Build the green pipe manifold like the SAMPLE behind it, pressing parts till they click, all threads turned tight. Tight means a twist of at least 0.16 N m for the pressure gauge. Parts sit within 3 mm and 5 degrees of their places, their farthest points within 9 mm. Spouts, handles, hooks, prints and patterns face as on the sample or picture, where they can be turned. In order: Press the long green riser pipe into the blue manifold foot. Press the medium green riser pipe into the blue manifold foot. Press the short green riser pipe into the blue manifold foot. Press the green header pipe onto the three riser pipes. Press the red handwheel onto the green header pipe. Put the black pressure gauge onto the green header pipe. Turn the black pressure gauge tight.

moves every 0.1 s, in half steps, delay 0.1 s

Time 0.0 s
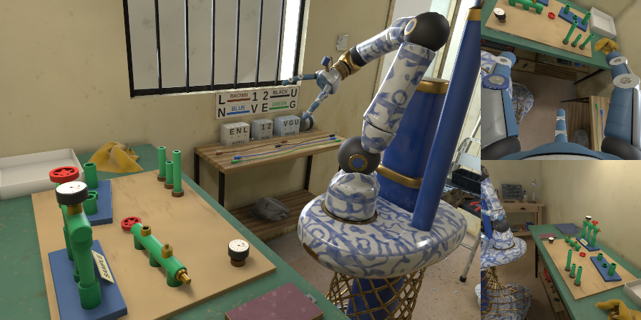C522 R552560524425558469469509594142t500418647i571541647m429541647e611503465

hold
R500494500
R500482500e500482500
R500468500e500464500
R500456500e500456500
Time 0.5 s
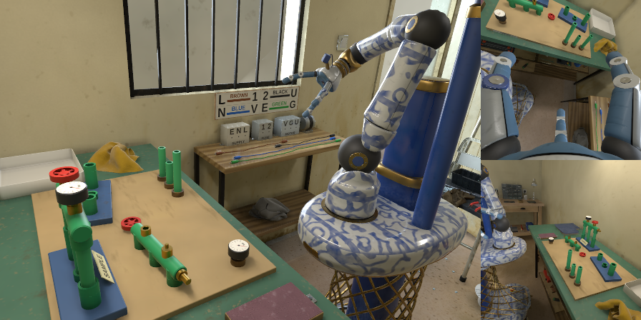C522 R552557524425558469469509594142t500418647i571541647m429541647e611502465

R500446500e502458498
R500450500e502458498
R500458500e500458500
R500458500e500458500
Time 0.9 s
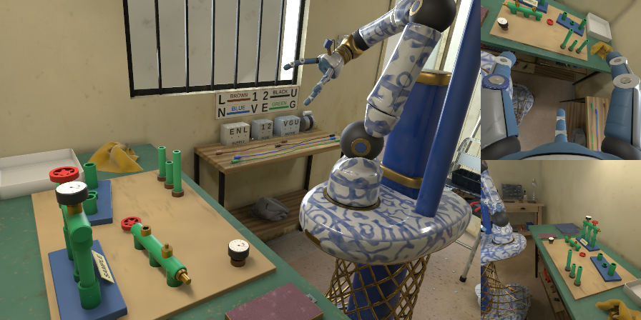C522 R552547524425558469469509594142t500418647i571541647m429541647e612492465

R500460500e500458500
R500470500e498458502
R500486500e497472504
R498496500
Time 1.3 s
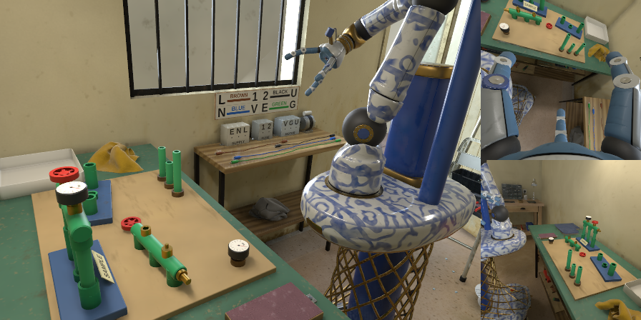C522 R552539524425558469469509594142t500418647i571541647m429541647e611483465

hold
R500498500
hold
hold
B502495500
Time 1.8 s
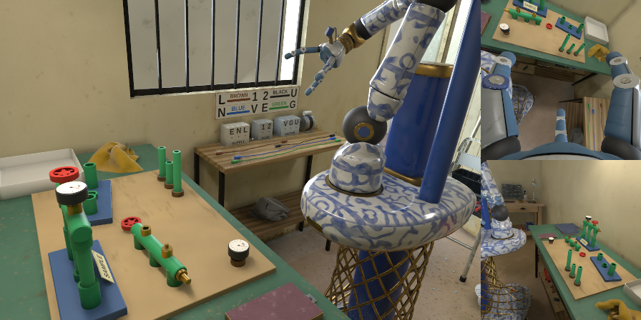C522 R552539524425558469469509594142t500418647i571541647m429541647e611482465

B505485500
B509472500
B513461500
B517452500
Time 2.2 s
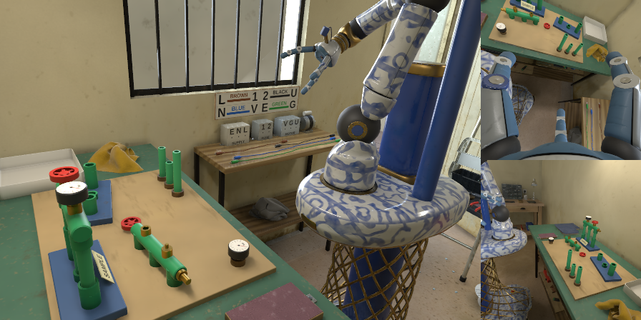C522 R548539528425558469469509595142t500418647i571541647m429541647e606482469

B519446501
B520443501
B520443500
B519446500
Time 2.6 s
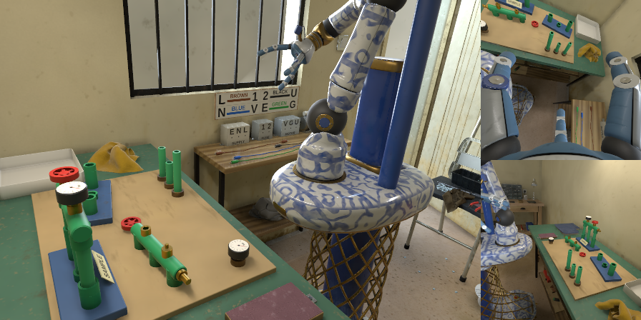C522 R532539542425558469468509594142t500418647i571541647m429541647e588482486

B516451500
B514459500
B511469500
B507481500
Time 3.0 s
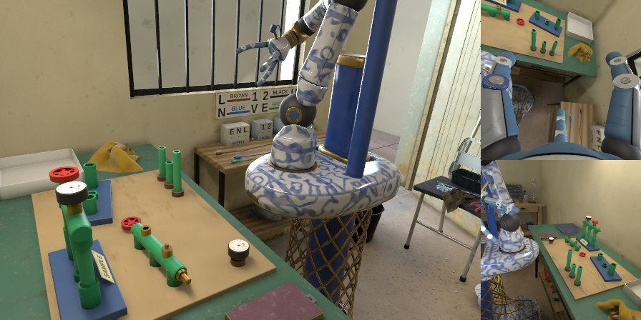C522 R513539559425558469468509594142t500418647i571541647m429541647e571482501

B502492500
hold
hold
hold
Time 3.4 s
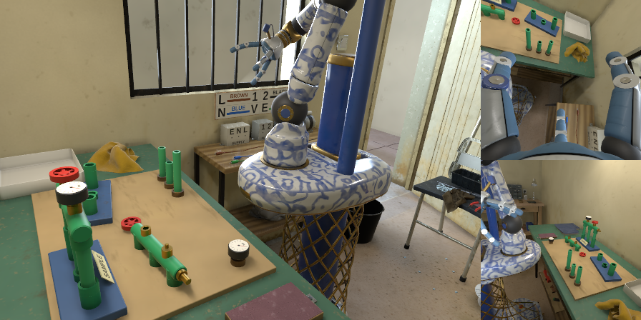C522 R508539564425558469468509594142t500418647i571541647m429541647e567482505

hold
hold
R498500498
R485506491497502493500t500506500i495497500m505497500
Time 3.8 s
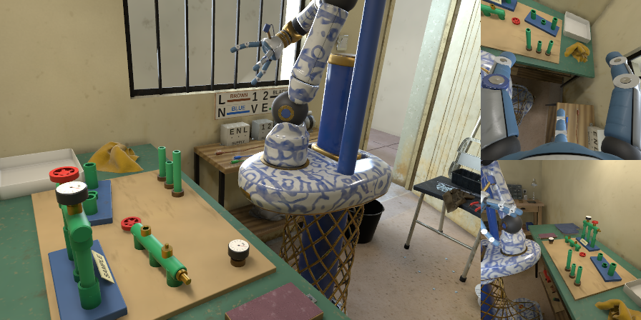C522 R508539563425558469468509594142t500418647i571541647m429541647e567482505

R473512483495504485500t500512500i490494500m510494500
R456520474494506477500i490494500m510494500
R445526466493508472500t500509499i491495499m509495499
R436534460492510468500t500506500i491495500m509495500
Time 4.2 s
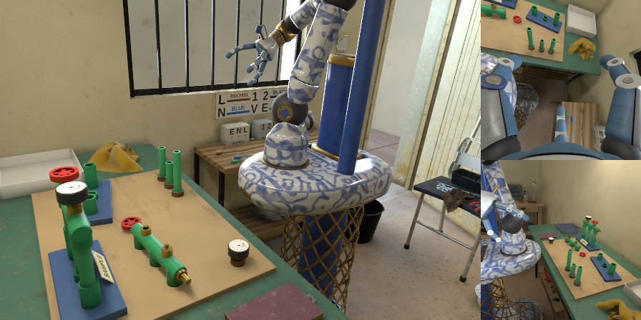C522 R502542560431565469472516595127t500428647i562536647m438536647e566481502

R433540457492510468500t500506500i490495500m510495500
R436544452494512468500t500506500i490494500m510494500
R437546446495514471500t500507500i490494500m510494500
R442546437499516471500t500507500i490494500m510494500
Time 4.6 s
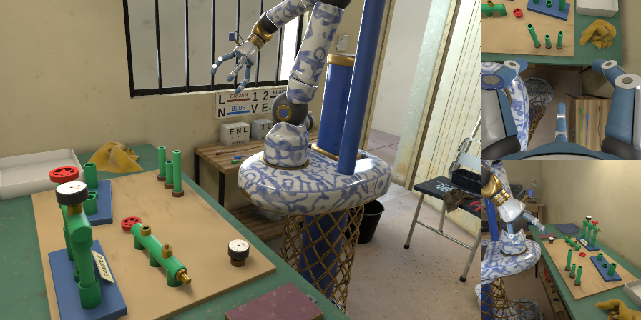C522 R489551550446579469485527595106t500436647i551530647m449530647e562480501

R446544429499518473500t500508500i490494500m510494500
R449538422500518478500t500508500i490494500m510494500
R450534418502518480500t500509500i490494500m510494500
R452530416503518482500t500509500i491495500m509495500
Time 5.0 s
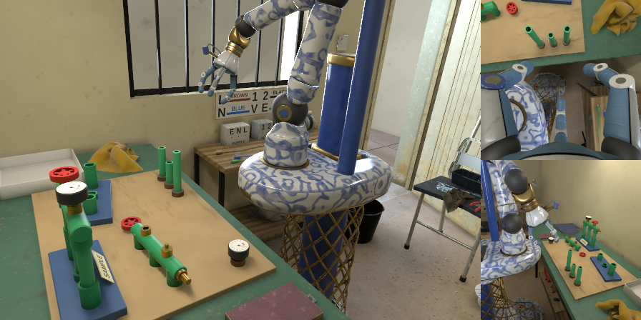C522 R477561535461588475503529596082t500445647i540523647m460523647e560480499

R452530416505518485500t500509500i495497500m505497500
R453530414504518487500t500512500i496498500m504498500
R453532414506520489500t500508500i499499500m501499500
R452536416508520491500t500510498i484491495m516491495
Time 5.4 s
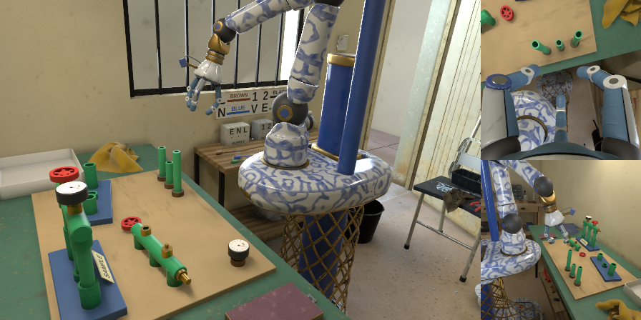C522 R468569517471594483520523595062t500457647i532518647m468518647e556479498

R453542420509518496500t500502500i499499500m501499500
R458550429509516497500t500505499i495497498m505497498
R466554441506514499500t500501501i507504502m493504502
R479548462
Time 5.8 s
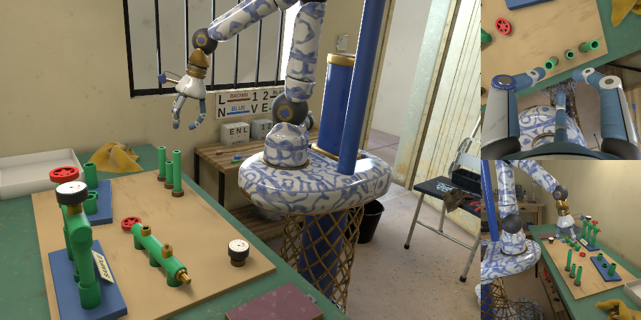C522 R458578500475597495535514593048t500464646i526515646m474515646e546478499

R489536482500502502500
R497522493
R498510498
hold
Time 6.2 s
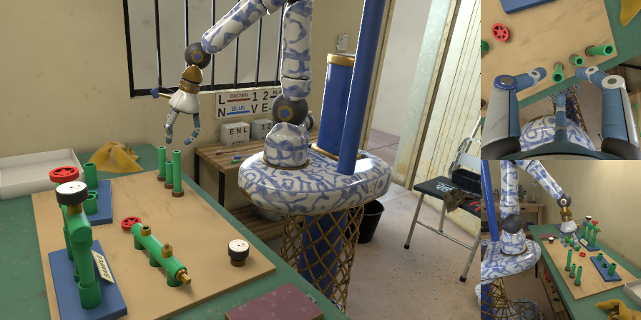C522 R455586495475597497538513592053t500465647i530517647m470517647e537478502

hold
hold
R503516496
R504534491t500503500i497499500m503499500
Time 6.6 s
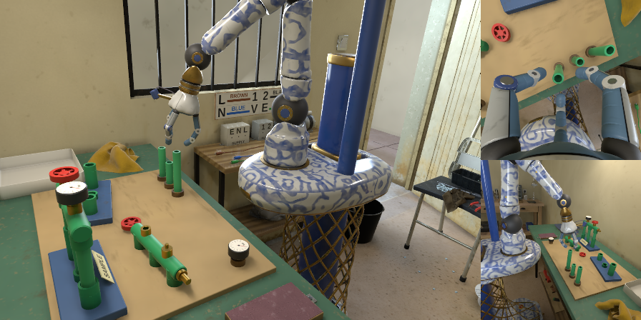C522 R455587495474597497538513592054t500465647i530517647m470517647e537478502

R502544490t500509500i492496500m508496500
R501548494t500512500i489494500m511494500
R500544498t500512500i489494500m511494500
R502536498t500512500i489493500m511493500
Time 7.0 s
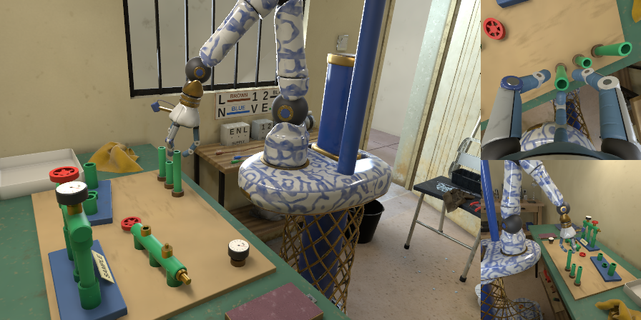C522 R456597493475597497538513592036t500475647i523513647m477513647e530478505

R500520498t500506498i493496497m507496497
Rt500518491i477487486m523487486
Rt500528482i466481472m534481472
Rt500531479i463479467m537479467
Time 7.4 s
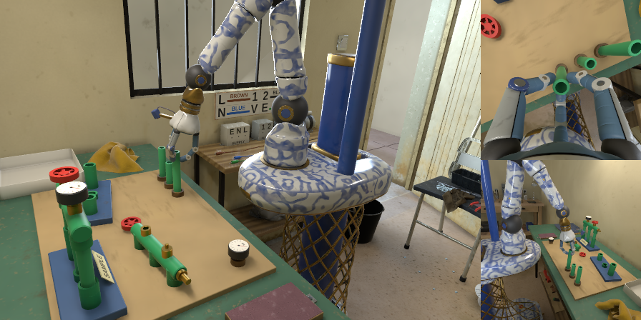C522 R456601493474597497538513592020t500483645i516509645m484509645e525479506

Rt500534476i460477461m540477462
Rt500534475i459476459m541476460
Ri458476458m541476459
hold
Ri459477459
hold
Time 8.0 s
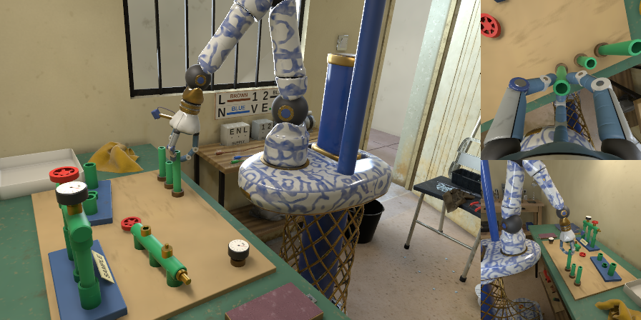C522 R456601493475597497538512592018t500484645i515509645m485509645e525479506

R500496500
R500482500
R500466502
R494454499
R485450495
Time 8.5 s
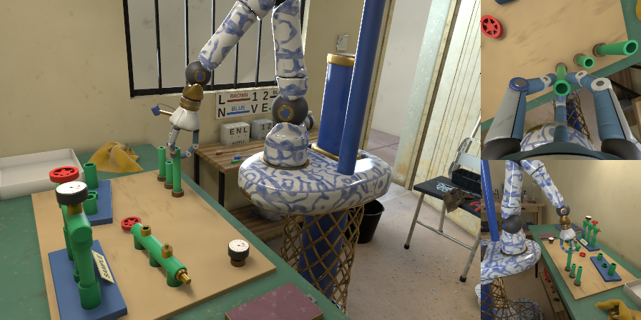C522 R456597493475597497538513592018t500485645i515509645m485509645e529478505

R462452487
R437458478500500498500
R419466473
R412472470500502498500
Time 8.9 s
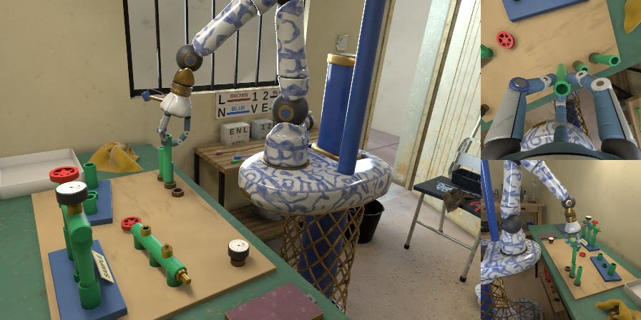C522 R450588491475597497538513592018t500485644i515509645m485509645e529478505

R410476468
R408480467500502498500
R408482469
R408484469498500500500
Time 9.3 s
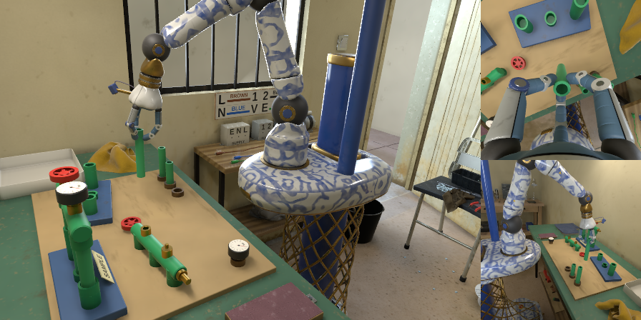C522 R428582483478597498539511591018t500485644i515509645m485509645e511483508

R408488467498500500500e419542500
R410492469500500500500e419548496
R419502473500502500500
R437512476
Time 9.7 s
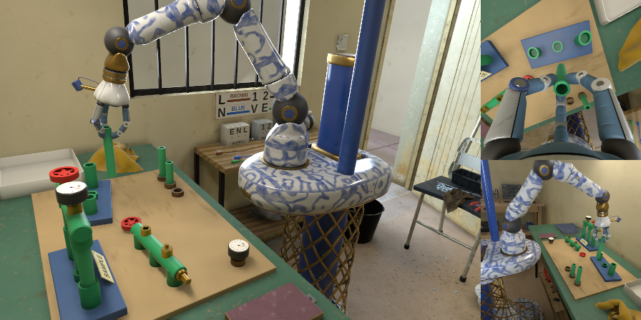C522 R411579477480598498540510591018t500485644i515509645m485509645e493492508

R462522487
R485526495
R498518500
R502508500
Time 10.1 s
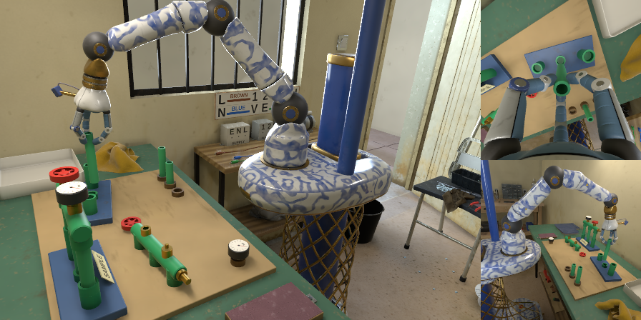C522 R399583473480598498540510591018t500485644i515509645m485509645e484499505

R500504500
hold
hold
hold
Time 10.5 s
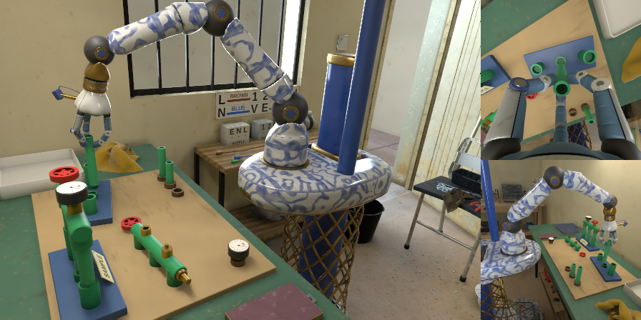C522 R399585473479598498540510591018t500485644i515509645m485509645e484499505

R492510499
R484520499i458477458m542477459
R484524499
R490522498
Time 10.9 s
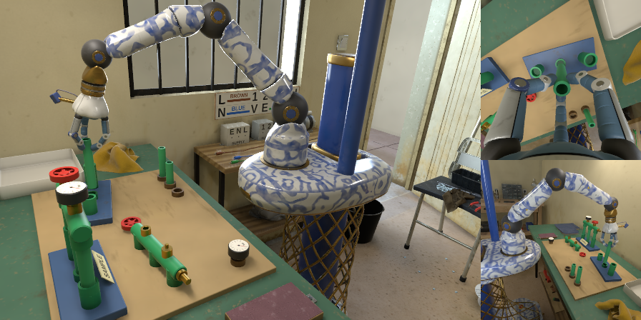C522 R397588473480598498540510591018t500485644i515509645m485509645e482501505

R496520497
R498518500
R500520500
R502524500
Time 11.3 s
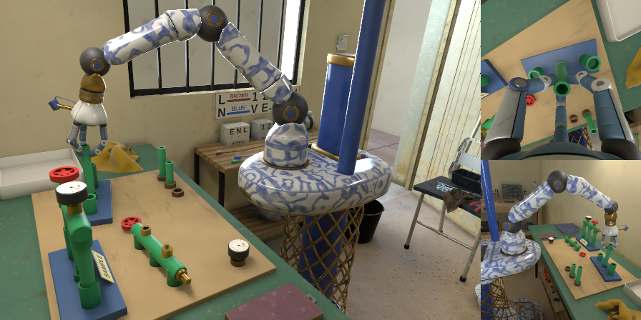C522 R396592473479598498540510591018t500485644i515509645m485509645e480503504

R500526500
R500528500
R500530500
R500538500e486514508
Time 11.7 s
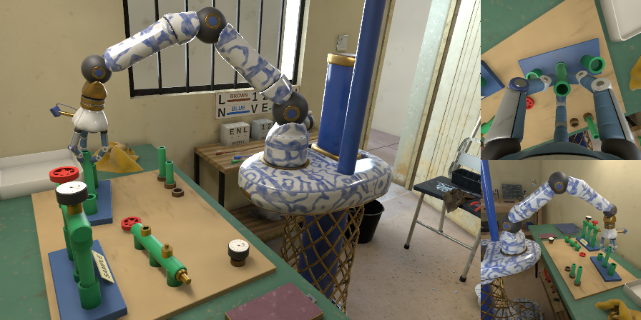C522 R396597473479598498540511591018t500485644i515509645m485509645e479504504

R500542500t500534474i458476457m541475458e486516508
R500542500e489514502
R498530500e494510499
R498516500
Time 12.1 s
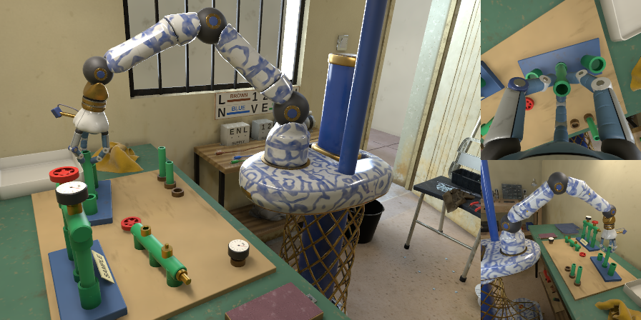C522 R396598473478598498540511591018t500485644i516508644m486509644e478505505

R500506500
R500498500
R500496500
hold
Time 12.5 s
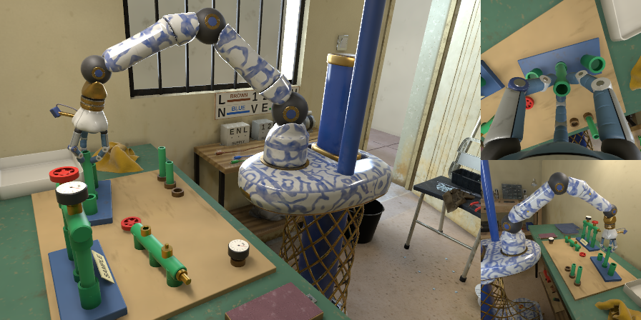C522 R396597473480598498540510591018t500485644i515509645m485509644e478505505

hold
R500498500t500519489i475485483m525485483
R500500500t500499500i499500500m501500500
Ri501500500m499500500
Rt500499500i501501500m499501500
Rt500499500m499501500
Rt500498500i501501500m499501500
Rt500492500i506504500m494504500
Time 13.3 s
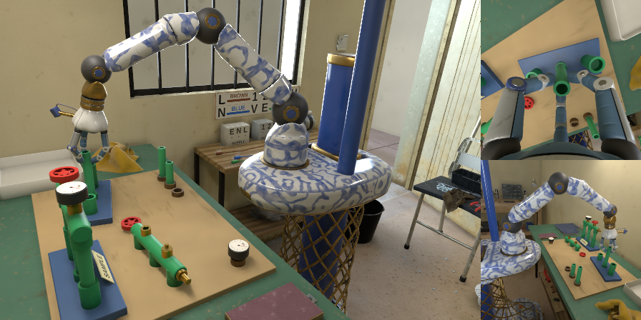C522 R396597473479598498540510591024t500481645i518510645m483510645e478505504

Rt500490501i508505501m492505501
Rt500492502i506504501m493504501
Ri503502501m496502501
R500488500t500497501i503501501m497501501
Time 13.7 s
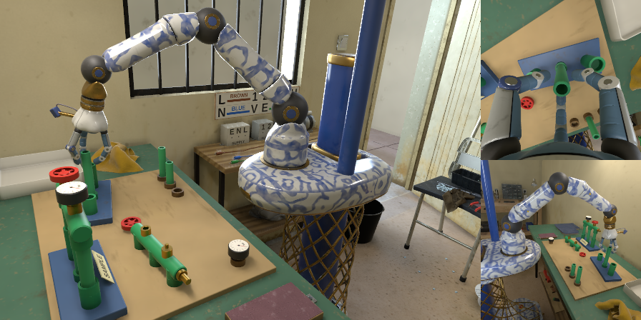C522 R396597473479598498540510591041t500472646i525514646m476515646e478505504

R502466500i502501500
R506452503500500502500t500498500
R510450510499500506500
R522460522498500514500
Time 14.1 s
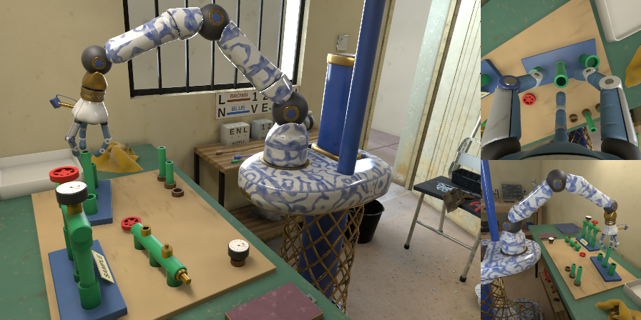C522 R396590473478598498540511591045t500470647i526515646m474515647e481502505

R540476540498500522500
R555488557499502530500
R564498564498502534500
R569506569498502532500
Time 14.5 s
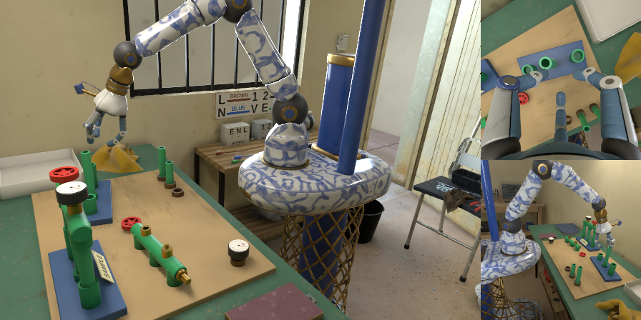C522 R405585483459591496538520590045t500469647i527515646m474515647e496490508

R572512574498502524500
R574514576498504512500
R573516578500504498500
R569518578501504482500e536492535
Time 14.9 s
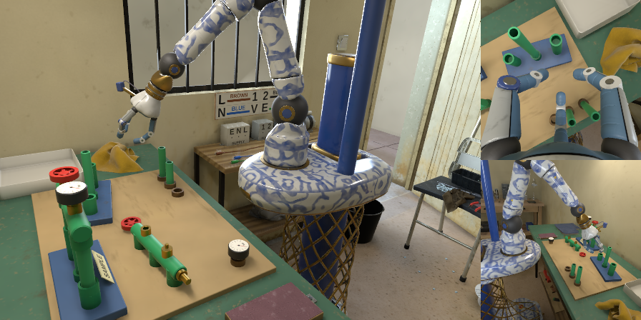C522 R419586497446584496536528589045t500469647i527515646m474515647e515481509

R565522577501504470500
R560526572502504464500
R554530561502502464500
R539534544501502472500
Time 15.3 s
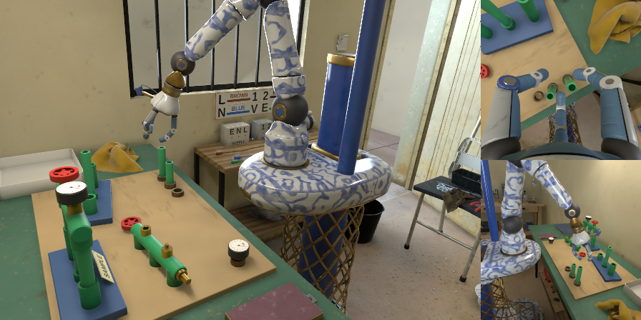C522 R434591514461592498543520588045t500469647i527515646m473515647e521480516

R518536524501502484500
R507528507
R502514500
R500504500
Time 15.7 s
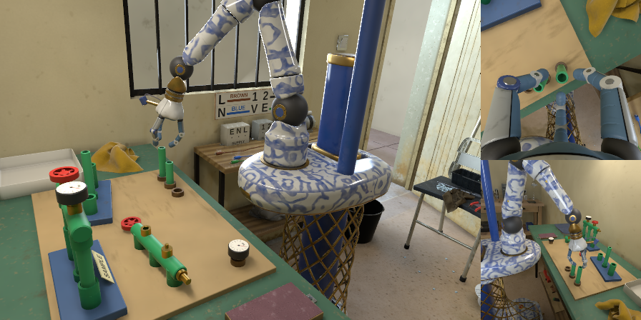C522 R440598520474596499546513588046t500469647i527515646m473515647e517482520

hold
hold
hold
R496518501
R494538501t500503500i498499500m503498500
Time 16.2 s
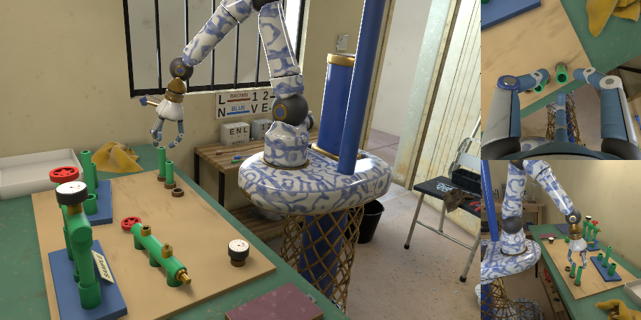C522 R440599520474596499546513588046t500469647i527515646m473515647e516482520

R494544501t500508500i493496500m508496500
R498536500t500512500i490494500m511494500
R500520500t500512500i490494500m511494500
Rt500505500i494497500m505497500
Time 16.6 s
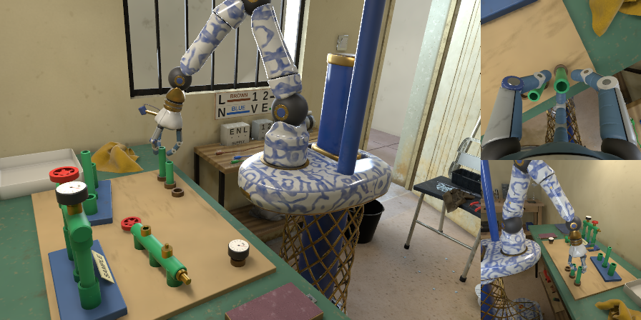C522 R439607520474597499546513588033t500476647i522512647m479512647e509485522

R502500500t500504500i496498500m504497499
Rt500512494i485492492m516491491
Rt500523487i472484480m529483479
Rt500527483i468481474m533481473
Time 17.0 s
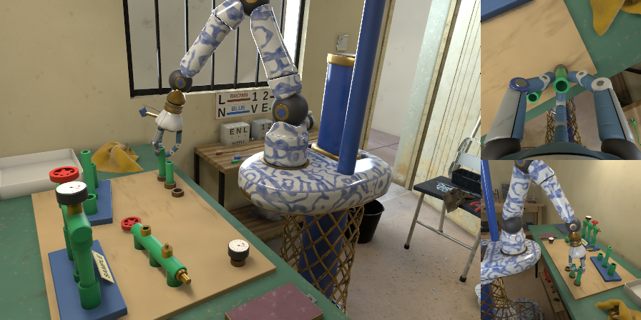C522 R439608520474596499546513588022t500482647i517510647m484509647e509485522

Rt500524485i470482477m531482476
hold
Rt500525485i469481476m531482476
Rt500525484i468481474m532481474
R498498500t500526484i468480474m533481474
R500482500
R500464498e526490501
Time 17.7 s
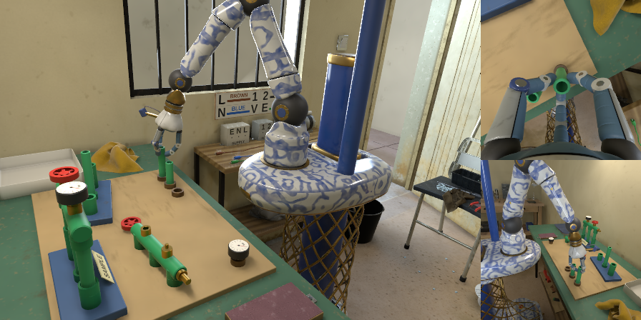C522 R439608520474597499546513588019t500484646i516510646m485509646e509485522

R497446493500498500500
R491436484
R479438460500496498500
R469446435500494498500
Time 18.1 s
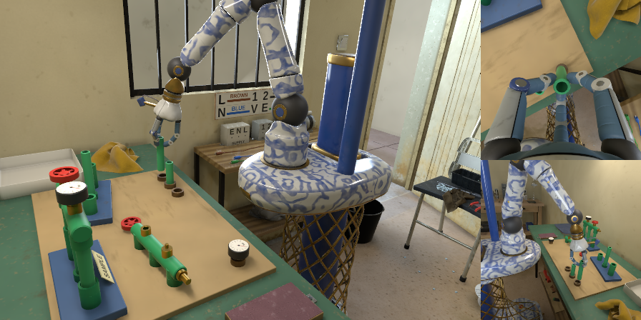C522 R438597519474597499545513588019t500484646i516509646m486509646e516482520

R462456420500492498500
R458466415500492498500
R457474413498490498500t500525484m532481475
R457478413498490498500
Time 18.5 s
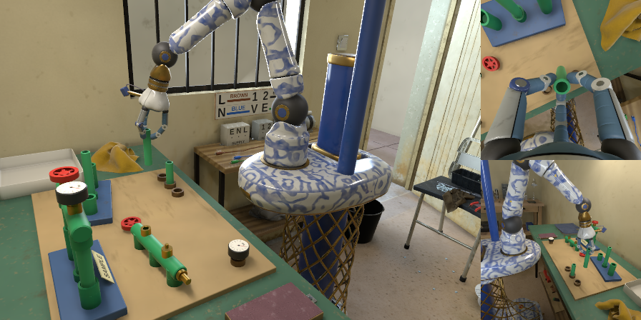C522 R430587502476597499541511591019t500484646i516509646m486509646e513482516

R455480413500490498500e450520493
R455484411500490498500e447524490
R457486413498492500500t500526484i467480473m533481474e446526482
R457488411498492500500e445530476
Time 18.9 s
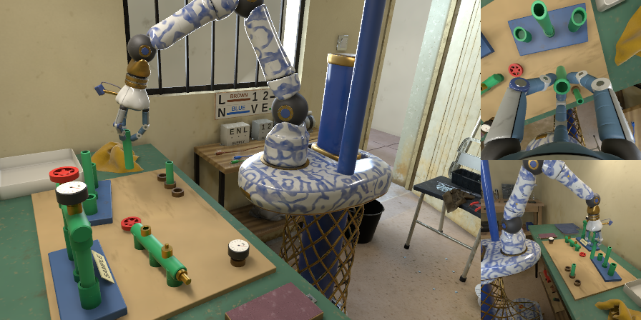C522 R420583483478598497534510594019t500484645i516509646m486509646e503487513

R455490411500492500500e442534471
R457496413500492500500
R461504422498494500500
R469514437498496500500
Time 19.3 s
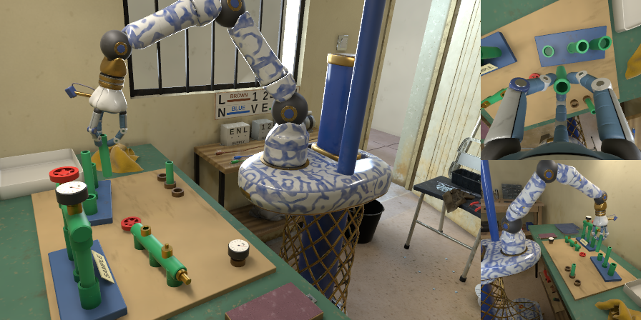C522 R412581466480598496529510595018t500484645i516510646m486509646e490494507

R482522464
R495526485500498502500
R498518498
R500508502
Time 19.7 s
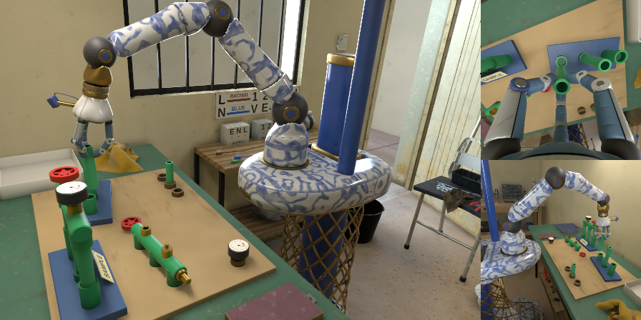C522 R407586454481598495526510596018t500484645i516510646m486509646e483500502

R500504502
hold
R500500500
hold
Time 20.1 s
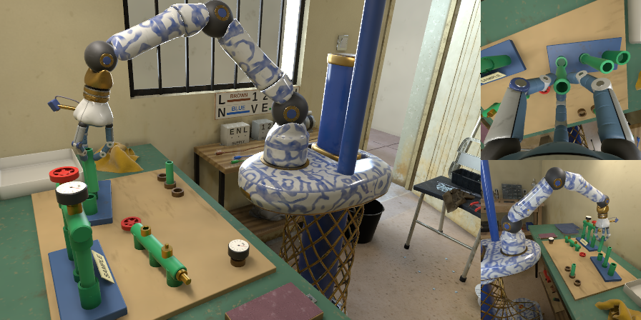C522 R406587454480598495526510596018t500484645i516510646m486509646e483500502

hold
R492504499500500502500
R484510499499500504500
R484512499
R490510498500500502500
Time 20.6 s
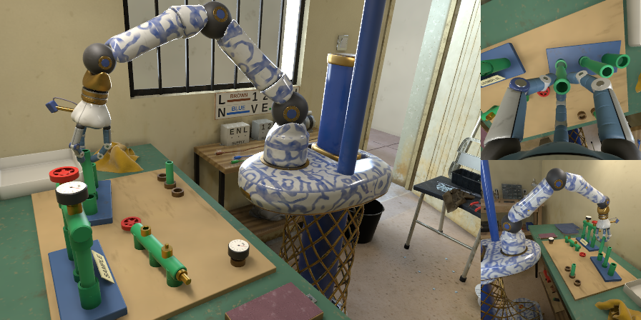C522 R405588454479598495526511596018t500484645i516510646m486509646e482501501

R496512499500500502500
R498516500
R500520500i467479472
R500524500
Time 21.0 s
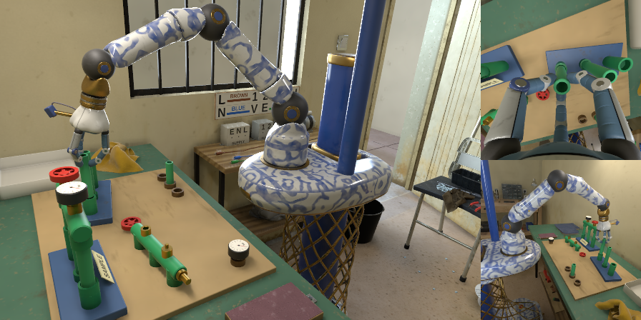C522 R403592454478597495525511596018t500484645i516510646m486509646e481502501

R500526500
R500528500
R502530500
R502536500e487514504
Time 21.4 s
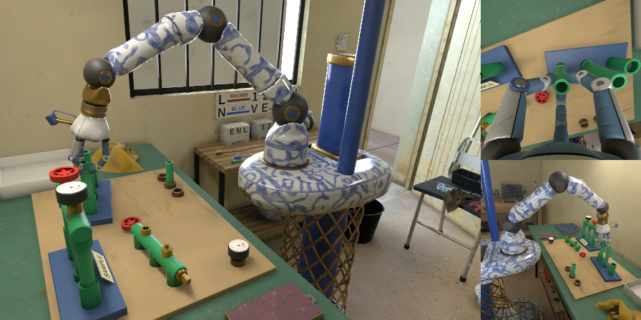C522 R403596454477597495526511596018t500484645i516509646m486509646e479504500

R500540500t500528482i465481472m534480471
Rt500530481i463480470m535479469
R498524500t500533477i460479465m538478465
R498510500t500535474i458478461m539477461
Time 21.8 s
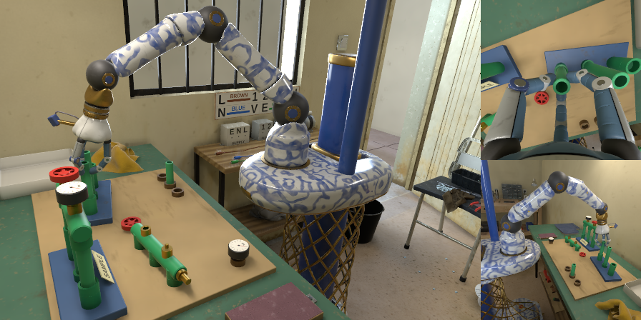C522 R404597454476597494526512596018t500483645i517508645m487508644e479504501

R498500500m539477460
R498494500
R500492500i458477461
hold
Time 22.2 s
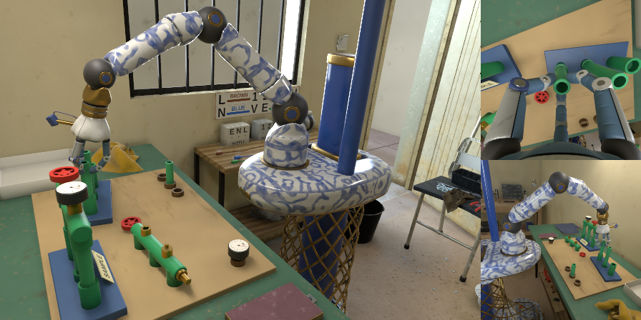C522 R403597454478597495526511596018t500484645i517509645m487508645e479504501

hold
R500496500t500519490i475486485m524486484
R500498500t500499500i499500500m501500500
R500500500i501500500m499500500
Rt500499500i501500500m499500500
Rt500499499i501500499m499500499
Rt500498499i501501499m499501499
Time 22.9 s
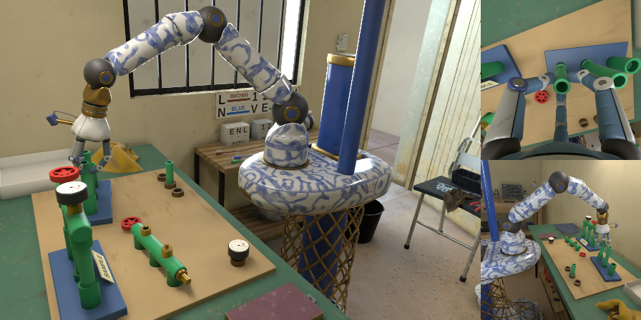C522 R403597454478597495526511596023t500481646i519510646m484510646e479504501

Rt500491500i507504500m492505500
Rt500491501i508505501m489505501
Ri506504501m491504501
R500496500t500496501m495502501
R500476500t500497501m498501501
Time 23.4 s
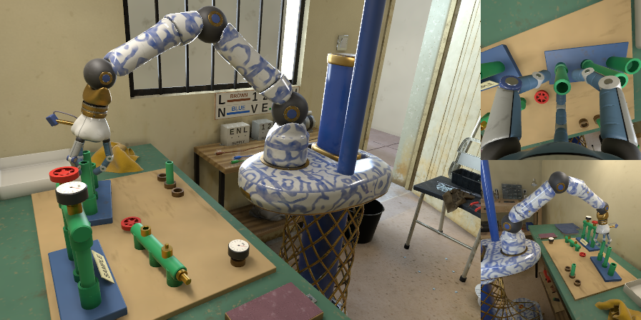C522 R403597454478597495526511596039t500473646i525514646m477514646e479504501

R502456500
R509452508499500504500t500498500
R515458517499500508500
R534474537497500518500
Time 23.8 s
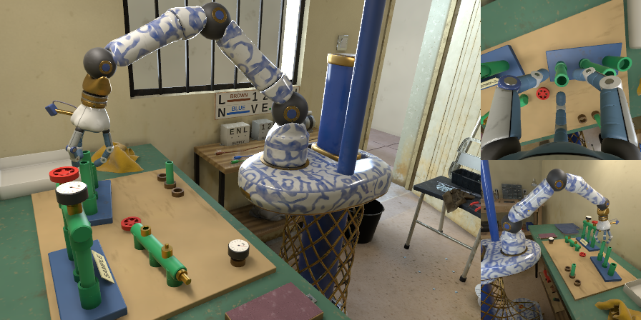C522 R404589455476597494525512596045t500470647i526515646m474515647e483501502

R552492558493502527500e590434532
R568504573492504531500e605434527
R573514578492504531500
R575522579494502523500
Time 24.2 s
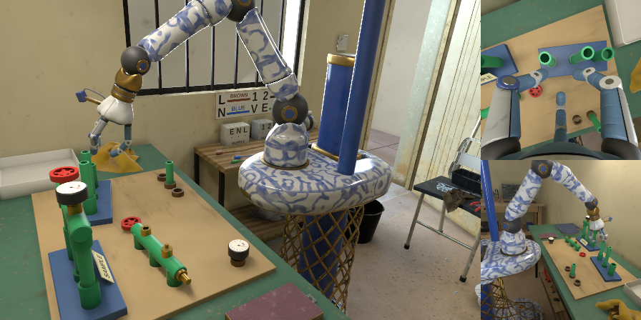C522 R412586464461592491524519595045t500469646i526515646m474515647e501487507

R575526581496502513500
R571528582498504502500
R567528581502506490500
R564532583506506477500
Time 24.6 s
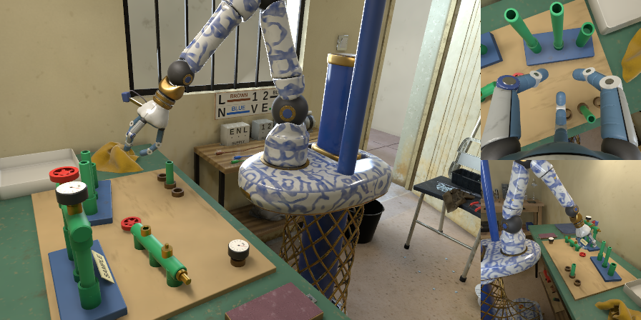C522 R427590482447584488523527593045t500469646i526515646m474515647e519480508

R563534578508504467500
R560538572506502465500
R550540560506502469500
R532540538504502478500
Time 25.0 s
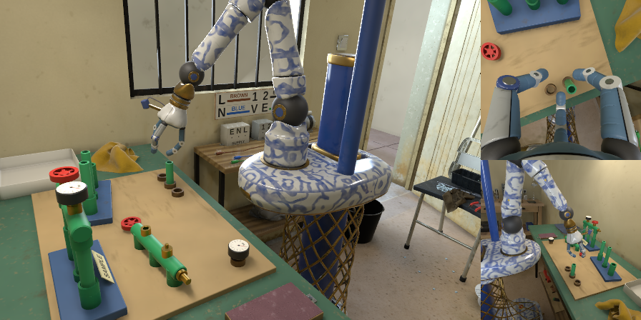C522 R444598501464593494531518593045t500469646i526515646m474515647e522480515

R513536517502502488500
R503524505
hold
hold
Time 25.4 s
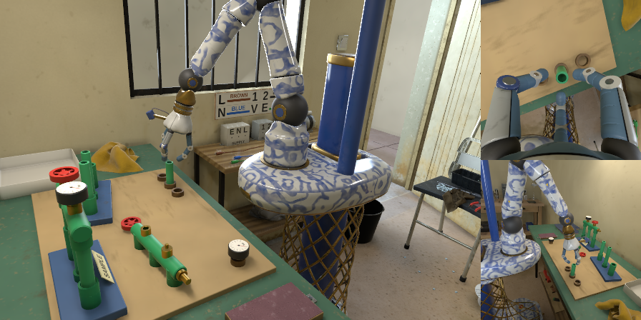C522 R448606507474596496534513593045t500469646i526515646m474515647e516482519

hold
R496522499
R494542499t500502500i498499500m503498499
R494548499t500508500i494496500m508495499
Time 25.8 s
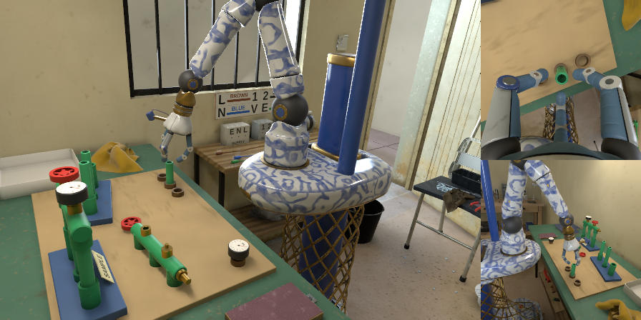C522 R448608507474596496534513593045t500469646i526515646m474515647e514483519

R498540500t500511500i491495500m511494499
R502522500500500500500t500512500i490495500m510494500
R502506500t500504499i496498499m504498499
Rt500516492i480489488m519489488
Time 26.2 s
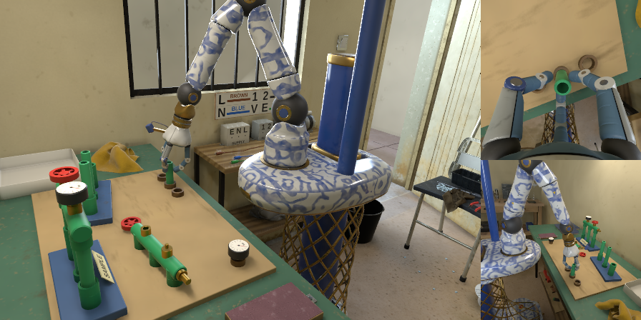C522 R448616507475597496534513593026t500479646i519511646m483510646e506486518

Rt500527482i466480472m534481472
Rt500534475i459477460m541477459
Rt500534475i459477459m541477459
Rm541477458
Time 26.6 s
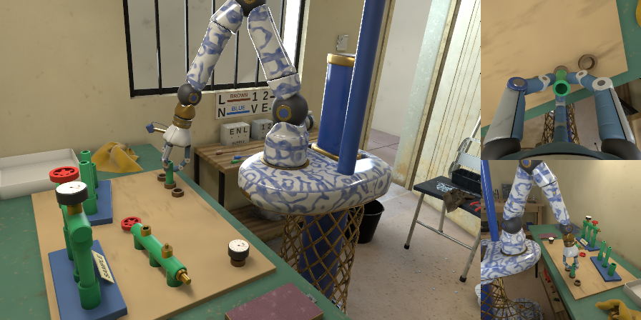C522 R448616507475597496534513593019t500483644i516509644m485508644e506486518

hold
hold
R498480500
R496460499
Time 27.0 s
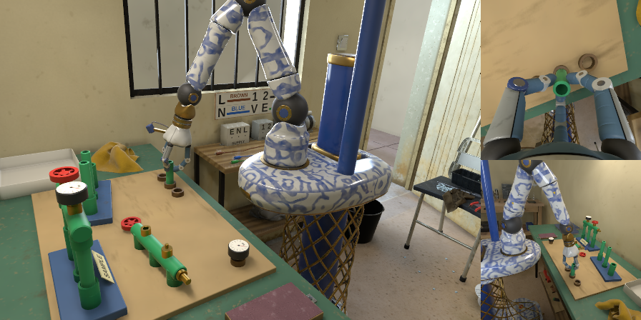C522 R448616507475597496534512593018t500484644i516509644m485508644e506486518

R488438498500494500500
R478424496502486498500
R455424492503478496500
R433434486503470496500
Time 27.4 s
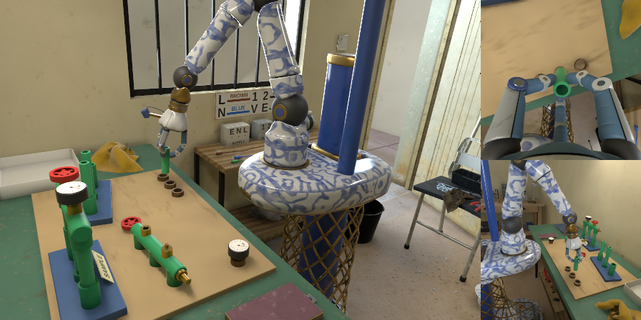C522 R445604506475597496529512595018t500484643i515509644m485508644e515483519

R420448483501466496500e463520536
R420456483501466496500e450528540
R420464483502466498500e445534535
R420468481502466498500
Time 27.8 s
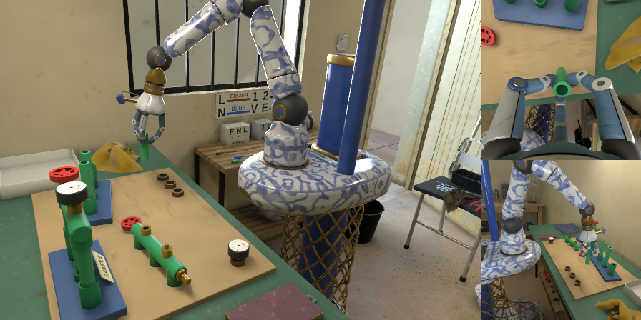C522 R429591503480598491506510599018t500484643i515509644m485508644e509486526

R418470483500466498500
R415472485500466500500
R412476482500466500500
R408478479500468500500
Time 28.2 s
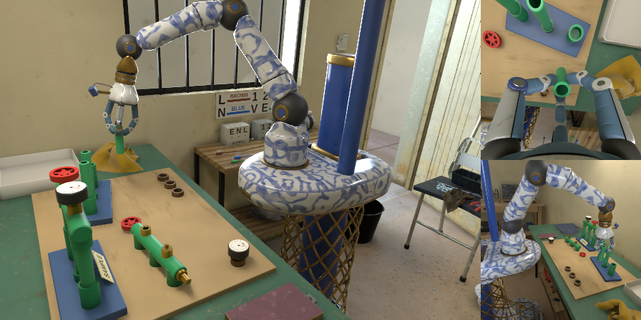C522 R409584498485598486476510597018t500484643i515509644m485508644e494496530

R416488483500474500500
R431500488500480502500e439560489
R457514490500488502500
R482524497500494502500t500532477i459477459m542478458
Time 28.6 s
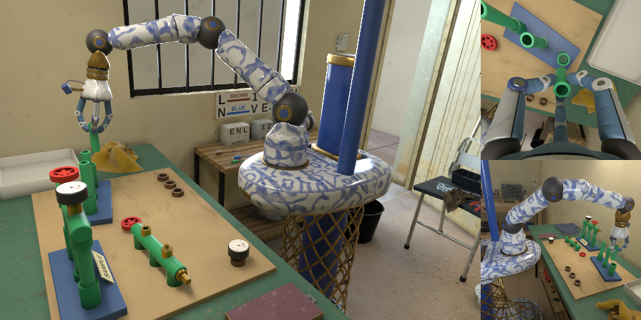C522 R392583494489598483458511590018t500484643i515509644m485508644e478510528

R496520499
R500508500
R500502500
R500502500
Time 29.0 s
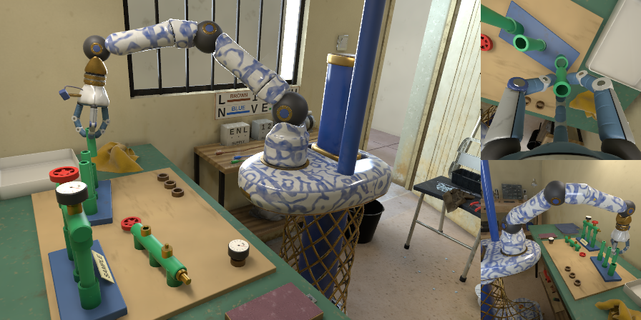C522 R391587494489598483457510589018t500484643i516509644m485508644e476513528

R500500500
hold
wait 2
R493506493
R488514486
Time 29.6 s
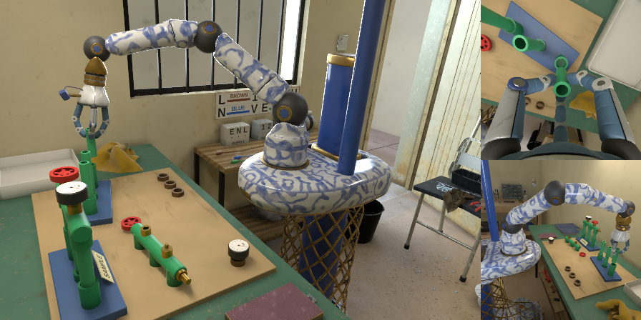C522 R391587494489598483457510590018t500484643i516509644m485508644e476513528

R489516484498500500500
R492516490
R496516497
R498518498
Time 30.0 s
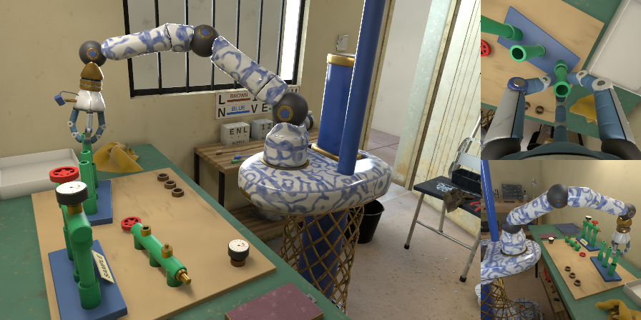C522 R389590491489598482457511589018t500484643i516509644m485508644e473516527

R500520500
R500522500
R500526500
R500530498
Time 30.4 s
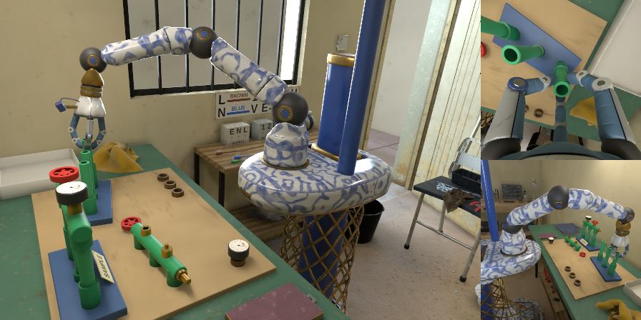C522 R389595491489598482457511589018t500484643i516509644m485508644e472517527

R500530500
R500534500
R498538500t500532476m540477459
R498538498
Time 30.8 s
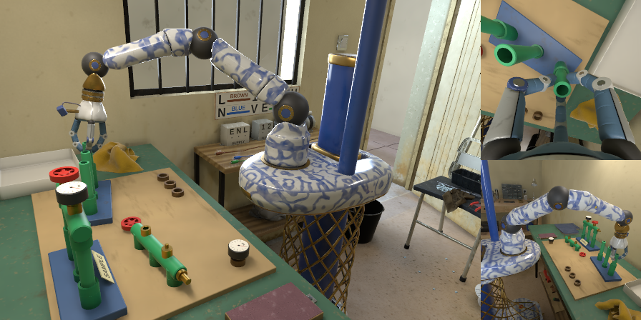C522 R389598491488598482457511590018t500485643i516509644m486508643e472518527

R498526498
R498512500e497508508
R498502500
R498494500
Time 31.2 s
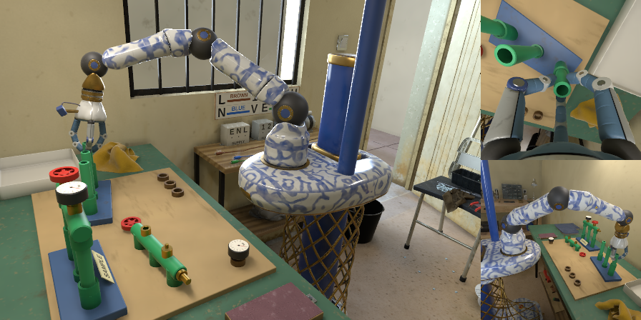C522 R389598491489598483457511590018t500485643i516509644m486508644e472518527

R500494498
R500494498
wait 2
R500496500t500518490i475486484m525486483
R500500500t500499500i499500500m501500500
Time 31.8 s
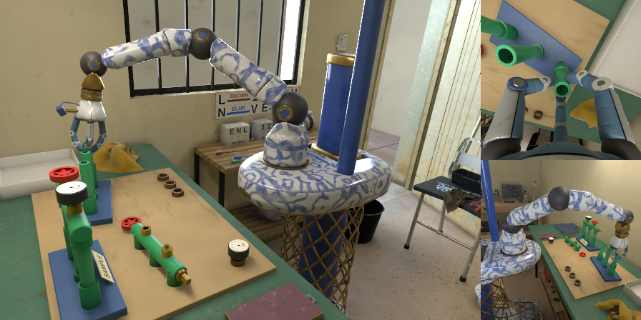C522 R389597491489598483457511589018t500485643i516509644m485509644e472518527

Ri501500500m499500500
Rt500499500i501500500m499501500
Rt500499499i501500499m499501499
Rt500498500i501501500m499501500
Rt500492501i505503500m494504500
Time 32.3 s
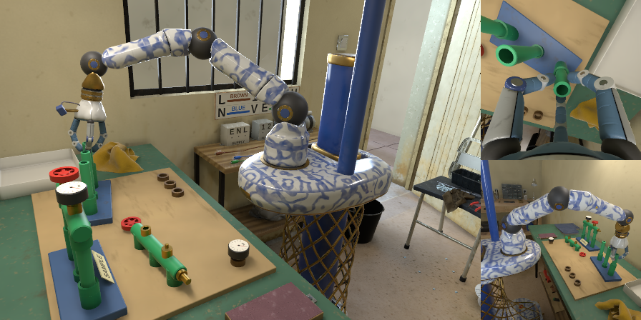C522 R389597491489598482457511589024t500482643i518510645m483510645e472518527

Rt500491502i507504501m492505501
Rt500495503i504502502m495503502
R500486500t500493502i506504502m493504502
R500464500t500489501i509506501m491505501
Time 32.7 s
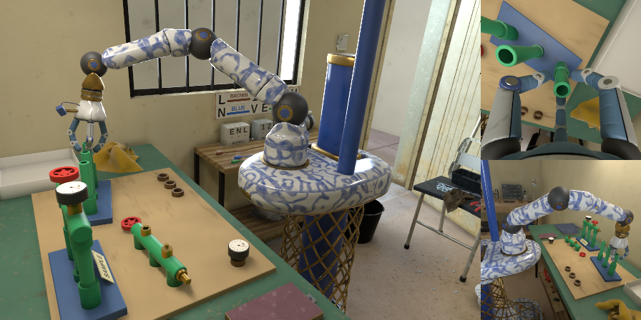C522 R389597491489598482457511589039t500474646i524513646m476514646e472518527

R505448495500496500500t500489500i509505500m491505500
R510444488501492504500t500492500
R523452472500486510500
R541468453499478516500e541452509
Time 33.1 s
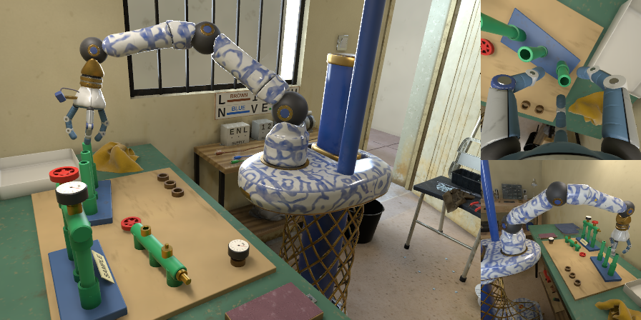C522 R390586489487598482453510588059t500462646i532519647m467519646e474514526

R549484442501472518500e545454510
R552494438500470520500e542458506
R550502438502470521500e539462499
R547504441505470519500
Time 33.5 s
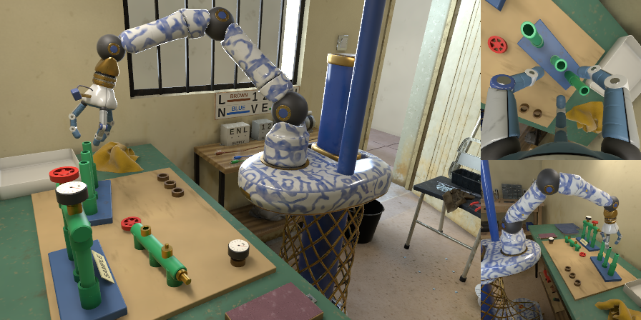C522 R401583476476595479435501576061t500462646i533519646m467519646e484503528

R545506445505468519500
R545508445505468517500
R545508445507468516500
R543508445509468516500
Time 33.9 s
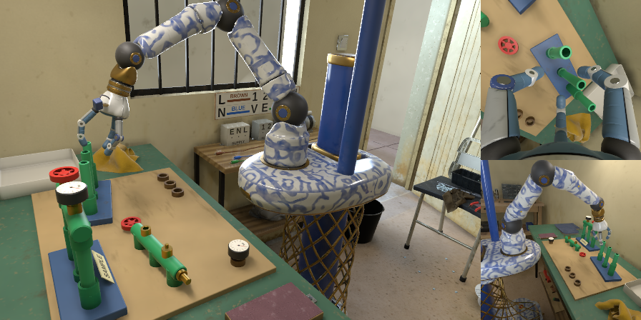C522 R411585464468592476420487558061t500462646i533519646m467519646e491497525

R542510447512468514500e512486478
R542510449514468513500e506490477
R540510448515468509500
R542512449515468507500
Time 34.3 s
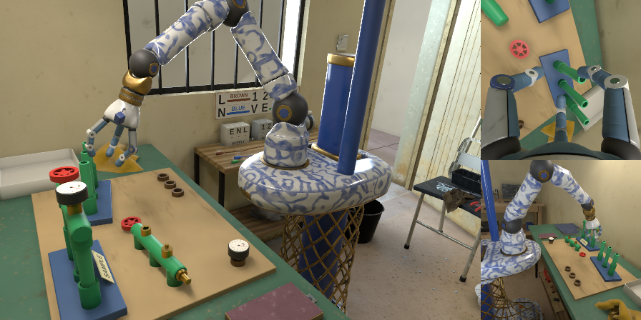C522 R419586454464590476411475538061t500462646i533519646m467519646e494493519

R540512448515468505500
R540512448516468503500
R538512450516470501500
R538512450516470499500
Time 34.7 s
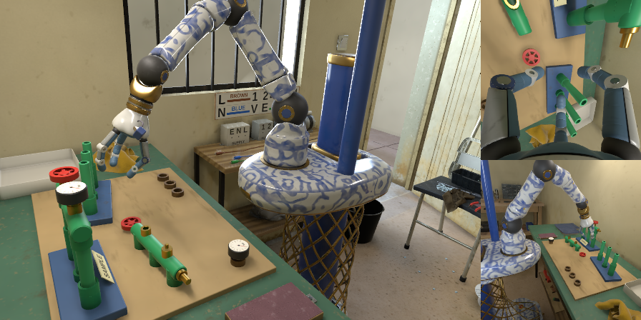C522 R429590441466592479406467508061t500462646i533519646m467519646e493492513

R539514450517470497500e474518475
R538514450517468495500
R538514450518468493500
R538516448518470491500
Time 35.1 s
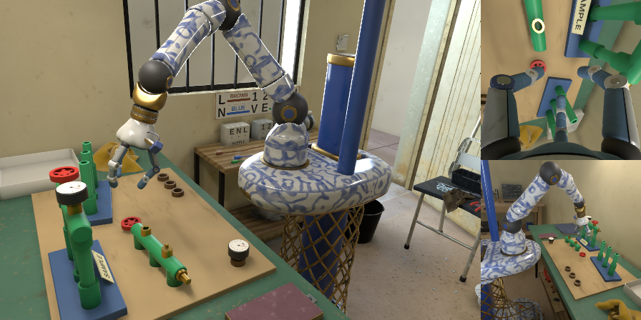C522 R437592432472595483406470485061t500462646i533519646m467519646e488495507

R538518448516472489500
R538520450515472486500
R540524448515470484500e461544456
R540528446515470484500e462550450
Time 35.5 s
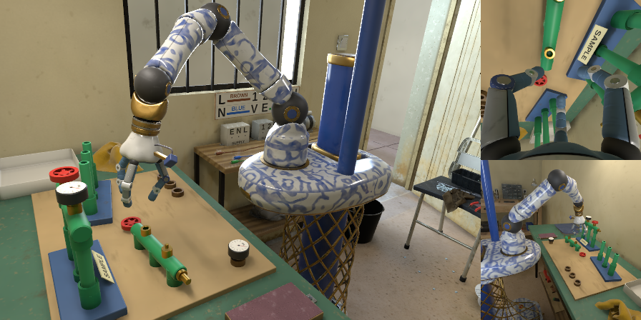C522 R447597419485598491411483457061t500462646i533519646m467519646e482502498

R538536446513472484500e467552445
R538544450511474484500e472554444
R527546464508480487500e478548455
R514544480503488494500
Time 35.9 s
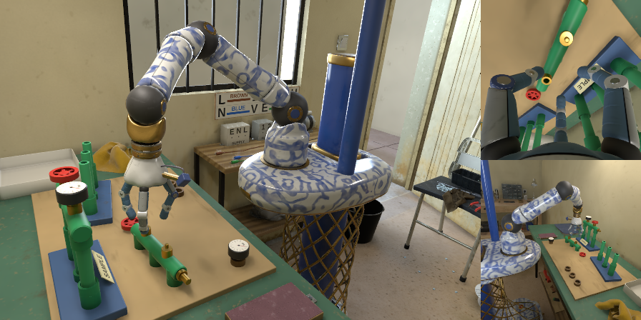C522 R455604410497600498420496440061t500462646i533519646m467519646e474513486

R505530493500494498500
R500514500
hold
hold
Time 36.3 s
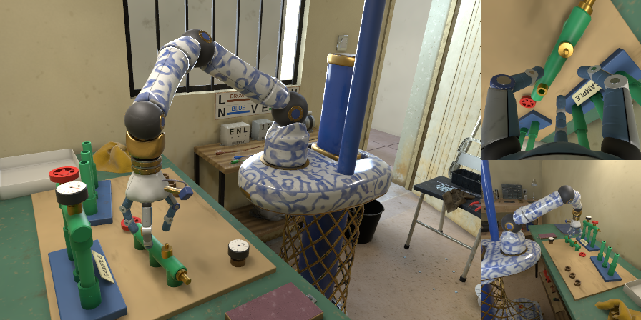C522 R457611407500600500424500435061t500462646i533519646m467519646e472518482

hold
hold
R505484507500498500500
R508474514
R506492511
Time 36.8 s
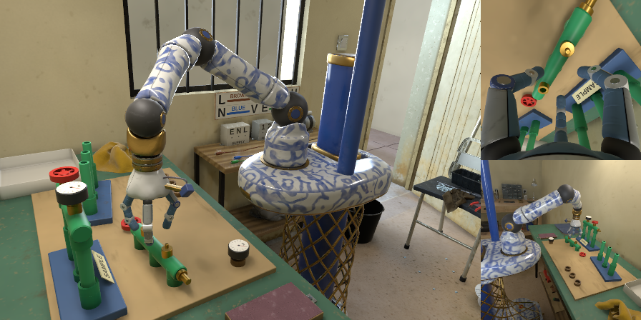C522 R457610408500600500424500435061t500462646i533519646m467519646e472517483

R501516504
R500518502
R500508502
hold
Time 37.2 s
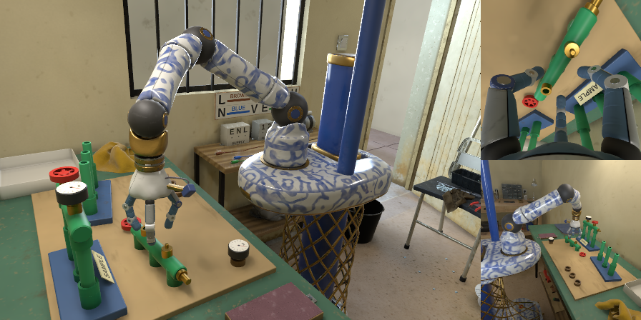C522 R458611409500600500424500435061t500462646i533519646m467519646e472517484

hold
R500524500500498500500
R502546502e487524494
R502556502e485530493
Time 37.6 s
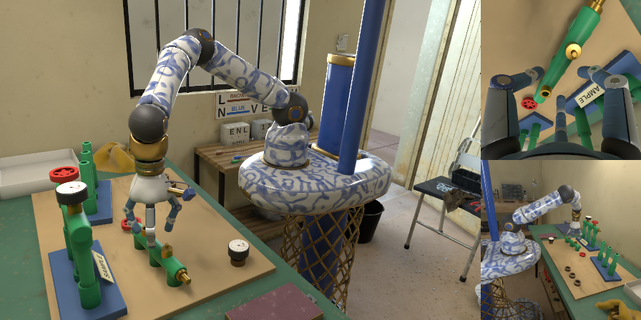C522 R458615409500600500425500434061t500462646i533519646m467519646e472518483

R500556502t500502500i498499500m502499500
R500552502t500505500i496498500m504498500
R500544500
R500524500t500504500i496498500m504498500
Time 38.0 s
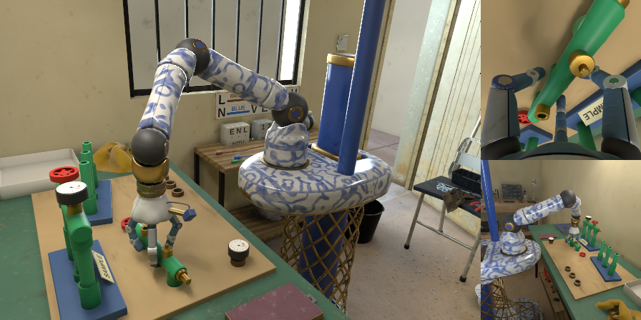C522 R458627410500600500425500434056t500465646i531518646m469518646e469524481

R500506500t500504500i496498500m504497500
Rt500504500i496498500
Rt500504500i496498500m504498500
Rt500499500i496498500m504498500
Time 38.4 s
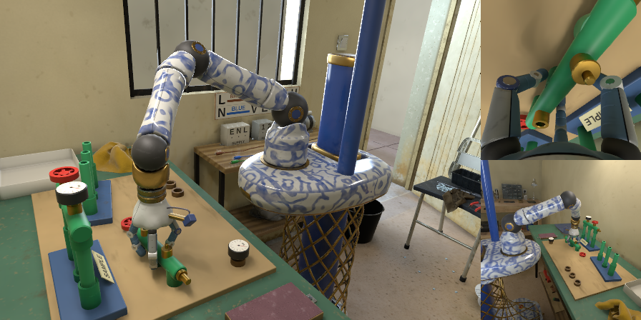C522 R458628410500600500425500434046t500469646i527515646m473516646e469525480

Rt500499500i496498500m504498500
Ri496498500m504498500
Ri496498500m504498500
Ri496497500m504498500
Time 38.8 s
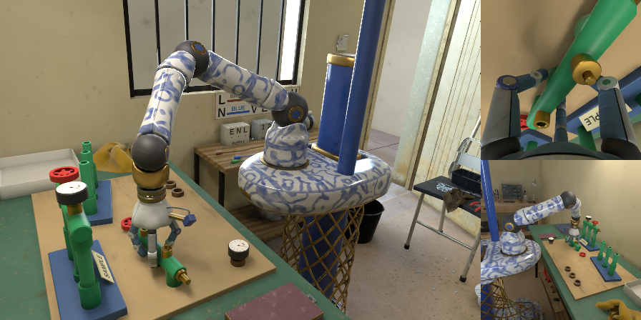C522 R458628410500600500425500434041t500469646i523514646m477514646e469525480

Ri496497500m504497500
Ri496497500m504497500
Ri496497500m504497500
Ri495497500m504497500
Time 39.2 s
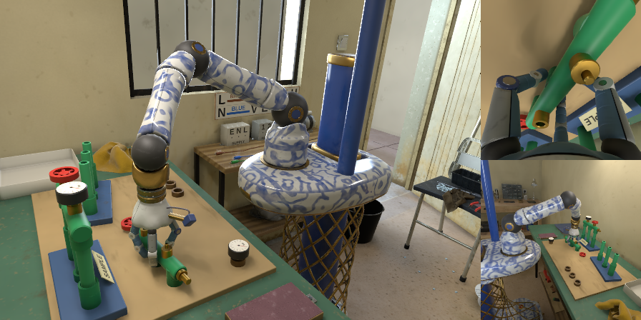C522 R458628410500600500425500434035t500468647i519511647m481511647e469525480

Ri495497500m505497500
Ri498499499m501499499
Rt500516494i481489488m519489489
R500498500t500531486i466480472m534481473
R500482500500502500500t500540477i458475458m542476459
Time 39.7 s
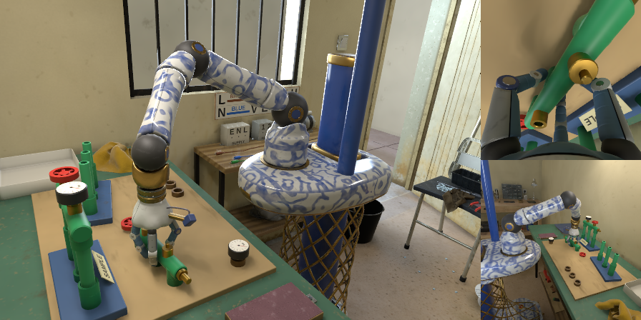C522 R458628410500600500425500434029t500469646i515509646m484509646e469525480

R500460502500504500500i460476460m539476461
R490434512500512500500i461476461m538476462e510468524
R479416525500522500500i462475462e512460535
R467416539500530500500
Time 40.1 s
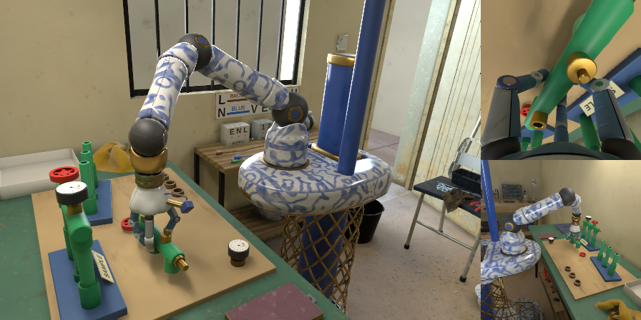C522 R456618411500600500420500440027t500470646i514510645m486510645e470521483

R457426549500534498500
R452436552500534498500
R450444554500536498500m537474463
R451450556500536500500
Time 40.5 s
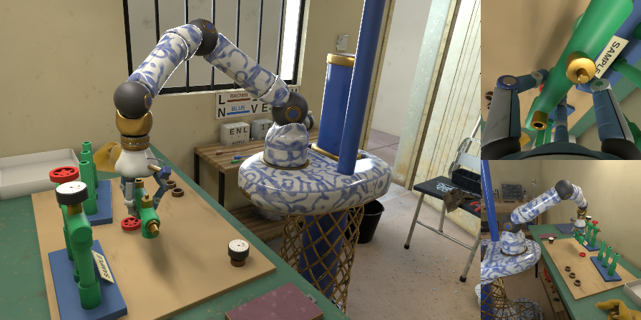C522 R446603422501600500408501462027t500470646i514509645m486510645e474512492

R451456556500536500500e506486536
R452460554500536498500
R450464554500536498500
R450464554502536500500
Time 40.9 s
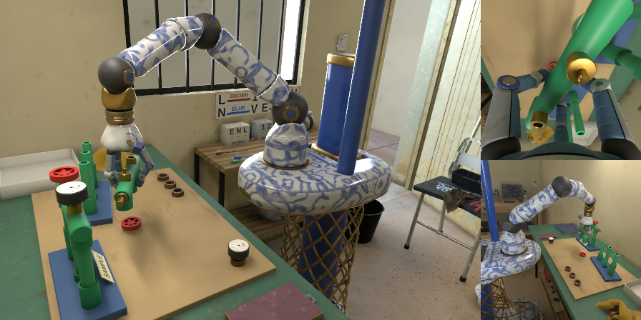C522 R435593434502600499401502489027t500470646i514509645m486510645e476508500

R452464554502534500500
R449466556500534500500
R447466557500536500500e498502520
R446464561502536500500i463474463m536473463
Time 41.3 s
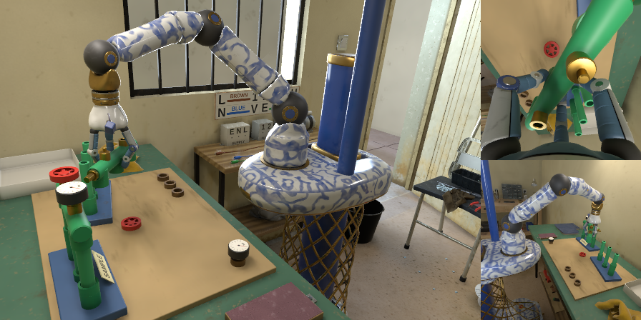C522 R425587444502600500401502512027t500470646i514509645m486510645e477506505

R444466563502536500500
R439466566500536500500
R437468568500534500500
R442476565502528500500
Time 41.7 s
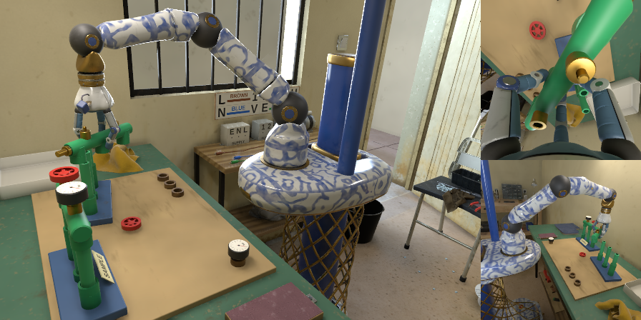C522 R412580458502600500408502539027t500470646i514509645m486510645e476508508

R452488554502520500500
R469508535500514500500e482522509
R485520516500514500500
R495516505502540500500
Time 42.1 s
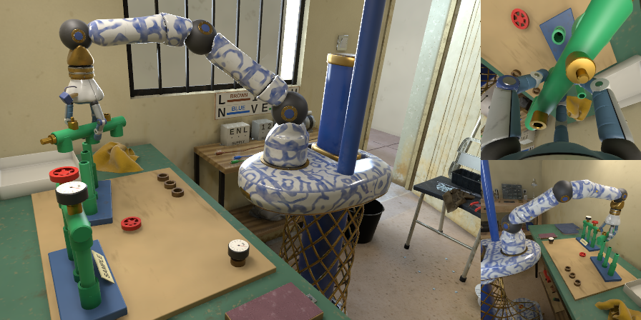C522 R402578469503600500416503554027t500470646i514509645m486510645e472513509

R500504500502570500500
R502496498502586502500
R502496500502588502500
R502498500500588502500e503492492
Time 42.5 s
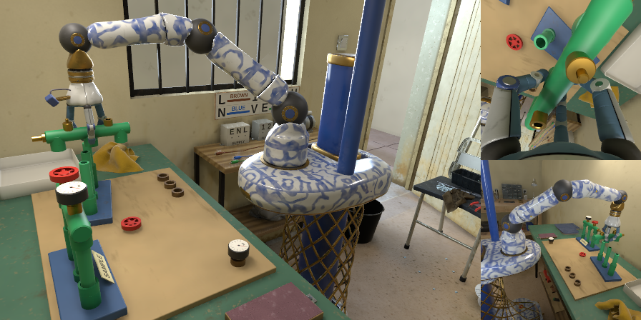C522 R401580470502600500456501590027t500470646i514509645m486509645e472512507

R500498500500588502500i464474464m535473464
R500498500500588500500
R502496498500590500500
R500498500500590500500
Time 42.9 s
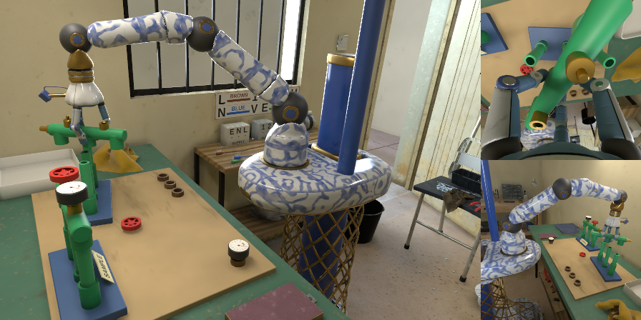C522 R401580470503600500522499598027t500470646i514509645m486509645e474510504

R500498500500586500500e504496491
R500498500502580500500
R502496500502570502500
R502498498500556502500e511490475
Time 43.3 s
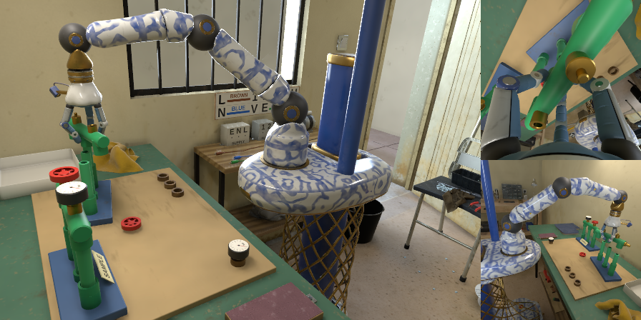C522 R401580470503600500571498570027t500470646i514509645m486509645e475509502

R502500498500544500500e516488446
R500498498500534500500e518490436
R500494498500524500500e516494448
R500496502500512500500t500539477i465474465m535472465
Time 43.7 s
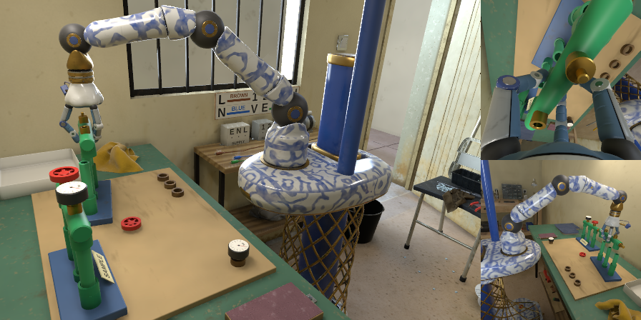C522 R401580469503600500592497538027t500470646i514509645m486509645e478507492

R500502502502504500500
hold
hold
hold
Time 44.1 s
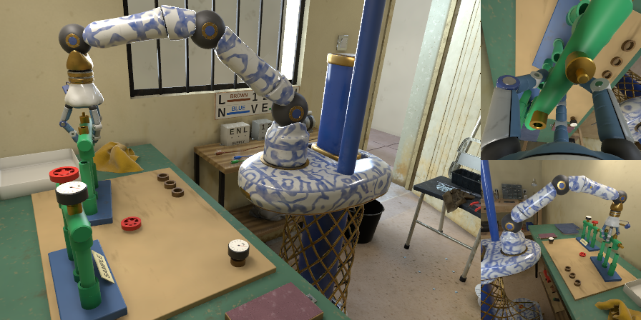C522 R401581470503600501594497535027t500470646i514509645m486509645e478507489

R489508514497502504500
R480518523497504506500
R482520523497504506500
R487520514
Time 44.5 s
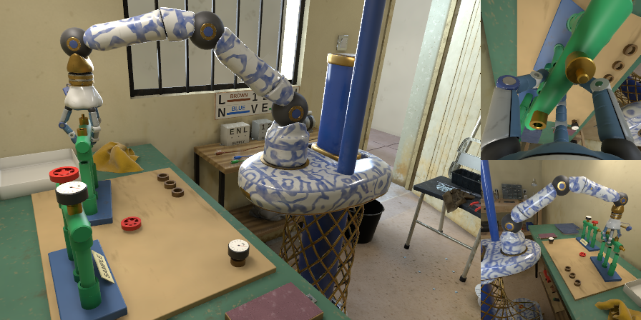C522 R398583473500600499594500533027t500470646i514509645m486509645e478507490

R495518507i465474466m534472465
R498518502
R500518500500500502500
R502520500
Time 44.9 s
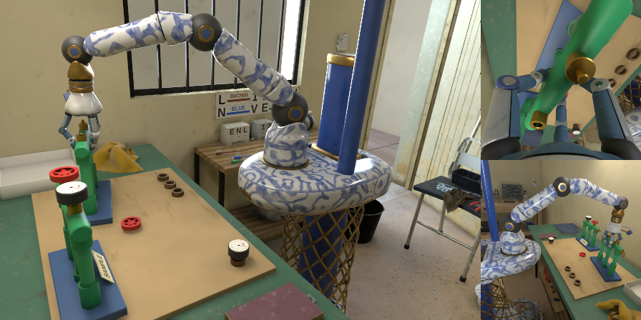C522 R397588474499600498594501533027t500470646i514509645m486509645e476509491

R500526500
R500528500
R500526500
R500536500t500539476i466474467m533472467e494512489
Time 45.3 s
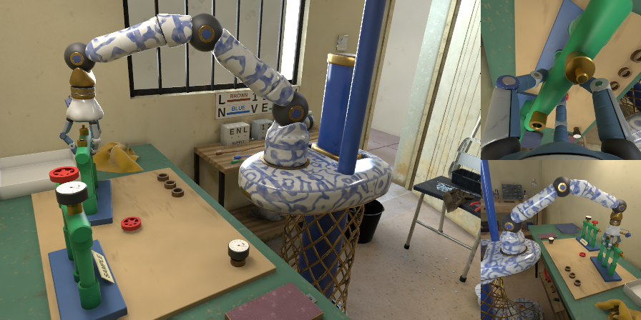C522 R397592474498600498594503533026t500469646i514508645m486509645e476509491

R500540500t500538479i461477462m539477463e495514485
Re492514486
R498526500
R498512500
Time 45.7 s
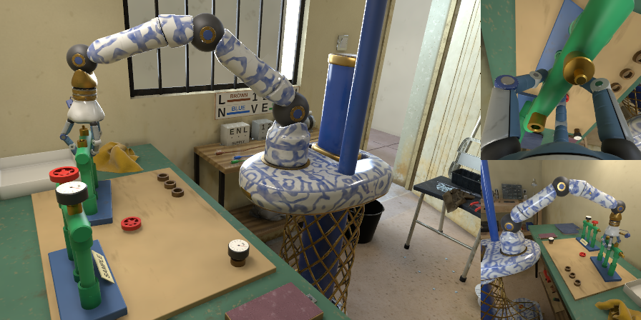C522 R397593474497600498595504532026t500469645i513508644m486509644e477509489

R500504502
R500498502
R500496502
hold
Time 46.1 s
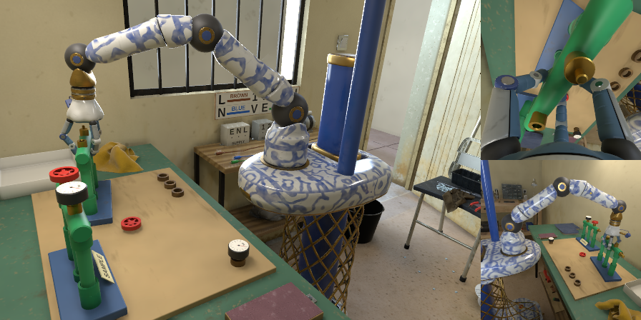C522 R397592474498600498595502533026t500469645i513509644m487509644e477509489

hold
R500496502
R500494502
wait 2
R500498502t500521492i477486484m523486485
Rt500499500i499500500m501500500
Ri501500500m499500500
Rt500499500i501501500m499500500
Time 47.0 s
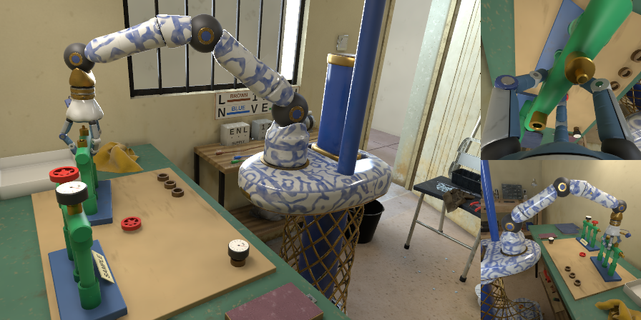C522 R397592474498600498595502533028t500469645i514509645m486510645e477509488

R500500500t500499500i501500499m500500499
Rt500498499i502501499m499501499
Rt500490500i513506500m488506500
Rt500489501i517508501m482509501
Rt500493501i514507501m485507501
Rt500499501m492503501
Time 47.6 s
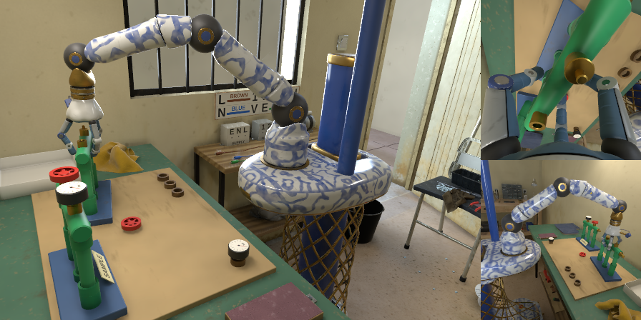C522 R397592474499600498595502533050t500459646i524515646m475515646e477509488

R500496500t500498500i507504500m494503500
R502478500t500498500
R502454500t500499500
R504426501500498502500t500502500m498501500
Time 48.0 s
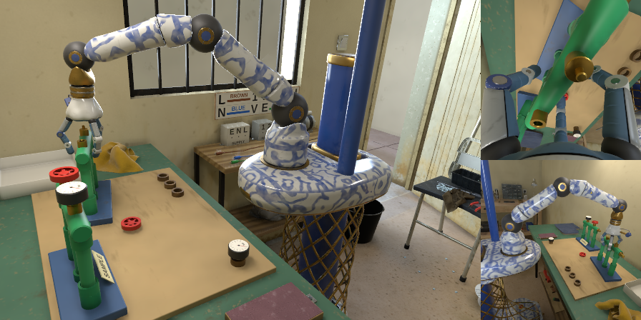C522 R397591474499600498595502533065t500456646i533519646m466520646e477509488

R507408497499494504500
R521410485496488511500
R538428470494482519500
R557456453494478523500
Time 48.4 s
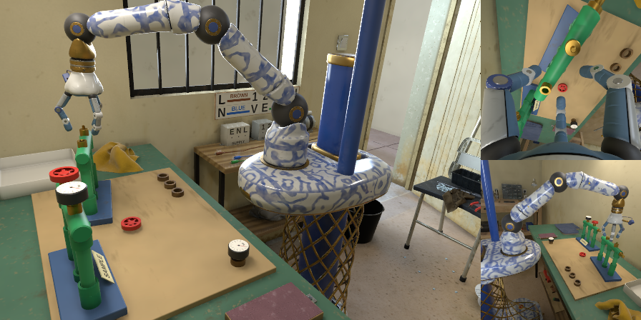C522 R398574473495600498593505536068t500457646i536521646m464521646e483502489

R569482443496476524500
R574506438498474522500
R574524438500470520500
R570544441503468517500
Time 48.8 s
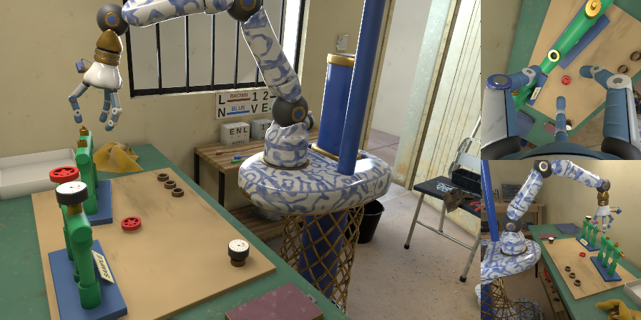C522 R413567461477597491582524552068t500458646i536521646m464521646e503488490

R563562446506468511500
R551578454510468502500
R539590464513470496500
R525596474514470490500e456524476
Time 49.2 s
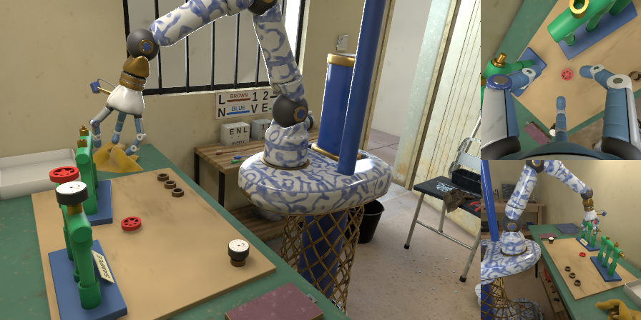C522 R425577450470595488566529569068t500458646i536521646m464521646e511485489

R518596481515470484500
R511596486514474480500
R508594489512476478500
R503594492510478477500
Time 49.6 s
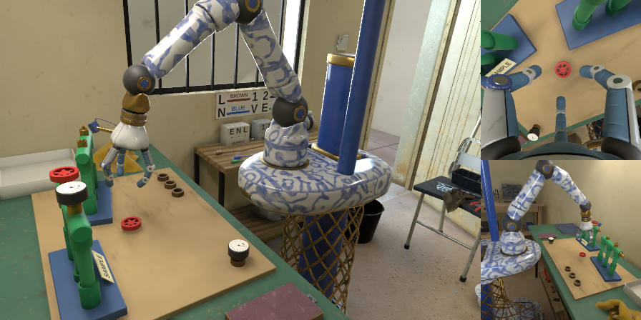C522 R432601445483598494548513586068t500458646i536521646m464521646e500492483

R501590496510480479500
R500572498507486485500
R500550500503492492500
R500526500
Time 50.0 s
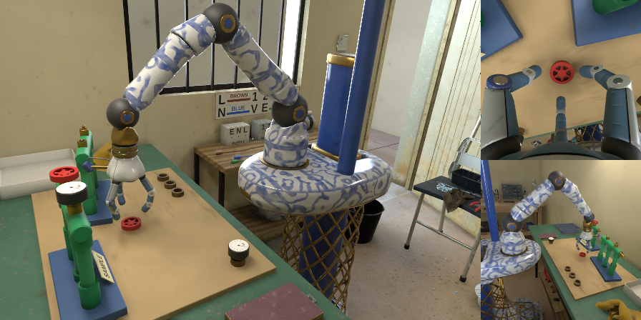C522 R433619444498600500537501593068t500458646i536521646m464521646e486504477

R500510500
R500504500
hold
hold
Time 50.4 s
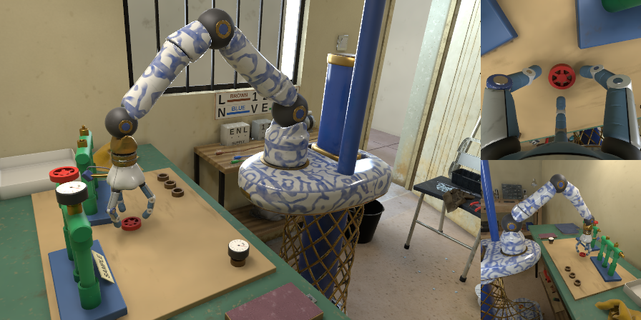C522 R433624444500600500535500594068t500458646i536521646m464521646e484506476

hold
R504512503
R506524503t500502500i498499500m502499500e489510502
R504526501t500508500i493496500m507496500
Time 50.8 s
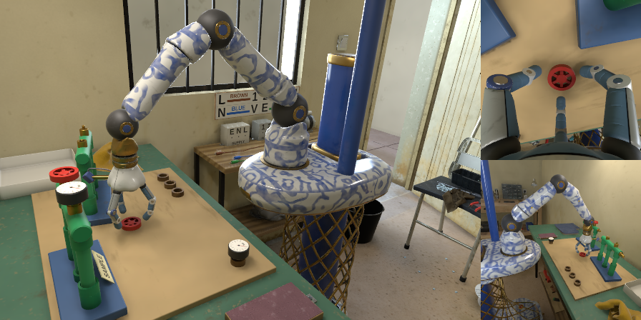C522 R433626444500600500535500594068t500458646i536521646m464521646e484506476

R500522500t500512500i490494500m510494500
R500514500t500512500i490494500m510494500
Rt500505499i494496499m506496499
Rt500515494i479488491m521488491
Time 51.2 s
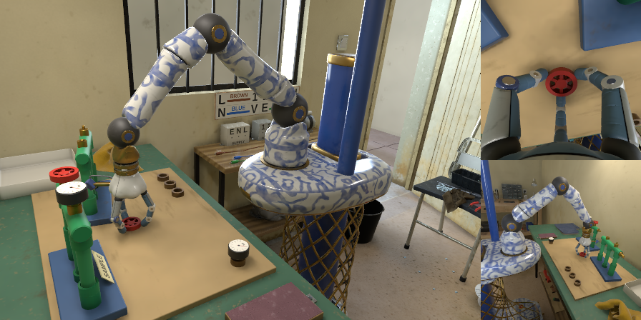C522 R433630444500600501535499594049t500469647i528516647m471516647e482509475

Rt500527486i465480478m536480478
Rt500533482i460477471m541477471
Rt500532483i459478471m542477470
Rt500532482i458478469m543476468
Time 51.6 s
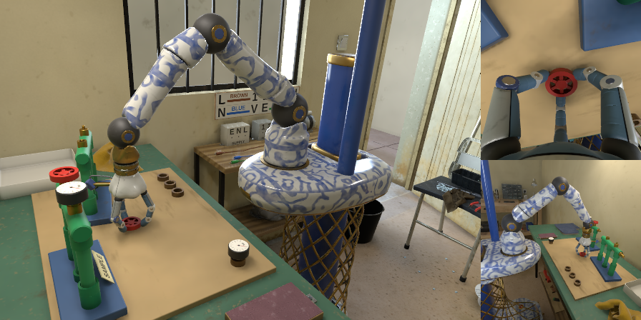C522 R433630444500600500535500594044t500471644i527514645m473516646e482509475

Rt500533482i457478468m544475466
hold
Rt500533482i456478467m544474465
R500496500
R500482500
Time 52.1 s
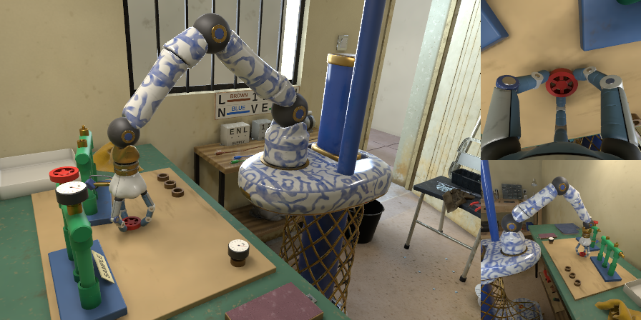C522 R433630444500600500535500594044t500472644i527514645m473516646e482509475

R500462500500498500500
R499436504500492500500
R497416508500488500500
R492406513500484500500
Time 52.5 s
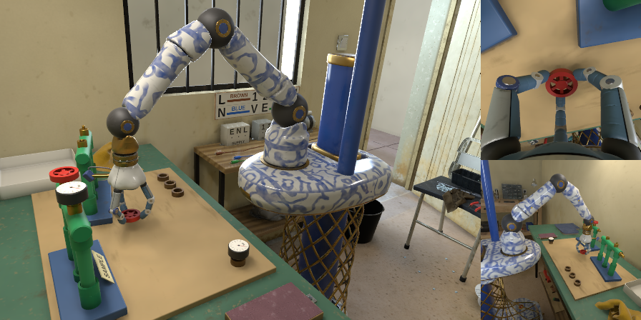C522 R433622444500600500532500595044t500472644i526514645m472515646e485504477

R485402518500480500500
R479404527502478498500
R474408532502478498500t500532483i456478468m545476466e512478535
R467414539500476500500
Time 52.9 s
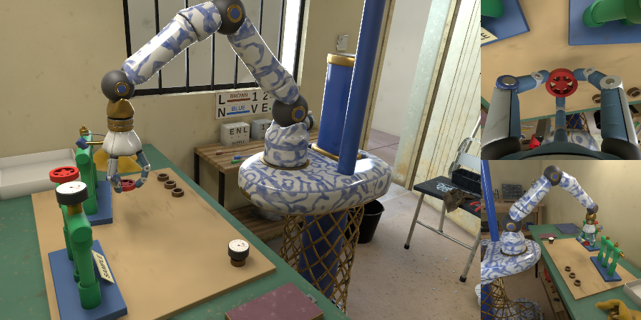C522 R431603447499600500520500598044t500472644i526514645m472515646e492497484

R459418545500476500500
R456424551502476498500
R452430554502474498500
R449438560502474500500
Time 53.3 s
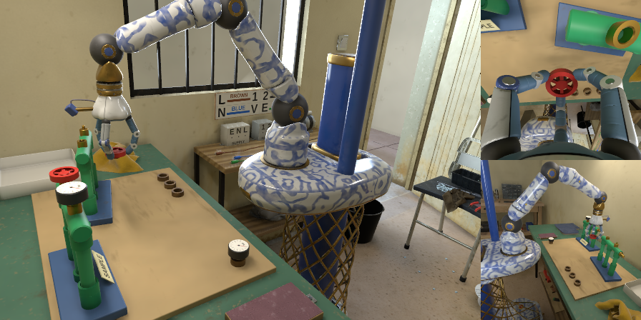C522 R421582458500600500500500600044t500472644i526514645m472516646e492494491

R446444563502476500500i456479468
R444448565500478500500
R442450565500478500500
R439456568502478500500
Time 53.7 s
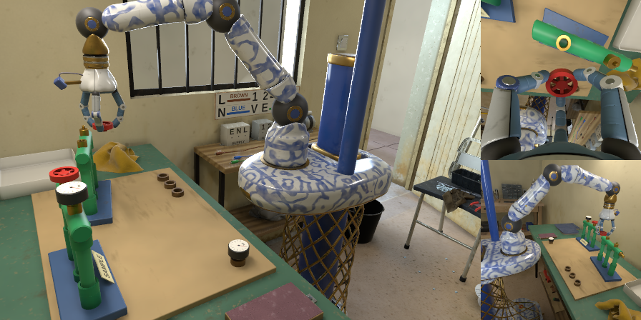C522 R411571469500600500483500598044t500472644i526515645m472516646e487497496

R441468567502482500500
R449490556502486500500
R462510542502490500500
R478526522500494500500
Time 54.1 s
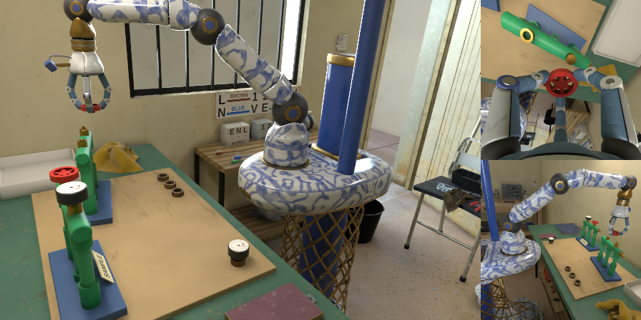C522 R397563485500600500467500594044t500472644i526515645m472516646e477507500

R490532508500496500500t500531484i456480468
R498524502
R500512500
R500504500
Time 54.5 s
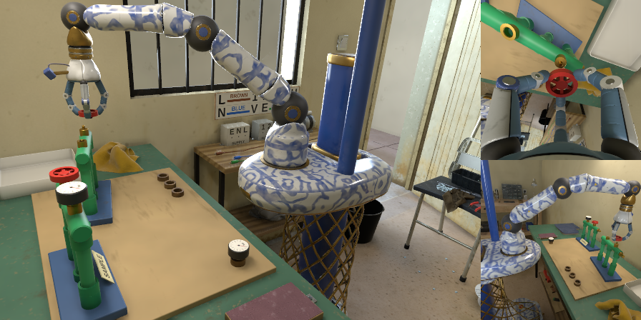C522 R394568488500600500463500593044t500472644i526515645m472516646e474510501

hold
hold
hold
R494502489502502500500
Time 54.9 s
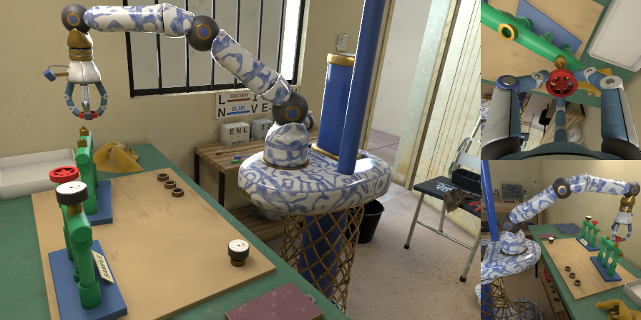C522 R394569488500600500463500593044t500472644i526515645m472516646e474510501

R486506477502506500500
R485508479
R490508486502502500500t500530484m545477465
R495510495500502500500
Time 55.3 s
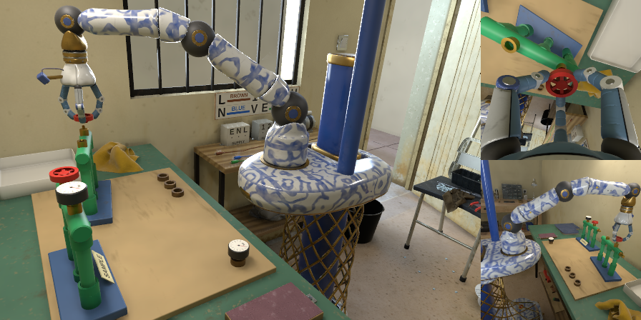C522 R391570484500600501466499594044t500472644i526515645m472516646e472513498

R498516498
R500518500t500530485m546476464
R502516500
R500518500
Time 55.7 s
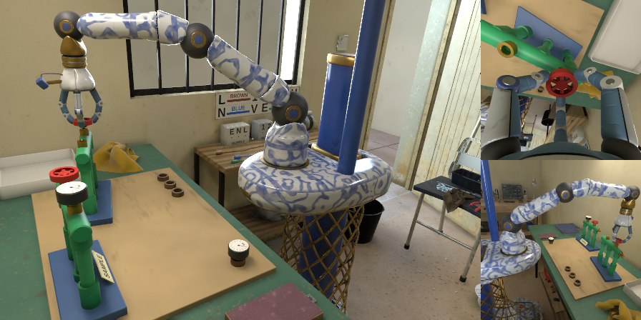C522 R391574484500600501467499594044t500472644i526515645m472516646e471514498

R500520500m545477466
R500518500
R500522500
R500526500t500532482i458476469m543475468
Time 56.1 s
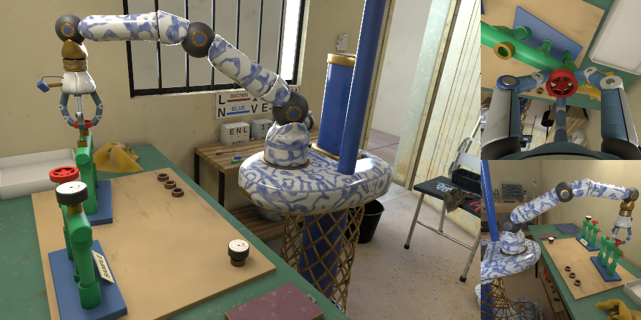C522 R391576484500600501467499594044t500473644i526515645m473516645e471514498

R500526500
R500518500
R500508500i456477467m544475467
R500500500
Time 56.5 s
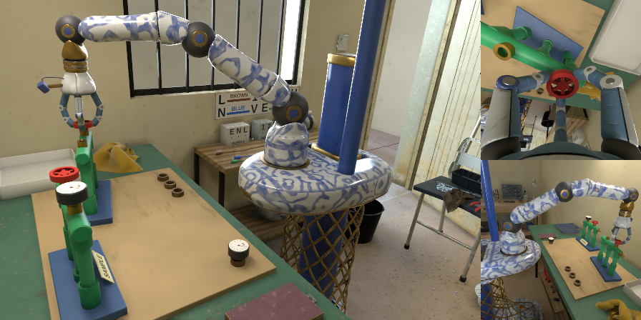C522 R391576484500600501467499594043t500473643i527514645m473516645e471514498

R500494500t500532482i456477466m545474466
R500494500
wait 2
R500498500t500517492i474486487m526485487
Rt500500499i499500500m501500500
R500500500t500499500i501500500m499500500
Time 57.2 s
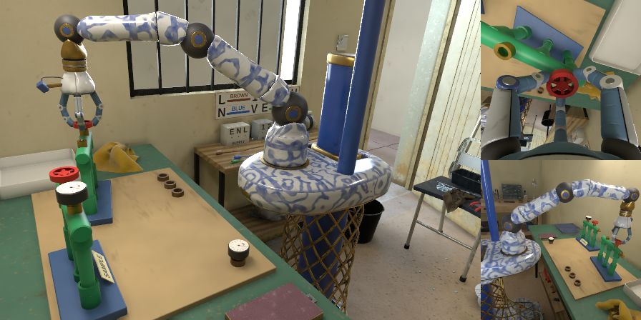C522 R391576484500600501467499594043t500473644i527513645m472515646e471514498

R500500500t500499500i501501500m499501500
Rt500499500i501500500m499500500
Rt500498500i501501500m499501500
Rt500492501i506504500m495503500
Rt500490502i506505500m494504500
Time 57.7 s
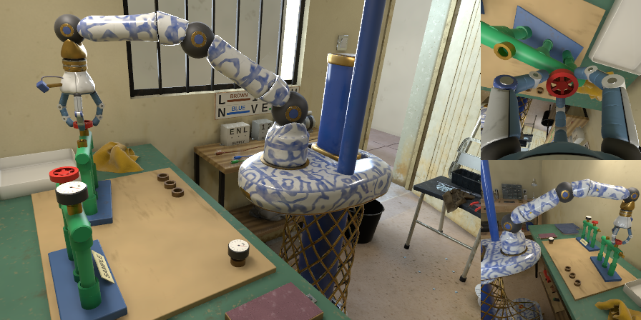C522 R391575484500600501467499594050t500470644i530515646m469517646e471514498

Rt500492502m496503500
Ri502503501
R500486500t500498501
R502466500
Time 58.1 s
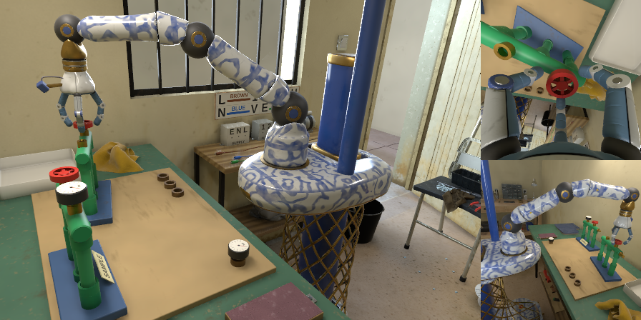C522 R391576484500600501467499594065t500460646i535520646m465520646e471514498

R514460492500496502500
R530466481499488504500e535454510
R550478468497482508500e562426515
R571496456494476513500e587410514
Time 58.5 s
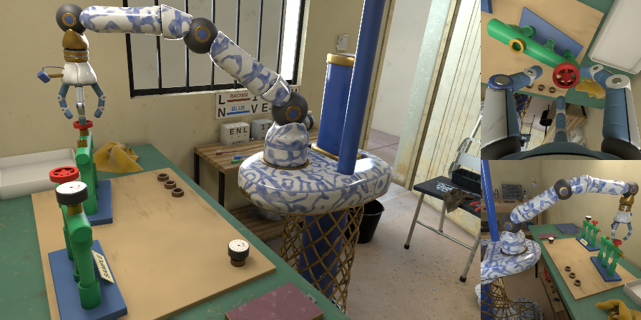C522 R393569482499600501464499593066t500459647i536521647m465520646e475509499

R583510448491470515500
R584516450493468515500
R578522453495468515500
R576524453495468515500
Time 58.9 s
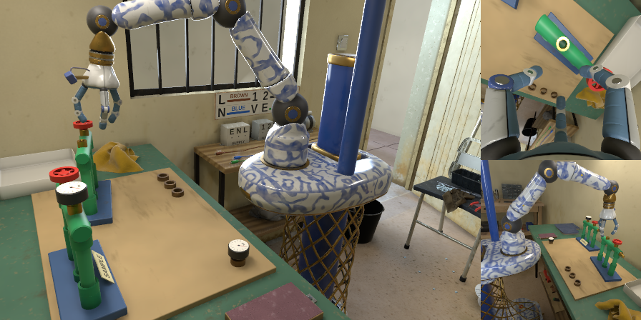C522 R410569471488599494445498583066t500459647i536521647m465520646e494492501

R573524454498468514500
R571526456499468514500
R569526458500466512500
R569526458502466511500
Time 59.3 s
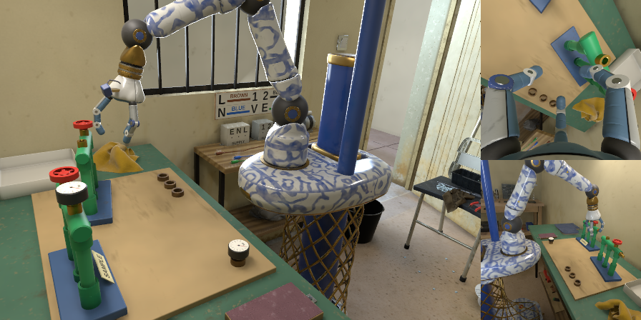C522 R426575461478597488427491567066t500459647i536521647m465520646e509484501

R569526458504466511500
R567528457506466509500
R567528457507466507500
R565528457507468507500
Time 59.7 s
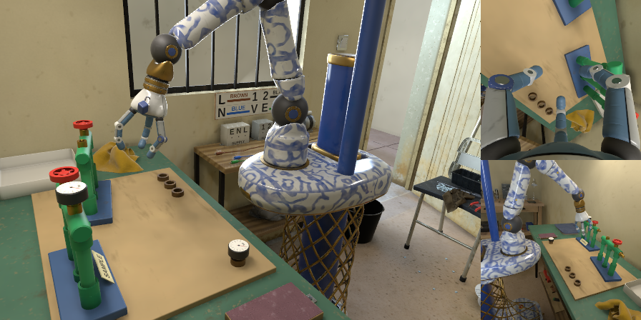C522 R441581452473595484413482546066t500459647i536521647m465520646e519481500

R565526457509466506500
R567528457512466502500
R565528457512466500500
R565530457512466500500
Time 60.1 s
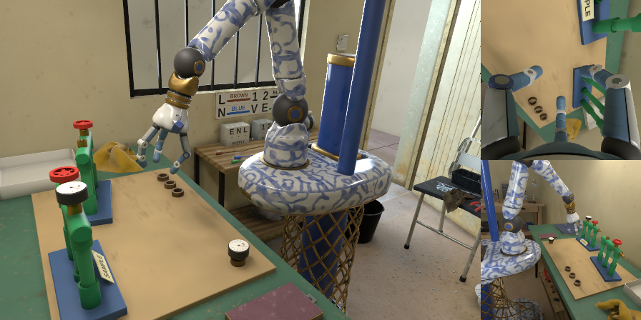C522 R454586444472595484406476524066t500459647i536521647m465520646e523480497

R565530455513468498500
R565530455513468494500
R565530457514468492500
R565530455512468492500
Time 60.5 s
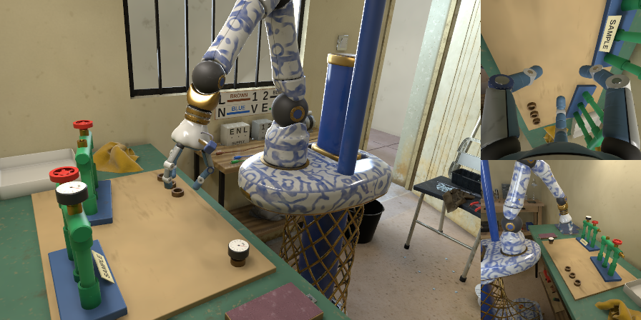C522 R470593433477597487403476493066t500459647i536521647m465520646e521481493

R567532455512468490500
R567534453512468488500e459520466
R570536452512468488500e455524459
R572540452513470486500
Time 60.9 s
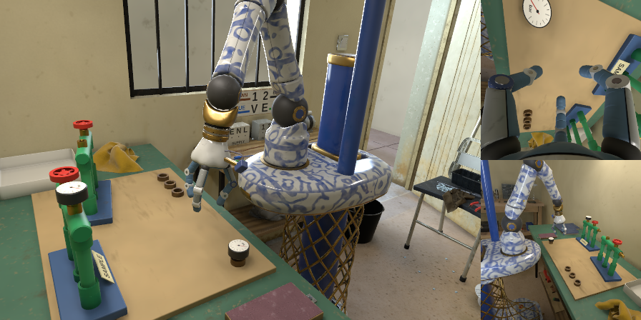C522 R486600424487599492407485468066t500459647i536521647m465520646e514484486

R572544452511472486500
R565546453508474487500
R549542466504482491500
R526538482501490494500
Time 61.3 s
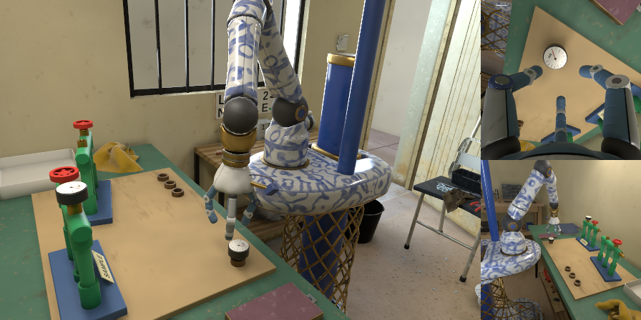C522 R501610413497600499415497447066t500459647i536521647m465520646e506491474

R509526496500468498500
R502512500500428500500
R500502500502404500500
R500500500502398500500e463518512
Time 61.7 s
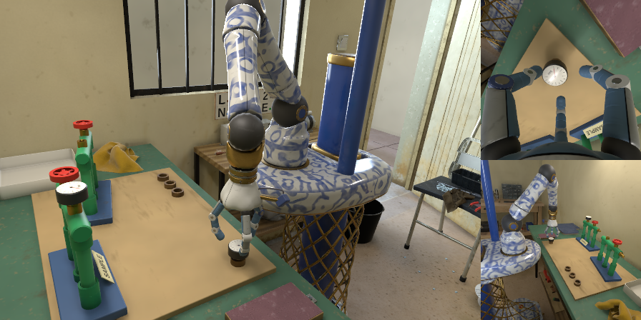C522 R505616411500600500435500424066t500459647i536521647m465520646e502496470

R498500500502398502500
R498500502502398502500
R500500502502398500500e461522513
R500500500502398500500
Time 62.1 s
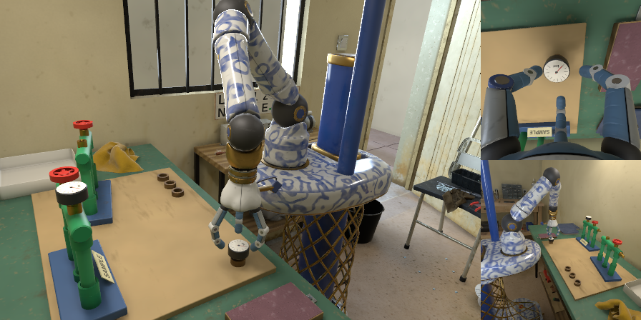C522 R505616411500600500497500400066t500459647i536521647m465520646e494499472

R500500500502398500500
R502500500502398500500e464526510
R500500502502396502500
R498500502502396502500
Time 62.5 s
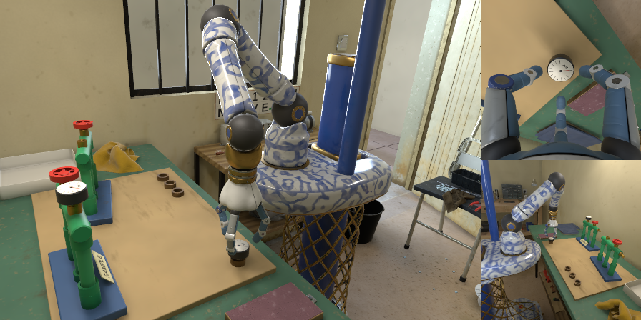C522 R505616411500600500575500434066t500459647i536521647m465520646e486505475

R500500500502398500500e466532510
R500500500502398500500
R500502500502406502500
R502500500502420502500e479526504
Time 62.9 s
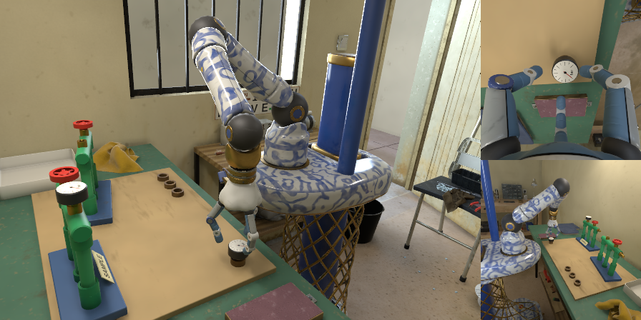C522 R505616411500600500600500507066t500459647i536521647m465520646e479511477

R500500500502438500500
R498500500500452500500
R500500500500462500500
R502500502500472500500
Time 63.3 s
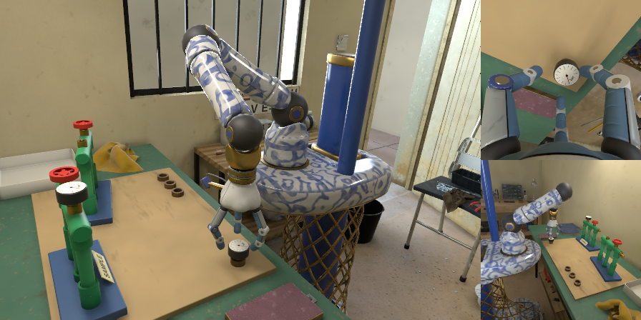C522 R505616411500600500584500555066t500459647i536521647m465520646e475516478

R500500500500482500500
R500502500
hold
hold
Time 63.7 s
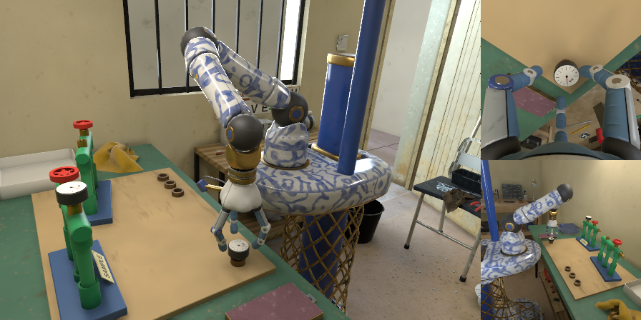C522 R505616411500600500575500567066t500459647i536521647m465520646e474517478

R500498502
R499484508
R500476512500498500500
R500494510
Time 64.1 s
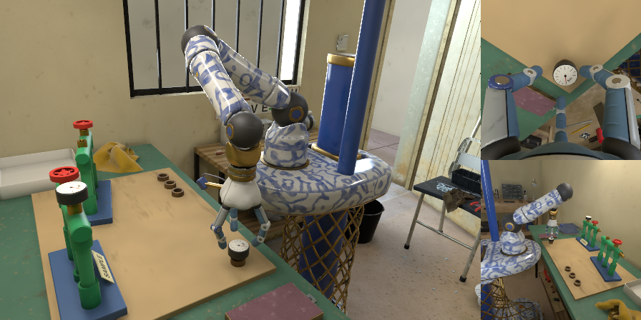C522 R505614412500600500575500567066t500459647i536521647m465520646e475516479

R499516504
R500518500
R500510500
hold
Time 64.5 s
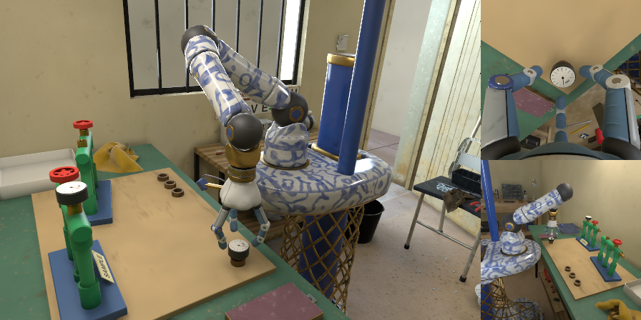C522 R505616413500600500574500567066t500459647i536521647m465520646e475516480

hold
hold
R502514502
R504530503t500503500i497498500m502499501e492518488
R504534501t500505500i496497500m504498501
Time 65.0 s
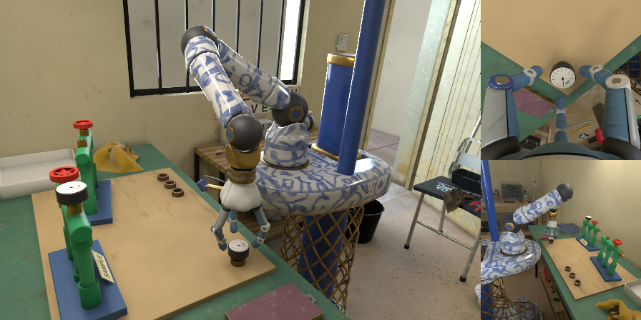C522 R505617413500600500574500567066t500459647i536521647m465520646e474517479

R502528500t500505500i496497500m504498500
R500516502t500505500i495497500m505497500
R500506500t500505500i495498500m505497500
Rt500505500i495498500
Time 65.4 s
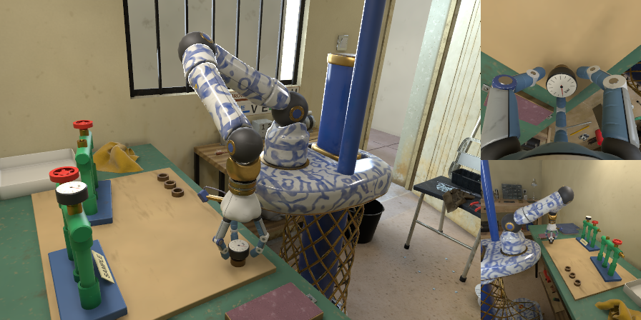C522 R505623414500600500574500567057t500464647i531518647m468518647e473520477

Rt500505500i495497500m504497500
Rt500505500i495497500m505497500
Rt500505500i500500499m501500500
Rt500503499i495498498m505498498
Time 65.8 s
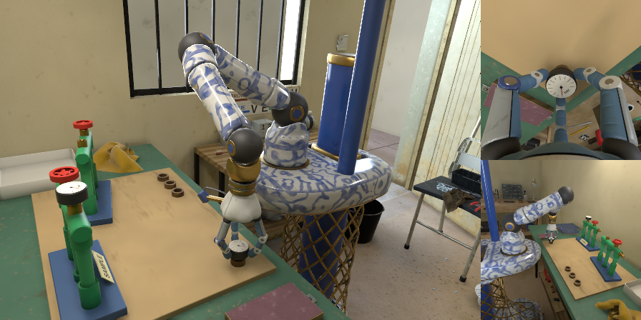C522 R505624413500600500574500567047t500470647i527516647m472516647e473520477

Rt500507497i489494496m511494496
R500496500t500511495i482489493m518489492
R500478500t500512495i482489492
R498458502i483490493
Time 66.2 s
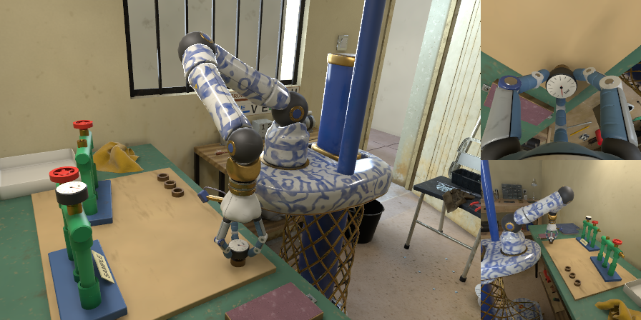C522 R505623413500600500574500567044t500471646i526515646m473515646e473520477

R488440508t500512496
R473430515500502500500i483491493e504472547
R449428525502504500500e499476563
R429434534502504500500e497480571
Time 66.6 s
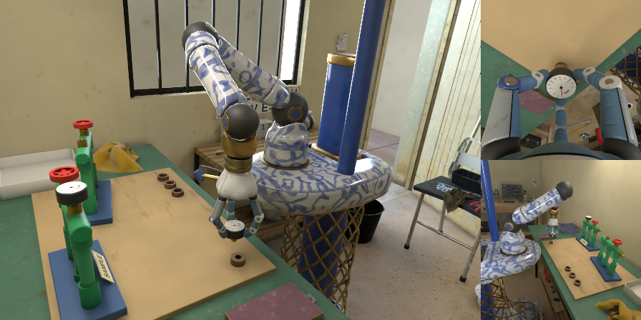C522 R501609416500600500575500566044t500471646i526515646m473515646e474514484

R418440538500506500500
R414444539500506500500
R411450541502506500500
R411454541502506500500
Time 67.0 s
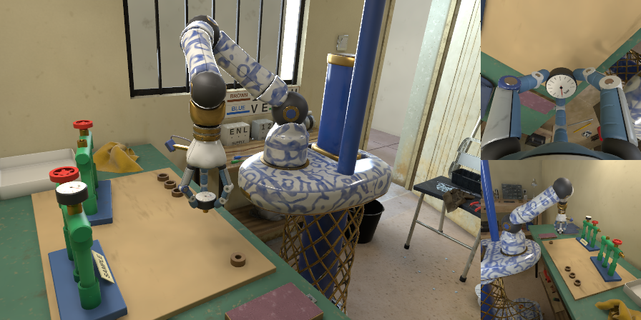C522 R485598423500600499577500564044t500471646i526515646m473515646e474510500

R411454541502506500500
R409456542502506500500e498506542
R409456542502508500500e496508536
R409458542502508500500
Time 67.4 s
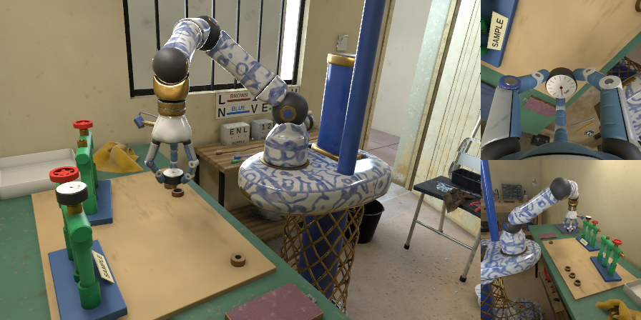C522 R463586432501600500580500560044t500471646i526515646m473515646e474510511

R409460540500506502500
R409460540500506502500
R409460542502508502500m518492493
R409460542502508502500
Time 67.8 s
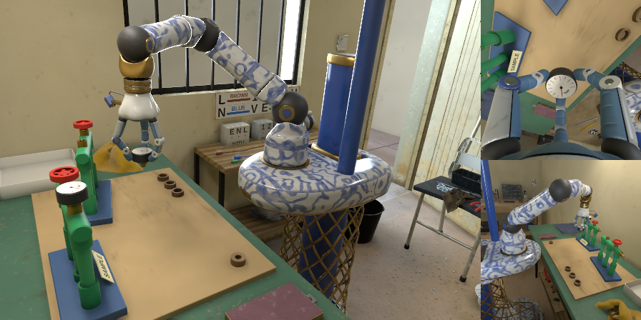C522 R442577441501600499583500555044t500471646i526515646m473515646e474511517

R409460540502506500500e487518494
R407462540502506500500
R405466542502506502500
R409468540500504502500
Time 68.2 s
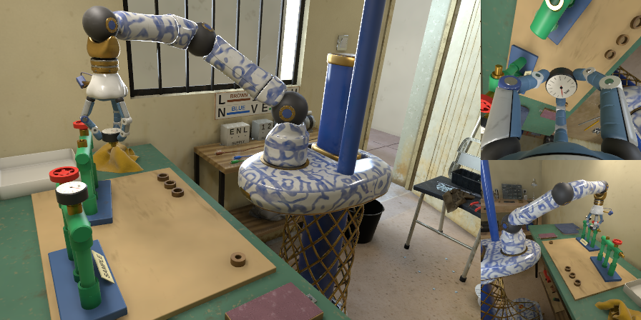C522 R422569451501600500586499551044t500471646i526515646m473515646e471515515

R416476538500504502500
R425488533502504502500
R452506520
R479520506
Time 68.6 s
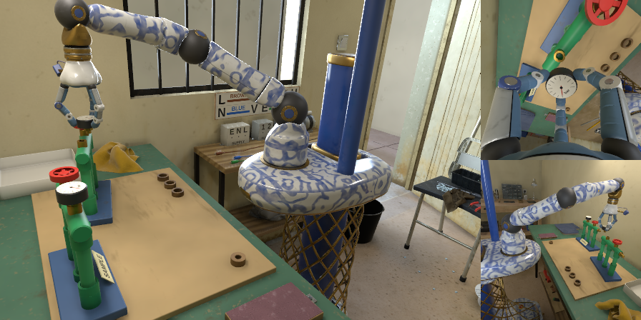C522 R404565459501600500587499549044t500471646i526515646m473515646e468519508

R491518503
R498510500
hold
Ri482492493
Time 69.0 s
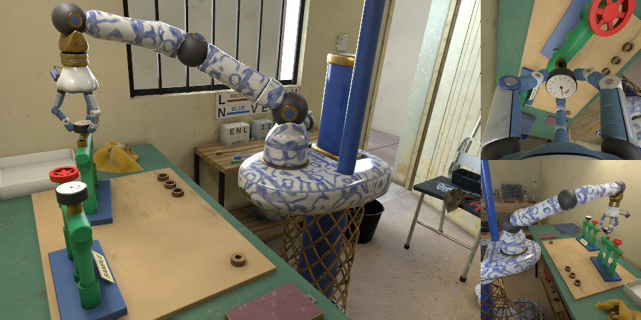C522 R403569459500600500587500549044t500471646i526515646m473515646e466521507

R500500500
hold
hold
hold
R491500504
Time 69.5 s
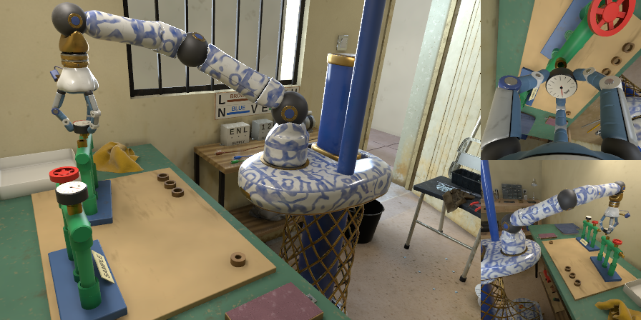C522 R403569459500600500587500549044t500472646i526515646m473515646e466521507

R484502509498498500500
R484504509
R489506506498500502500
R495508503
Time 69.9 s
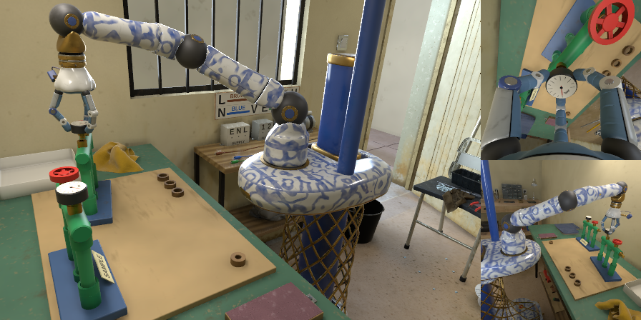C522 R400569460500600499587500549044t500472646i526515646m473515646e466523506

R500510502
R500510500
R500510500
R500508500
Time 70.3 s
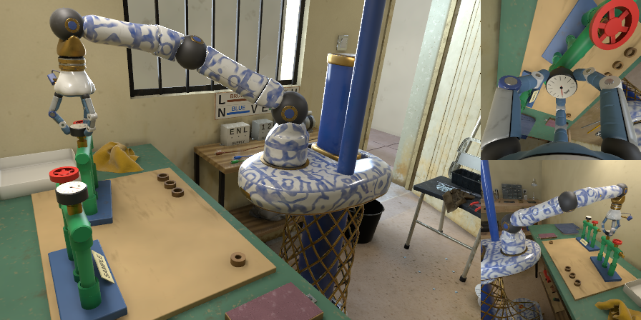C522 R399571461500600499587501549044t500472646i526515646m473515646e465523508

R500504500
R500504500
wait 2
R500504500500544498500e498506500
R500504500498588498500
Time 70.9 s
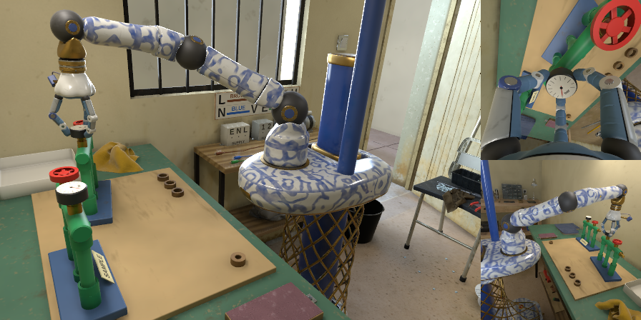C522 R399573461499600498587501549044t500472646i526515646m473515646e465524508

R500504500498602500500
R500504500498604500500
R500504500498606498500
R500504500498606498500e503498496
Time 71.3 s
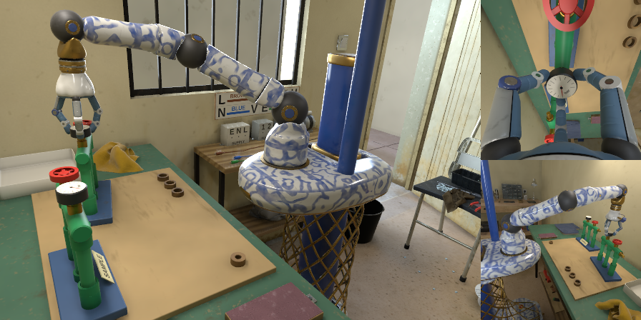C522 R399573461499600499598500480044t500472646i526515646m473515646e466522508

R500504500498606500500
R500504500496606499500
R500504498496606499500
R500502498498606500500
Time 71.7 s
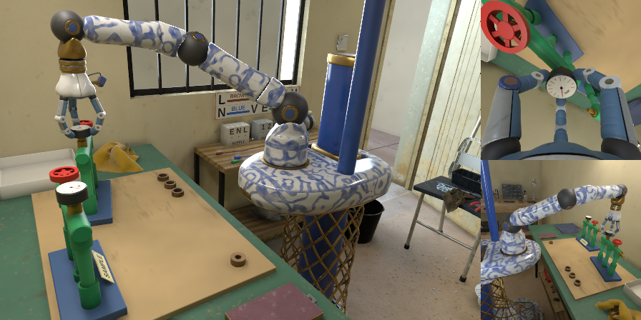C522 R399573461500600499555499416044t500472646i526515646m473516646e467520507

R500502498498606500500e505494497
R500502498496606499500
R500502498496606499500
R500502498496606499500
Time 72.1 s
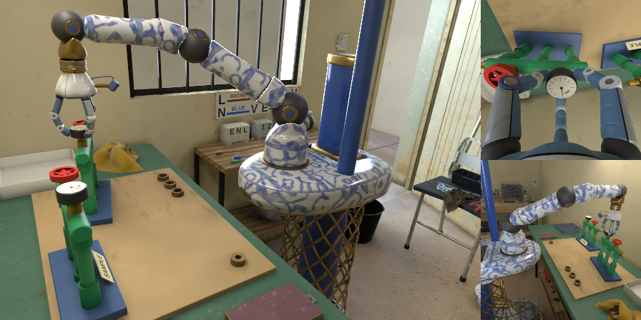C522 R400573461500600499478499402044t500472646i526515646m473516646e468518506

R498502498496604499500
R498502498498604500500
R498502498498604500500i482493494e505492495
R498502498496604499500
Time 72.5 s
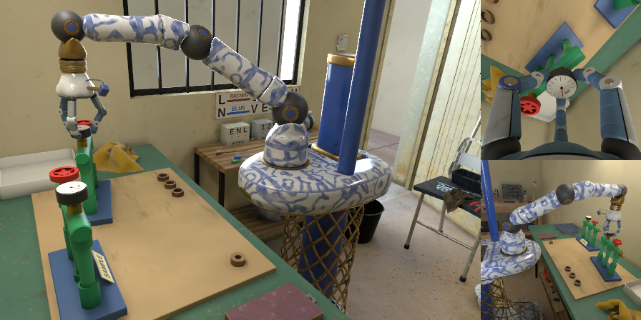C522 R400573461500600499415500448044t500472646i526515646m473515646e470516503

R498502498496604501500
R498502498498604502500
R498502498498606500500
R496502497498606500500e503498492
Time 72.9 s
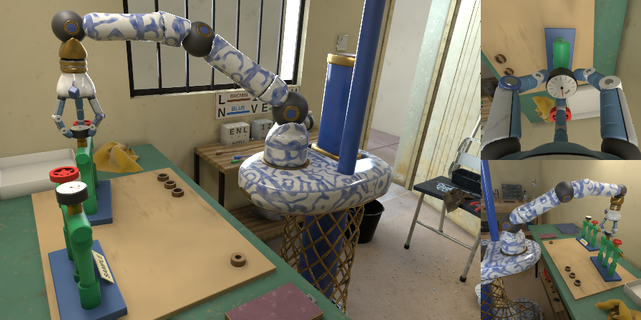C522 R400573461500600498403500524044t500472646i526516647m473516646e471513501

R496502497498604500500
R498502500498596500500t500508497i486494495m514493495
R498500500498560500500t500503499i495498499m505498499
R498498500500520500500t500499500i501500500m500501500
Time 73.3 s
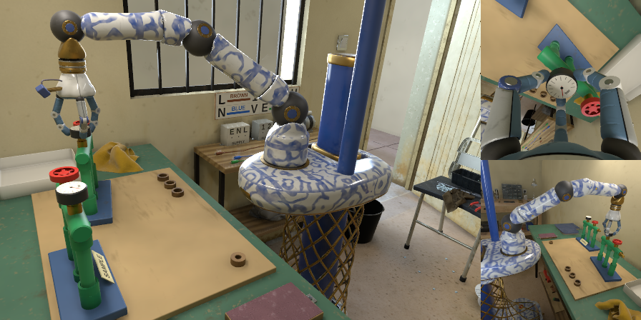C522 R400573460500600499441501580044t500472646i526516647m473516646e472513499

Rt500499500i501501500m499501500
R500498500500492502500t500498500i502501500m499501500
R500498500500454502500t500498500i502501500m499501500
R500500502502414500500t500495500i504502500m497502500
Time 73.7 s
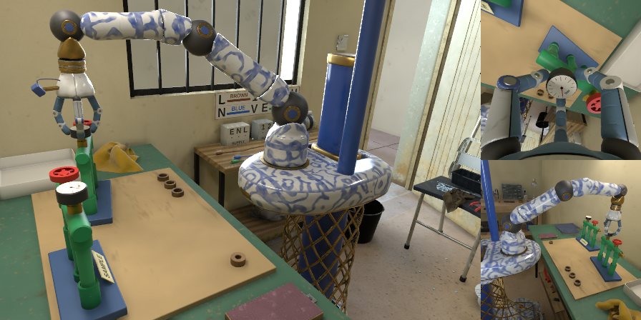C522 R400573460500600499455501589048t500470646i528517647m471517647e472512499

R500502500502396500500t500495501m496502500
R500502500502392500500t500495501m498501500e491512515
R500500502502390502500
R500500502502392502500
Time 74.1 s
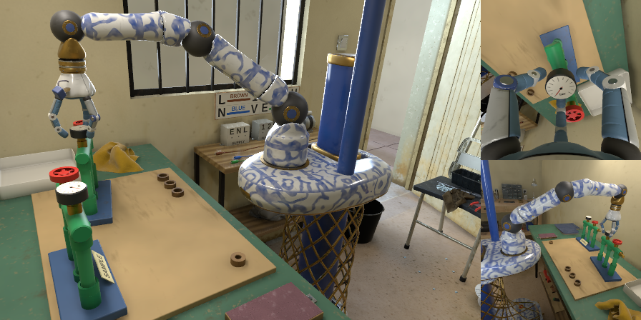C522 R400573460500600498406501535057t500465647i531519647m468519647e471514501

R500500502504392501500
R500500500504392501500
R500500500502392500500e492514513
R500500500502390500500
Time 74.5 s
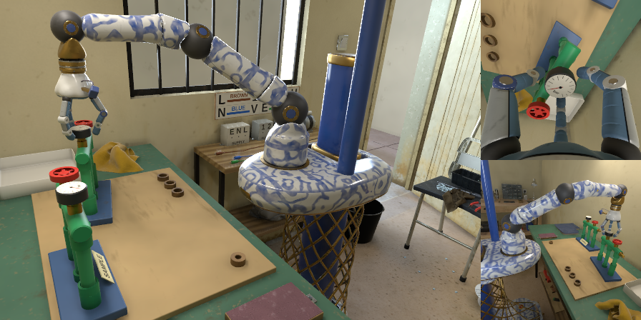C522 R399573461500600499411499455058t500463647i532519647m468519647e470515503

R500500502502392500500
R500500500502392500500
R500500500502392500500
R500500500502392502500e492512511
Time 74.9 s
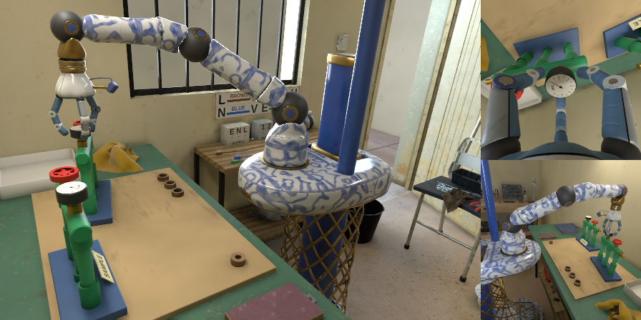C522 R399573461500600498464498407058t500463647i532519647m468519647e468518505

R502500500502392502500
R502500500502398500500t500504500i497498500m503498500
R500500500502432500500t500506500i495497500m505497500
R500500500502468500500
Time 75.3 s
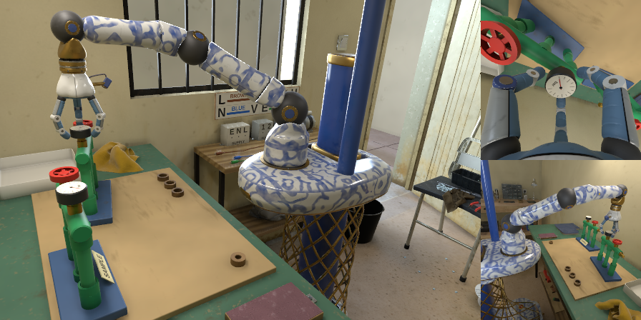C522 R400573461500600498551498414057t500464647i531519647m468519647e467520507

Rt500506500i495497500m505497500
Rt500501500i495497500m505497500
Ri499499500m502499500
Rt500507498i493495497m506496498
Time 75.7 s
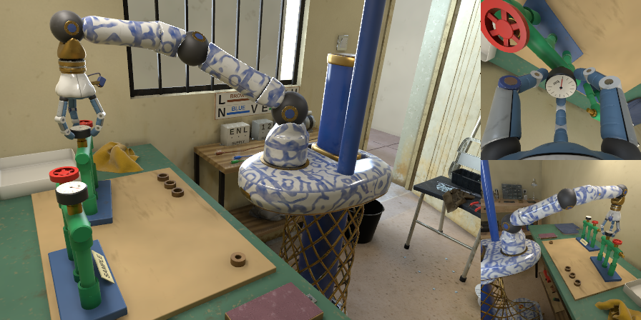C522 R400573461500600499563499422047t500468647i527516648m473516647e467520506

R500500500500506500500t500513496i487492494m512493495
R500500500498542500500t500516494i482489492m517490492
R500500500498580500500i482490492e502496500
R500498498498596500500
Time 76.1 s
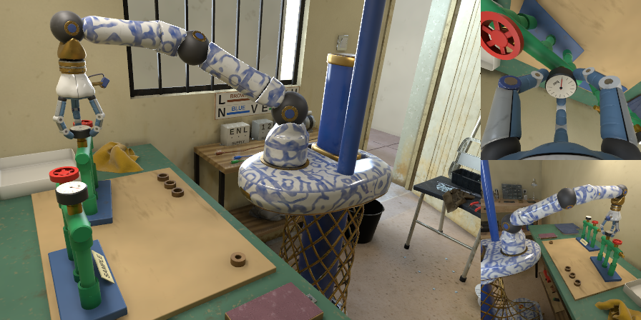C522 R400573461500600498544498410044t500470647i526515647m474516646e467520506

R500498498498600500500
R500498498498602500500m515489493
R500498500498602500500
R500498500498600500500e503494496
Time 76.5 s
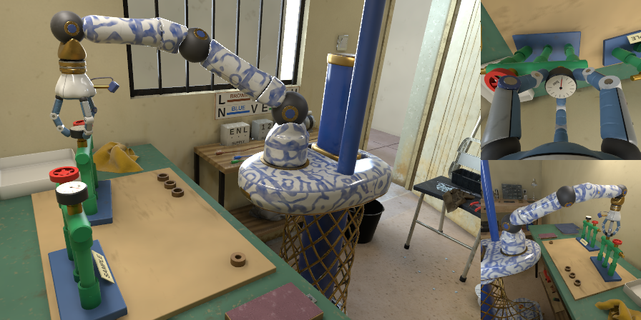C522 R400573461500600499479499402044t500470647i526515647m474515646e468518505

R500498500496600499500
R500498500496600499500
R500498498498600500500
R498498498498600500500
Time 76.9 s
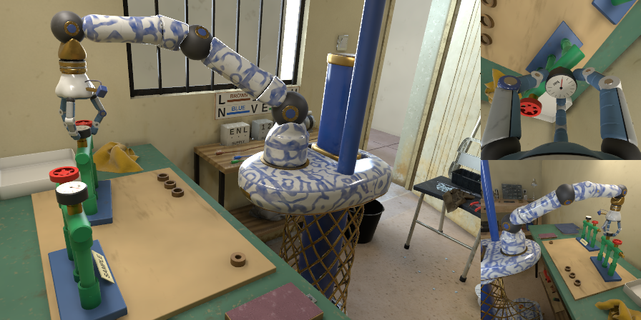C522 R400573461500600499417499444044t500470646i526515647m474515646e469516504

R500498500496600499500
R500496500496600499500e505494497
R500496498498600500500
R500498498498602500500
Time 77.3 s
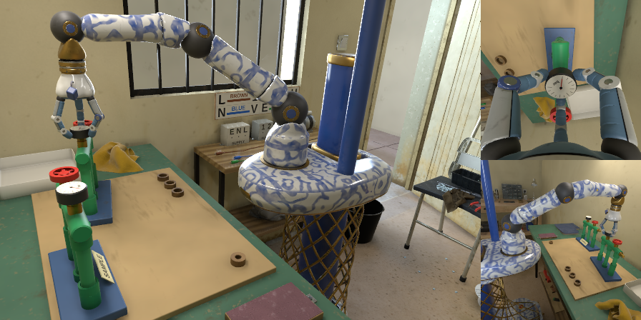C522 R400573461500600499403501526044t500470646i526515647m474515646e471514502

R500498498498600502500
R500496500498600502500
R500496500496600499500
R500496498496600499500e503496494
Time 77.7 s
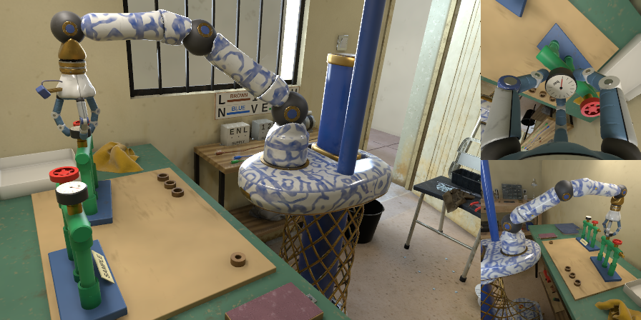C522 R400574461500600499448501586044t500470646i526515647m474515646e472512499

R500496498498594500500t500511497i487493495m512491496
R500496500500558502500t500504499i496497499m504497499
R500494498500520502500t500499500i501500500m499500500
Rt500499500i501500500m499501500
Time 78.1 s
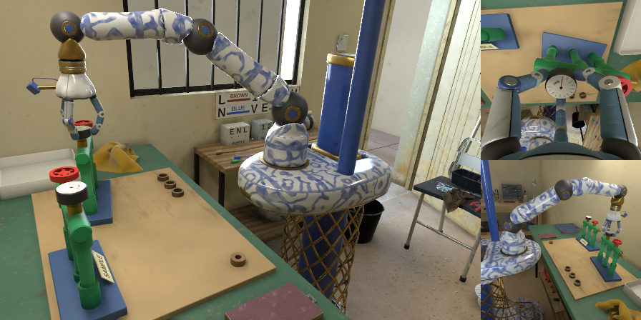C522 R400573461500600499500501600045t500470647i526516647m473516647e473512498

R500496500500492500500t500498500i501501500m499500500
R500498500500456500500t500497500i502501500m499500500
R500502500502420500500t500495499i505502499m496502499
R500502500502402502500t500496500i505502499m495502500
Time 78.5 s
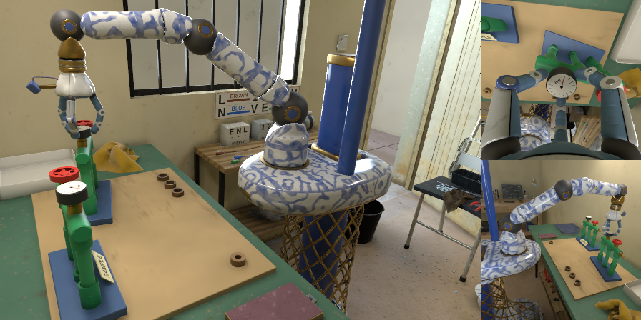C522 R399573461500600498478502598051t500467647i528517647m471517647e473512498

R500502502502398502500t500497500i503501500e493506517
R500500502502398500500i501501500m499501500
R500500502502400500500
R500500500502400500500m501500500
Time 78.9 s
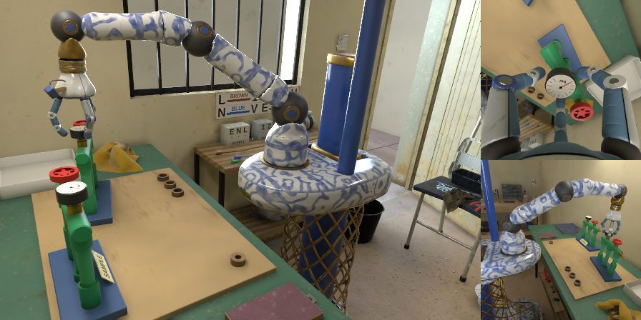C522 R399573461500600498416501555058t500464647i532519647m467519647e472513500

R502500500502398500500e492510513
R500502500502398502500
R500502502502400502500
R500500500504400501500
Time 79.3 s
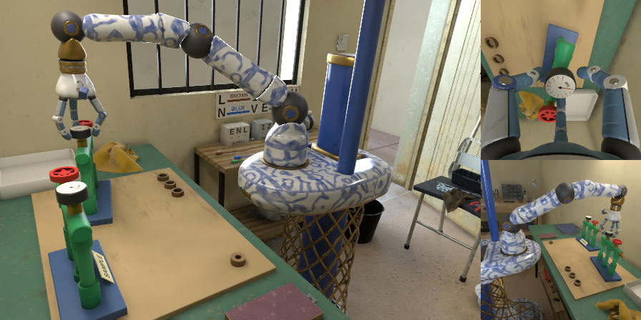C522 R399573461500600498402499480058t500464647i532519647m468519647e470515503

R500500500504400501500
R500500500502398500500e492514511
R500500502502398500500
R500500500502400500500
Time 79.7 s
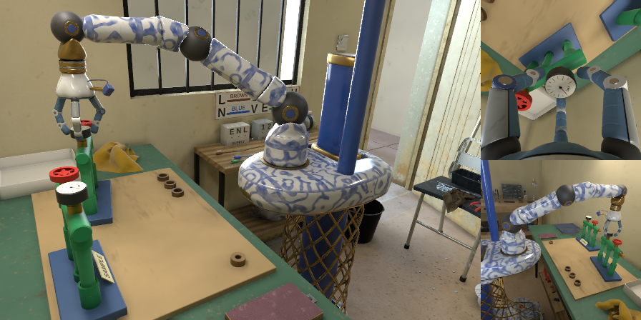C522 R399573461500600498436499423058t500464647i532519647m468519647e469517505

R500500498502400500500
R502500500502398500500
R502500502502398502500e494510513
R500500500502400502500
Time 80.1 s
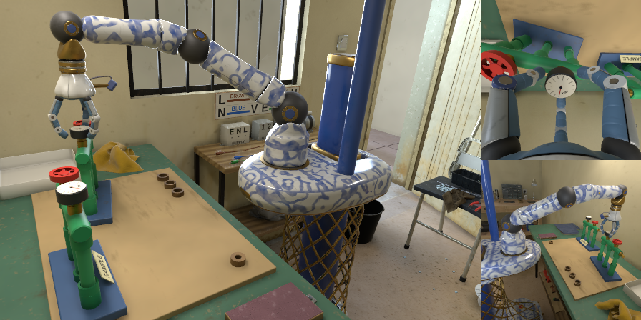C522 R400573461500600498517498402058t500464647i532519647m468519647e468519506

R500500500502400500500
R500498500502398500500
R500500500502404502500t500503500i498498500m502498500
R500500500502436502500t500505500i496497500m504497500e493508505
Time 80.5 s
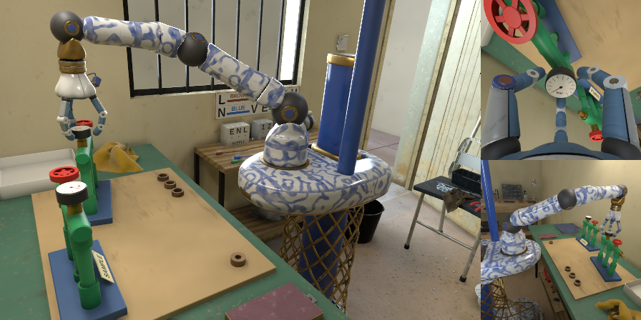C522 R399573461500600498581499441058t500464647i532519647m468519647e467521507

R500500500502470500500i496497500m504497500
R500500500t500505500i496498500m504498500
R500500500500498500500t500505500i496498500m504498500
Rt500501500i495498500m504498500
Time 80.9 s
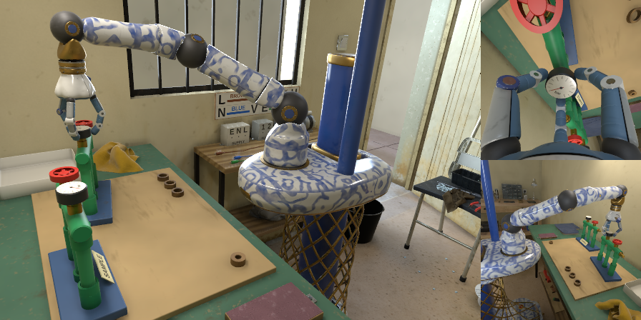C522 R399573461500600499592500461048t500469647i528516647m472516647e466522508

Rt500503499i496498499m504498499
R502500498500508500500t500507497i490494496m510494496
R500500500498544500500t500513495i484490493m516491493
R500498500498584500500t500514495i483491493m517490493
R500498500498602500500m516490493
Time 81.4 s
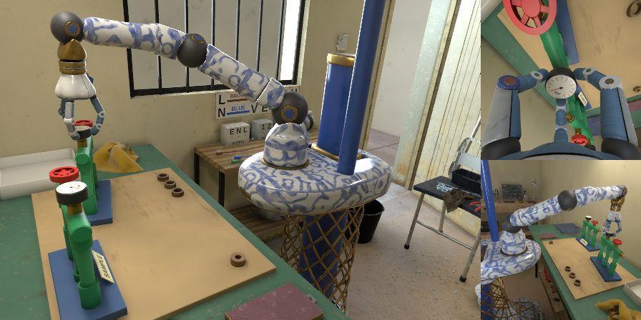C522 R399573461500600499589499454045t500470646i527515647m474515646e466522508

R500498500498604500500e503492494
R500498500498604500500
R500498498498604500500
R500498498496604499500
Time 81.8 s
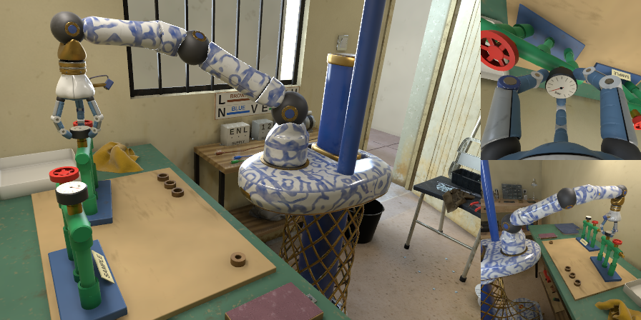C522 R399574461500600499524499403044t500470646i527515646m474516646e467519506

R500498498496604499500
R500498498496604499500e503494494
R500498498496604499500
R500496498496604499500
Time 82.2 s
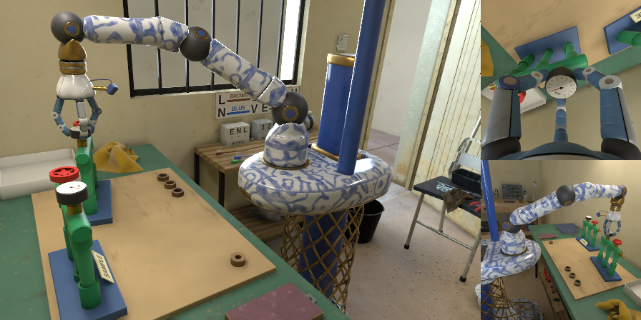C522 R400574461500600499447499415044t500470646i527514646m474515646e469517505

R500496498498604500500
R498496498498606500500i483492493m515489493e503494492
R498496498496606499500
R500496498496604499500
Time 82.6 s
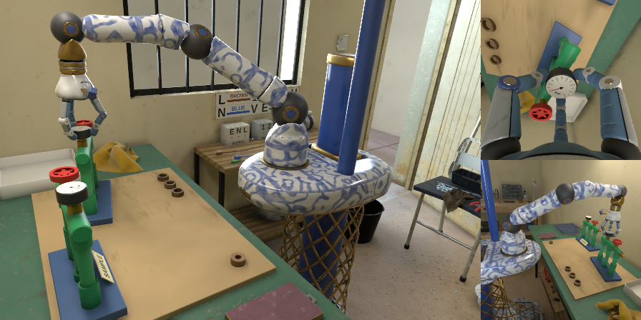C522 R400574461500600499405500469044t500470646i526515646m474515646e470516503

R500496498498604502500
R500496500498604502500
R500496500496604499500
R500496498496604499500e505494493
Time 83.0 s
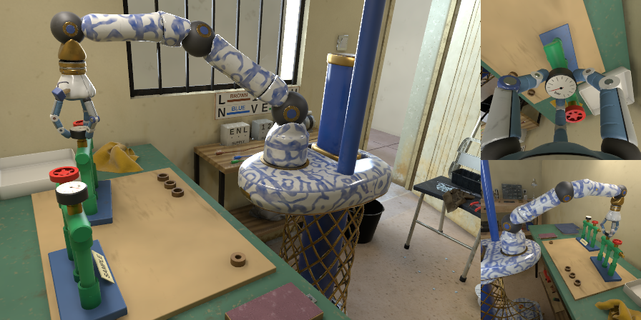C522 R400574461500600499416501555044t500470646i526515646m473514646e472513500

R500496498498604500500
R500496498498604500500
R500496500498604500500
R500496500498604502500
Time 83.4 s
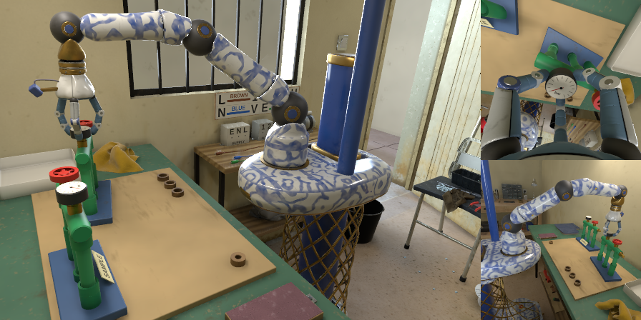C522 R399574461501600499481502598044t500471646i525516646m473515646e473512498

R500496498498596502500t500509497i488493495m513492495e505492495
R500494498500560500500t500503499i496497499m504497499
R500494500500522500500t500499500i500501500m499500500
Rt500499500i501501500m499500500
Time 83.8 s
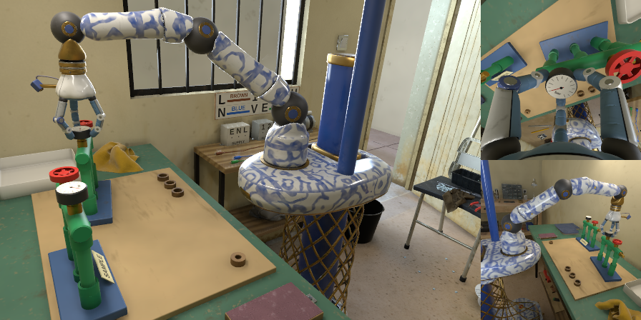C522 R399574461500600499544501590045t500470646i526516647m473516646e474511496

R502496500500492500500t500498500m499500500
R500498500500454500500t500497500i501501500m498500500
R500502500502414500500t500495500i504502500m496502500
R500502500502398502500i505502499
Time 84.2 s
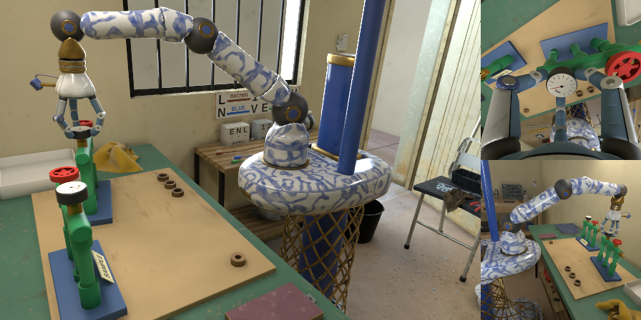C522 R399573461500600498532502595050t500468646i528517647m471516647e474511497

R500502500502396502500t500497500i504501499
R502500502504396501500i502500500m499501500e493508515
R500500502504396501500t500499500
R498500502502396500500
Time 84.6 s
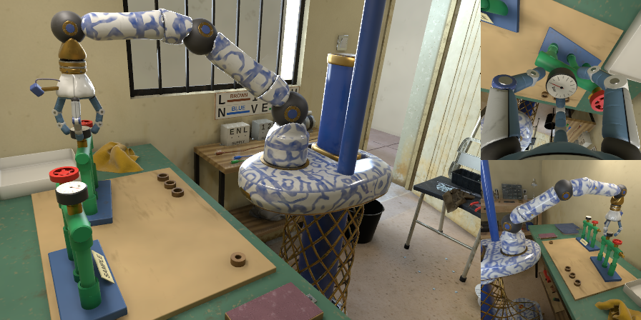C522 R400573461500600499456501590058t500464646i532519646m468518647e472512499

R500502500502394500500
R502500500502394500500
R502500500502396500500e491510515
R500500500502396500500
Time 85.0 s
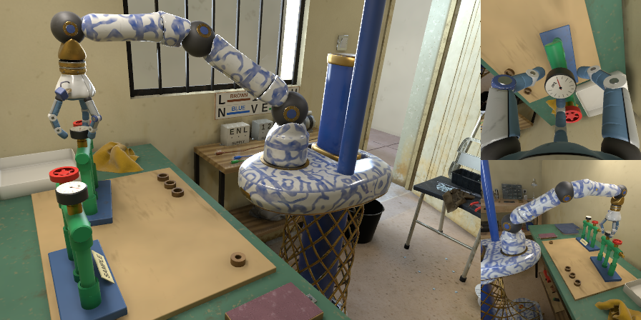C522 R399574461500600499408500540058t500463646i533519647m468518647e471514501

R498500500502396500500
R500500500502394500500
R500500500502394500500
R500500500502396500500e492514509
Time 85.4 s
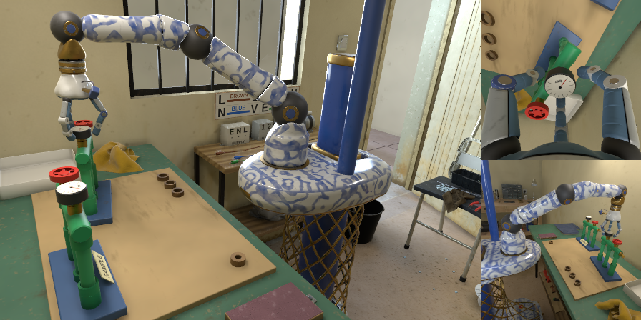C522 R399574461500600499412499453058t500463646i532519647m468518647e470516503

R500500500502396502500
R502500500502396502500
R502500500502396500500
R500500500502394500500e491514506
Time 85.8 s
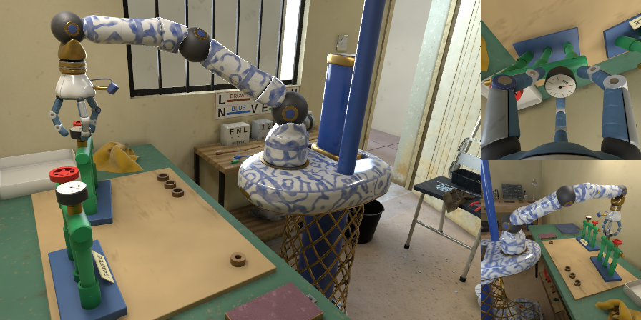C522 R400574461500600498472498404058t500463646i532519647m468518647e468518506

R498500500502394500500
R500500500502396500500
R502500500502396502500
R502500500504396503500e494512509
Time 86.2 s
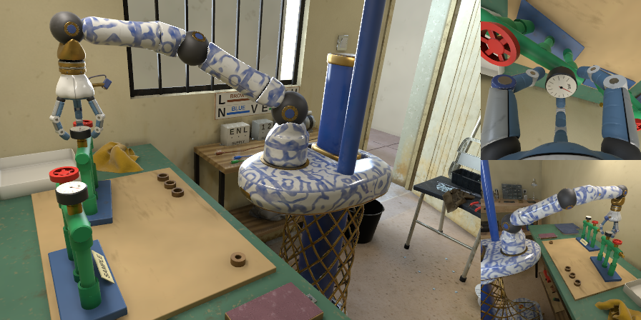C522 R399574461501600498550498414058t500463646i532519647m468518647e467521506

R500498500502396502500
R498500500502396500500
R500500500502402500500t500502500i497499500m503499500
R502500500502434500500t500504500i495497500m505498500
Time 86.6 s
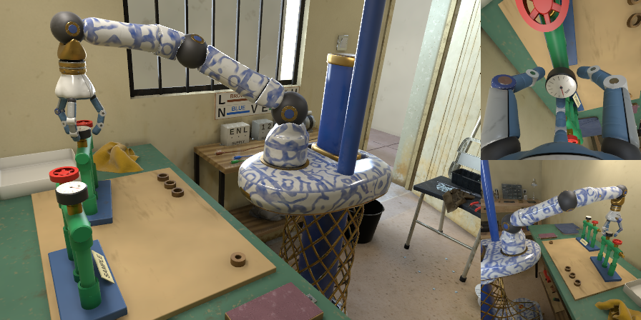C522 R399573461500600498597500475058t500463646i532519647m468518647e466523508

R500500500500468500500t500504500
R500500500t500504500i495497500m505497500
Rt500504500i495497500m504497500
Rt500504500i499500500m505497500
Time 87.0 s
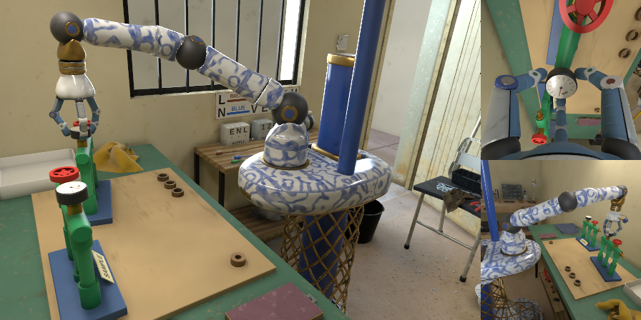C522 R399574461500600498600500508049t500467646i528516647m472516647e465523508

Rt500501500i498499499m502499499
R500500500500506500500t500505498i492495497m508496497
R500500500500544500500t500510496i485491494m514492494
R500498500500584500500t500513495i481490492m517489492e502496500
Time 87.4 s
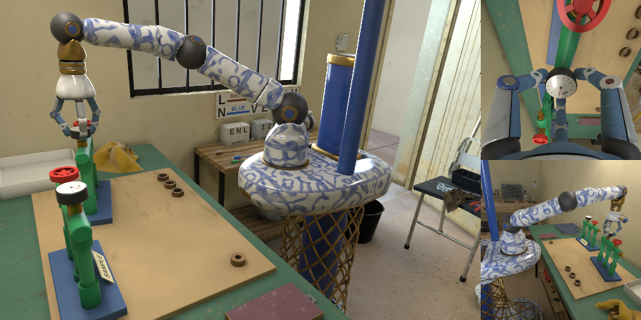C522 R400574461500600498600500501046t500469646i527515647m474516647e465523508

R500498500498600500500
R500498500498604500500t500512496m516490493
R500498500498604500500
R500498500498604500500i482491493
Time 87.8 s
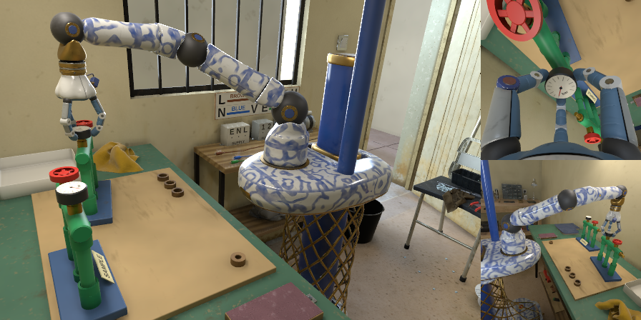C522 R400574461500600499580499440044t500470646i527515646m475515646e466522508

R500498500498604500500e505494495
R500498500498604500500
R500496500496604499500
R500496500496604499500
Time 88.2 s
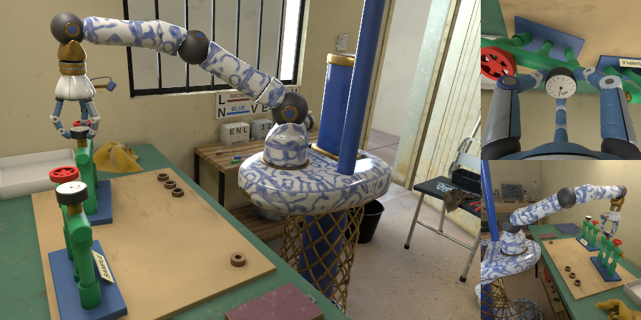C522 R399574461500600499513499401044t500470646i527515646m475515646e467520506

R500498500496604499500
R500498498498604500500e505494495
R500496498498602500500
R500496500496602499500
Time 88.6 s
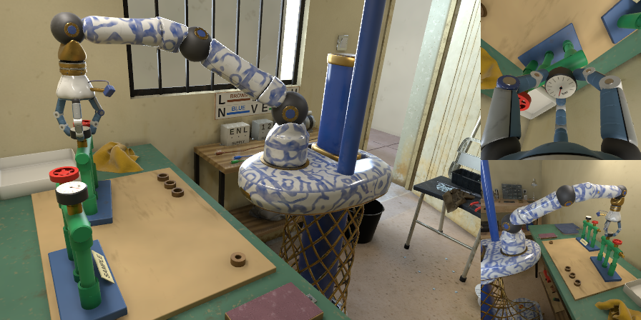C522 R400574461500600499439499421044t500470646i526515646m475515646e469517505

R500496500496604499500
R500496498496604499500
R500496498498604500500
R500496498498604500500e505492495
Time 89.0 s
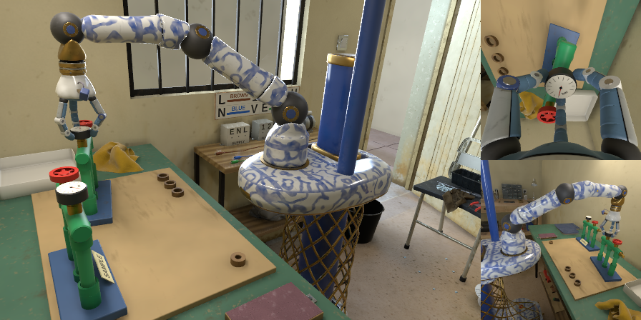C522 R400574461500600499400500498044t500470646i526515647m474515646e470515502

R500496498498604502500
R500496500498604502500
R500496498498604500500
R500496498496604499500
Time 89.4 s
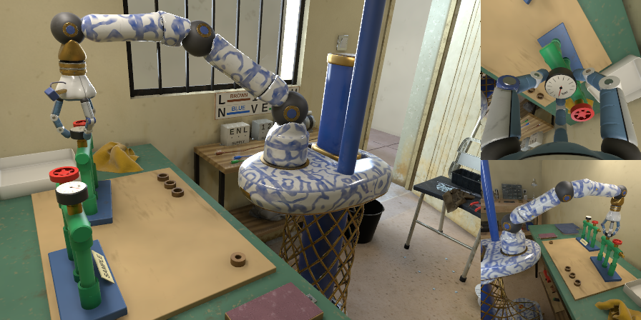C522 R400574461500600499422501562044t500470646i526515647m474515646e471513501

R500496498498602502500e507492495
R500496498498602502500
R500496498498604500500
R500496498498602500500
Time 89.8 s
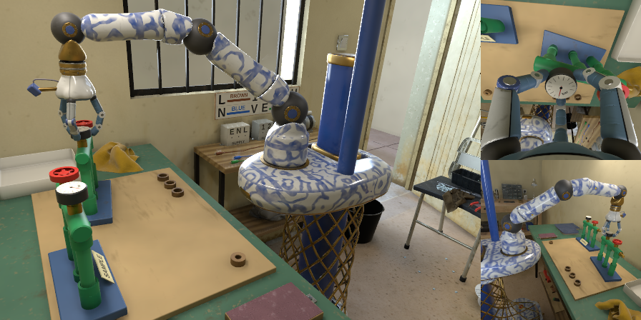C522 R400574461500600499489501599044t500470646i526516647m474515646e473512498

R500496498498590500500
R500496500498578500500
R500496498498564502500
R500496500498554502500
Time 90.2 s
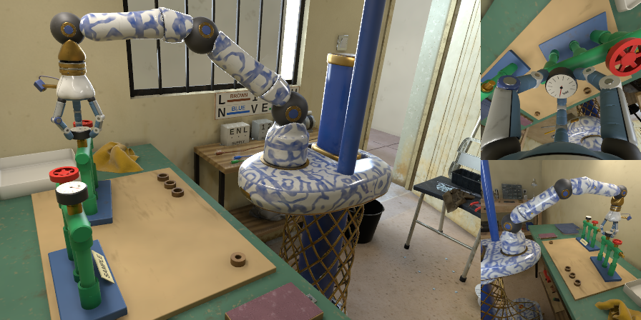C522 R400574461501600499555501584044t500470646i527515647m475516646e474511495

R500496500500542500500m514486493
R500496498500530500500i479495492m512483493
R500496498500518500500i478497492m512482493
hold
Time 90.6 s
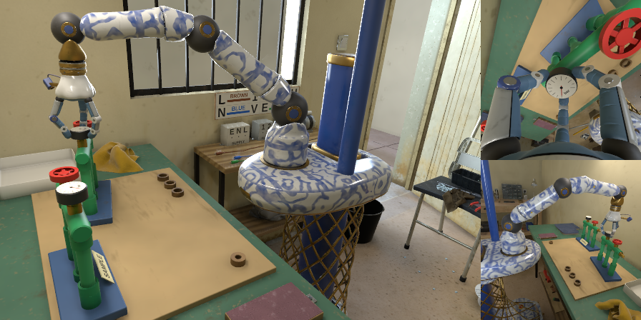C522 R399574461500600498580501561044t500471646i528511647m477520646e475510494

Ri478498492m511480493
hold
Rt500508497i485495495m511488495
Rt500503499i495499499m503495499
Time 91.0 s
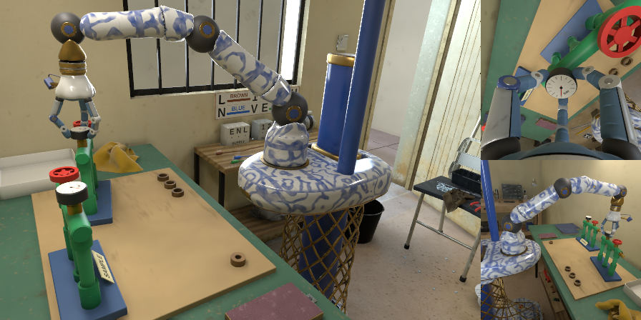C522 R399574461500600499580501560044t500471646i527513647m476519646e475510494

R500494498t500499500i501499500m500501500
Rt500499500i501500500m499501500
R502492500500498500500t500498500i501500500m499501500
R502476500500494500500t500497500i501500499m498501499
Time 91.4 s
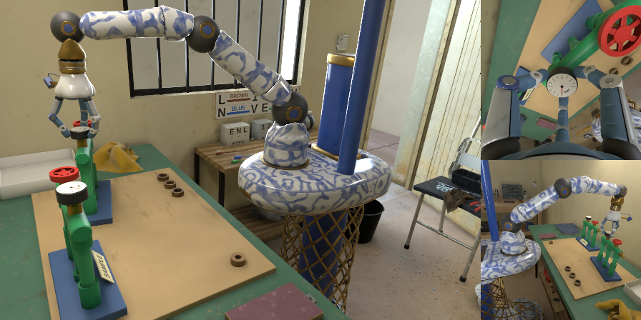C522 R399573461500600499580501560048t500469646i530514647m475520647e475510494

R502456500500488502500t500494500i504503499m494502499e501500504
R509436504499480506500t500489500i509508499m489503500e516480513
R519426507498476512500t500484501i513510500m485504501
R529436509496476522500t500484500i513510500m484505500
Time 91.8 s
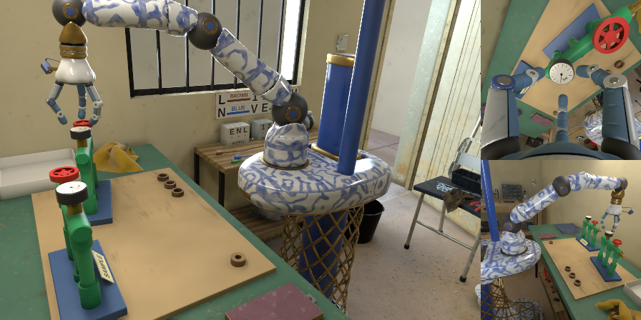C522 R400562461496600497573505568063t500461646i535518646m468522646e476508495

R535456510495480530500t500489500
R538466513494484531500i504504500
R541468511496484532500m497501500
R541468511496484532500
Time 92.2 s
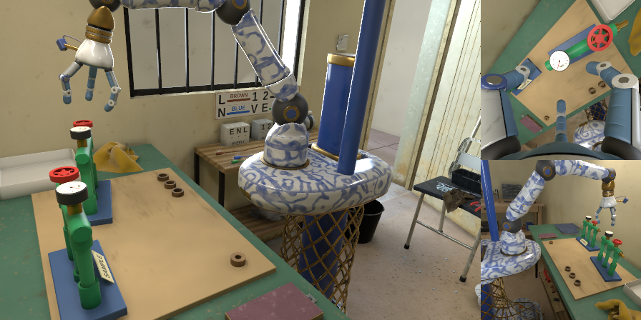C522 R407553463475597492559522577089t500448646i546526647m455527646e494491503

R541468511496484532500
R539470511497486530500
R537472509499486528500
R529478507500490524500
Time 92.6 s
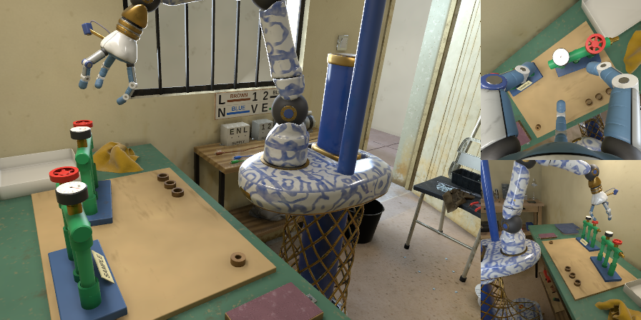C522 R415546466454587485543537582090t500447646i546526647m454527647e517481505

R519484506501494516500
R508492503501496508500
R502498502
hold
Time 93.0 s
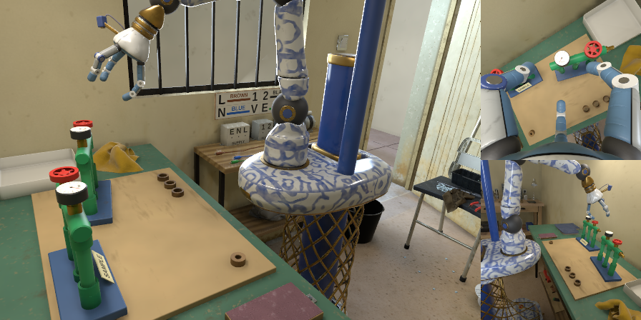C522 R418543467445582483535541584090t500447646i546526647m454527647e530478503

hold
hold
hold
hold
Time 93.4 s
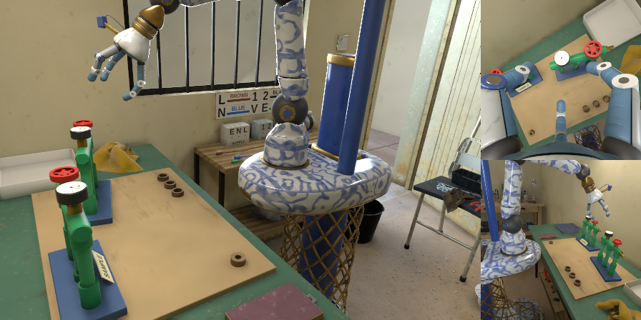C522 R419543467445582483535541584090t500447646i546526647m454527647e530478503

hold
hold
hold
hold
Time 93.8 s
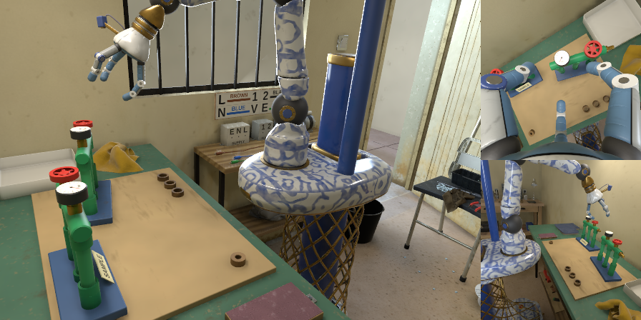C522 R419543467445582483535541584090t500447646i546526647m454527647e530478503

done
